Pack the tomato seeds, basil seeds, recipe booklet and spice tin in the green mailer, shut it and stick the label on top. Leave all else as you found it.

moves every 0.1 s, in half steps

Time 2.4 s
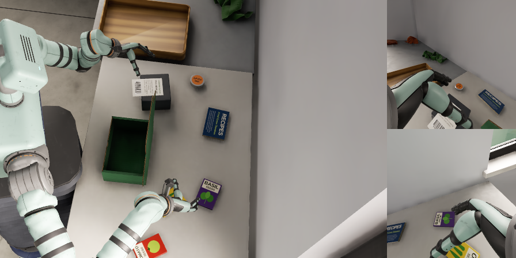C562 R525854382518556581577543453081t513490603i518589604m503590605e450827303 L487834490564565459456487411080t513510603i518411604m503411605e425867514

R498496501 L497496502
R497490502e502486499 L496490500e499490505
R496474500e501458497 L496474500e496470516
R496456500499500498500e501438497 L494456501e490448522
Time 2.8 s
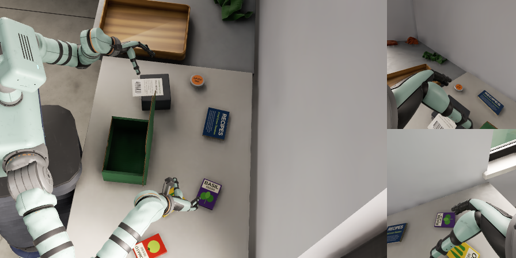C562 R525850382518556581577543453081t513490603i518589604m503590605e450822302 L487831490564565459456487411080t513510603i518411604m503411605e424864516

R496446500e500432500 L493446500499500498500e490440515
R496444500e501432502 L493442500e495446499
R498452501e501442502 L496448500500500500500e495458484
R500458500e502450503 L500458500e491468473
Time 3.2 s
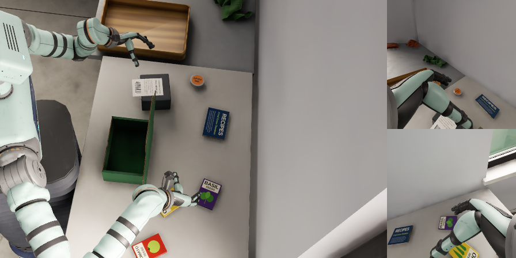C562 R525839382519556581577543453081t513490603i518589604m503590605e450808302 L486819489564565459455487411080t513510603i518411604m503411605e423853516

R500468500e500456504 L500466500e486480460
R498480501e500466504 L498478501e483496443
Re502484503 L498494501e488510440
R497498502501500502500
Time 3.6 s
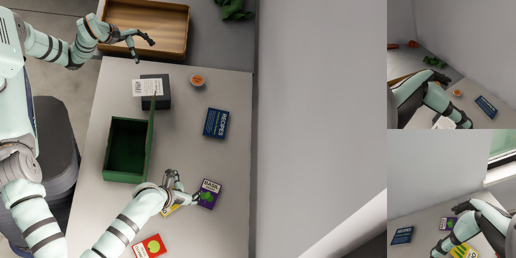C562 R525836382518556581577543453081t513490603i518589604m503590605e449800302 L486816489564565459455487411080t513510603i518411604m503411605e420851505

R499498503
L499496503500500500500
hold
hold
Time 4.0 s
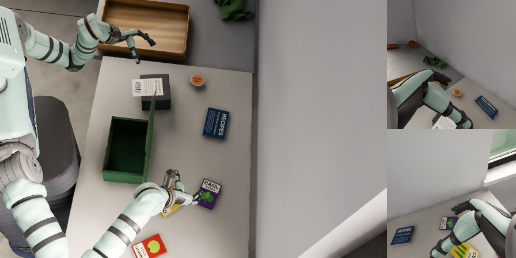C562 R525837382518556581577544453081t513490603i518589604m503590605e450800303 L487816490563565459455487411080t513510603i518411604m503411605e420852504

R493494504503500501500
R488494512509500504500
R484492521518500511500
R481490527527502514500e496504498
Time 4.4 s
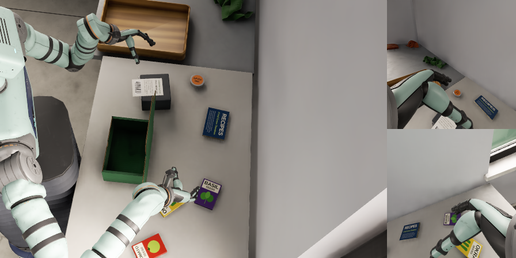C562 R523835386515548586574552458081t513490603i518589604m503590605e449801303 L487816489564565459455487411080t513510603i518411604m503411605e421852504

R475488533533502518500e497504499
R471482538541502522500e495510499
R469472539550504526500e492514498
R469464539558508531500e489514497
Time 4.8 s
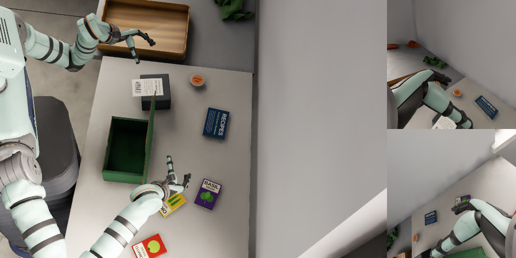C562 R518832393512525596563573474081t513490603i518589604m503590605e448803302 L487816489564565459455487411080t513510603i518411604m503411605e421852504

R471456538563510537500e489516497
R474446534568512541500e490516499
R480440525573516545500e487520498 L497498502
R489434513579520551500e486522499
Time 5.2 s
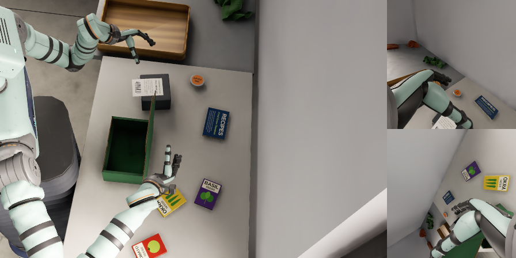C562 R513817400524474593530594518081t513490603i518589604m503590605e445806301 L487816489564565459455487411080t513510603i518411604m503411605e421852504

R500432500582524557500e482524497
R510436485584528560500e480526498
R519444468585530566500e477526497
R527458452585532571500e475526496
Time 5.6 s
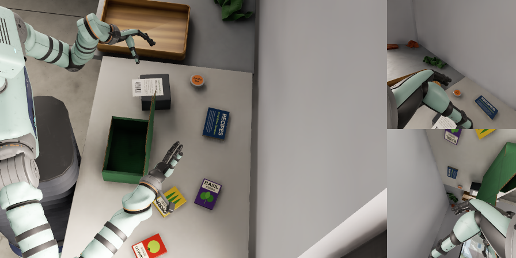C562 R518804394563448557496572570081t513490603i518589604m503590605e441810300 L487816489564565459455487411080t513510603i518411604m503411605e420852504

R532476440585534573500
R532498432585536578500
R528520428582538582500e470522497
R519542429577538585500e470520497
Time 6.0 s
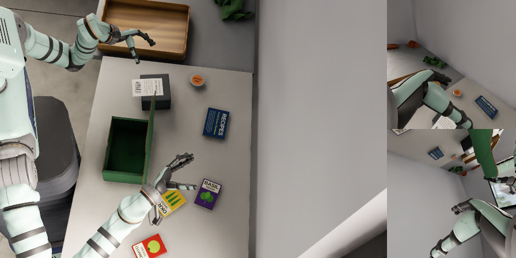C562 R527807377597479509494513599081t513490603i518589604m503590605e434815299 L487816489564565459455487411080t513510603i518411604m503411605e420852504

R506562434574536587500e468520498
R492576442571536586500e468518498
R476582454565534587500e467516496
R458586467560530588500e468514498
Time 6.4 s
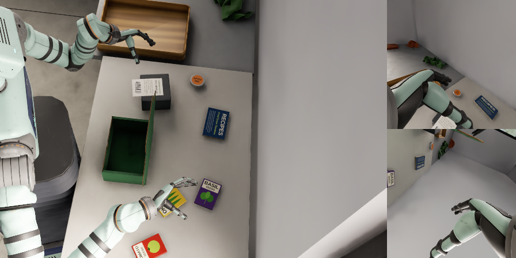C562 R524827364588546490527469591081t513490603i518589604m503590605e427818298 L487816489564565459455487411080t513510603i518411604m503411605e420852504

R443582482557526585500e470510497
R431572494552522581500e470508497
R422562501545518578500e473504497
R417548509542514575500e473504497
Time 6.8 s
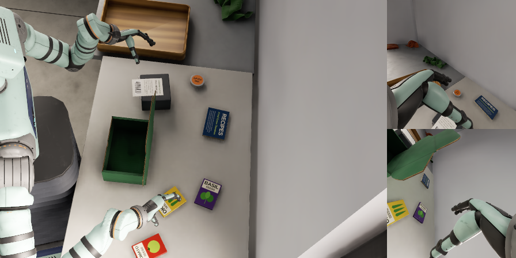C562 R507844362543590504561467572081t513490603i518589604m503590605e420820297 L487816489564565459455487411080t513510603i518411604m503411605e421852504

R416536514538512568500e477504500
R418524518532508562500e477502497
R421514519529504557500e480500498
R427504517525502550500e483498498
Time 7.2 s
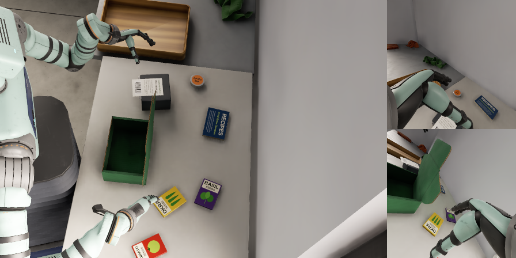C562 R488850366500597525577484562081t513490603i518589604m503590605e414822296 L487816489564565459455487411080t513510603i518411604m503411605e421852504

R437498516521502543500e486498499
R446494515518500536500e488500500
R456492512514498529500e490500499
R467492507510498522500e492500498
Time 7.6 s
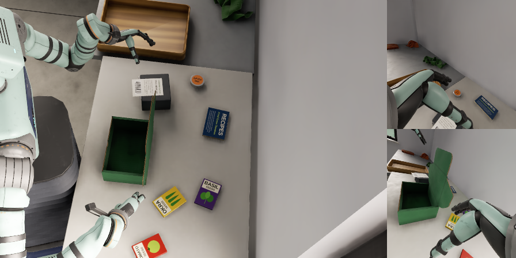C562 R477849369476590536580497561081t513490603i518589604m503590605e411822296 L487816489564565459455487411080t513510603i518411604m503411605e421852504

R478492506505500513500e495498499
R489494504504500507500
R495496503
hold
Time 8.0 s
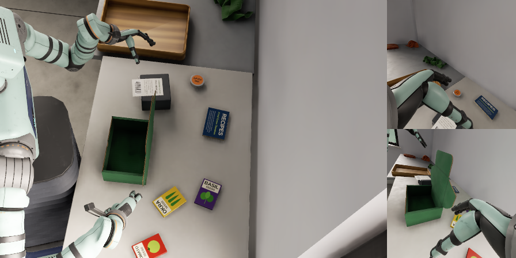C562 R475849369471588538580500561081t513490603i518589604m503590605e410822296 L487816489564565459455487411080t513510603i518411604m503411605e420852504

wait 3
R497494502
hold
R497496502
hold
hold
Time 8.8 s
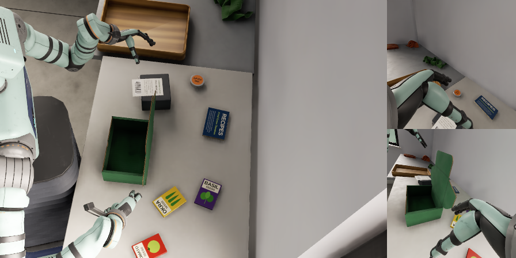C562 R475848369472588538580500561081t513490603i518589604m503590605e410821296 L487816489564565459455487411080t513510603i518411604m503411605e421852504

B499503499
B495513494
B491527489
R490492511 B488537485
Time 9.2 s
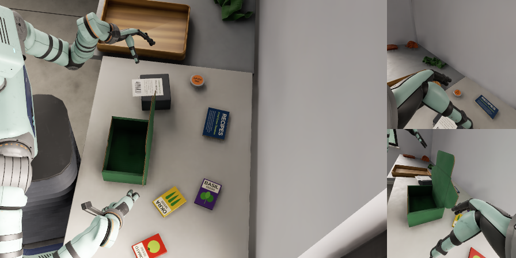C562 R473849370472588539580500560081t513490603i518589604m503590605e405821301 L486816490563566458454488412080t513510603i518411604m503411605e418852509

B487537485
B490527489
R503500494500500500500 B496512495
hold
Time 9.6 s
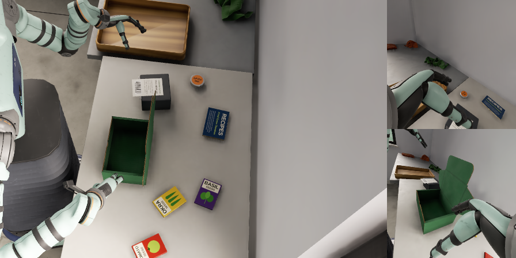C562 R460847383474589538582500557081t513490603i518589604m503590605e394821311 L478816503562564455451487414080t513510603i518411604m503411605e415852518

hold
hold
hold
hold
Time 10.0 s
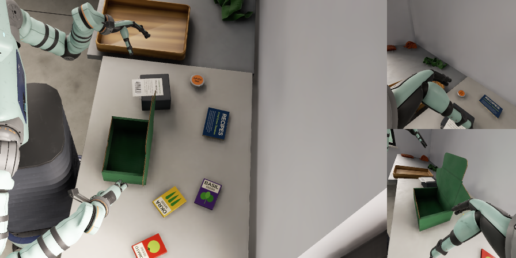C562 R463849379473588540582500557081t513490603i518589604m503590605e394821310 L481816498561566456451488414080t513510603i518411604m503411605e415852518

hold
hold
R501500495
hold
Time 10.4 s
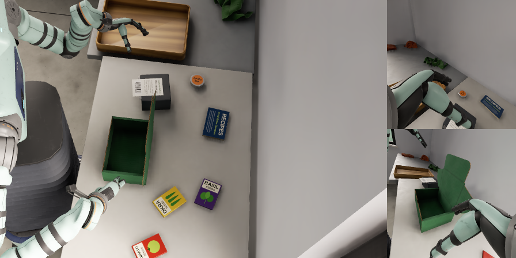C562 R462848380474588539582500557081t513490603i518589604m503590605e394821310 L480816500561565456451487414080t513510603i518411604m503411605e415852518

R501498497499498498500
R503500494495490496500
R508506486490482492500
R517512474486470485500
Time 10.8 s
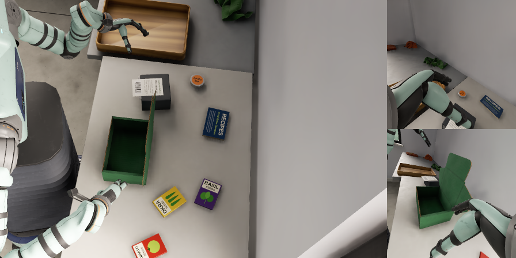C562 R463850378474590534578499562081t513490603i518589604m503590605e396821310 L480816500561565456451487414080t513510603i518411604m503411605e415852518

R524516463484462481500
R530518460482460478500
R531518459483458475500
R531518459485456474500e529518511
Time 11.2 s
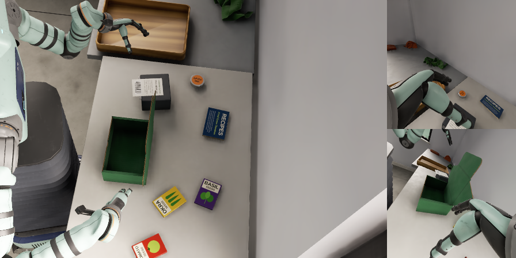C562 R470854370480596519559497581081t513490603i518589604m503590605e402822311 L480816500561565456451487414080t513510603i518411604m503411605e415852518

R532520460487456473500
R532522460488456472500
R533522462491456473500
R534522464491456473500
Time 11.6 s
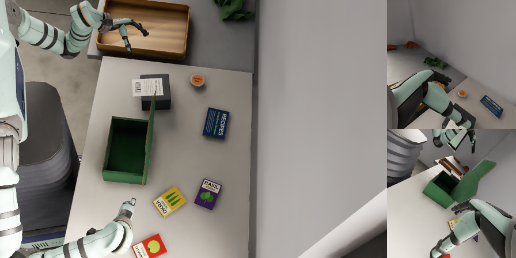C562 R479860359498600506523495597081t513490603i518589604m503590605e408827314 L480816500561565456451487414080t513510603i518411604m503411605e415852518

R534524464492456470500
R534526464496456470500
R535526465498456469500
R536530467500458468500
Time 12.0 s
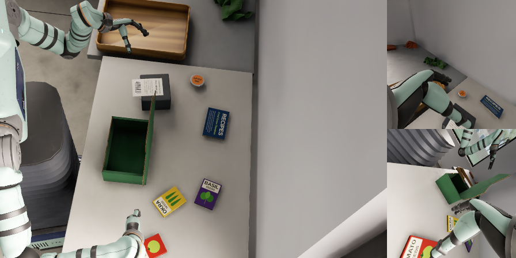C562 R487866352516599506493495600081t513490603i518589604m503590605e414831318 L480816500561565456451487414080t513510603i518411604m503411605e415852518

R536532470501458469500e536528530
R533530474503462473500e536524530
R529526478504468475500
R520518483502476480500
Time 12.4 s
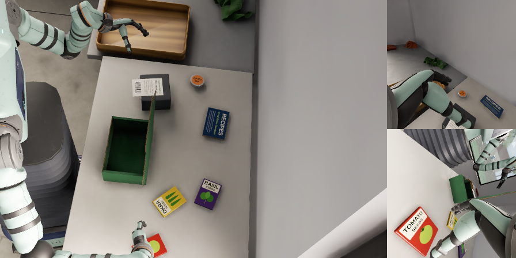C562 R497874346535592518460497592081t513490603i518589604m503590605e422836325 L480816500561565456451487414080t513510603i518411604m503411605e415852518

R513510490502484487500
R504504495
hold
R497496502497500499500
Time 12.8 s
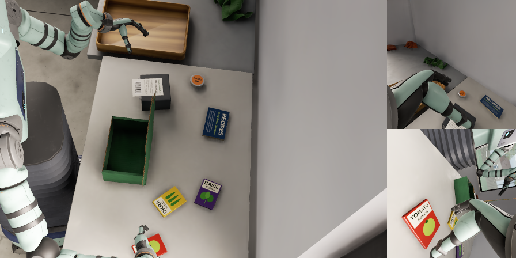C562 R499876344539589522453498588081t513490603i518589604m503590605e424837326 L480816500561565456451487414080t513510603i518411604m503411605e415852517

hold
hold
hold
Ri499500500m500493500
Ri497500500m500474495
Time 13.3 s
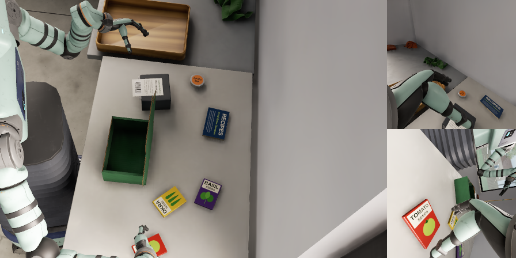C562 R499875344539590522453499588081t513490603i517589604m503585605e424837326 L480816500561565456451487414080t513510603i518411604m503411605e415852517

Ri496500500m501455478
Ri496500500m502457461
Ri498500500m500474464
Rm500492482
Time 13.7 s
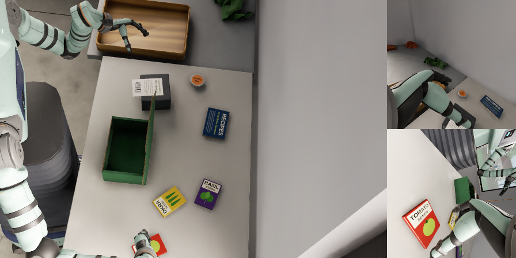C562 R499875344539590522453499588061t513490603i513588604m505538567e424837326 L480816500561565456451487414080t513510603i518411604m503411605e415852517

Rm501498494
Rm501499496
R498498501
R497504502m500500498
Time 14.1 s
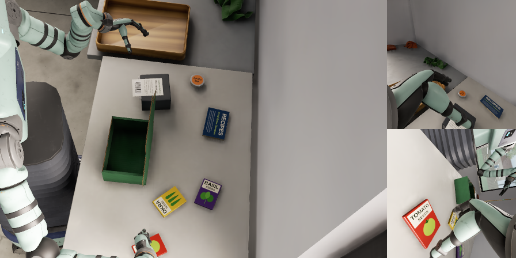C562 R499876344539590522453499588061t513489603i513589604m505536563e424837326 L480816500561565456451487414080t513510603i518411604m503411605e415852517

R496514500
R496528500
R497538502
R498544501
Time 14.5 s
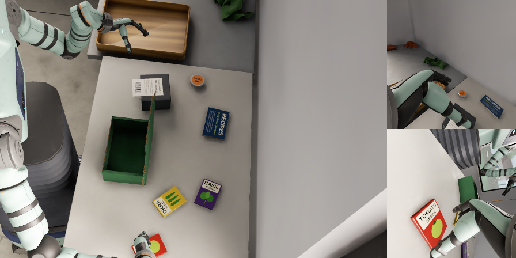C562 R498883344539590522453499588061t513489603i513589604m505537563e424839328 L480816500561565456451487414080t513510603i518411604m503411605e415852517

R498548501
R498542501
R497530502t500503501i499497501
R497514502t500509501i499492501
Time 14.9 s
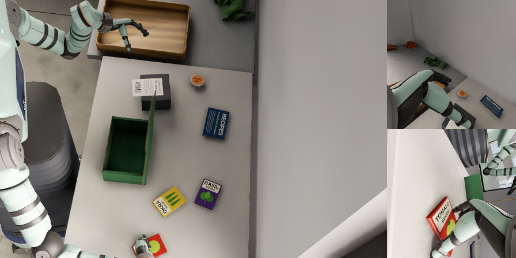C562 R498892344539589522453499588061t512489603i513588604m505537563e426842332 L480816500561565456451487414080t513510603i518411604m503411605e415852517

Rt501512501i500488501
Ri500488501
Rt502514501i501491501
Rt502507501i501492501
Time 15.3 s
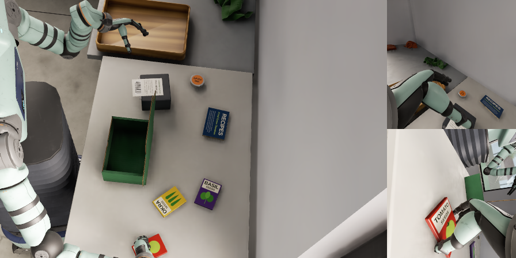C562 R498891344539589521453500588047t510499604i511580605m505537563e425842332 L480816500561565456451487414080t513510603i518411604m503411605e415852518

Rt503507501i501492501
Rt503505501i501494501
Rt504509501i502490501m500500498
Rt504514501i502486501m500500497
hold
Rm500500497
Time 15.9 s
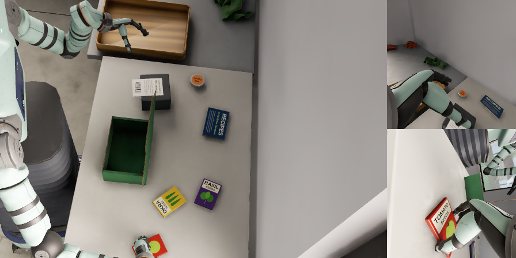C562 R498891344539589522453499588045t509500604i511578605m505537559e425842332 L480816500561565456451487414080t513510603i518411604m503411605e415852518

hold
hold
R496478505500502500500m500500497
R493450511
R486432524500504500500
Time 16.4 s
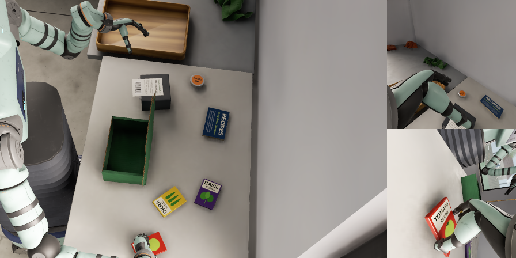C562 R498885346540589521454500589044t512501605i512577605m505537556e423842330 L480816499561565456451487414080t513510603i518411604m503411605e415852518

R473428541501508502500t500513500m500500498
R458432564501512502500e452504486
R448440581499514503500e448512494
R442452592501514506500m500501498e451512496
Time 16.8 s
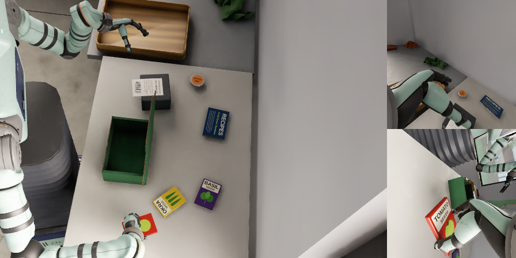C562 R488872360540590516463500593043t512501604i513577605m505537554e413842326 L480816500561565456451487414080t513510603i518411604m503411605e415852518

R437462599502512508500e458510499
R436466600504510511500e467508503
R436468600505510513500e478510506
R441472606506510510500e489516513
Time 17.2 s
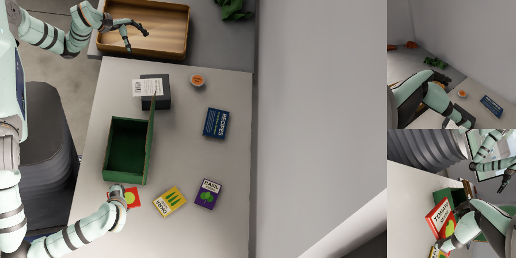C562 R474865381534593514472496596044t512501604i513577605m505538553e405844326 L480816500561565456451487414080t513510603i518411604m503411605e415852518

R453476611506512506500e504522523
R473480616504516502500t499512500e522530538
R491486619502518499500e537540555
R508490620500522493500e546548575
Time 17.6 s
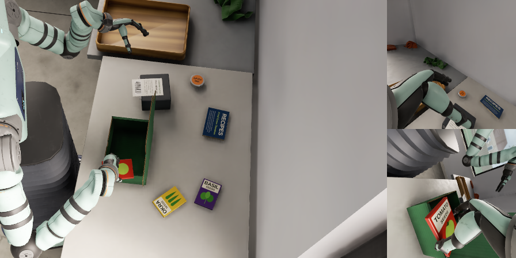C562 R469862406535593510484495599044t511501604i513577605m505538553e409850334 L480816500561565456451487414080t513510603i518411604m503411605e415852518

R518496619498526489500e549550592
R523502607496524489500e542544596
R524506588496520489500e528532588
R517510562498514492500e511522566
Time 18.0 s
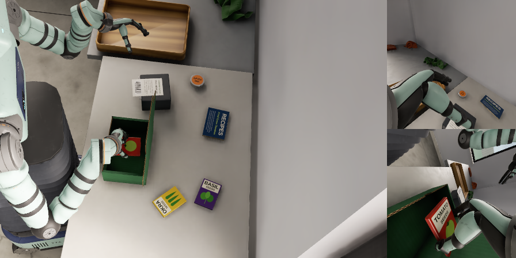C562 R474863425542591502499498600044t510501604i513577605m505538553e417859353 L480816500561565456451487414080t513510603i518411604m503411605e415852517

R510512536499508494500
R504508514
hold
R500498500
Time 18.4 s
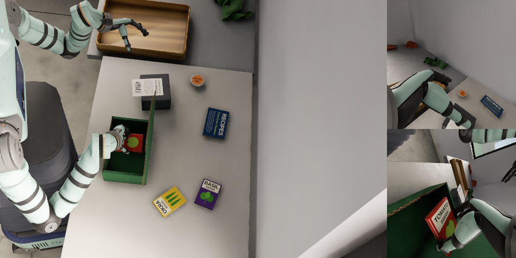C562 R475865429545589500503499600044t510501604i513577605m505538553e417861358 L480816500561565456451487414080t513510603i518411604m503411605e415852518

hold
hold
hold
R497504499
R499514498
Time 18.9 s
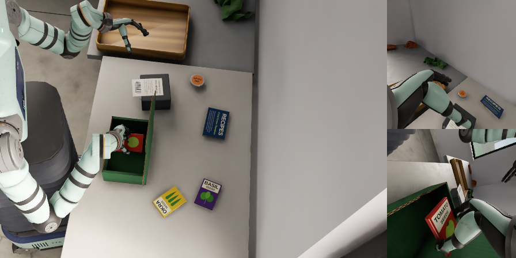C562 R475866430545589500502499600044t510501604i513577605m505538553e417861358 L480816500561565456451487414080t513510603i518411604m503411605e415852518

R499530498
R499542498
R497552499
R497560499
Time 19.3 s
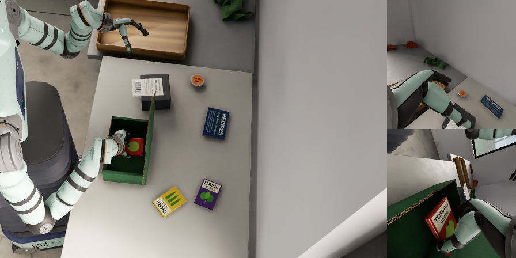C562 R476875429545589500503499600044t510501604i513577605m505538553e412862358 L480816500561565456451487414080t513510603i518411604m503411605e415852518

R497562499t502512501e467508507
R497560499500502500500e470508508
R498550501e481504504
R498536501t500509501i500491501e489502502
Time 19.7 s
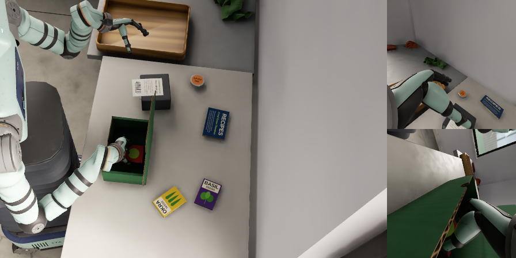C562 R476889429545590500503499600044t511501605i513577605m505538553e406864358 L480816500561565456451487414080t513510603i518411604m503411605e415852518

R497518499t500503500i500497500e494500501
Rt501500500i500501500
Rt502499500i501501500
Rt502498500i501502500
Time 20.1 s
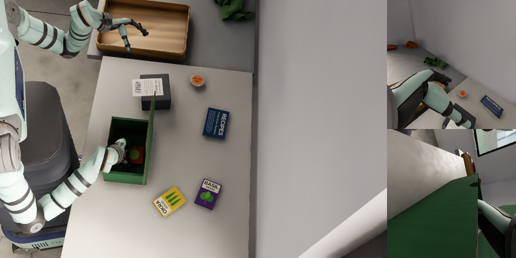C562 R475891429545589499503499600046t508500604i511579605m505538553e405864359 L480816500561565456451487414080t513510603i518411604m503411605e415852518

Rt502497500i501502500
Rt503494500i501506500m500500501
Rt505489498i502512498m500499505
Rt506488497i503512497m500498506
Rt507489497i503508497m500499506
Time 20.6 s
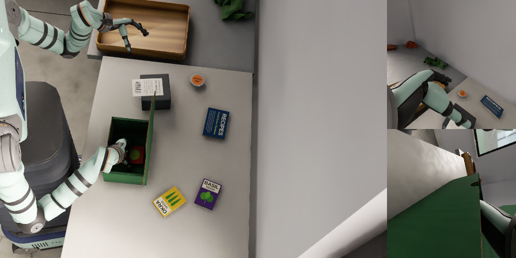C562 R476891429545589499503499600059t509491603i513589603m505537557e405864359 L480816500561565456451487414080t513510603i518411604m503411605e415852518

Rt507493498m500500505
Rt508497499
R497498499t506500500i501499500
Rt506503501i500496502m500500501
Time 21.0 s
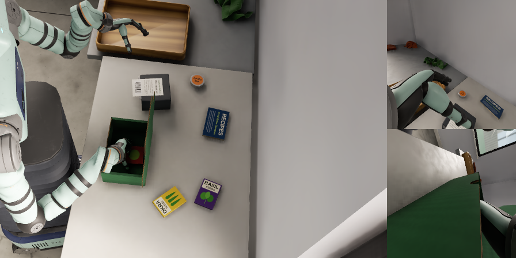C562 R476891429545589499503499600067t513485601i514593602m505536561e405864358 L480816500561565456451487414080t513510603i518411604m503411605e415852518

Rt505505502i500493503
Rt503506502i499491503
Rt502507502i500490503
Rt502507502i500490502
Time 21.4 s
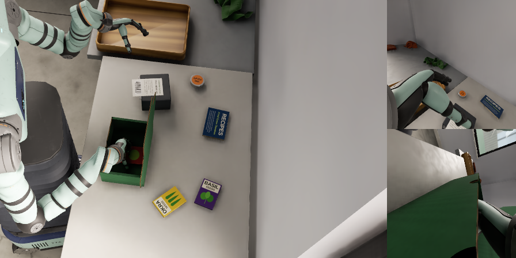C562 R476891429545589499503499600063t515487602i513588604m505536562e405864358 L480816500561565456451487414080t513510603i518411604m503411605e415852518

Rt500507502i500490502
Rt502507502i501490502
Rt498507502i502491503
Rt501506502i502491503
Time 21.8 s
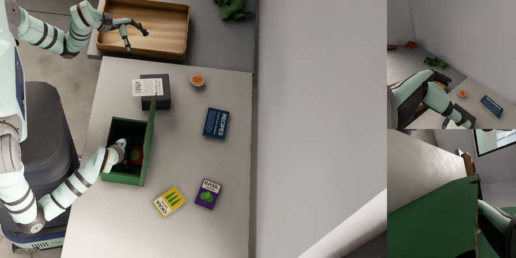C562 R476891429545589500503499600058t514490602i512583605m505536562e405864358 L480816500561565456451487414080t513510603i518411604m503411605e415852518

Rt498506501i502491502
Rt502505501
Rt501505501
Rt504504501i503493501
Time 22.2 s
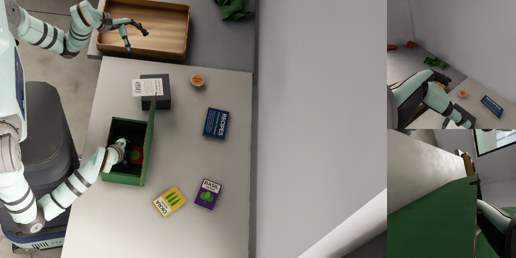C562 R475890429545589500503498600054t513492603i512581606m505536562e405864358 L480816500561565456451487414080t513510603i518411604m503411605e415852518

hold
Rt505502500
Rt504501499
hold
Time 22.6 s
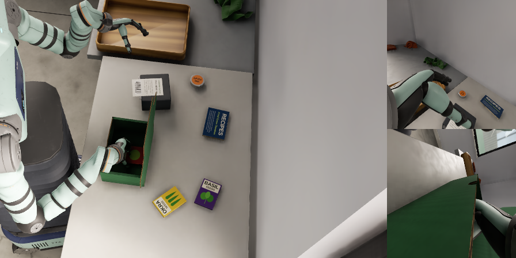C562 R476890429545589500503499600054t513492603i513580606m505536562e405864359 L480816500561565456451487414080t513510603i518411604m503411605e415852518

Rt505501500
Rt505502500
Rt505502501
Rt504502501i503494502
hold
Rt503503500i503494501
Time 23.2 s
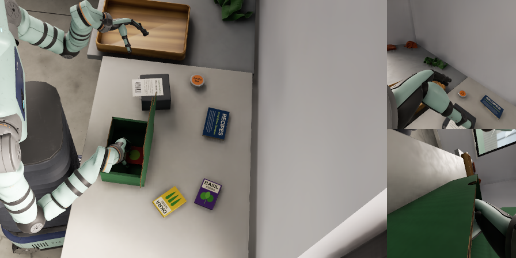C562 R476890430545589500503499600053t514492603i513580606m505536562e405864359 L480816500561565456451487414080t513510603i518411604m503411605e415852518

Rt503502500i503495501
Ri503496501
Rt504501500
Rt504502500
Ri502497500
hold
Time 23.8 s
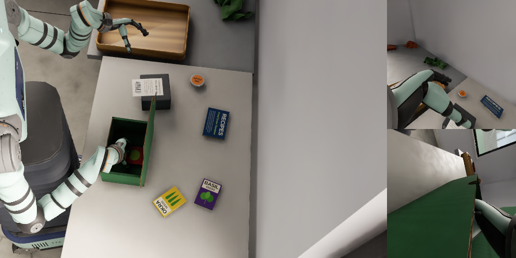C562 R476890429545589500504499600053t514493603i513580606m505536562e405864358 L480816500561565456451487414080t513510603i518411604m503411605e415852518

Ri502498500
hold
hold
Rt503501500
Ri503497501
hold
Ri502496501
hold
Ri503496501
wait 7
R499500498
R499478498
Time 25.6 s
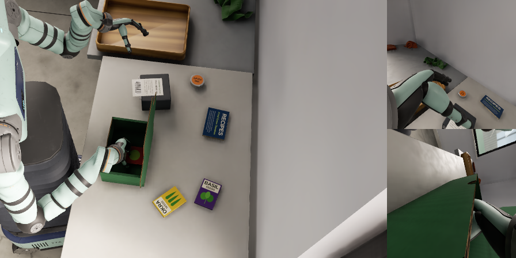C562 R476890429545589500504499600053t514493602i514581606m505536562e405864358 L480816500561565456451487414080t513510603i518411604m503411605e415852518

R498448497
R497420490501500502500t498499501i499506499
R495404480503502505500t497497501i497510498e537488483
R494406462506502510500t497497501i497510498e536482470
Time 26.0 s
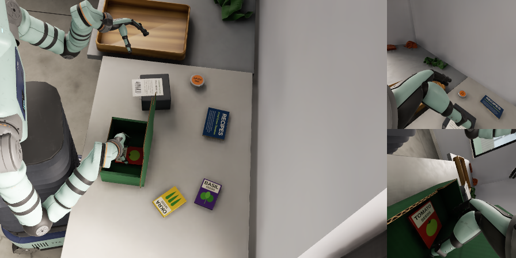C562 R475873426542591501504497600057t514491603i514585605m505536562e410862356 L480816500561565456451487414080t513510603i518411604m503411605e415852518

R493414444511504515500t498498500i498506498e534474450
R492422426513506518500t499499500e524462430
R493424412515506521500e514450418
R493426405517508525500e502440413
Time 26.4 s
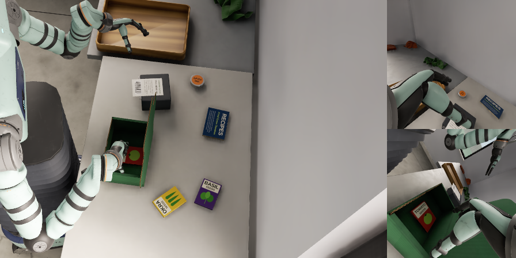C562 R474856409529595508510488599060t513489603i513588604m505536562e416854342 L480816500561565455451487414080t513510603i518411604m503411605e415852518

R494430399518510527500e492438414
R500434396518514527500e482436422
R507436396519518528500e481438432
R519440401517524529500e488440444
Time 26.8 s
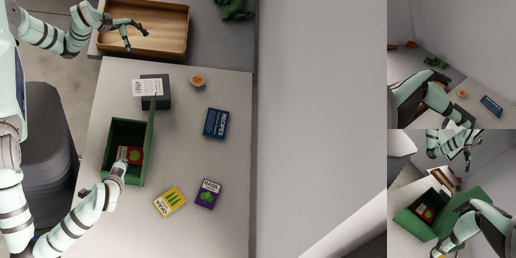C562 R474843387510598519524479595060t513489603i513588604m505536562e413840325 L480816500561565456451487414080t513510603i518411604m503411605e415852518

R532448407514532529500
R544460425511538526500
R556472444507544524500
R563482465503548521500
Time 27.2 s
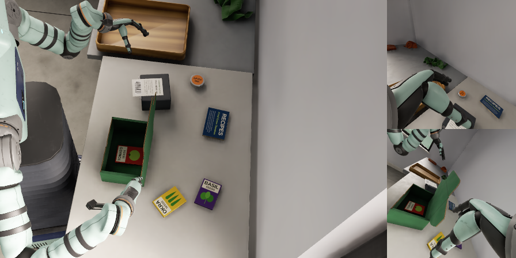C562 R485835373497597525555480581060t513489603i513588604m505536562e414829317 L480816499561565456451487414080t513510603i518411604m503411605e415852518

R569490483500550521500e538476498
R571498495499550519500e547482505
R575504505497550518500e552482509
R576512511497552518500
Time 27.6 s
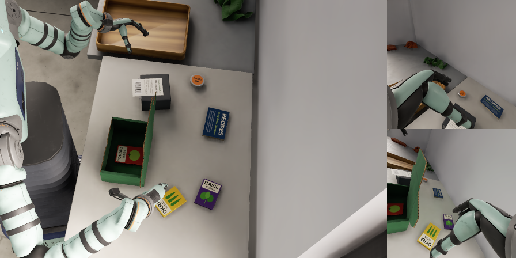C562 R501836372491596526583492555060t513490603i513588604m505536562e424824318 L480816500561565456451487414080t513510603i518411604m503411605e415852518

R577516517498552517500
R578522522501552518500
R580526525503552517500e563506540
R580532530505552513500e562518552
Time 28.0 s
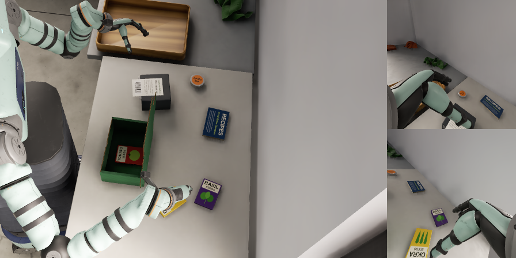C562 R517841376488595531597504524060t513490603i513588604m505536562e437822324 L480816500561565456451487414080t513510603i518411604m503411605e415852518

R582540533507552512500
R582550538508552509500
R580562541509550504500
R574574543511546496500
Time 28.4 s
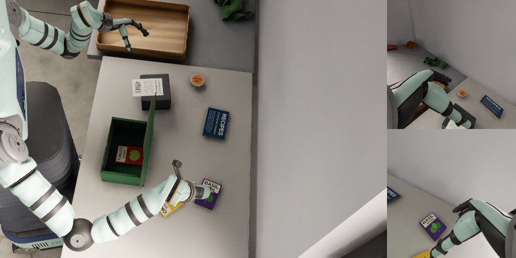C562 R537854385496591542598512483060t513490603i513588604m505536562e449827338 L480816500561565456451487414080t513510603i518411604m503411605e415852518

R564582542513540490500
R546584536509528483500
R529578530506518478500
R514560520505510481500
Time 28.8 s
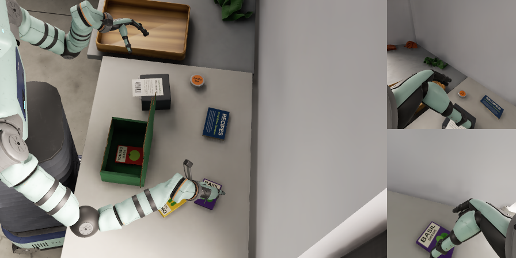C562 R547870392512587547594505466060t513490603i513588604m505536562e450836350 L480816500561565456451487414080t513510603i518411604m503411605e415852518

R504540511503504485500
R500518507
R498504504
hold
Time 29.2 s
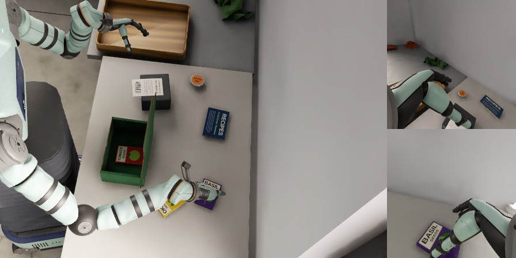C562 R548875393519586548594499465060t513490603i513588604m505536562e448840352 L480816500561565456451487414080t513510603i518411604m503411605e415852518

hold
R498504501
R498512501
R498524501
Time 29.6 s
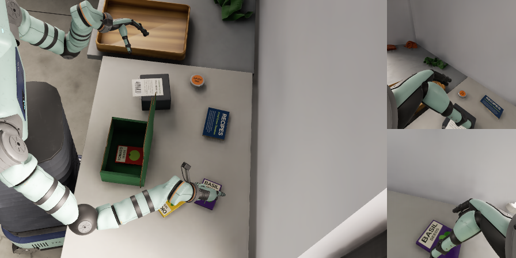C562 R548877393519586548594499465060t513490603i513588604m505536562e448840352 L480816500561565456451487414080t513510603i518411604m503411605e415852518

R498534501
R497544502
R497548502
R498542501
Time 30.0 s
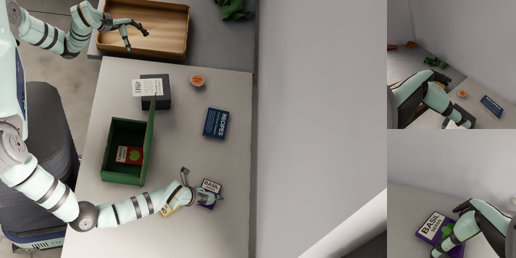C562 R548888393518586548594499465060t513490603i513588604m505536562e448842355 L480816500561565456451487414080t513510603i518411604m503411605e415852518

R498532501t500504501i500497501
R497516499t500509501i500491501
R497504499t500513501i500488501
Ri500489500
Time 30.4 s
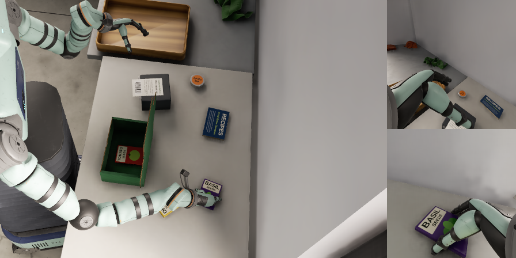C562 R548891393519586548594499465049t514496605i513580606m505536562e448843357 L480816500562565456451487414080t513510603i518411604m503411605e415852518

R497500502498500501500t499510500
Rt498503500i499501500
Rt498502501i500499501
Rt499507502i500494502m500500498
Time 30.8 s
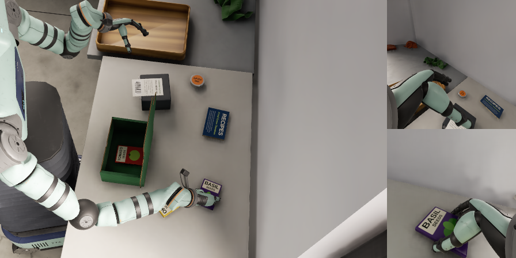C562 R548891393519586548594499465047t514498605i513578606m505536562e448843357 L480816500561565456451487414080t513510603i518411604m503411605e415852518

Rt499509502i500490501m500500497
hold
Rm500500497
Rt499509501
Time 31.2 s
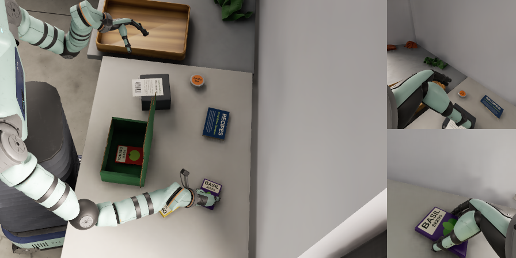C562 R548891393519586548594499465046t514498606i513577606m505536558e448843357 L480816500561565456451487414080t513510603i518411604m503411605e415852518

Rm500500497
R497500502
R493476500
R488446495m500500498
R475416489
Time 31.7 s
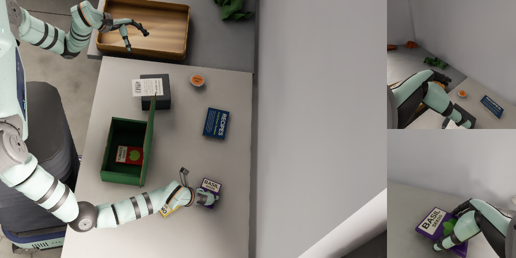C562 R547888393518586548594499465045t514499606i513577606m505536556e447843354 L480816500561565456451487414080t513510603i518411604m503411605e415852518

R459398485499500503500
R445392481499498503500m500501498
R437396479500496504500e476474435
R430400479500494507500
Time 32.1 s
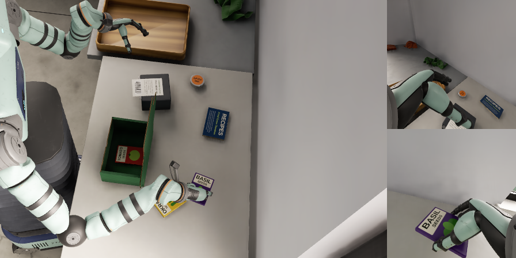C562 R536864388517587547594500466045t513499606i513577606m505537553e441839342 L480816500561565456451487414080t513510603i518411604m503411605e415852517

R426404476500490507500
R421408479502486508500
R414414480503484510500
R408418482503480512500
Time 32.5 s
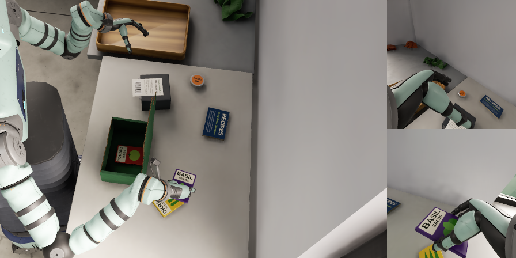C562 R519845383508587549596506474045t513499606i513577606m505537553e435830327 L480816500561565456451487414080t513510603i518411604m503411605e415852517

R405424484504474514500
R401432488506466518500
R396442496505460520500e459442457
R395454506505454520500e467454471
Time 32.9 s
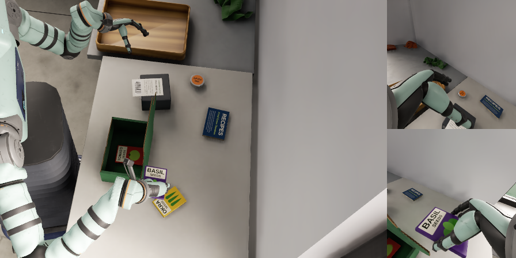C562 R497831380487586550598517497045t513499606i513577606m505537553e426816315 L480816500561565456451487414080t513510603i518411604m503411605e415852518

R396466517504450523500e475460477
R405482528503452521500e487472486
R415496538503456517500e497486495
R429512549503462512500e506504503
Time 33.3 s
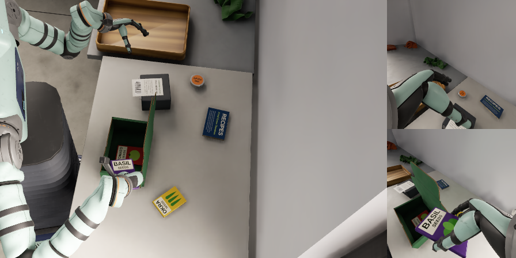C562 R476828384459581542591530530045t513499606i513577606m505537553e422811311 L480816500561565456451487414080t513510603i518411604m503411605e415852518

R444526558502470508500e516522512
R462540571504482500500e520544523
R479552579507492492500e520568535
R493562587507500484500e519586549
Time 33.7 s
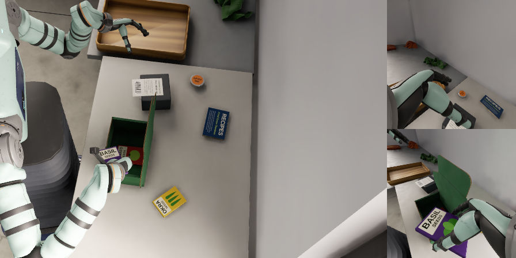C562 R467837399453580537585529544045t513499606i513577606m505537553e425820316 L480816500561565456451487414080t513510603i518411604m503411605e415852518

R505568592507508480500e513600562
R514570591506514475500e499608574
R517572589507518473500
R519568579506520475500
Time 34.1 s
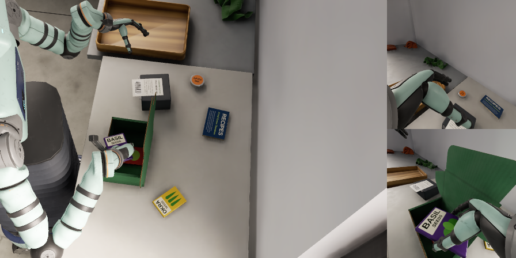C562 R470853418471584545592512537045t513499606i513577606m505537553e425842331 L480816500561565456451487414080t513510603i518411604m503411605e415852518

R520562567506520478500
R516548546503514482500
R509536527500510488500
R503518512
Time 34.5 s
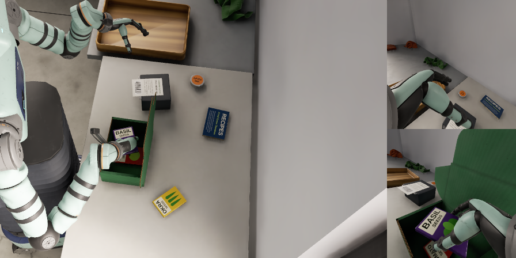C562 R474864429486586549596500528045t513499606i513577606m505537553e419854344 L480816500561565456451487414080t513510603i518411604m503411605e415852518

R499504503
hold
hold
R498504501
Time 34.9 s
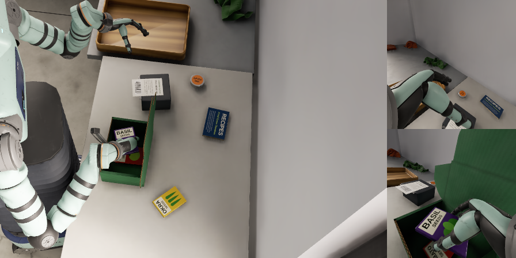C562 R474865430487586549596499527045t513499606i513577606m505537553e418855345 L480816500561565456451487414080t513510603i518411604m503411605e415852518

R498512501
R497524499
R499538498
R499550498t501508501
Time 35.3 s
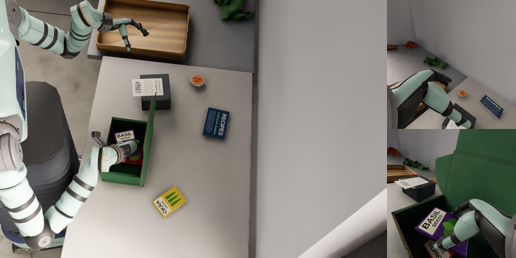C562 R474872430487586549596499527045t513499606i513577606m505537553e415856345 L480816500561565456451487414080t513510603i518411604m503411605e415852518

R498556501
R498558501
R497554499
R497544499
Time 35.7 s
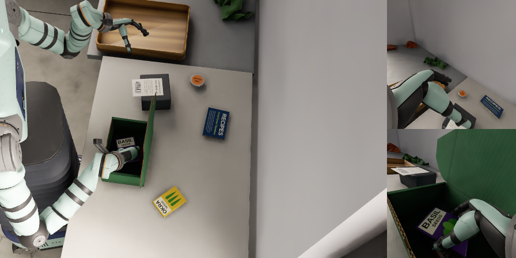C562 R474884430487586549596499527046t514499606i513577606m505537553e410858346 L480816500561565456451487414080t513510603i518411604m503411605e415852518

R497532499t500506501i500494501
R499516498t500502500i500498500
R500504500t500499500i500501500
R498502501t500499500
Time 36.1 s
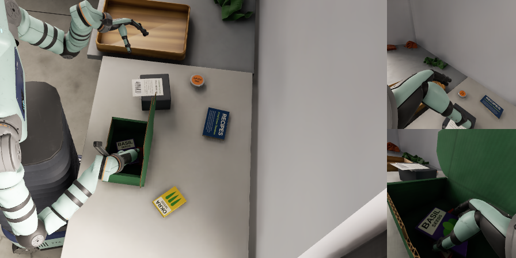C562 R474888429487586550596499527047t514498605i513577606m505537553e408858346 L480816500562565456451487414080t513510603i518411604m503411605e415852518

Rt500499500i499502500
Rt500498500i499503500
Rt500496499i500507499m500500501
Rt499494498i500509497m500499505
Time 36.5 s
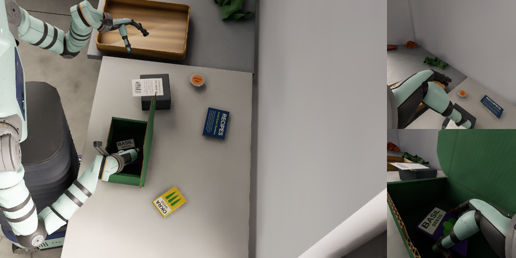C562 R474888430487586550596499527053t514495605i513583606m505537553e408858346 L480816500561565456451487414080t513510603i518411604m503411605e415852518

Rt498493498i499510497m500498506
Rt498493498i500508497m500499506
Rt499497499i499508497m500500505
Rt500501500
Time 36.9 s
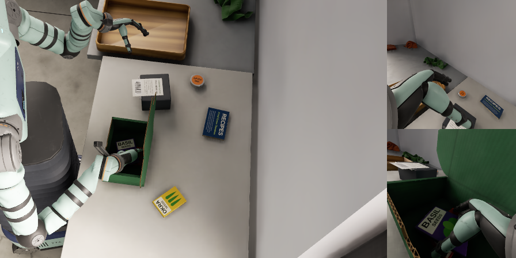C562 R474889430487586549596499527063t513488603i513591603m505536561e408858346 L480816500561565456451487414080t513510603i518411604m503411605e415852518

Rt500502501i499500500
Rt500501500i500497501
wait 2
R497470499 L505502504500508504500
R497440499 L513510511500518512500
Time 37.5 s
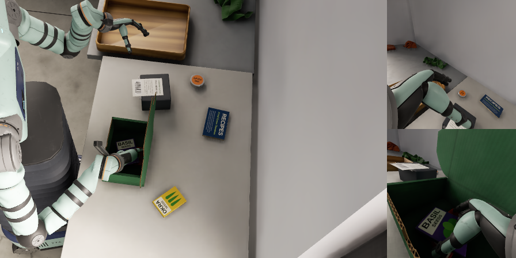C562 R474888430487586549596499527060t513490603i512589603m505536562e409858346 L480816500561565455450487414080t513510603i518411604m503411605e415851519

R495418496502496499500 L516518516503528517500
R489406493504490502500 L514524520504538519500e494482552
R478408485506480506500e539464459 L500528523506544518500e481484567
R465416476507470508500e537450444 L482532524508548514500
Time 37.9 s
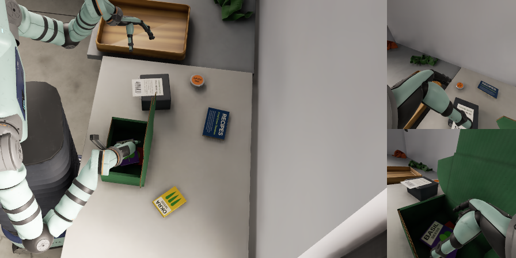C562 R472868427482585550594500534061t513490603i512589603m505536562e416853340 L483823504536574443431481431080t513510603i518411604m503411605e413848529

R456426463508462509500e530434429 L463536524510550508500
R450436455507458512500e519424426 L446538522509550504500
R457448451504460511500e509428437 L429538521509550499500
R468460449502468508500e499440450 L417540521510550497500
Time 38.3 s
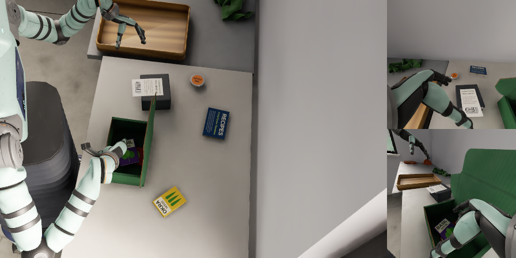C562 R463855419464581546582504557061t513490603i512589603m505536562e420838325 L473830508513579440412481456080t513510603i518411604m503410605e401852533

R486476448499482503500 L408544521509552492500
R503488445495494496500 L406544522508550490500e414530492
R521494437489506490500 L413542518508546493500e424524489
R530496432487514486500 L426538516508542493500e434516490
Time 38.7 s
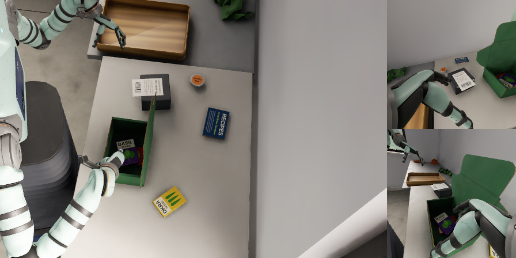C562 R463851405462583540577505564061t513490603i512589603m505536562e416829317 L451842512495583444401490494080t513510603i518411604m503410605e383859531

R523490440490510487500 L447528512509532495500e452508493
R512486456493502492500 L467518507507522496500e473504497
R503488477 L484510505503512498500e487502501
R500494493 Le497500502
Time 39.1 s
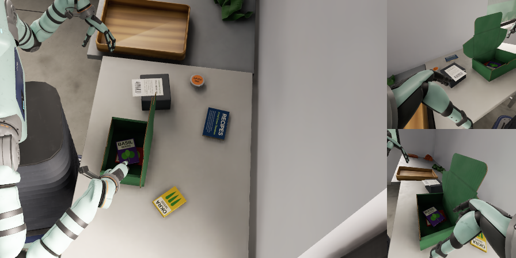C562 R466849396469587537580503560061t513490603i512589603m505536562e412825314 L443847514488586450401493512080t513510603i518411604m503410605e376861529

L498498501
hold
hold
hold
L496496500
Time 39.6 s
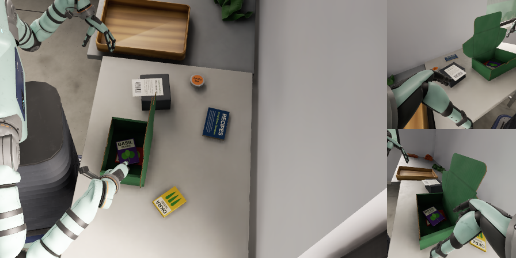C562 R467849395468587537580503560061t513490603i512589603m505536562e411825314 L442847514488586450401493512080t513510603i518411604m503410605e376860529

hold
L497496502
hold
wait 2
B500500499
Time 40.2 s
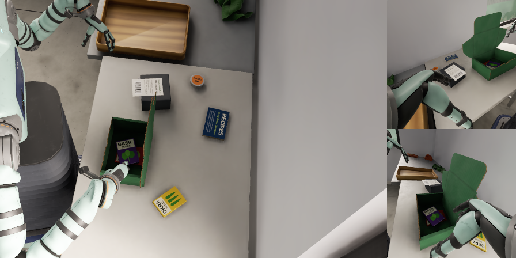C562 R467849396468587537580503560061t513490603i512589603m505536562e411825314 L442846514488586450401493512080t513510603i518411604m503410605e375860530

B500500492
B500500478
B500500464
B499500452
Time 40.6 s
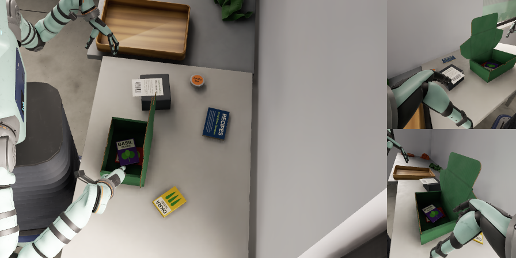C562 R464849390471587539583504555061t513490603i512589603m505536562e404825312 L447846510485586451402493518080t513510603i518411604m503410605e381860530

B499499442
B500499434
B500499429
B499499428
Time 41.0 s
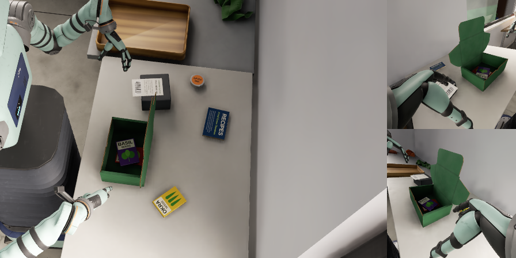C562 R453849374479587544592503538061t513490603i512589603m505536562e379825309 L459846495475586455407493536080t513510603i518411604m503410605e399860527

B499499430
B500500434
L497496502500500500500 B500500442
B500499452
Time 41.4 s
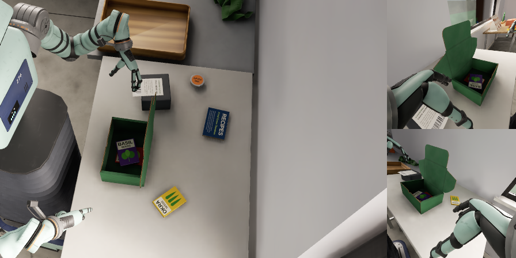C562 R440849361487587547598503521061t513490603i512589603m505536562e353825311 L468846479468586460415493553080t513510603i518411604m503410605e416860521

B500499464
B500500477
hold
hold
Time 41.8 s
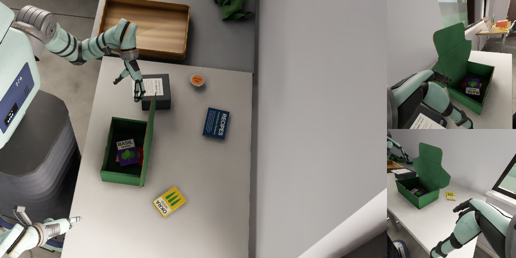C562 R432849354492587548599503511061t513490603i512589603m505536562e343825312 L472846469464586463421492561080t513510603i518411604m503410605e422860517

B500500500
hold
L500488504502498499500
L506468515505496501500
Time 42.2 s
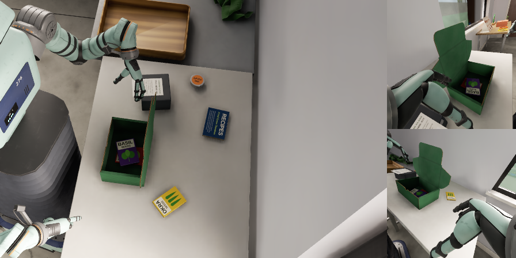C562 R432849355492587548599503511061t513490603i512589603m505536562e343825312 L472845470464586463420492560080t513510603i518411604m503410605e423859518

L516448523510492501500
L531434526518486499500e571434565
L546432519525480495500e583420556
L561440509530474492500e587412542
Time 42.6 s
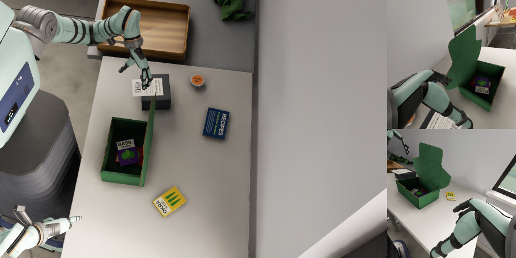C562 R432849355492587548599503511061t513490603i512589603m505536562e343824313 L479833475468590472415486550080t513510603i518411604m503410605e437845532

L573454499532472488500e587412521
L588470488536472486500
L597488480540472486500
L603508475540474486500e573436462
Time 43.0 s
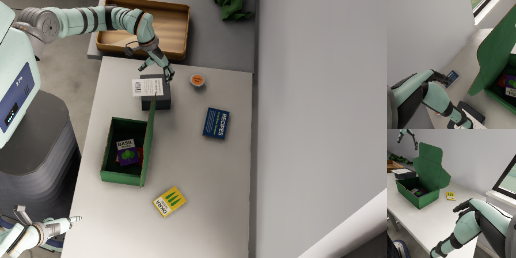C562 R432849355491587548599503511061t513490603i512589603m505536562e343825312 L495827474478597490406482530080t513510603i518411604m503410605e456826533

L604524472536478486500e561458446
L602538473531482486500e546494429
L598550473525486488500e532526416
L590560475521490488500
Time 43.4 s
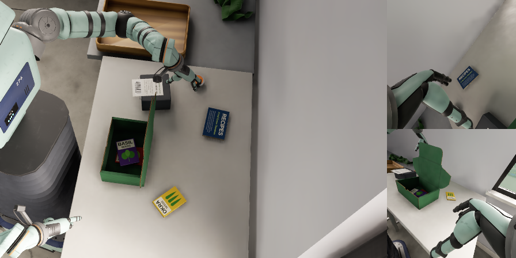C562 R432849355491587548599503511061t513490603i512589603m505536562e343824312 L522835469486598514401485507080t513510603i518411604m503410605e467822520

L585568478516496488500
L580576483509502488500
L575584486504506486500
L571590491501510486500
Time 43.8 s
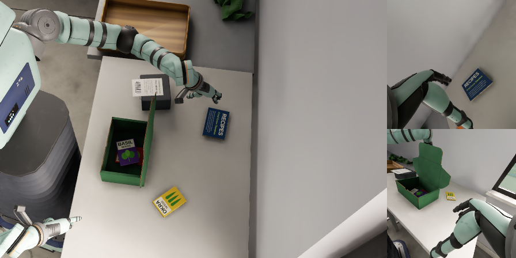C562 R432849355492587548599503511061t513490603i512589603m505536562e343824312 L541851466493597523401491505080t513510603i518411604m503410605e470826509

L566590494495514487500
L557586499491516489500
L543574503489516490500
L529556502490514492500
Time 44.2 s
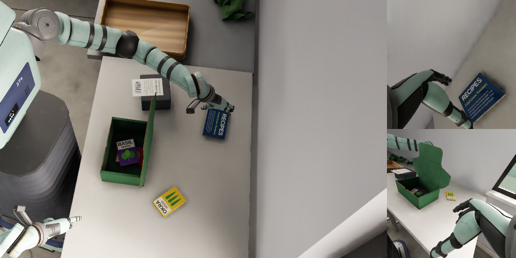C562 R432849355492587548599503511061t513490603i512589603m505536562e343824312 L553868466501598520401498513080t513510603i518411604m503410605e470828505

L514536501493512495500
L503516498
hold
L497500499499500498500
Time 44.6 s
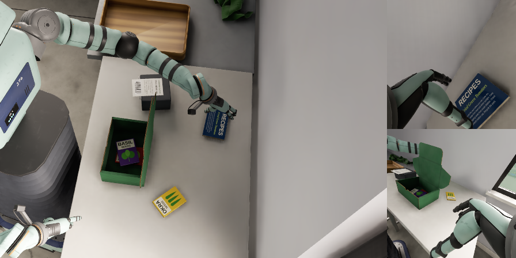C562 R432849355492587548599503511061t513490603i512589603m505536562e343824312 L557874467505599515402502520080t513510603i518411604m503410605e469829505

hold
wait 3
Lt500501500i500499500
Lt500505498i500494497m500497498
Lt498512493i500486492m500490494
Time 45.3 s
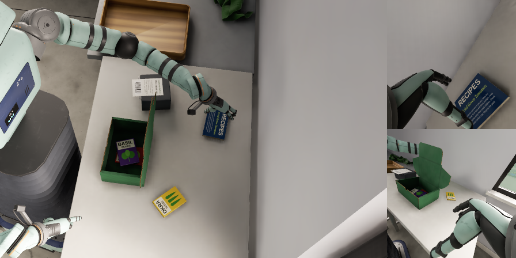C562 R432849355492587548599503511061t513490603i512589603m505536562e343824312 L557874466505599515402502520080t513512603i518410604m503410605e469829505

Lt499516490i500481488m500486492
Lt500515488i500484488m500486490
Lt500510491i500489491m500490493
Li500494494m500492494
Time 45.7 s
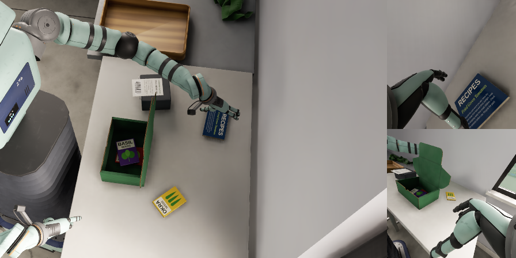C562 R432849355491587548599503511061t513490603i512589603m505536562e343824312 L557875466505599515402502520080t512529591i518393593m503394595e469829505

Lt501502497i500497496m500495496
Lt501501499
Li500500499
Lt500500501i500501501m500501501
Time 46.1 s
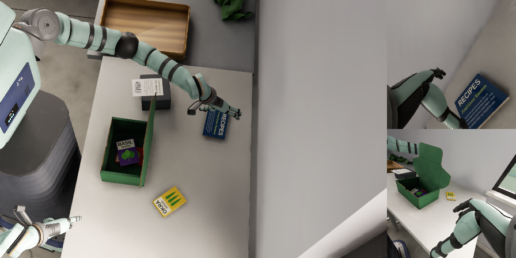C562 R432849355491587548599503511061t513490603i512589603m505536562e343824312 L557875466505599515402502520080t513531589i518390590m503390591e469829505

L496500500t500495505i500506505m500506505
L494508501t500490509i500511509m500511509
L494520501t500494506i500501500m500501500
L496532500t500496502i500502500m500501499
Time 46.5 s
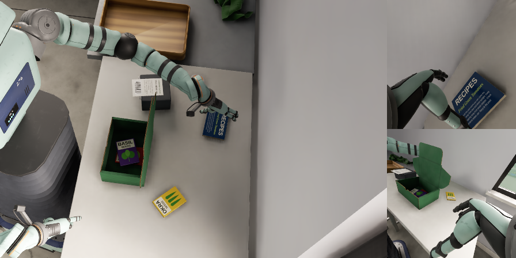C562 R432849355492587548599503511061t513490603i512589603m505536562e343824312 L556877466505599515402502520080t512524596i518397596m503397597e468830505

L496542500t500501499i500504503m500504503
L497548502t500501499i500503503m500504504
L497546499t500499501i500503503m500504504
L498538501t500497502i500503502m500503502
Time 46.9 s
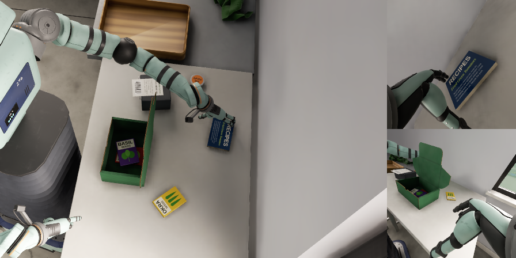C562 R432849355492587548599503511061t513490603i512589603m505536562e343824312 L556889466505599515402502520080t513523596i518399597m503399599e467833502

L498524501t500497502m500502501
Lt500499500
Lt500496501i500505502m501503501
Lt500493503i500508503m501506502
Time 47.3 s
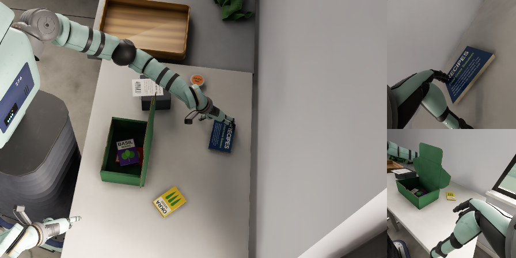C562 R432849355492587548599503511061t513490603i512589603m505536562e343824312 L555890466506599515402503520080t513520597i517401598m503400599e467833501

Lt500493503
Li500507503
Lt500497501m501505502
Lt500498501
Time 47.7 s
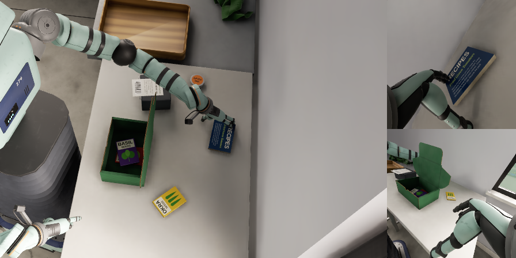C562 R432849355492587548599503511061t513490603i512589603m505536562e343825312 L556890466507599515402504520080t513513600i517404600m503402600e467833501

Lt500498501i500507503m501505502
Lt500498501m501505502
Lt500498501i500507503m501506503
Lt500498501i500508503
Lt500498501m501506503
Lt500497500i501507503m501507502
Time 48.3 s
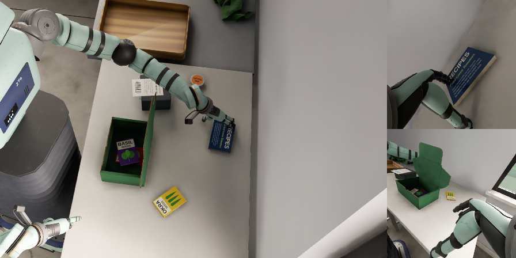C562 R432849355492587548599503511061t513490603i512589603m505536562e343825312 L556890466507599515402504520080t512508602i517406601m503404602e467833501

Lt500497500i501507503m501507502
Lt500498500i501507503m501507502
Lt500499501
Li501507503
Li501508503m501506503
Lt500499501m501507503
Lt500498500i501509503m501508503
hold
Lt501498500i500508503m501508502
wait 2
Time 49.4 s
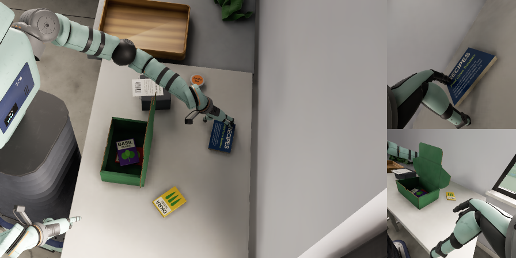C562 R432849355492587548599503511061t513490603i512589603m505536562e343825312 L556890466508599515402505520080t513504603i517409603m503406603e467833501

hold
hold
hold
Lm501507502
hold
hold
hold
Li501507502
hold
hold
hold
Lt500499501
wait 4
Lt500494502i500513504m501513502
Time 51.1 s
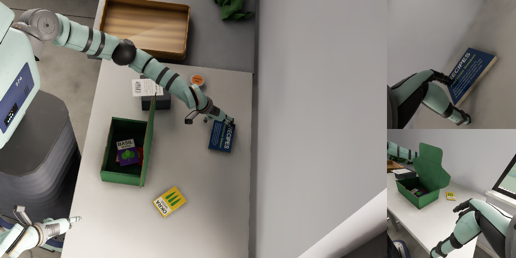C562 R432849355492587548599503511061t513490603i512589603m505536562e343825312 L556890466508599515402505520080t513503604i517410603m503407604e467833501

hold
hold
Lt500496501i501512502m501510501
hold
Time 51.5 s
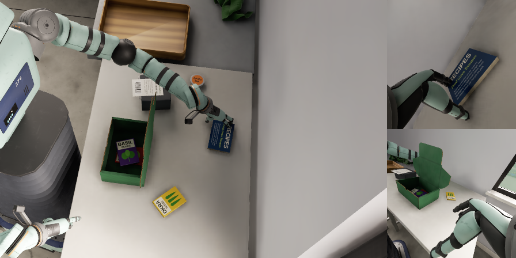C562 R432849355492587548599503511061t513490603i512589603m505536562e343825312 L556889466508599514402505520070t513497606i517414605m503414604e467833501

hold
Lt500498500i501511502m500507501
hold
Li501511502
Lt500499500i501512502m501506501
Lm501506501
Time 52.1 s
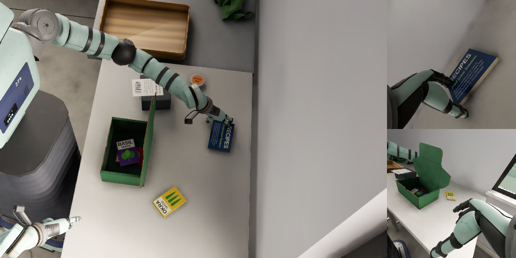C562 R432849354492587548599503511061t513490603i512589603m505536562e343825312 L556889465508599514402505520065t513495607i517415605m503418605e467833501

hold
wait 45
L496490505500500507500
L499464498493500508500t500507499i501504500m500499500
L508446486483500507500t499519495i500489496m500486497
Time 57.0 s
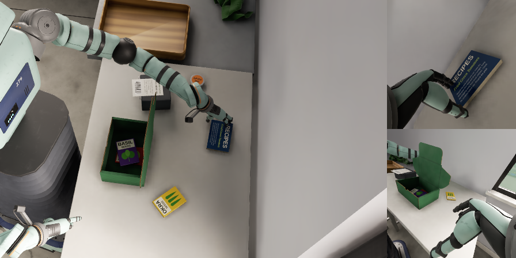C562 R432849355491587548599504511061t513490603i512589603m505536562e343825312 L556886465506599512402504520060t513495607i518423606m504421605e467832502

L512444477475500508500t499524492i500479493m500480495
L513454471467498507500i500483494
L514470469467498507500t500511495m500492497
L513486474474500506500
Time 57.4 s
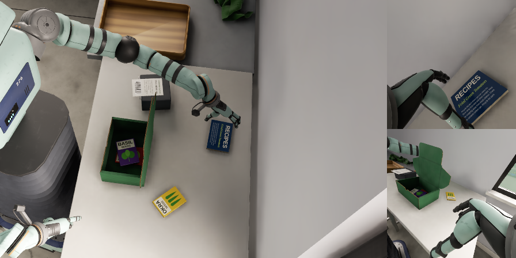C562 R432849355492587548599503511061t513490603i512589603m505536562e343824312 L559877458501600490402503518080t512518599i518403599m503402601e470829500

L509496483480500502500
L505496493488500500500
L500496500496500500500
hold
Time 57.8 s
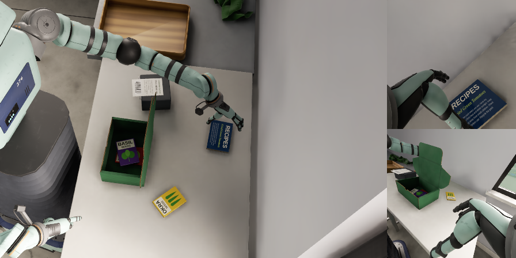C562 R432849355491587548599503511061t513490603i512589603m505536562e343824312 L561876455500598480402503518080t513520598i518402599m503401600e471828498

L497498502
hold
hold
L498500501
hold
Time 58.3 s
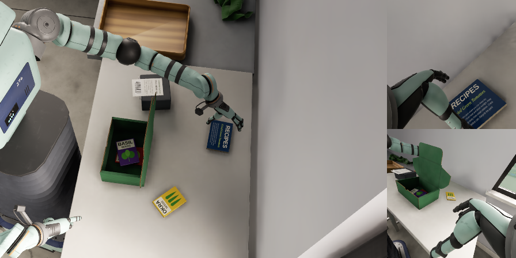C562 R432849355492587548599503511061t513490603i512589603m505536562e343824312 L561877455500598481402503518080t513520598i518402599m503401600e471828498

hold
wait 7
L494516501498500501500
L489536502
L491544501497498499500
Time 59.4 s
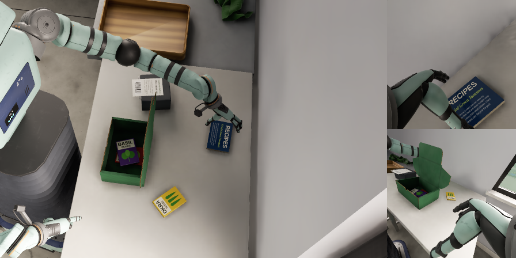C562 R432849355492587548599503511061t513490603i512589603m505536562e343824312 L560881456499598480402503518080t513520598i518402599m503401600e470829497

L494546501
L497540502
L498530501
L498516501
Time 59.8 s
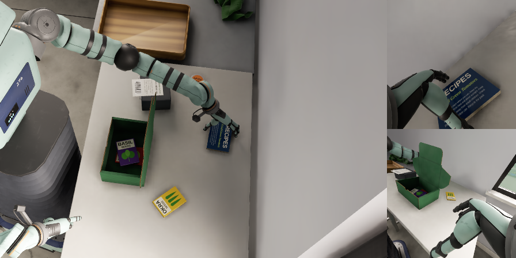C562 R432849355492587548599503511061t513490603i512589603m505536562e343824312 L560890456500598479402503517080t513520598i518402599m503401600e470831493

hold
hold
Lt500497502i500503502m500503502
Lt500491505i500508505m500509505
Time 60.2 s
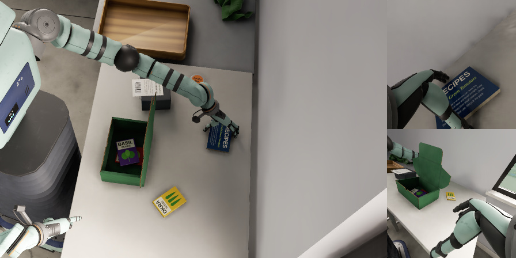C562 R432849355492587548599503511061t513490603i512589603m505536562e343824312 L560891455500598479402503517080t513519599i518403600m503403601e470831493

Lt500488506i500512506m500512505
Lt500487504i500514504m500513503
Lt500487502i500513502m500513501
Lt500501500i500504501
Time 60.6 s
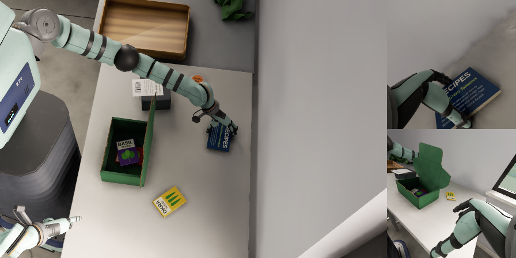C562 R432849355492587548599503511061t513490603i512589603m505536562e343824312 L560891455500598479402504517080t513509603i518414604m504413604e470831493

Lt500504499i500500501
Lt500500499i500505501m500502501
Lt500493501i500508501
Lt500488502i500510501m500502501
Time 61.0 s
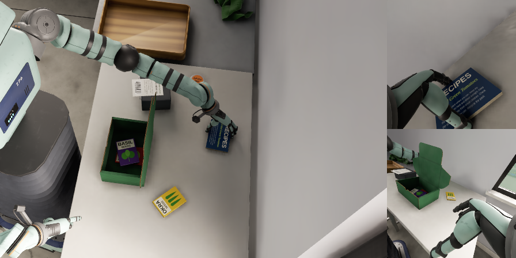C562 R432849355492587548599503511061t513490603i512589603m505536562e343824312 L560891455500598479402504517080t512512602i518417605m504415604e470831493

Li500507501m500503501
Lt501490503i500508501m500504501
Lt501491502i499509501
hold
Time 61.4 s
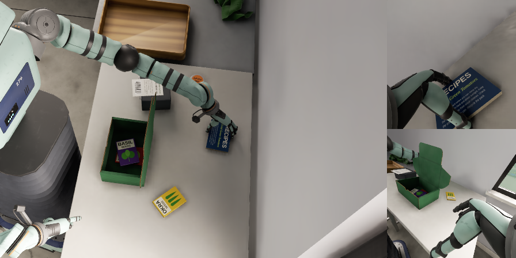C562 R432849355492587548599503511061t513490603i512589603m505536562e343824312 L560891455501598479402504517080t512510603i518417605m504415605e470831493

hold
hold
L492474507
L488444512498500501500
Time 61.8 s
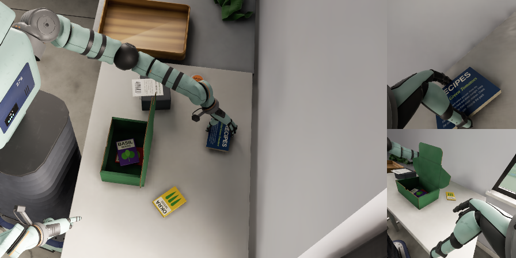C562 R432849355491587548599503511061t513490603i512589603m505536562e343825312 L559887456500598479402504517080t513509603i518416605m504415605e469831495

L478420526496502500500
L463406540496502500500e482496589
L452402549496502500500
L447406552496504500500t500492501i500511502
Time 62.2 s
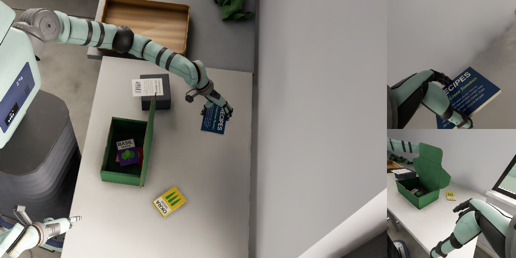C562 R432849355492587548599503511061t513490603i512589603m505536562e343824313 L553871463501597477402505518080t513509603i518416605m504415605e465831513

L441410553497504502500
L436412553498504504500
L432414551496504505500
L429418549497502506500
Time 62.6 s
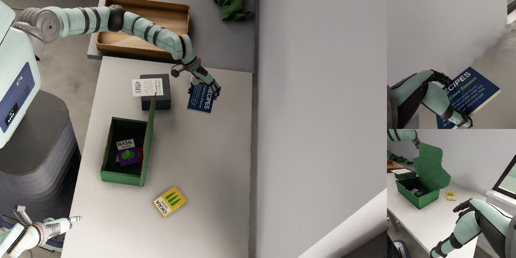C562 R432849355491587548599503511061t513490603i512589603m505536562e343824313 L537850475499597474402504520080t514508604i518415605m504414605e457826532

L422420545501502509500t498493501
L417424539504504511500
L409428527508504514500
L403434517510504517500
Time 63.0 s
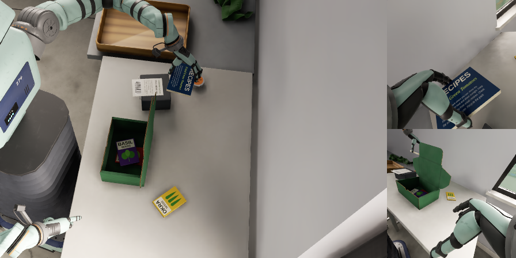C562 R432849355491587548599503511061t513490603i512589603m505536562e343824313 L518835482491597479403495522080t512508603i518415605m504414605e450813547

L399444501513504522500
L394454485517504525500
L394468469521504527500e517430497
L396480457523504528500e535448477
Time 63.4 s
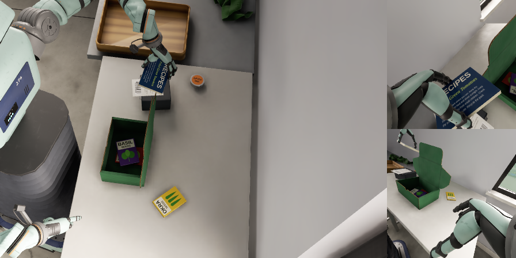C562 R432849355491587548599503511061t513490603i512589603m505536562e343824312 L495827477473596492406475522080t512508603i518415605m504414605e449796551

L401492442523504528500e553466460
L407504432522504526500e566482443
L416516424518504522500e572500425
L425526419514502515500e571512415
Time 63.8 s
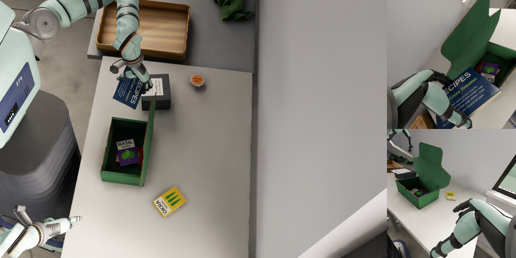C562 R432849355491587548599504511061t513490603i512589603m505536562e343825312 L478829465458591506412458520080t512508603i518415605m504414605e462792540

L436538417508498507500e562524413
L450548418501494497500t501493501i500512502e549536418
L469560423490490483500e531558426
L485568427481486472500e515576438
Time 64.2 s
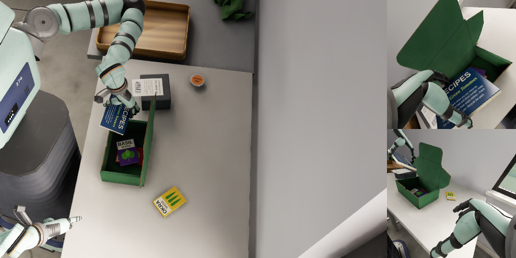C562 R432849355491587548599503511061t513490603i512589603m505536562e343824312 L467842444463593504408463515080t513508603i518415605m504415605e474800522

L499570438477486465500e499588454
L507566449475486461500e484594468
L512562461476488463500
L515556470478490466500
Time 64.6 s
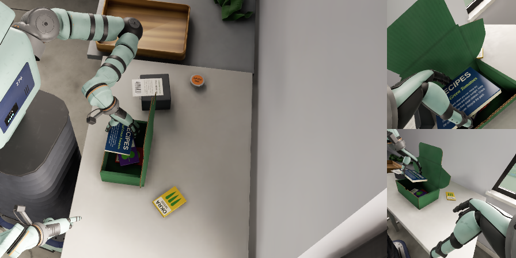C562 R432849355492587548599503511061t513490603i512589603m505536562e343824312 L470857433489598486401490509080t514508603i518415605m504415605e472819513

L512546481482494473500
L510536489489496481500
L505520497494498490500t498493501
hold
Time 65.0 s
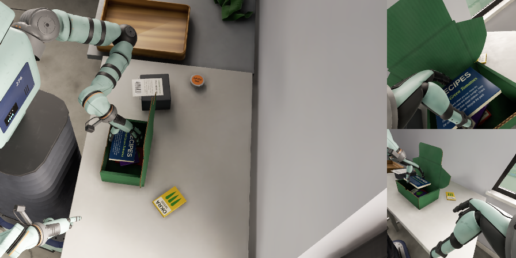C562 R432849355492587548599503511061t513490603i512589603m505536562e343824312 L472864430501598479400503507080t513508603i518415605m504415605e467828513

hold
hold
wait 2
L502496503
hold
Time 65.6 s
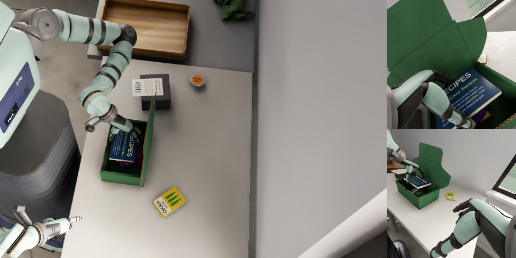C562 R432849355492587548599503511061t513490603i512589603m505536562e343824312 L473864430501598479400503507080t512509603i518416605m504415605e467828514

Lt501492502i499512502
hold
hold
hold
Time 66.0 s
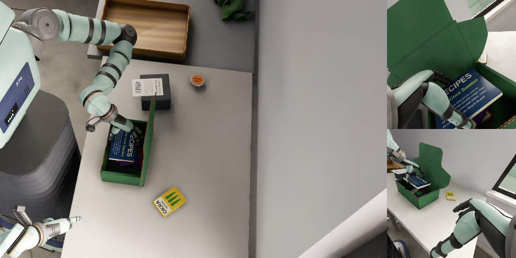C562 R432849355492587548599503511061t513490603i512589603m505536562e343824312 L473864430501598479400503507080t512511603i518418605m504416605e467828514

Lt501489502i500509501m500501499
hold
L499500503
L499508503
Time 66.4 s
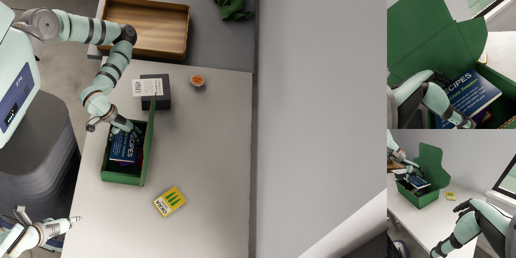C562 R432849355492587548599503511061t513490603i512589603m505536562e343824312 L473864430501598479400503507080t513509603i518416605m504415604e467828514

L499518503
L498536501t500492502i499512502m500504501
L497552502
L498562504e486518504
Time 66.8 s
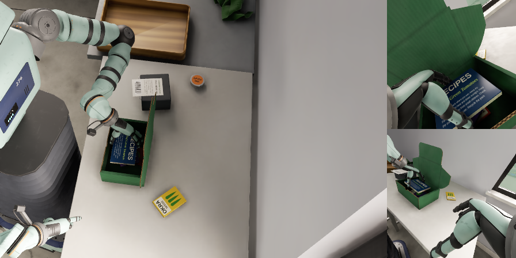C562 R432849355492587548599503511061t513490603i512589603m505536562e343824312 L473871430501598479400503507080t513510603i518416605m504415605e464831515

L498564504e488516503
L498552501t500488502i500508501m500501500e490514499
L498538501t500492502i500505501
L499518503t500499500i500501500
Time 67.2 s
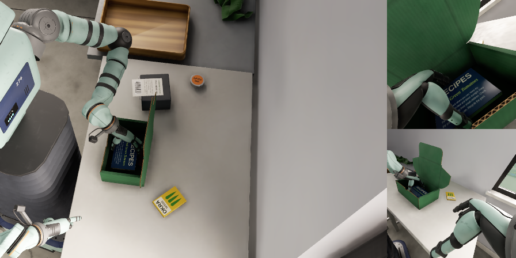C562 R432849355492587548599503511061t513490603i512589603m505536562e343824312 L473885430501598479400503507080t513510603i518417605m504416605e462835515

Lt500502499i500501500m500501500
Lt500503499i500500501m500499500
L498496501i500499500m500498500
Lt500503499i500498500m500497500
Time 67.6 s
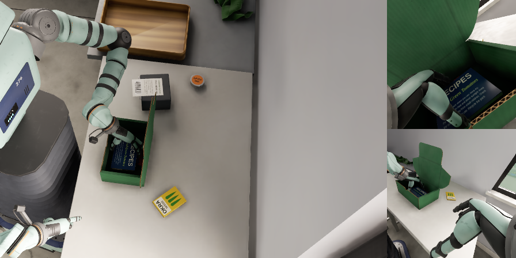C562 R432849355492587548599503511061t513490603i512589603m505536562e343824312 L473885430501598479400503507080t513513602i518415605m504415605e462835515

Lt500504498i500494498m500493499
Li500490495m500492498
Lt500501499i500492496
hold
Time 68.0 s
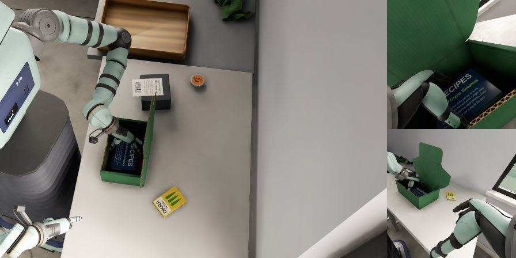C562 R432849355492587548599503511061t513490603i512589603m505536562e343824312 L473885430501598479400503507080t513517600i518409604m504407603e462835515

Lt500498500i500497498
Lt500499501
Li500497498
hold
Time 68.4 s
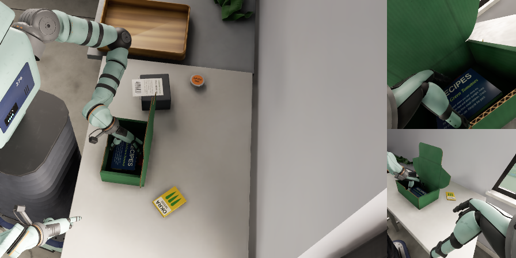C562 R432849355492587548599503511061t513490603i512589603m505536562e343824312 L473885430501598479400503507080t513516601i518410604m504406603e462835515

Lt500499500
hold
hold
hold
hold
hold
hold
hold
hold
hold
hold
hold
hold
Li500497498
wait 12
L499470503
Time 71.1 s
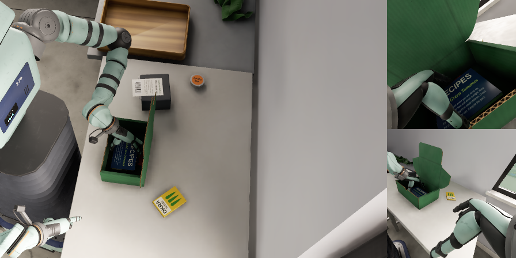C562 R432849355492587548599503511061t513490603i512589603m505536562e343824312 L473885430501598479400503507080t513514601i517410604m504406603e462835515

L499442505
L498426513501498506500e518470508
L495422524503496517500e523456512
L494428538504494527500e522446526
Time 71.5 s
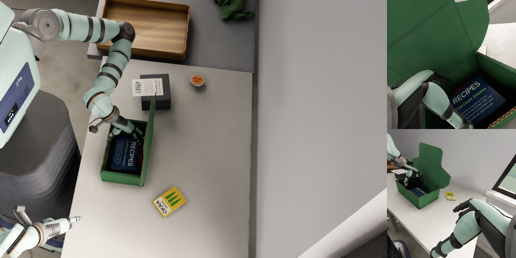C562 R432849355492587548599503511061t513490603i512589603m505536562e343824312 L472871433496598480400497506080t513514601i517409604m504406603e465829517

L492438553508494537500
L491448568508492546500
L494456577507490552500
L499462589505490553500
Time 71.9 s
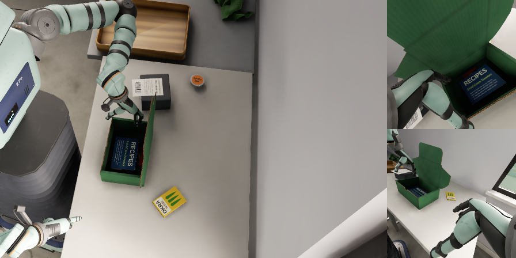C562 R432849355491587548599503511061t513490603i512589603m505536562e343824312 L470859449462591483408461498080t513514601i517409603m504406603e466813529

L506466598501488550500
L521474604499486542500
L535484604498486532500
L552494601496486516500e443456557
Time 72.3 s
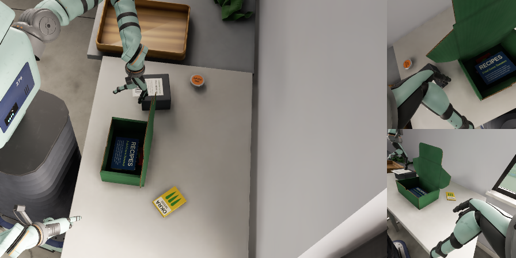C562 R432849355492587548599503511061t513490603i512589603m505536562e343825312 L474854471441577476423437491080t513514601i517409603m504406603e455798547

L564502594494486501500
L574510587495486487500
L583516579497486474500
L587520570496486465500
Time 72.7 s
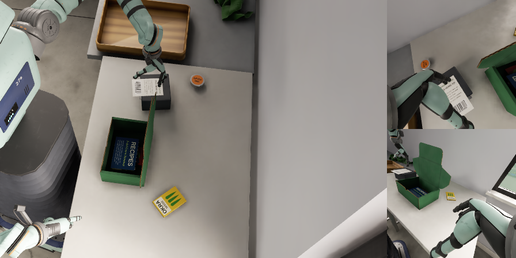C562 R432849355492587548599503511061t513490603i512589603m505536562e343824313 L489856487450580468419443486080t513514601i518409603m504406603e445791554

L589524566496488461500
L591526560496490458500
L591530556497490455500
L592532551494492455500
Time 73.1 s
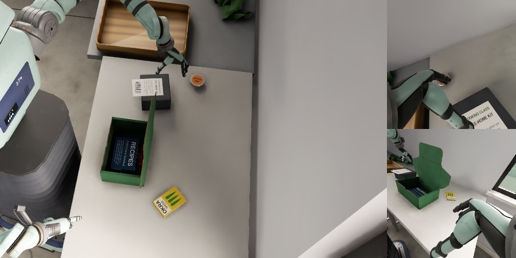C562 R432849355492587548599503511061t513490603i512589603m505536562e343825313 L510863501478590462407469480080t513514601i518409603m504406603e441794556

L593534548494494455500
L590536543496494461500
L582534538495494468500
L563528525496496477500
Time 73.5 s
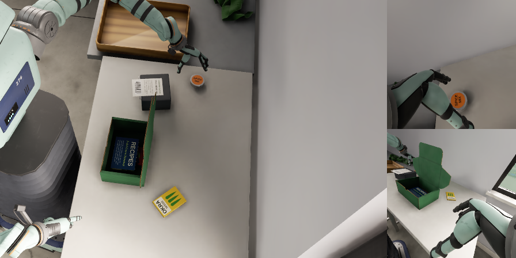C562 R432849355491587548599503511061t513490603i512589603m505536562e343824313 L532871513507591458403497477080t513514601i518408603m504406603e442807554

L543518514496498486500
L523508503
L506502499
hold
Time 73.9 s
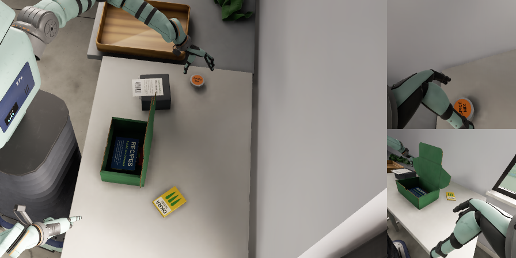C562 R432849355491587548599503511061t513490603i512589603m505536562e343824313 L537873514511590457403500476080t513514601i518408603m504406603e444812552

hold
L497496499499500498500
hold
Li500499499m500501500
Lt500499501i499500500m499517500
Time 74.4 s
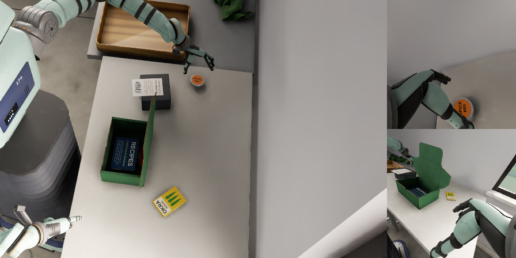C562 R432849355491587548599504511061t513490603i512589603m505536562e343824313 L537873514511590457403501476080t513514601i518408603m504406603e443812552

Lt500498501i497501500m500543489
Lt500496502i496502500m501551470
Lm502538465
Lm501516474
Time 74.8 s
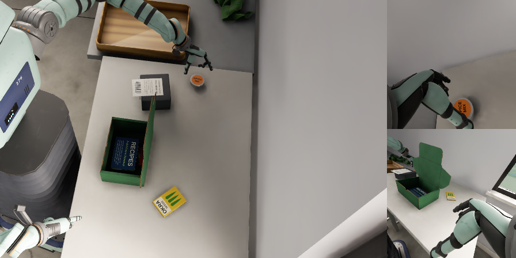C562 R432849355491587548599503511061t513490603i512589603m505536562e343824313 L537873514511590457403501476064t513512603i514411604m504459578e443812552

hold
Lm500502494
Lm500501495
hold
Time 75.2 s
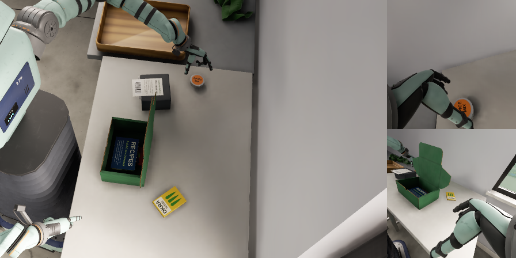C562 R432849355491587548599503511061t513490603i512589603m505536562e343824313 L537873514511590457403501476060t513510603i513411603m505464564e443812552

L499498498t499496501i499504501
L497504499500502500500
L498510501500506500500t500497501i500503501
L498522501500508500500i500501501
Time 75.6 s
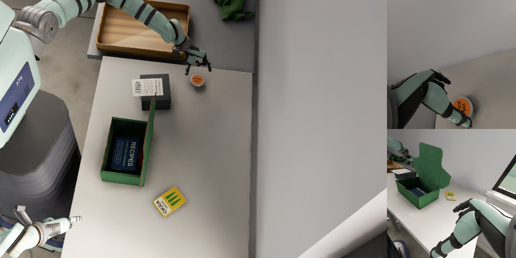C562 R432849355491587548599503511061t513490603i512589603m505536562e343824313 L537875514510589457402501478055t512507604i513415604m505464562e444812551

L498534501
L498544501499502498500
L498548501500502500500
L497544499
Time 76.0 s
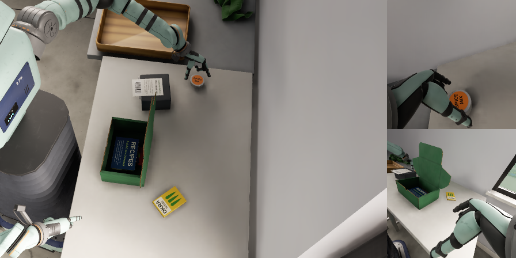C562 R432849355491587548599503511061t513490603i512589603m505536562e343824313 L537883514509589456402501481055t513507604i513415605m505464562e445818548

L497534499t500498500i500501500
L497520499t500492500i500507500
Lt500487500i500512500
L498498501t500488500i500511500
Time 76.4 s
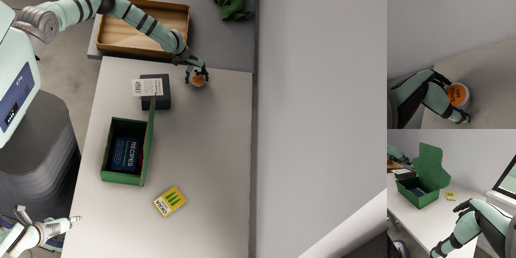C562 R432849355491587548599503511061t513490603i512589603m505536562e343824313 L537890514509589456402501481044t513500605i513422605m505464562e445822546

Lt500489500i500511500
Lt500497500i500503500
Lt500495500i500506500m500500499
Lt501490500i501510500m500500497
Lt501489500
Lt501488499i501511499m500500497
Lm501500497
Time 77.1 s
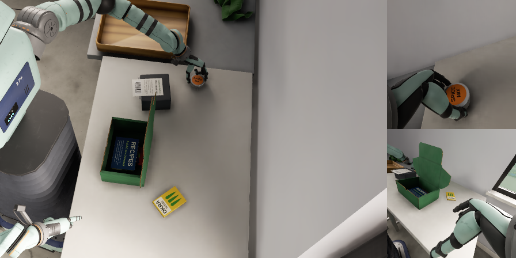C562 R432849355491587548599503511061t513490603i512589603m505536562e343824313 L537890514509590456402501481034t513493605i513428606m505464560e445822546

Lt500489499
Lm500500497
hold
hold
L497496499m500500498
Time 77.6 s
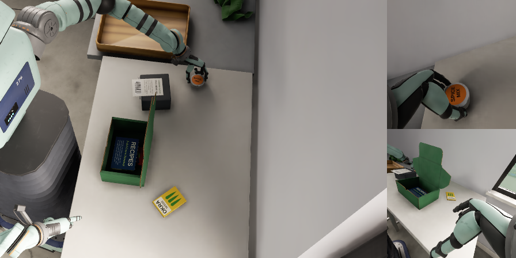C562 R432849355491587548599503511061t513490603i512589603m505536562e343824313 L537890514509590456402501481034t513493604i513428605m505464556e445822546

L496496498
hold
Lt501489500m500499499
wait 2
L495470496500502500500
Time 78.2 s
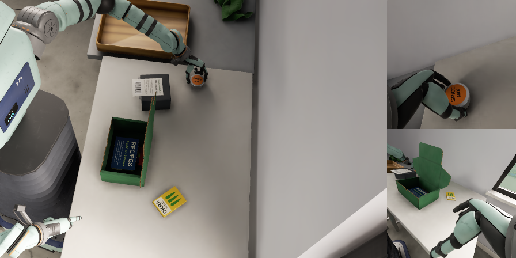C562 R432849355491587548599503511061t513490603i512589603m505536562e343824313 L537890514509590456402501481035t513493605i513429605m505463553e445822547

L492442491500504500500
L481424479501510502500
L469416463502516503500
L454418448504524507500
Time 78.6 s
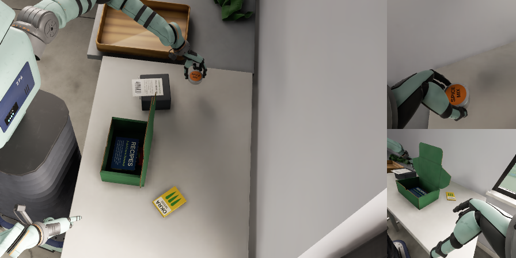C562 R432849355491587548599504511061t513490603i512589603m505536562e343824313 L533876509505590457401500488035t513493605i513429605m505463553e443812552

L438426437505530509500
L423438436505534509500
L410452441505534509500
L399464450505534509500
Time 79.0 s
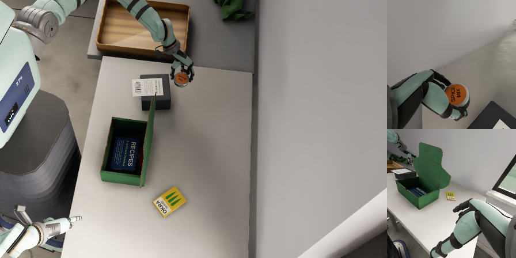C562 R432849355491587548599504511061t513490603i512589603m505536562e343824313 L517863496490592462401494511035t513493605i513429605m505463553e441799556

L391474460503534510500
L386486467503532510500
L385494470502530508500
L388498466500530507500
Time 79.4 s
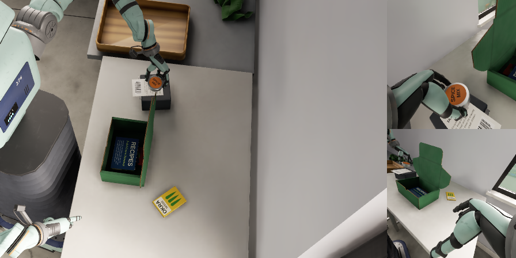C562 R432849355491587548599503511061t513490603i512589603m505536562e343824313 L496860488478592468406489531035t513493605i513429605m505463553e436787559

L393500460499530505500
L412502449497530502500
L431502438496528500500
L451500424494526501500
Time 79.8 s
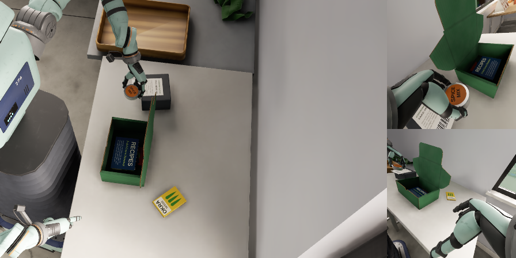C562 R432849355492587548599503511061t513490603i512589603m505536562e343824313 L474861476470591473416488553035t513493605i513429605m505463553e435788559

L466498411493524500500
L482496397491524496500
L497496388490524494500
L506496383491522496500
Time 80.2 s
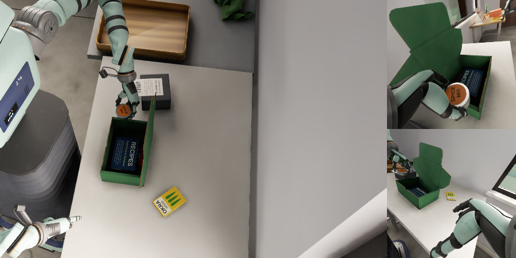C562 R432849355491588548599503511061t513490603i512589603m505536562e343824312 L470861458467591473425492566035t513493605i513429605m505463553e445810551

L511496387491520496500
L513498402491518496500
L512502421491514496500
L509506448492508498500
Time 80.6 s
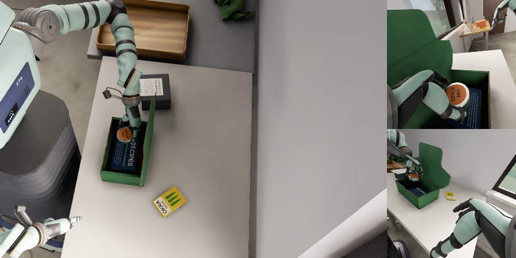C562 R432849355491587548599504511061t513490603i512589603m505536562e343824312 L474861432465590473437499578035t513493605i513429605m505463553e457823535

L506508471495504499500
L503506489
hold
hold
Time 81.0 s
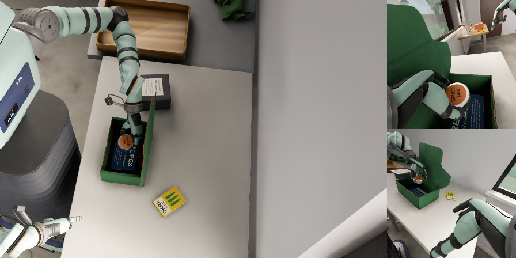C562 R432849355492587548599503511061t513490603i512589603m505536562e343824313 L475863428465589472439501579035t513493605i513429605m505463553e458826531

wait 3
L499496503
L500498504
hold
Lt502489499m500500499
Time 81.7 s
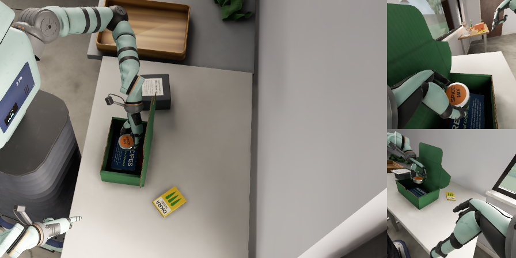C562 R432849355492587548599503511061t513490603i512589603m505536562e343824313 L475863429465589472439501579035t513493605i513429605m505463553e458826531

hold
hold
hold
hold
hold
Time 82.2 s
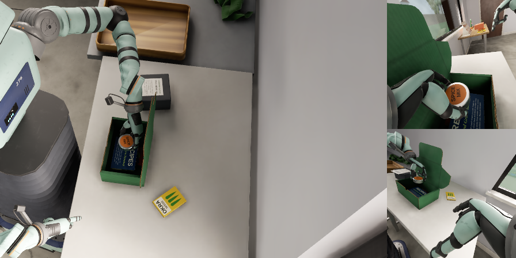C562 R432849355492587548599503511061t513490603i512589603m505536562e343824313 L475863429465589472438501579035t514493604i513429605m505463552e458826531

L499504503
L501514502
L501528502
L498542501
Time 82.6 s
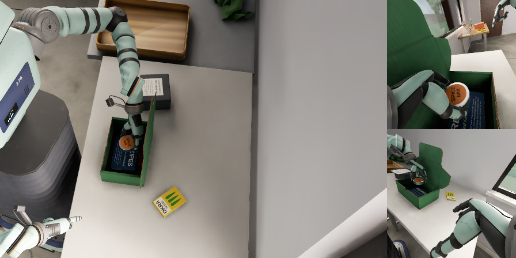C562 R432849355492587548599503511061t513490603i512589603m505536562e343824313 L476867429465589472438501579035t514493604i513429605m505463552e457828531

L498552501
L498556501
L498550501
L499536503t499492500i500508500
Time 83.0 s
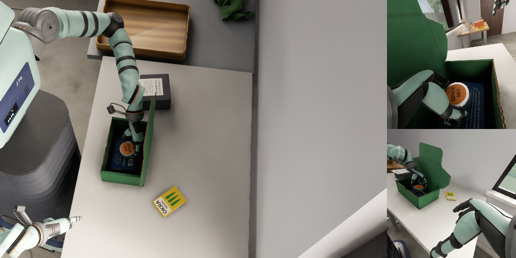C562 R432849355492587548599503511061t513490603i512589603m505536562e343824313 L476879429465589472439501579035t514493604i513429605m505463552e454833529

L498518501t500497500i500503500
Lt500501500i500499500
L498498501i500499500
Lt500502500i500498500
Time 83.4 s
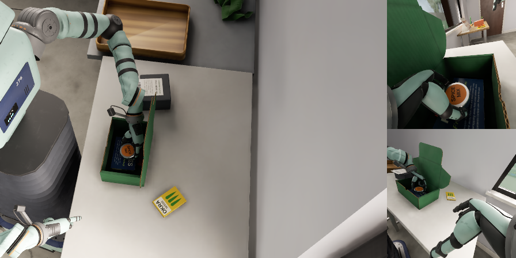C562 R432849355492587548599503511061t513490603i512589603m505536562e343824313 L475882429465589472439501579037t514495604i513427605m505463552e453835529

Lt500502500i500498500
Lt500506500i500494500m500500502
Lt500510500i500490500m500500505
Lt499510500i500490500
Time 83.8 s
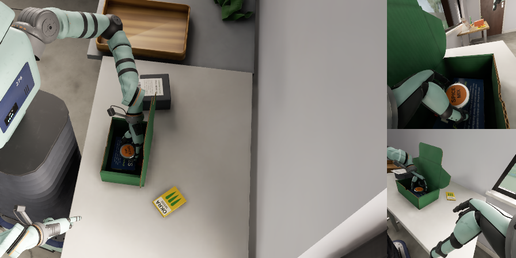C562 R432849355492587548599503511061t513490603i512589603m505536562e343824313 L475882429465589472438501579046t514501605i512420605m505463554e453835529

Lm500500505
Li500499500m500500505
hold
Lm500501503
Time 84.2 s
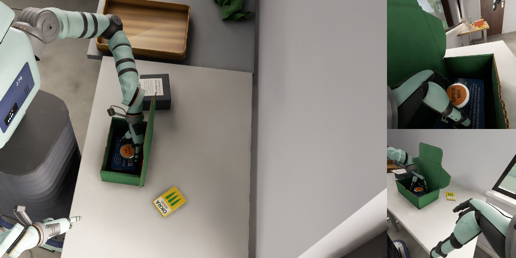C562 R432849355492587548599503511061t513490603i512589603m505536562e343824313 L475882429465589472438501579055t513507604i513415605m505463561e453835529

hold
Lm500500501
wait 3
L498472504
L496446505
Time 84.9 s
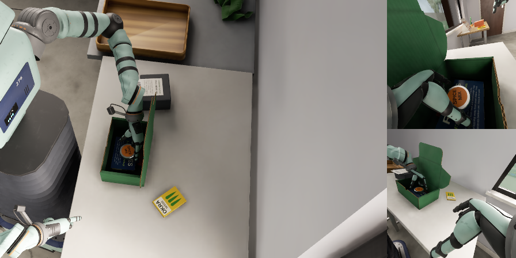C562 R432849355491587548599503511061t513490603i512589603m505536562e343824313 L475878429465589472438501579055t513507604i513415605m505463562e453834530

L493436511
L489438520e505470525
L476446535498502501500
L467454551
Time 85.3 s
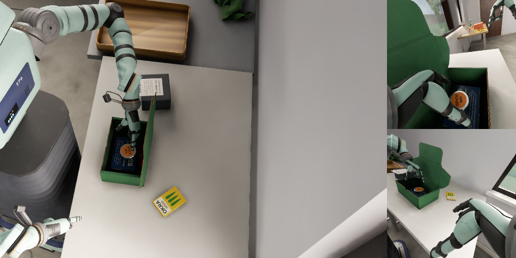C562 R432849355491587548599503511061t513490603i512589603m505536562e343825312 L472866435465589471439501579055t513507604i513415605m505463562e454827536

L464456570499502503500
L464458581
L478464578502498503500
L498468568502494503500
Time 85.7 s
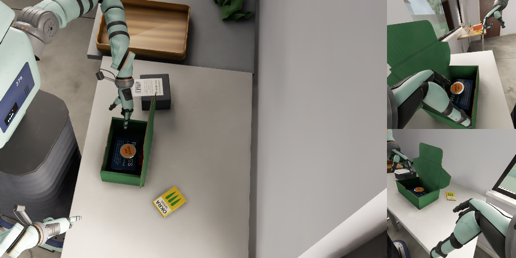C562 R432849355492587548599503511061t513490603i512589603m505536562e343825312 L466857451464589471438500578055t513507604i513415605m505463562e446812550

L520468562504490502500
L533466560504486500500
L526468552504488500500
L512474540503492501500
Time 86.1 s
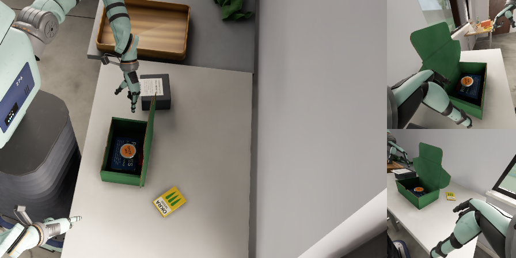C562 R432849355491587548599503511061t513490603i512589603m505536562e343825312 L471851463466590471431498573055t513507604i513415605m505463562e440794557

L501484522
hold
hold
L500498500
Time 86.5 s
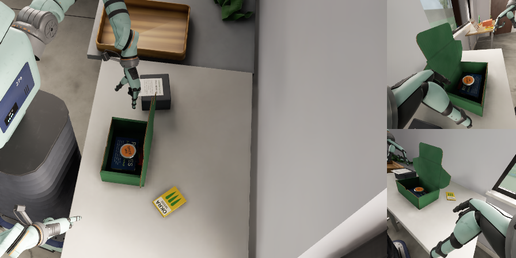C562 R432849355492587548599503511061t513490603i512589603m505536562e343825312 L471850465466589471431497572055t513507604i513415605m505463562e439790558

hold
B498500506
B494501521
B489502538
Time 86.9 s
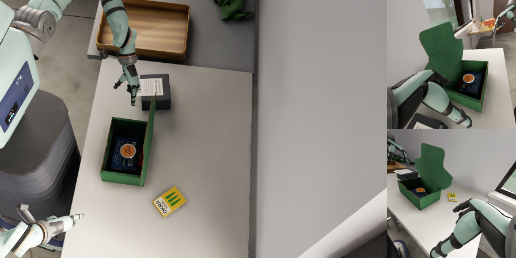C562 R435850358489587548599504516061t513490603i512589603m505536562e345825312 L469850469467589470428497569055t513507604i513415605m505463562e435790560

B486502551
B484502557
B485502553
B488501541
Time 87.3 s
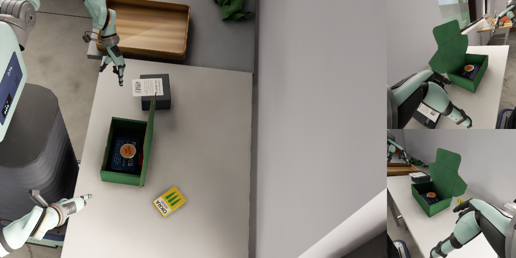C562 R439849372482588545595503531061t513490603i512589603m505536562e360824312 L456850487473589464418498557055t513507604i513415605m505463562e408790570

B493500524
hold
hold
hold
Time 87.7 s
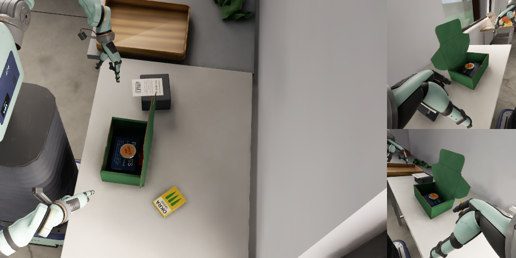C562 R441849373481587545594503534061t513490603i512589603m505536562e364825312 L454850489474590464416497554055t513507604i513415605m505463562e401790572

hold
hold
hold
hold
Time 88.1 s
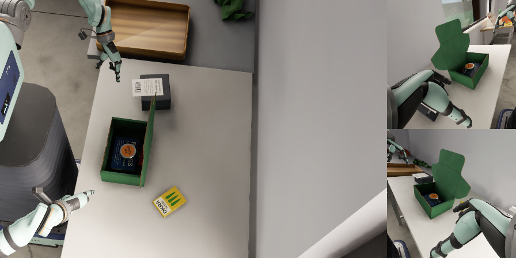C562 R440849373481587545594503534061t513490603i512589603m505536562e363824312 L454850489474590464416497554055t513507604i513415605m505463562e401790572

hold
hold
hold
hold
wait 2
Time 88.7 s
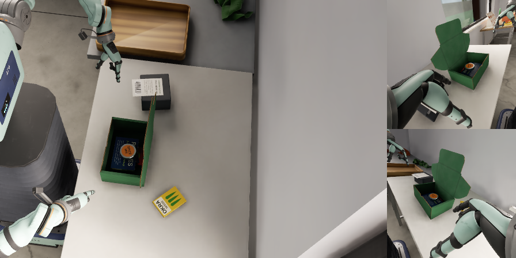C562 R441849373481587545594503534061t513490603i512589603m505536562e363825312 L454850489474589464416497554055t513507604i513415605m505463562e401790572

hold
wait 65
Li501499500m500500505
Lt500501500i503498500m499495521
Lt500503499i504497499m498474538
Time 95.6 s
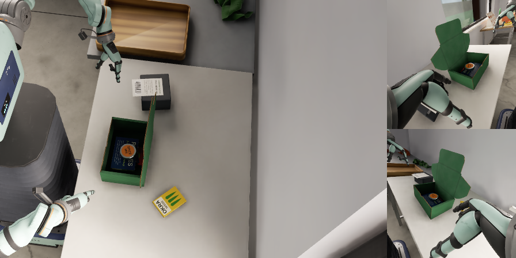C562 R441849373481587545594503534061t513490603i512589603m505536562e363825312 L454850489474589464416497554057t512508604i514414605m505462576e401790572

Lt500503499i504497499m498452536
Lm499452521
Lm500473505
Lm501488500
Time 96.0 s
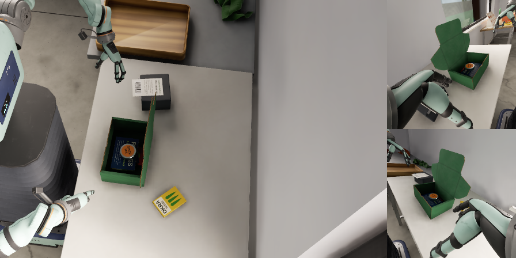C562 R441849373481587545594503534061t513490603i512589603m505536562e363825312 L454850489474589464416497554080t512510603i517414605m503414606e401790572

hold
Lm500497500
Ri501500500m500500502
Ri502500500m499502513
Ri504500500m498514531
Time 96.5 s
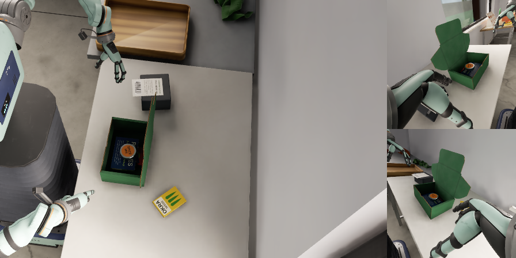C562 R441849373481587545594503534060t513490603i514589604m505536570e363825312 L454850489474589464416497554080t512510603i517414605m503411606e401790572

Ri504500500m498541539
Ri503500501m499549529
Rm500536512
Rm500520501
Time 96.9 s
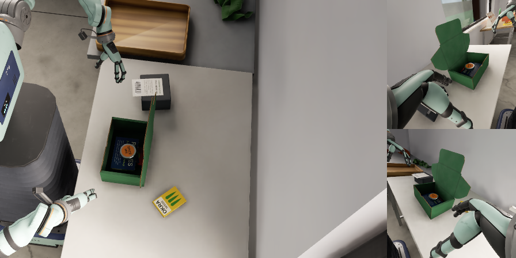C562 R441849373481587545594503534081t513490603i517590604m503581606e363825312 L454850489474589464416497554080t512510603i517414605m503411606e401790572

hold
Rm500505500
R503496501500504500500t500509502i500494501m500495500 L502496499500496500500t500492501i500502500m500504500
R516492500500512500500t500515502i500488501m500488500 L517490497498488501500t500487501i500507500m500509500
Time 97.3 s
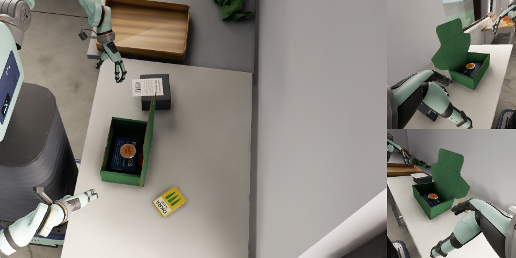C562 R441849373481587545595504532081t513491603i517587605m503588605e364825312 L454850489474590464416497553080t513509604i517416606m503411606e401790572

R533488497500524500500t500516501i500486501 L533486493497478499500t500485501i500509500m500511500
R550486494501538497500t500512500i500488500m500488500 L546484492495466499500t500488500m500511500
R560484493501548495500t500501500i500499500m500499500e530518508 L552482490492458498500t500495500i501507499m500511500
R562484492503552494500t500502500i500501500m500499500e530530515 L553482492490456494500t500497500i500499500m500500499
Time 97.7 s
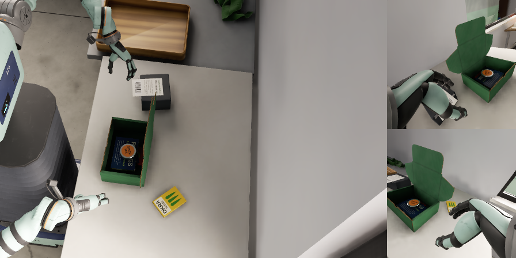C562 R454847372497587549600502502057t513505605i517574606m503575605e369826312 L466847487486588454404500528053t513493605i518427606m503427606e404794571

R559486491505554488500t500502500i500497500m500496500e529538522 L554484494488454491500t500492500i500503500m500501500
R555488491505554485500t500505500i500498500m500498500e524548530 L551486496484452488500t500498500m500504500
R552490493506552483500t500508500i500496500m500498500e525560539 L547488498484452484500m500505500
R551490491505552476500t500501500m500497500 L546490499483452480500i500498500m500501500
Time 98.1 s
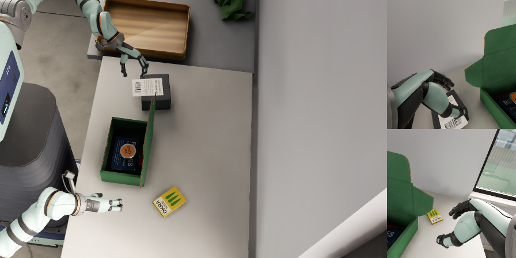C562 R467845370526583549593492463048t513511605i517571606m503573605e375836318 L478844486512582444401510493049t513490605i517428606m503429605e405808569

R546494492504552475500t500501500m500498500 L543492498484454477500t500497500i500501500m500500499
R543496491502550471500t500497500m500497500 L539494500484456472500t500501500i500502500m500501500
R542498492500546468500 L537498499485458470500t500497500i500501500
R540500493498544464500 L536500498485460467500t500502500i500502500
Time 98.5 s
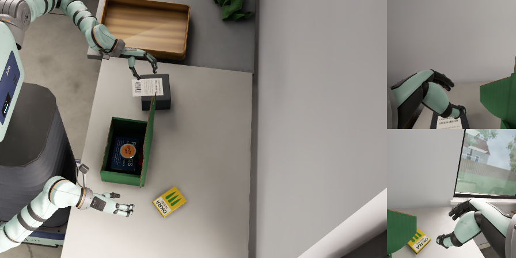C562 R479844368559573535570475433048t513509605i517570606m503570605e378851333 L489843486546569444412527461047t513489605i517429606m503430605e402832560

R538500494495540464500 L533500497488462463500
R535502496493534460500e501536562 L532502495491466461500
R533502497490526459500 L531502494494472462500
R532502500487518459500 L528504493496478461500
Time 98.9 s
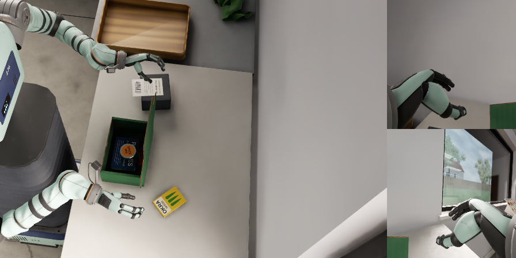C562 R487844367581556518546457422049t513509605i517570606m503570605e379859347 L496843486572551453431544442048t512491605i517430606m503430605e398852542

R530502503486512457500 L527504491498482462500e487540438
R528502504486504457500 L528502488501488462500e498528448
R527500507485494458500 L528502488501492462500e505522453
R524498509484486461500 L527502487504496463500
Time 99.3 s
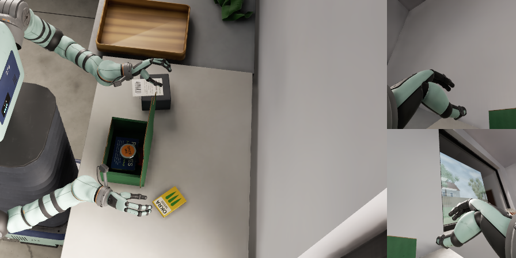C562 R495844369596525512526437427049t513509605i517570606m503570605e380861352 L504843483589525461455562436048t513491605i517430606m503430605e397859530

R521496508488484468500e518490480 L526500485506500466500
R516496507493484476500e517488478 L520500486504502475500
R507496505495488484500 L513498490503504482500
R500496504498494492500 L504496495501502490500
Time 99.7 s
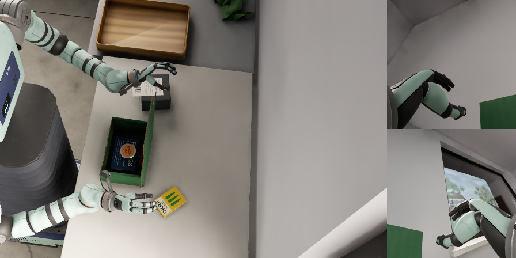C562 R498844370597511521523429433049t513509605i517570606m503570605e383860349 L509843481591511460465571439048t513491605i517430606m503430605e401860526

L498496501
hold
hold
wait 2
R499496498 L497496499
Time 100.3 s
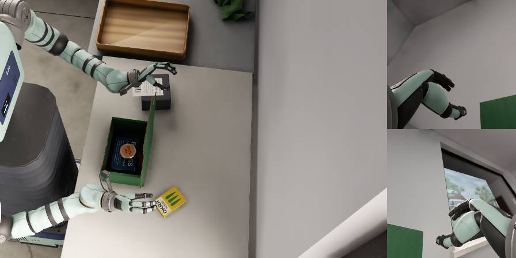C562 R498843370597511521522429433049t513509605i517570606m503570605e383859348 L509843481591511460465571439048t512491605i517430606m503430605e401860526

L497496499
hold
R497498499
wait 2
R498496508 L496498493
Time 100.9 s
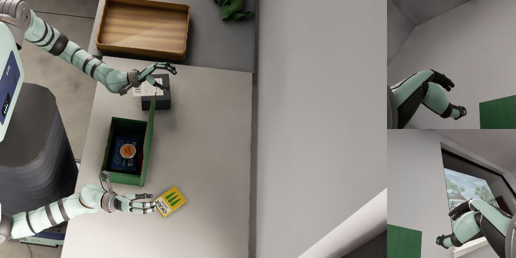C562 R498844370597511521522429433049t513509605i517570606m503570605e383859348 L509843480591511460465571439048t512491605i517430606m503430605e401860526

R499498519 L494498482
R498498524 L493498476
R499498526 L492498475
R494498525499500498500 L487498478501500497500
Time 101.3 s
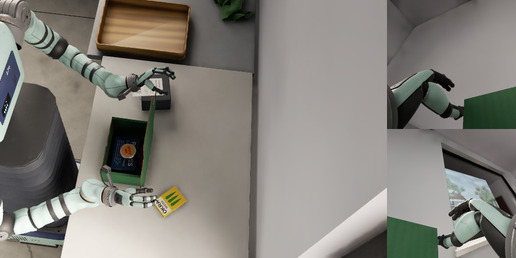C562 R498844375597510521522429433049t513509605i517570606m503570605e384861351 L508844475591511461465571439048t513491605i517430606m503430605e401861523

R487498521 L483498482
R480498517500502500500 L478498490500498500500
R475498512500504500500 L474498495500496500500
R475498512500506500500 L471498494500494500500
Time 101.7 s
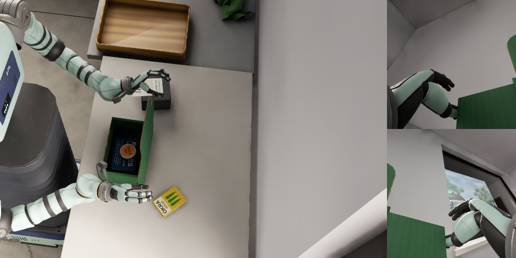C562 R494844378598510519521429433047t511510605i517570606m503570605e381862354 L504844473592510462467571438046t511489605i517430606m503430605e398862521

R475500512500508500500 L473498493500492500500
R476500514502508499500t503496500 L473498493497492499500t504504500
R476500514502508499500t504495500 L474500492497492499500t505506500
R484498512502506499500t505493500 L482500492t506507500
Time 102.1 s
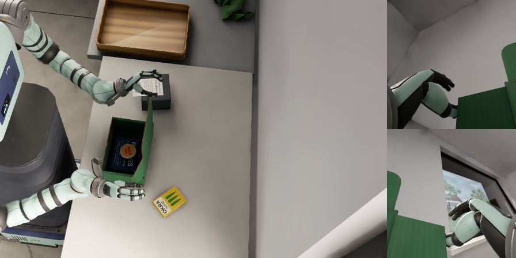C562 R488844380599510514517429432045t511513605i517570606m503570605e376864357 L497844473594510467470571436044t511487604i517430606m503430605e393864518

Rt505492500 Lt506508500
R500500504 L498498497500498500500t505507500
Rt504494500 Lt504506500
Rt503495499
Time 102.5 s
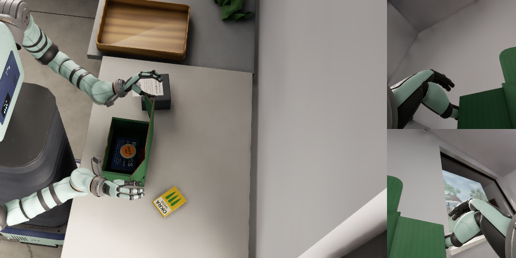C562 R488844380599510513517429432049t514508605i517570606m503570605e376864358 L497844472594510468470571437049t514492605i517430606m503430605e393864518

Lt502504500
Lt501503500
Rt501497500
R494498506503502501500 L493498495497498502500t500502500
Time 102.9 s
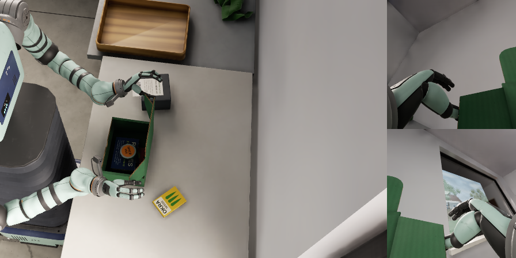C562 R488844381599510513516429431051t514507604i517570606m503570605e376864358 L497844472594511468470571436050t514494605i517430606m503430605e393864518

R481500518510504506500t500498500 L479500484491498508500t500501500
R469500530515502510500t500499500 L467500475486500513500
R469500539517498509500e475508529 L461500469485504514500t500500499
R477502539519492510500t500501500 L467502468485508514500
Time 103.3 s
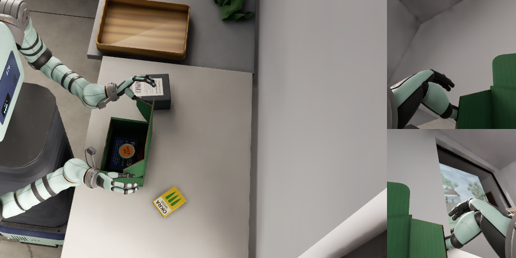C562 R482845387598515515522438424051t513506604i517570606m503570605e371866364 L490845467592516465463562430050t513493604i517430606m503430605e387866513

R485502534519486512500 L480502470486514515500t500499500
R495502526516480516500 L490502476488520519500t500499500
R503502517517474520500 L498500485489526525500e507496524
R507500508516472523500t501501501 L504500491489528529500e521490541
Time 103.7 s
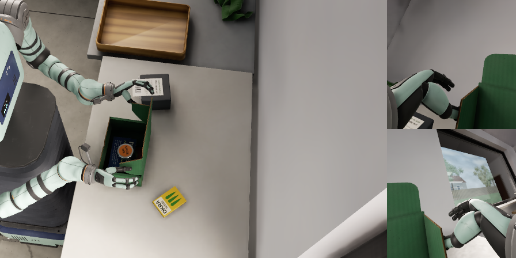C562 R482847392591526533542453423049t512508604i517570606m503570605e369866363 L489847462582526449443547433048t512491604i517430606m503430605e385866514

R507498505517470525500 L507500492489530529500e535484552
R508498507518468527500t501499501m500501500 L507498492489532529500t501501500i500499500m500499500
R508500507517466529500t502498500e539464417 L507500492492534530500
R510500508514468529500t502497500e545456414 L507500492494532529500t503503501
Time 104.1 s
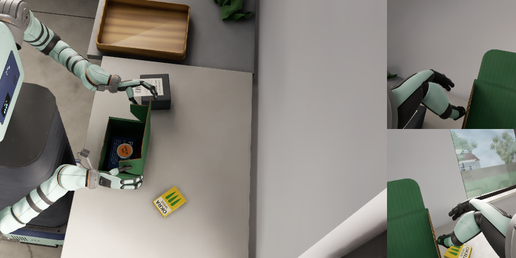C562 R484848394573538557568473432047t511510605i517570606m503570605e375860348 L490848459560537429420528447047t511490604i517430606m503429605e394861527

R508502507511472523500t503496500e543456426 L506500490495528526500
R506500506509476520500e537458441 L504502491497524523500t503504501
R504498507507482517500t503495500 L501500495498518517500t504504500
R503498505504488511500 L501498497498512513500
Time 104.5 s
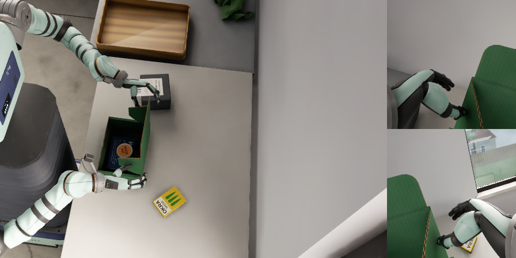C562 R485849396557543570581487442049t511509605i517570606m503570605e384852335 L491849457542543420409514460049t512491605i517429606m503429605e405853537

Rt504496500 Lt503504500
Rt504496499 Lt503504500
R497496502500500500500
Lt503503500
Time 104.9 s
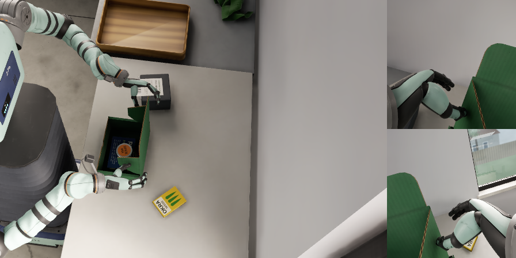C562 R485849396555544571582488444051t513507604i517570606m503570605e385850333 L491849457539544419408512462050t513493605i517429606m503429605e406851539

R498498501
hold
R498498501501498502500i500501500m500501500 L497498499501502502500t503503500i500499500m500499500
R496498505501492506500t503498501 L494498497501508506500
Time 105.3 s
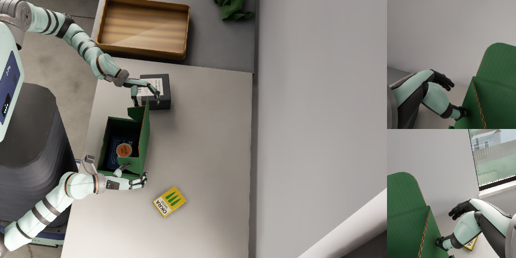C562 R485849396553544572583489445052t513506604i517571606m503571605e385849333 L491849457537545419408511464051t514493605i517429606m503429605e407851540

R493500508501486513500i500502500 L492500493501514513500t502503500
R494500513500478516500m500501500 L491500489503522517500
R496500514497470515500 L492500486506530515500
R501496513494462510500 L495498484510538508500
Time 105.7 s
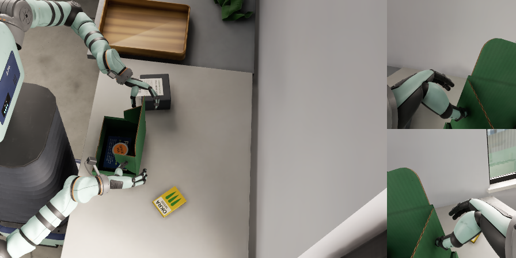C562 R483850399537549579591497459053t513506605i517572606m503572605e391839324 L489850455520550415402503478052t513494605i517429606m503428605e415841546

R505494516491458505500t502498500 L500496484511540503500
R506494515490460503500 L503494485509540499500t501502500
R505494513492466502500t500499500 L502494487507534500500t500499500
R504494514493474500500t500507500i500497500m500498500 L502494487507524500500t500492500i500503500m500502500
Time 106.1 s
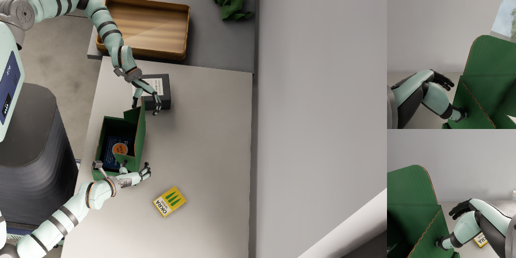C562 R484849402510556582599498490055t513505605i517572606m503572605e403820317 L489850451493556417400502509054t513496604i517429606m503428605e427823552

R502494520495484499500t500513499i500493499m500496499 L499494482506514499500t500486499i500507499m500504499
R501496530496496500500t501519498i500489499m500494499e524500514 L495496471503504498500t501480498i500511499m500506499
R503498537498502501500t501516498i500490499m500493499 L494498462i500509499m500507499
R511498538501500502500t501510499m500494500 L499496459498500501500t501494500i500503500m500504500
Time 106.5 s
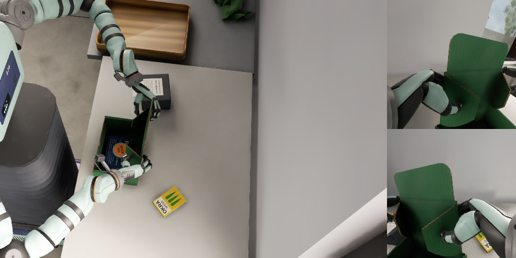C562 R485849408506558582600498494028t512522603i517561605m503565604e409817319 L488849445490558419401502513028t512478603i517439605m503435604e432821548

R512498532501498502500t501498501i500501500m500498500 L503498466499502503500i500502500m500505500
Rt501499501i500498500m500495500 L502498483t501500501i500503500m500505501
R500498507t501500500i500497500 Lt501498500m500504500
R497496502500500500500 Lt501495500i500504500m500504500
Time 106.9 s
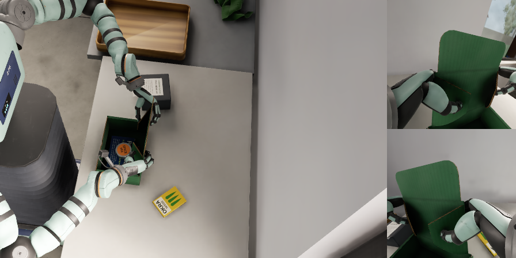C562 R486849412505557582600499495026t512521604i517560605m503560604e412819322 L489849442489558419401501514026t512479604i517440605m503440605e434823545

Rt501503500i500497500m500497500 Lt501493499i500505500m500504500
Rt501505500i500496500 Lt501492498i500506499m500504499
Rt501506499i500496499m500497500 Lt502491498i500508498m500505499
Rt501507499i500496499m500497500 Lt501491498i500508498m500505499
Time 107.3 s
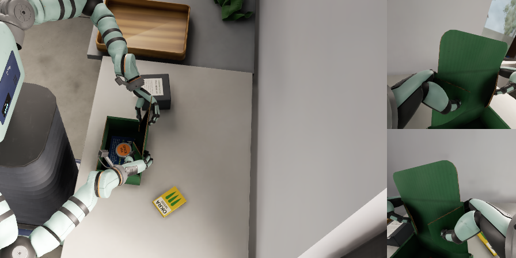C562 R486849412505557582600499495022t512523604i517557605m503557604e412819322 L489849442489557419401501514016t513474603i517444605m503445604e434823545

Ri500496500m500497500 Lt501492498
Rt501506499i500496500 Lt500493498i500506499m500503500
Rt501507498i500495499m500497499 Lt500493498i500506499m500503500
Rt501507498
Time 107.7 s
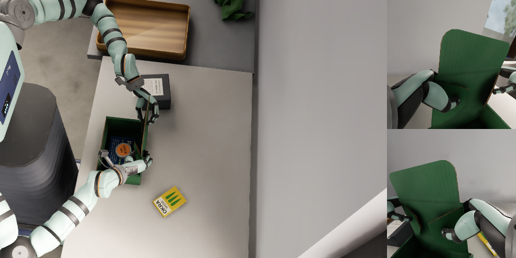C562 R486849412505557582600499495017t513526603i517555605m503555604e412819322 L489849442489557419401501514008t513469602i517448604m503448604e434823545

Rt501508497i500495498 Li500506499m500503500
Rt501508498i500496499 Lt500495499
Rt500508498i500495499m500497500 Lt500495499i500506498m500503499
Rt500503500i500497500m500498500 Lt500494498m500503499
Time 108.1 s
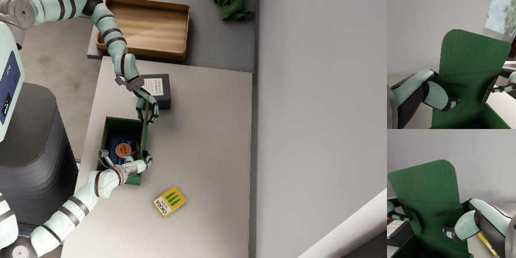C562 R486849412505557582600499495011t513529602i518553604m503553604e412819322 L489849442489557419401501514005t513468603i518450604m503450604e434823545

Lt500493498i500506498m500503499
Rt500503499i500496499m500498499
Rt500506498i500495498
R497498502499500498500t500507498 L497498499501502497500m500503499
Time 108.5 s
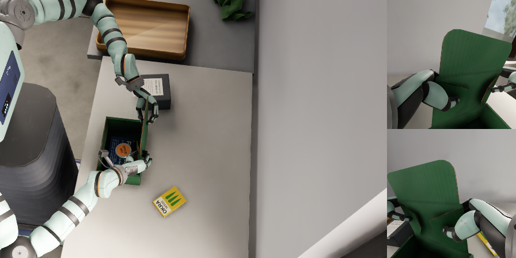C562 R486849412505557582600499495010t513530603i518552604m503552604e412819322 L489849441489558419401501514005t513468603i518450604m503451604e434823545

R489498502498500489500t500507498i500494499m500497500 L489498502498502489500
R480500502498500480500 L481498504498500480500
R473502502498500473500m500497500 L473500502498500473500t500491497i499506498
R470502504498500469500t500506498i499494498m500497499 L470502504498500469500t500489496i499508498m500504499
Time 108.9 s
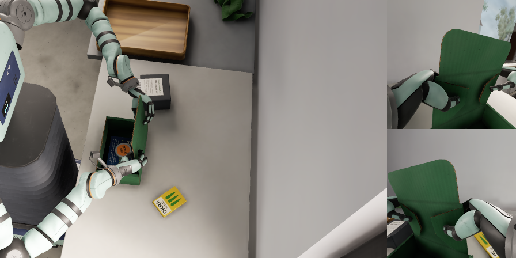C562 R483850412514557581598483495005t513532602i518550604m503550604e406826322 L485850442498558419403517515005t513468603i518450604m503451604e429829546

R470506504497500467500t500508497i499492497m500496498 L470504504497500467500t500487495i499509497
R470508504497500467500t500506498i500495498m500498499 L471508503496500465500m501505498
R469510502499500466500t500501500i500499500m501500500 L470510501496500465500t500487495i500510496m501505498
R470514501499500466500t500499500i500501500m500501500 L471512503497498467500
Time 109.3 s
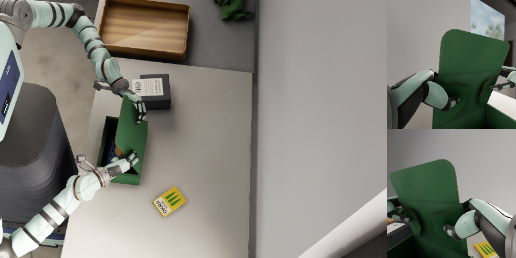C562 R477851412528553580591459496005t513533602i518551605m504550604e393839326 L480851442512555417410541514004t513468603i518451605m504451605e417841544

R471516503497500467500t500498500i500501500m500501500 L471514503497498467500
R473516502496500465500 L470514501496500465500
R476518502498500464500 L473516502496502465500
R476520502499500466500 L475518501497500467500
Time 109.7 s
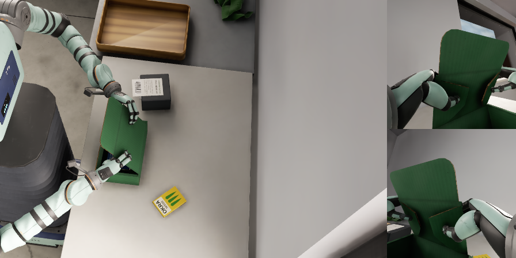C562 R472855413540545580577437497010t514530602i518553605m503552604e380850333 L475854443525549416423563513004t513467603i518450605m504451605e403851541

R476520502497500467500t499502500i500498500 L477520500497500467500
R480520502496500470500m500499500 L479520500498500469500
R485516502498500476500 L484518500499500475500
R488512500500500484500t499499499i500501499m500502500 L488512500499500482500
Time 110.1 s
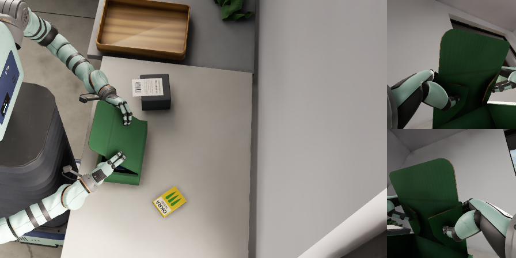C562 R468859413549537579563422498010t513530603i518553605m503552605e372857341 L471858443535541416438577512004t513468603i518450605m504451605e391858534

R493510495500500496500t499498499i500502499m500503500 L495506499498500489500
R494506490499498505500t499499499i500500499
R492504482500498507500t499492501i500505500m500508500
R490504476i500503500m500505500
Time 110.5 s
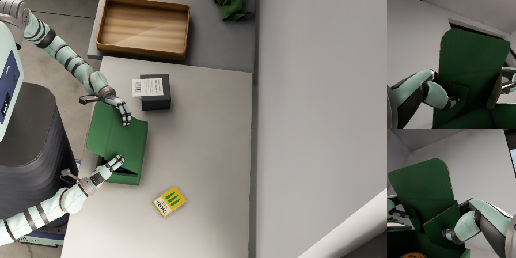C562 R467860411548539579564423499020t512526603i518558605m503558605e370856339 L470858443536540416440579512004t513468603i518451605m504451605e389859532

R493502476496496500500t500487502i499507500m500509500
R495500480489492502500i499504500m500503500
R500494479484488505500t501485500i499509500m500506500 Lt498490496i499509497
R503484477483490507500t501496500i500503500m500501500 Lt499488496i499510497
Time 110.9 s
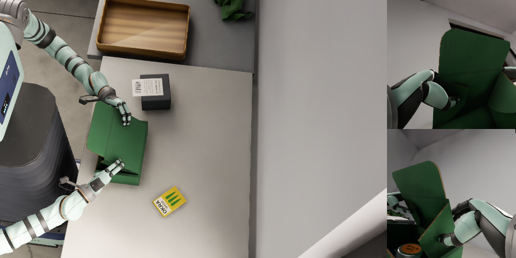C562 R466861405542547578566425510044t512510604i517567605m503566605e372850331 L470858443536540416440579512004t513468603i518450605m504451605e389859533

R506466466487498510500t500495500i500506500m500506500 Lt499487495i499510496m500506497
R507446461491504512500t500492500i500509500m500510500
R508426474493510516500t500488500i500513500m500514500 Li499511496
R507414496494514517500
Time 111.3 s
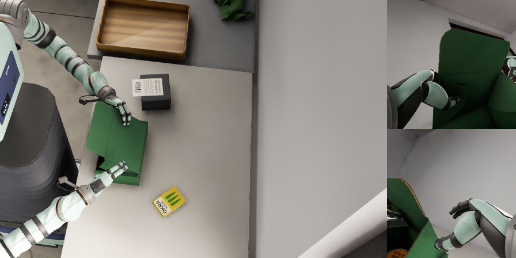C562 R468851399539555573573432512060t513503605i518576605m503575605e377836319 L470858443536540416440579512004t513468603i518451605m504451604e389859533

R503414521492514518500t500495500e547440466
R496420541490514519500e562450480
R492434558492514518500e571476503
R487448570493512516500e578504526 Lt499491496i499507497m500504498
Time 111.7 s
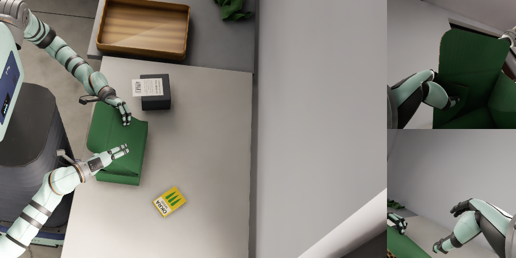C562 R467833408538566565584446507070t512498605i518581605m503581605e390827315 L471858443536540416440579512004t513468603i518451605m504451604e389859533

R485466578493510511500e578530547 Lt500497499i500502499m500501499
R486482582495508507500e578546566 Lt500501500i500499500m500499500
R486488587497506506500e571552579 Lt500501500i500499500m500499500
R487490584497504506500e565548587 Lt500502500i500499500m500499500
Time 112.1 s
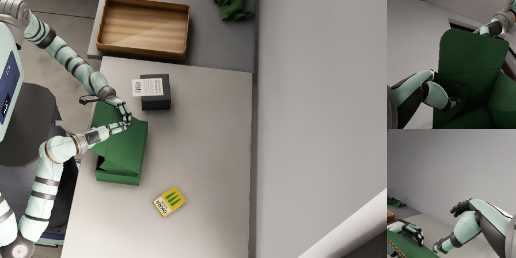C562 R464830426537570561587451504070t512498605i518581605m503581605e406836329 L471858443536540416440579512008t513469603i518448605m504449605e389859533

R487490570498502504500e550536577
R489492553498502504500e535526560
R493494527e517512534
Re505502509
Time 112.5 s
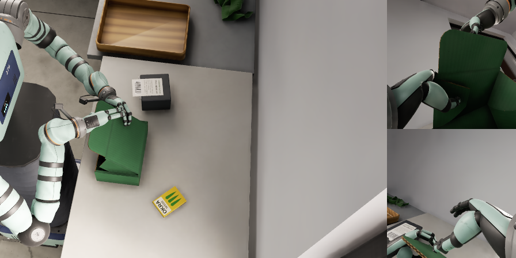C562 R462829436536572559588453503070t513498605i518581605m503581605e414841343 L471858443536540416440579512011t513471603i518446605m504448605e389859533

Li500502499m500501499
Lt499499500i500503499
R497498499 L499498498499500503500m500502499
R493506500500502500500 L498498501500502512500
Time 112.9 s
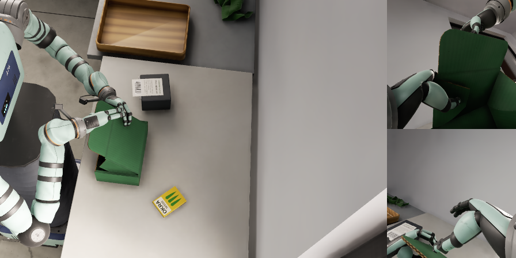C562 R462829436536572559588453503070t513498605i518581605m503581605e414841343 L471858443536540416440579512011t513471603i518447605m504448605e389859533

R487512501 L498498501501502522500i500503499
R485512502500504500500 L501498502500502532500
R485510502 L502498503499502538500t500498499i500503499
R491506501 L502500503496502544500m500503499
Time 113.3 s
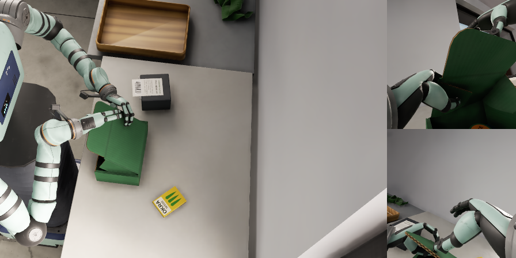C562 R459832436537572558588453501070t513498605i518581605m503581605e411845344 L471859443525546415424564512011t512472604i518448604m504447605e395854539

L504498502493500548500t500499499i500501500m500501499
L504498502489498548500i499500500e538472522
L504500502484496549500t501498499i500498501
L504502502483492547500
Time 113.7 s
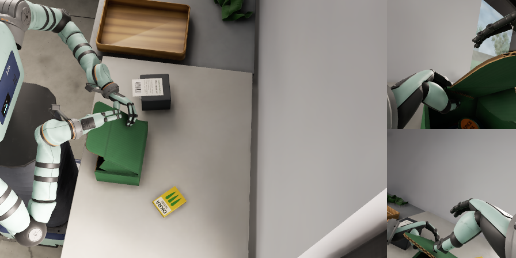C562 R459832436537572558588453501070t513498605i518581605m503581605e411845344 L471859444508543410404529506014t512473603i518448605m504445605e403849544

L502502503481490543500t501502499i500495500m500500499
L502502503479490543500t501505500i500494500m500498499
R496502500 L503506505477488544500t502505500
R485512502500500496500 L505506504474486543500t503510501i500492501m499494500
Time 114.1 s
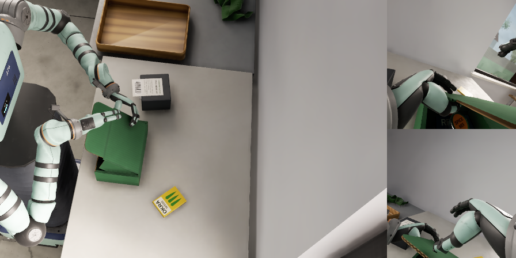C562 R459833436538572558588453501070t513498605i518581605m503581605e410845344 L472859444504528404400497495025t511479603i518442605m505441605e402850543

R474524503500500493500 L503506505474484538500i500496500m499497500
R471528503500500493500 L503506505475484533500t504512501i500492500m498491500
R473532502499500494500e470512492 L502504503478486529500t505507501i500497500m498495500
R480536502500500496500 L502504503483488522500t508511500i500492500m498490500
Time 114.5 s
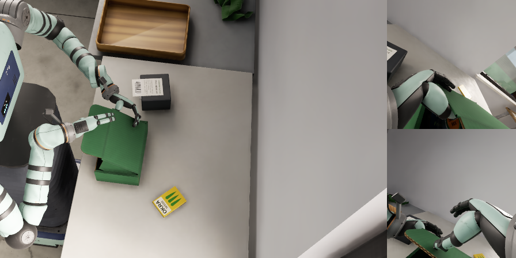C562 R453840436541570558586448501066t514502605i518581605m503581605e404849343 L473861445510512401405473487042t506489604i518435605m505434604e397854539

R485538502500500496500t499495499 L502502503487492514500t510515500i500489500m497485500
R492540502 L504500502493496508500t513516499m497483499
R498540501t498493499 L501498502497498506500t515513499m496486499
R504540500t498492499e489500493 Lt515508499m496491499
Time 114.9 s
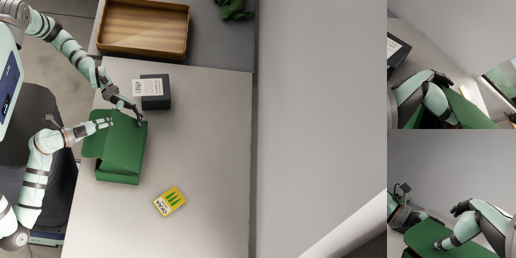C562 R452847437542570558585447501067t514502605i518581605m503581605e398851341 L474861446512508401406468486066t508501603i518425605m504420604e395856538

R511538498e496496493 Lt515505500m497495500
R520532498499500503500t497493498 Lt506492502i499504500m500503501
R527526496501500506500t497501499i500496500m500496500 Lt502479501i499511500m500509501
R533520493506504506500t498505500 L499498498t501469498i499517499m500514500
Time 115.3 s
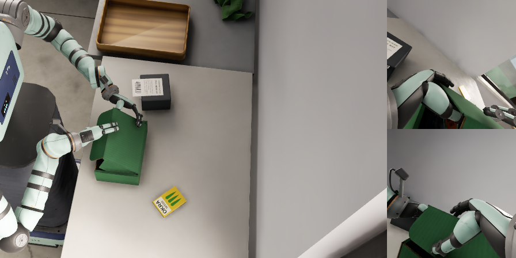C562 R457855436540570559587450500071t514495604i518579605m503579605e398850340 L474861446512507401406468486057t512495605i517432605m504419605e395855538

R532514491506508503500t499508501m500498500 Lt502470497i500515499m500514500
R525508492504508495500t499517502i500491501m500495500 Lt502483498i500505500
R516506495500504488500t500527499i500484500m500492499 Lt502498500i500495501m499509500
R506502499499502491500t499518500i500490500m500494500 Lt501507501i500490501m498507500
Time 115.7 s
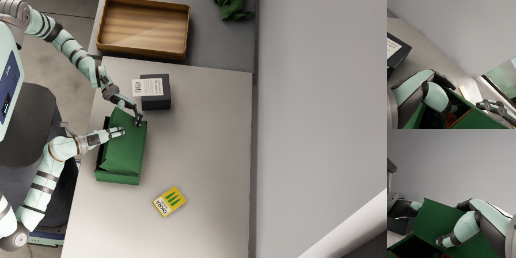C562 R462857435544568559585448496054t514507605i518571606m503574605e397851341 L474861446512507401406468486034t512478604i517440605m505422605e395855538

Rt500511499i500493499m500494500 Lt501510501i500491500m498505500
Rt500510498i499488498m500490499 Lt501510501i500493500
Rt500512498m500491500 Lt501509500i500495500m499503500
Rt500511498i500491499 Lt502507500i500496500m499502500
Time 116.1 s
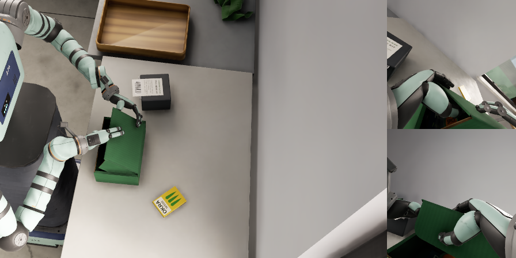C562 R463857435546567558584447495038t513515604i517564605m503567605e397851341 L474861446512508401407467486048t511488605i517430606m504424605e395855537

Rt500507499 Lt502506500i500497500
Rt501505499i500496500
Rt500503500i500497500m500498500 Lt502504500i500498500
R491502501500498500500t500501500i500499500m500499500 L495500499500500493500m499500500
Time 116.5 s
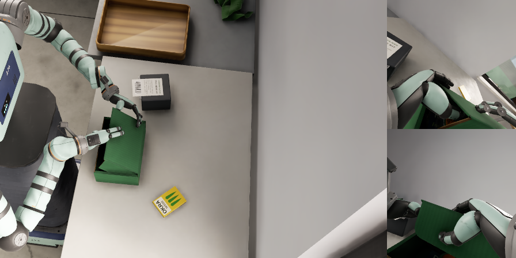C562 R463857435546567558584447495036t514516604i518563605m503566605e397851341 L474861446512508401407467486055t511493604i517427606m504424605e395856537

R486508499501496497500t500501500i500500499m500500499 L491506501500500484500
R484512500500494496500t500500499i500501500m500501500e491496489 L488508500498500480500t502502500
R484514500499496494500t499500500e490498492 L490510499498500480500i500499500
R487514501499498491500t499501500 L491510501498500480500
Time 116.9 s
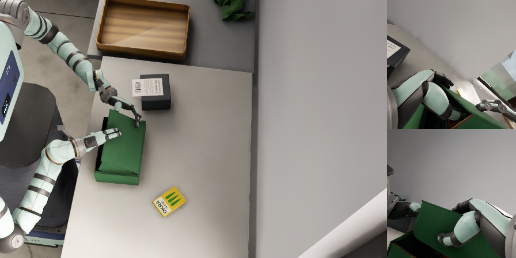C562 R460860435546566559583444498043t514512604i518567605m503569605e395851340 L473863446513505401403480486057t511495604i517426605m504423605e391857536

R489514502500498488500 L491510501498500480500
R491514501500498488500 L493510500498500480500
R491514501499498491500t499502500i500501500m500500499 L493510500499500482500
R490504503498498501500t499501500m500501500 L495506499498500489500t501502500i500499500
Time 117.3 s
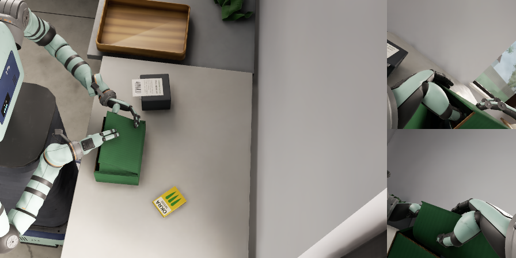C562 R458863435550562560578438499046t514511605i518568605m503571605e390853340 L471866446514502401401496486058t512496604i517425606m505423605e389858535

R490496503500500516500i500501499 L497502499t501503500i500498500m499499500
R491488505500502528500t499502499 Lt501504500i500496500m499498500
R491484505500502532500t499503499i500500499 L498500501501500502500t501504500
R492484507500502535500m501497499e535490505 L496498505507500496500t502504500m498498500
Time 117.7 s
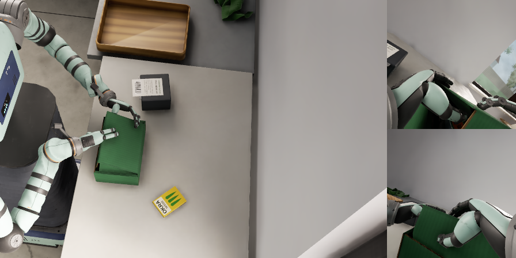C562 R456862436540570559588452498047t513511604i518568604m503574606e394852341 L471866446514502401401497486064t511499604i517422606m505422605e388858534

R493484504499502538500t500501500m501496499e539490507 L494498510513502490500
R495484503499502538500t500499500i500500501e537492511 L494498517517506485500m497498500
R498486504499502538500m500496500e537492516 L494496522518508480500t502501500
R498484504499502538500m499496500e538490517 L496494528518508476500
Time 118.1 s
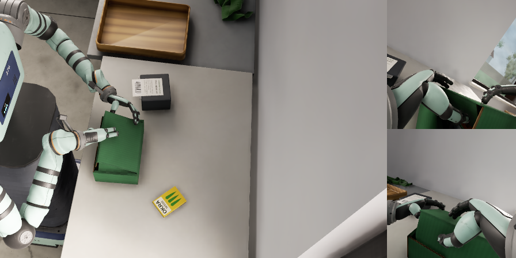C562 R455859436517580558598482497047t513512604i518569605m504573605e402850343 L470866450510514402401512491069t512502604i517421606m502420605e390855540

R498484501499504538500m499495500e538488517 L496492533514506473500m500501500
R498486501501504537500e538488517 L497488534510502478500t502499501m501501500
R501488502500502535500 L500486535505500485500t500499500
R500490500499502531500 L501484534503500494500t499498500
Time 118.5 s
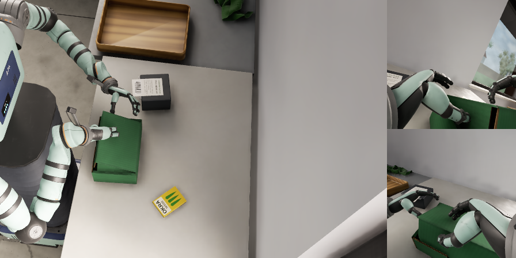C562 R455857437496582557599509494045t513511604i518569605m503570605e410847347 L470865458511520403404526494067t514501605i517421606m503421605e390851546

R498490501500502523500m500499500 L501482534t499499500
R494502501501502513500m499500500 L501484534
R487512501500500504500m500501500 L500484532t500498500i500501500m500502500
R484520500m500502501 L500488523508498498500t500492500i500506500m500507500
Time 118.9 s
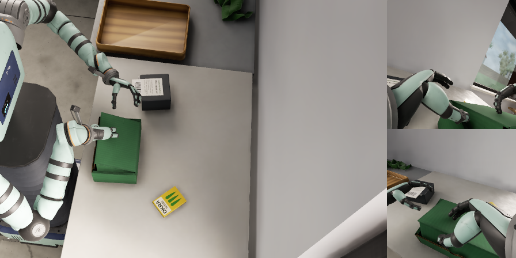C562 R453858437490582557598517494046t513511604i518569605m503571605e412847348 L470862465511521403404527495065t513500605i517422606m503422605e389845552

R484522500 L500494512519498496500t500488500i500511500m500512500
R484522500 L503496505531494494500t500489500i500511500m500512500
R487522501m500499500 L503496505542488492500t500489500i500511500m500512500
R490524499 L501498506545484490500t500490500i500511500m500507500
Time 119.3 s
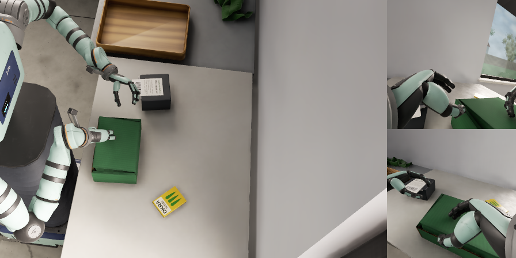C562 R451863437490582557598517494047t513511604i518569605m504572606e408849348 L471862467517540410405531496041t513488605i517434606m503434605e389843555

R490524499 L501500506547480489500i500505500m500505500e488510491
R493524500 L499500505548474486500t500497500i500504500m500504500
R495524499 L496500509546472484500i500503500m500501500
R495514499 L493504511544470484500t500492498i500508498m500503499e467540459
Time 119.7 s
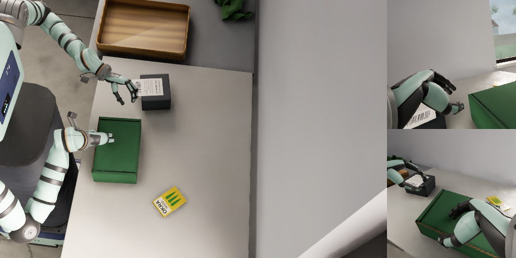C562 R450868437490582557598517494046t513511604i518569605m505572605e405851347 L472864470539568438410543491028t513481605i517441606m503440605e384847550

R496506500m499499500 L490504515541468483500t500499500i500501500m500501500
L485506518539468480500
L481508523539470475500
Rm497499501 L477510527538472473500
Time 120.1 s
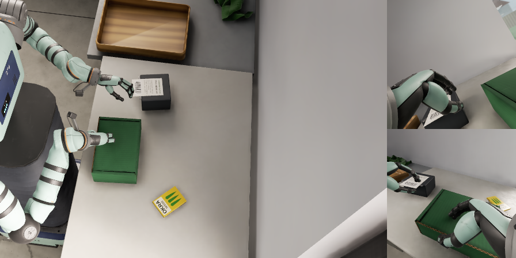C562 R450869437490582557599516494046t513511604i518569605m505571604e404851347 L469866476561574471421560487025t513480605i517442606m503441605e372856538

L473512530535474473500e430514455
L471514531530478471500e435504464
Rm497498501 L474514531525480471500e443500470
R497504499m496498501 L480514533522482471500e458498480
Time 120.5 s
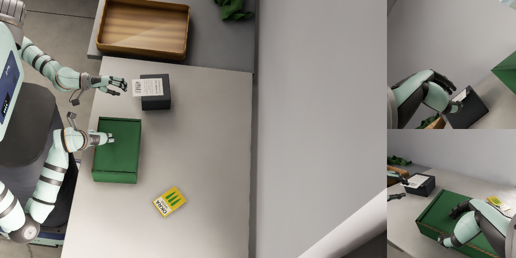C562 R450868437491582557599516494046t513511604i518569605m504572604e404851347 L465869483576565495435576490026t513480605i517442606m503441605e358858529

L484516532521484472500
L496514525515490478500
L510512517510494485500
Rm496498502 L512506509505496493500
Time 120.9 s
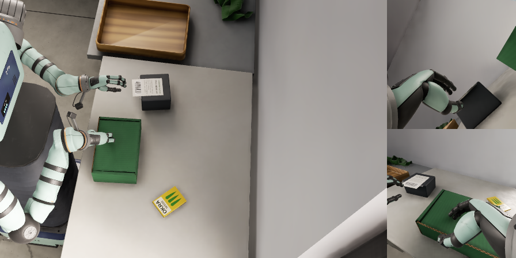C562 R450868437491582557599516494046t513511604i518569605m504571605e404851347 L464872489586550509450586494026t513480605i517442606m503441605e356858528

hold
hold
hold
hold
R490494494500498504500 L519502501
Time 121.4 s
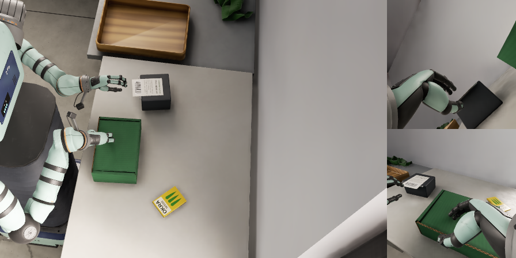C562 R450868437490582557599516494046t513511604i518569605m503571606e405851347 L465873490586550510450587494026t513480605i517442606m503441605e357858528

R486480487500494504500 L537508504
R492472479m498499500 L539506503
R501470469501496502500t500498501m502500499 L532500502
R509478456i500501500m503500499 L526498501
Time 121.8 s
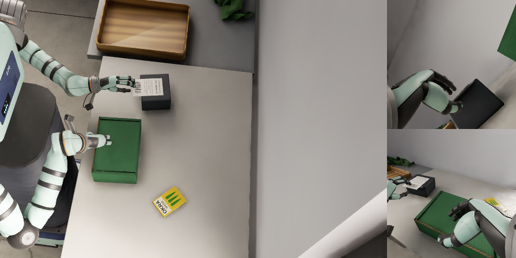C562 R449863431487581557598517498046t513510604i518569605m501570606e405848342 L473874490586550510450587494026t513480605i517442606m503441605e363860527

R516484444500498500500m503500499 L522496501t500497500i500504500m500503500
R521488441t500499500 L513494502t500495500i500506500m500505500
R521488441 Lt500495500i500506500m500505500
R520490440 L498492501t500495500i500507500m500505500
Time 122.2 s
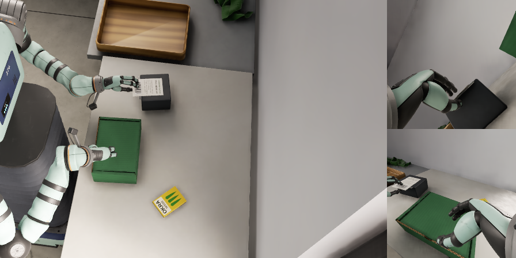C562 R453861420487581556598517498048t513509605i518569605m503569605e403841332 L476874491586550510450587494017t513476605i517447606m503445605e366861527

R521490441 L497492499t500495500i500507500m500505500
R518490448 L497492499t500495500i500507500m500505500
R516490456 L498492501t500495500i500507500m500505500
R508494474 L498492501t500495500i500506499m500505500
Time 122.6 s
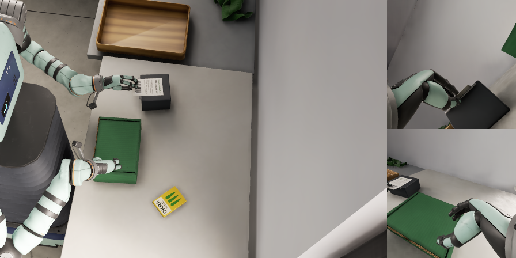C562 R459859408487581556599517498048t513509605i518569605m503570605e399834324 L476873491586550510450586494004t513470605i518455606m503452605e366861527

Lt500495500m500505500
R498498501 L498492501t499494500m500505500
L498492501t500497499m500501499
Lt500495498i500505498m500501499
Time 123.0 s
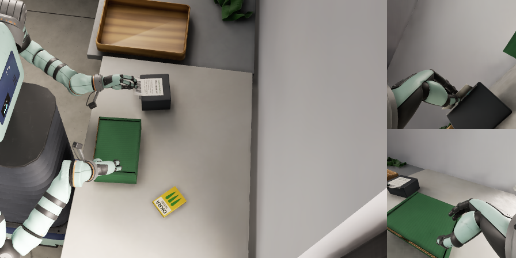C562 R459860408487581556599517498048t513509605i518569605m503570605e399834323 L476872491586550510450586494000t513468605i518456606m503456606e366861527

L498494501t500493497i500507498
L500478500t500492497m500502499
L501464502
L498456501
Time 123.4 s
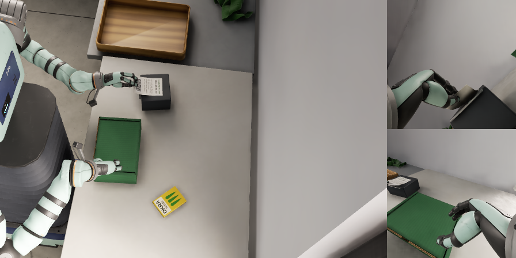C562 R459860408487582556598517498048t513509605i518569605m503570605e399834323 L477867491586550510450586494000t513467604i519458605m503456605e366861527

L498454501
L500448500t501493498
L498444501
L496444500e508496509
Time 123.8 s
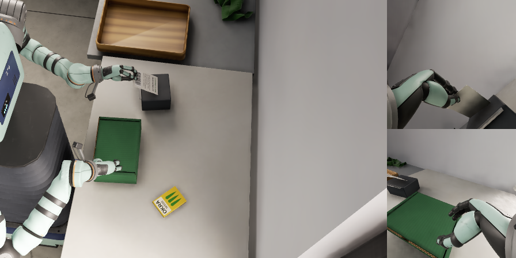C562 R459860408487581556598517498048t513509605i518569605m503570605e399834323 L476856491586550510450586494000t513467604i519458605m503456605e366861527

L495448499
L496468500
hold
hold
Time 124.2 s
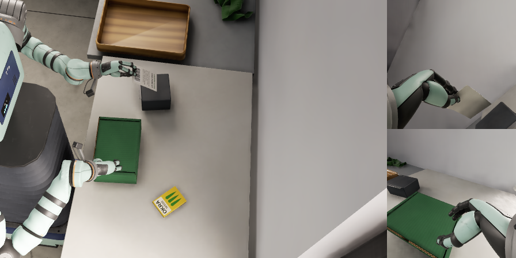C562 R459860408487581556598517498048t513509605i518569605m503570605e399833323 L476851491586550510450586494000t513467605i519458605m503456605e367860528

hold
L496496489502510499500
L492494475503524501500
L489492462501536502500
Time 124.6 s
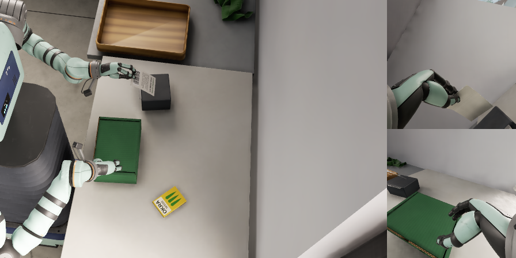C562 R459860408487581556598517498048t513509605i518569605m503570605e399833323 L475850488586550503450586499000t513467605i519458605m503456605e368859531

L488492451501544502500
L487492445502550503500e543466565
L486492441502552503500e556460564
L488492440502552503500
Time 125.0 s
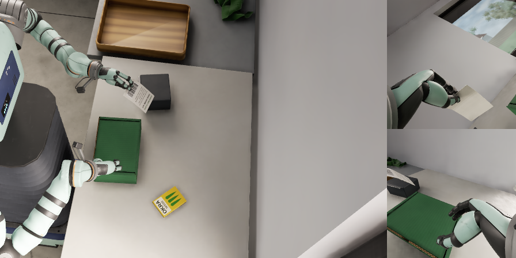C562 R459860408487582556599517498048t513509605i518569605m503570605e399834323 L473849473580553470452585521000t513467605i519458605m503456605e376852544

L488492440502554503500
L488490440504556502500
L490490439504554502500
L490492439502554503500
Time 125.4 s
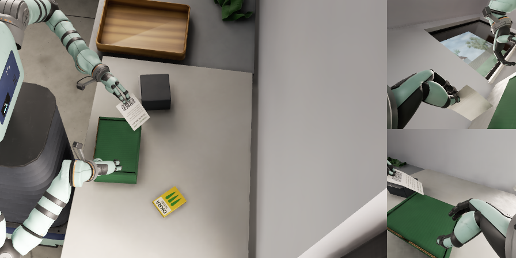C562 R459860408487582556598517498048t513509605i518569605m503570605e399833323 L470848459561555443462583540000t513467605i519458605m503456605e391844552

L489490437502554503500t502493498i498506498m501503499
L489490437505554504500
L492490438505554504500
L492492438502554503500
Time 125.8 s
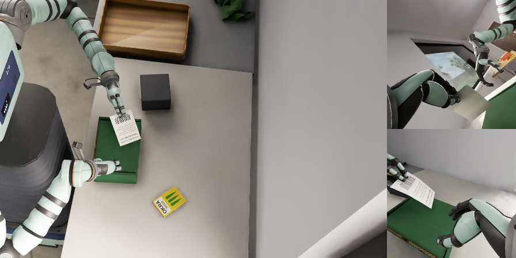C562 R459860408487582556598517498048t513509605i518569605m503570605e399833323 L468847446537558427477581553000t513467605i517458605m504457605e409838552

L490492436502554503500
L491492441504550502500e578490452
L493496448504544502500
L494512469502532503500
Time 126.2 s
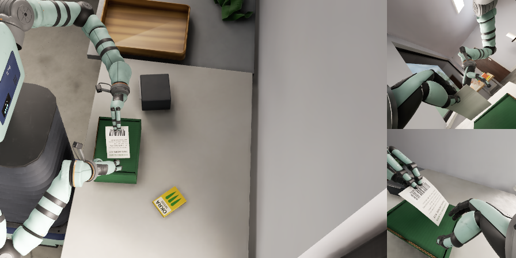C562 R459860408487582556598517498048t513509605i518569605m503570605e399834323 L466847432504560420498580560000t513467605i517458605m504457605e425836543

L495530491501520502500
L496540509500510500500
L498542520
L499538526
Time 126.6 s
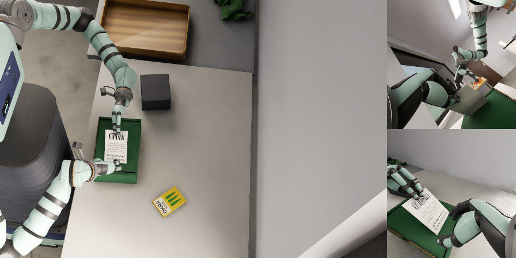C562 R459860408487582556599517498048t513509605i518569605m503570605e399834323 L465856434498560420501580560000t513467605i517458605m504457605e425840539

L502534527
L501532525
L500530523
L499526522
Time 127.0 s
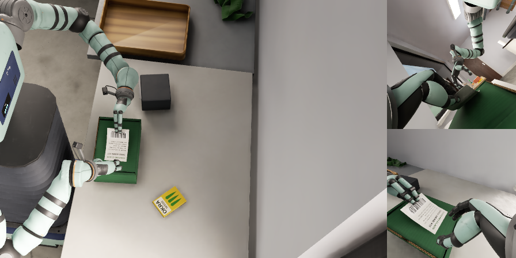C562 R459860408487581556598517498048t513509605i518569605m503570605e399834323 L466863440498560420501580560000t513467605i517458605m504457605e421842540

L498520517
L499510510
hold
L498498501
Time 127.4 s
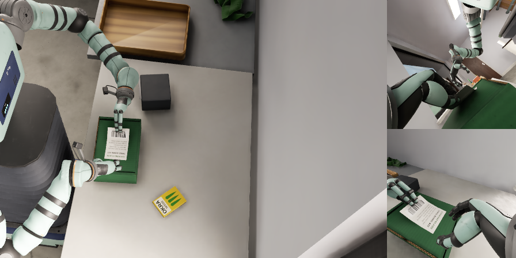C562 R459860408487582556598517498048t513509605i518569605m503570605e399834323 L466866442498560420501580560000t513467605i517458605m504457605e420843541

hold
R498498504
R496504525
R497512546
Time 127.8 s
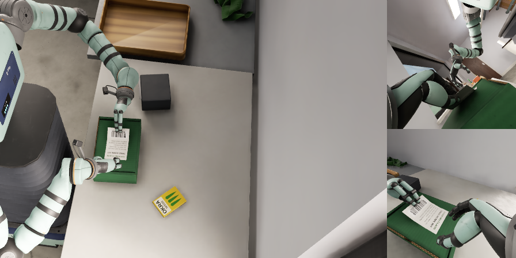C562 R458861411487581556598517498048t513509605i518569605m503570605e400835325 L466866441499560420501580560000t513467605i517458605m504457605e420843541

R497516555
R497518555
R498520536 Lt503493498i500505498
R498520517
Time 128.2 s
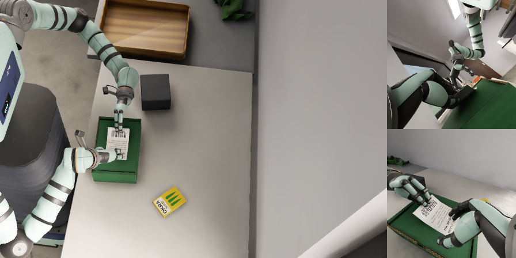C562 R458865420487582556598517498048t513509605i518569605m503570605e403841333 L466866442498560420501580560000t513467605i517458605m504457605e420843541

R498522504
R497522499 Lt502495498i500504499m500501499
R497512499 Lt500498500i500501500m500501500
Rm499502501 Lt500501500i499500500m500499500
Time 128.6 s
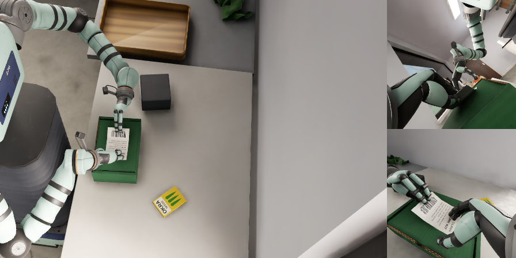C562 R458868421488582556599516498048t513509605i518569605m505568604e402843334 L466866442499560420501580560000t513467605i517457606m504456605e420842541

Lt500502500i500499500m500499500
R496506500499500503500m498502502 Lt500502500i500498500m500498500
Rm498503502 Lt500503500i500495501m500497500
Lt500505500i500490500m500494500
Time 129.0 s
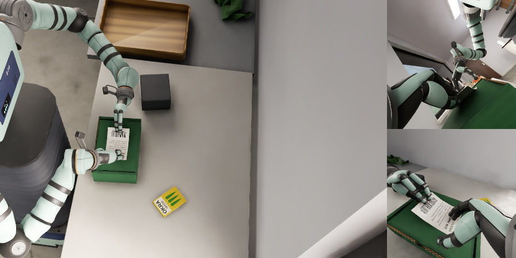C562 R458868421488582556599516498048t513509605i518569605m505568604e402843334 L466866442499560420501580560002t513470605i517457606m504454605e420843541

Rm497503503 Lt500507499i500485501m500493500
Rm497504503 Lt500507499i501489500
Lt500506499i501496499
hold
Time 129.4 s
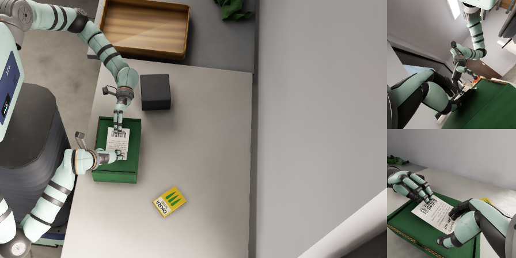C562 R458868421488582556599516498048t513509605i518569605m505568605e402843334 L466866441499560420501580560017t512477604i518446605m504448605e420843540

R497508502m496505502 Lt501502500
Lm499499500
Lt501500500
hold
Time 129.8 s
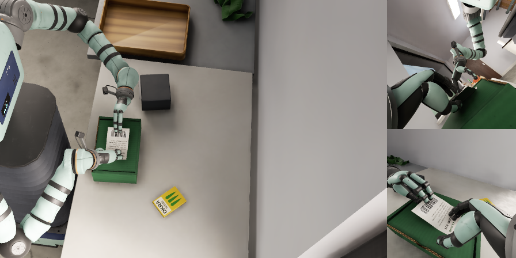C562 R458868421488582556599516498048t513509605i518569605m503568605e402843334 L466866442499560420501580560018t513478604i518447605m503447605e420843541

Rm497506502 Lt500497500
L499496510
L499492526t500499500i500498500m500498500
Rm497507502 L499488538t500507500i500491500m500491500
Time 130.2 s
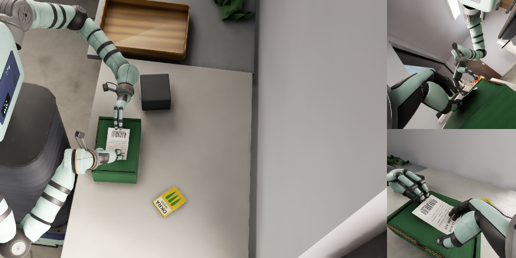C562 R458868421488582556599516498048t513509605i518569605m503568605e402843334 L466865446499560420501580560017t513476604i518446605m503446605e419842543

L499484542t500513500i500486500m500486500
L496474549
Rm497508502 L492462558t500504500i500496500m500496500
R497496499 L487454565t500502500i500498500m500499500
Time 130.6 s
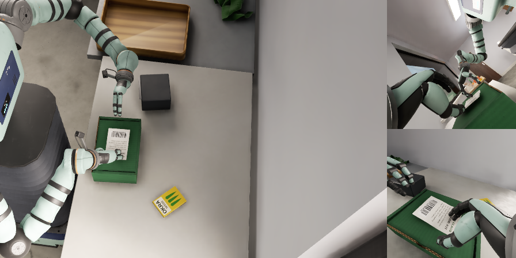C562 R458868421488582556599516498048t513509605i518569605m503569605e402843334 L464859457499560420501580560040t513487604i518434605m503434605e415836551

R497476499 L485450569t500507500i500494500m500494500
R499468522 L484448572t500512500i500488500m500488500
R501474557m501498499 L481444574t500516500i500484500m500484500
R500496556m503495499 L481450567t500518499i500486500m500482500
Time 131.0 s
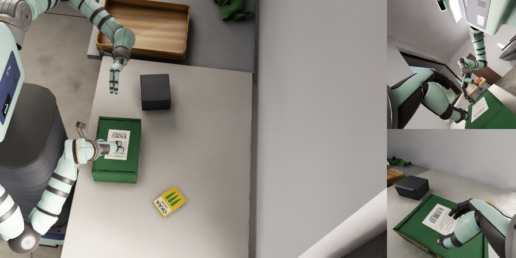C562 R458864429487582556598517498050t513509605i518569605m501574606e408843338 L461848473499560420501580560067t513500604i518420605m503420605e407825562

R497516527m503495499 L485460553i500490500
R496524505 L488474530i500493499
R498524497m500498499 L493488508
R500518496
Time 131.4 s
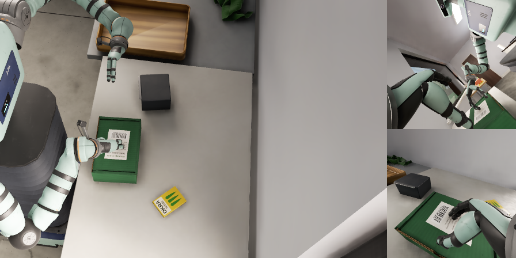C562 R458868431487582556599517498048t513509604i518569605m504570605e407846342 L459843479499560420501580560080t513510603i518411604m503411605e403819566

R498510497
R496494498
R496474498m498501502
R500466521
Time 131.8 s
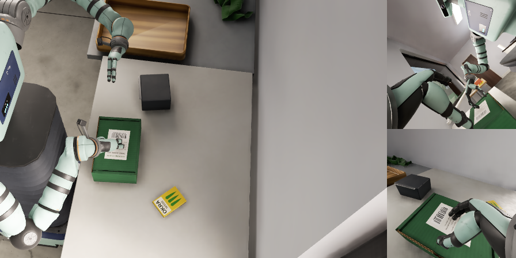C562 R458865431487582556599517498048t513509604i518569605m503570605e408846341 L459844479498560420501580560080t513511603i518411604m503411605e403820566

R500474556
R500494556
R497516527m500500499
R498524504
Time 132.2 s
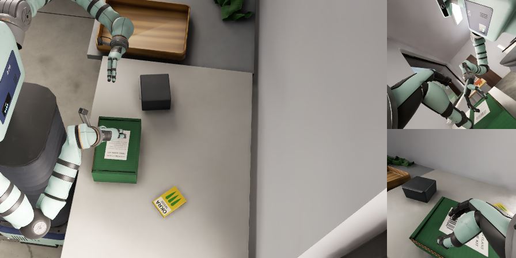C562 R458866440487582556598517498048t513509605i518569605m503570605e412848350 L459844480498560420501580560080t513511603i518411604m503411605e403819566

R497524495
R497518495
hold
hold
Rm498501502
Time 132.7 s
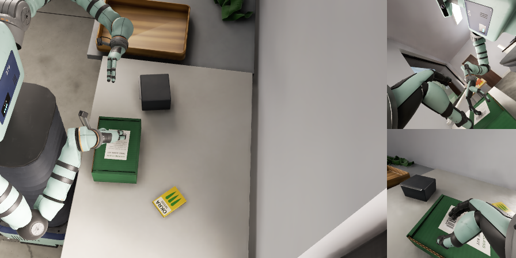C562 R459868440488582556599516498048t513509605i518569605m505569604e410849349 L459844479499560420501580560080t513511603i518411604m503411605e403820566

hold
Rm498502503
hold
Rm497502502
Rm497503502
hold
Rm496503502
hold
R496502500m496504502
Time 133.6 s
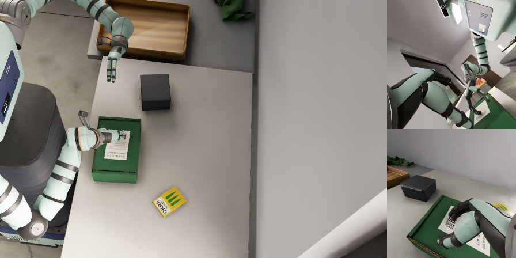C562 R459868440488582556599516498048t513509605i518569605m504569605e410849349 L459844479499560420501580560080t513511603i518411604m503411605e403820566

R495484499
R496464498t500497500i500503500m497507502e519482496
R498450489t500491500i500509500m500510500e524476490 L498496497e499506498
R498446476t500486500i500514500m502512498e518474480 Le499506498
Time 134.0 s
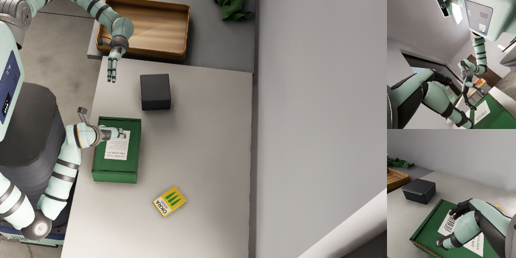C562 R458861438487582556599517498060t512504605i518575605m501578607e414846349 L459844479498560420501580560080t513511603i518411604m503411605e403820566

R495452452t500483498i500516499m503514498
R494458427t500488498
R493464409
R494466402
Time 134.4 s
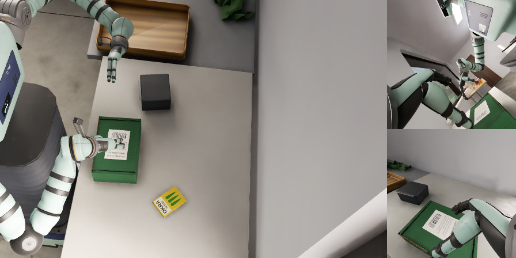C562 R458853424487582556599517498081t512490603i518589604m504589605e411839336 L459843479499560420501580560080t513511603i518411604m503411605e403820566

R495466401
R495466404
R494466406
R495468412e444452447
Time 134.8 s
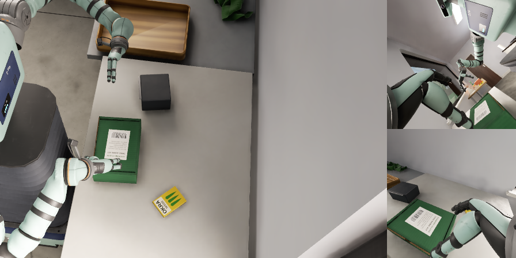C562 R458846403487582556599517498081t512489603i518589604m504590605e400827319 L459843479499560420501580560080t513511603i518411604m503411605e403820566

R496474430
R497482451
R498490476
hold
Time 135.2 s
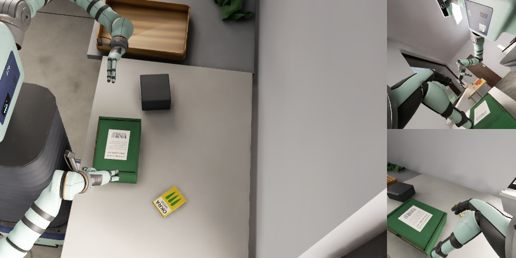C562 R458842392487582556598517498081t512489603i518589604m504590605e392820313 L459843479499560420501580560080t513511603i518411604m503411605e403820566

hold
hold
hold
hold
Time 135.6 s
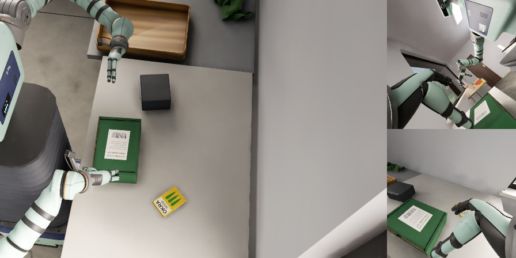C562 R458842392487582556598517498081t512489603i518589604m504590605e392820313 L459843479499560420501580560080t513511603i518411604m503411605e403820566

R497498499
hold
R497498499
hold
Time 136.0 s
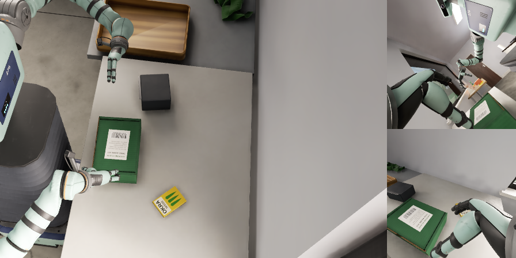C562 R457842392487582556598517498081t512489603i518589604m504590605e392820313 L459843479499560420501580560080t513511603i518411604m503411605e403820566

hold
hold
hold
hold
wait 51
done
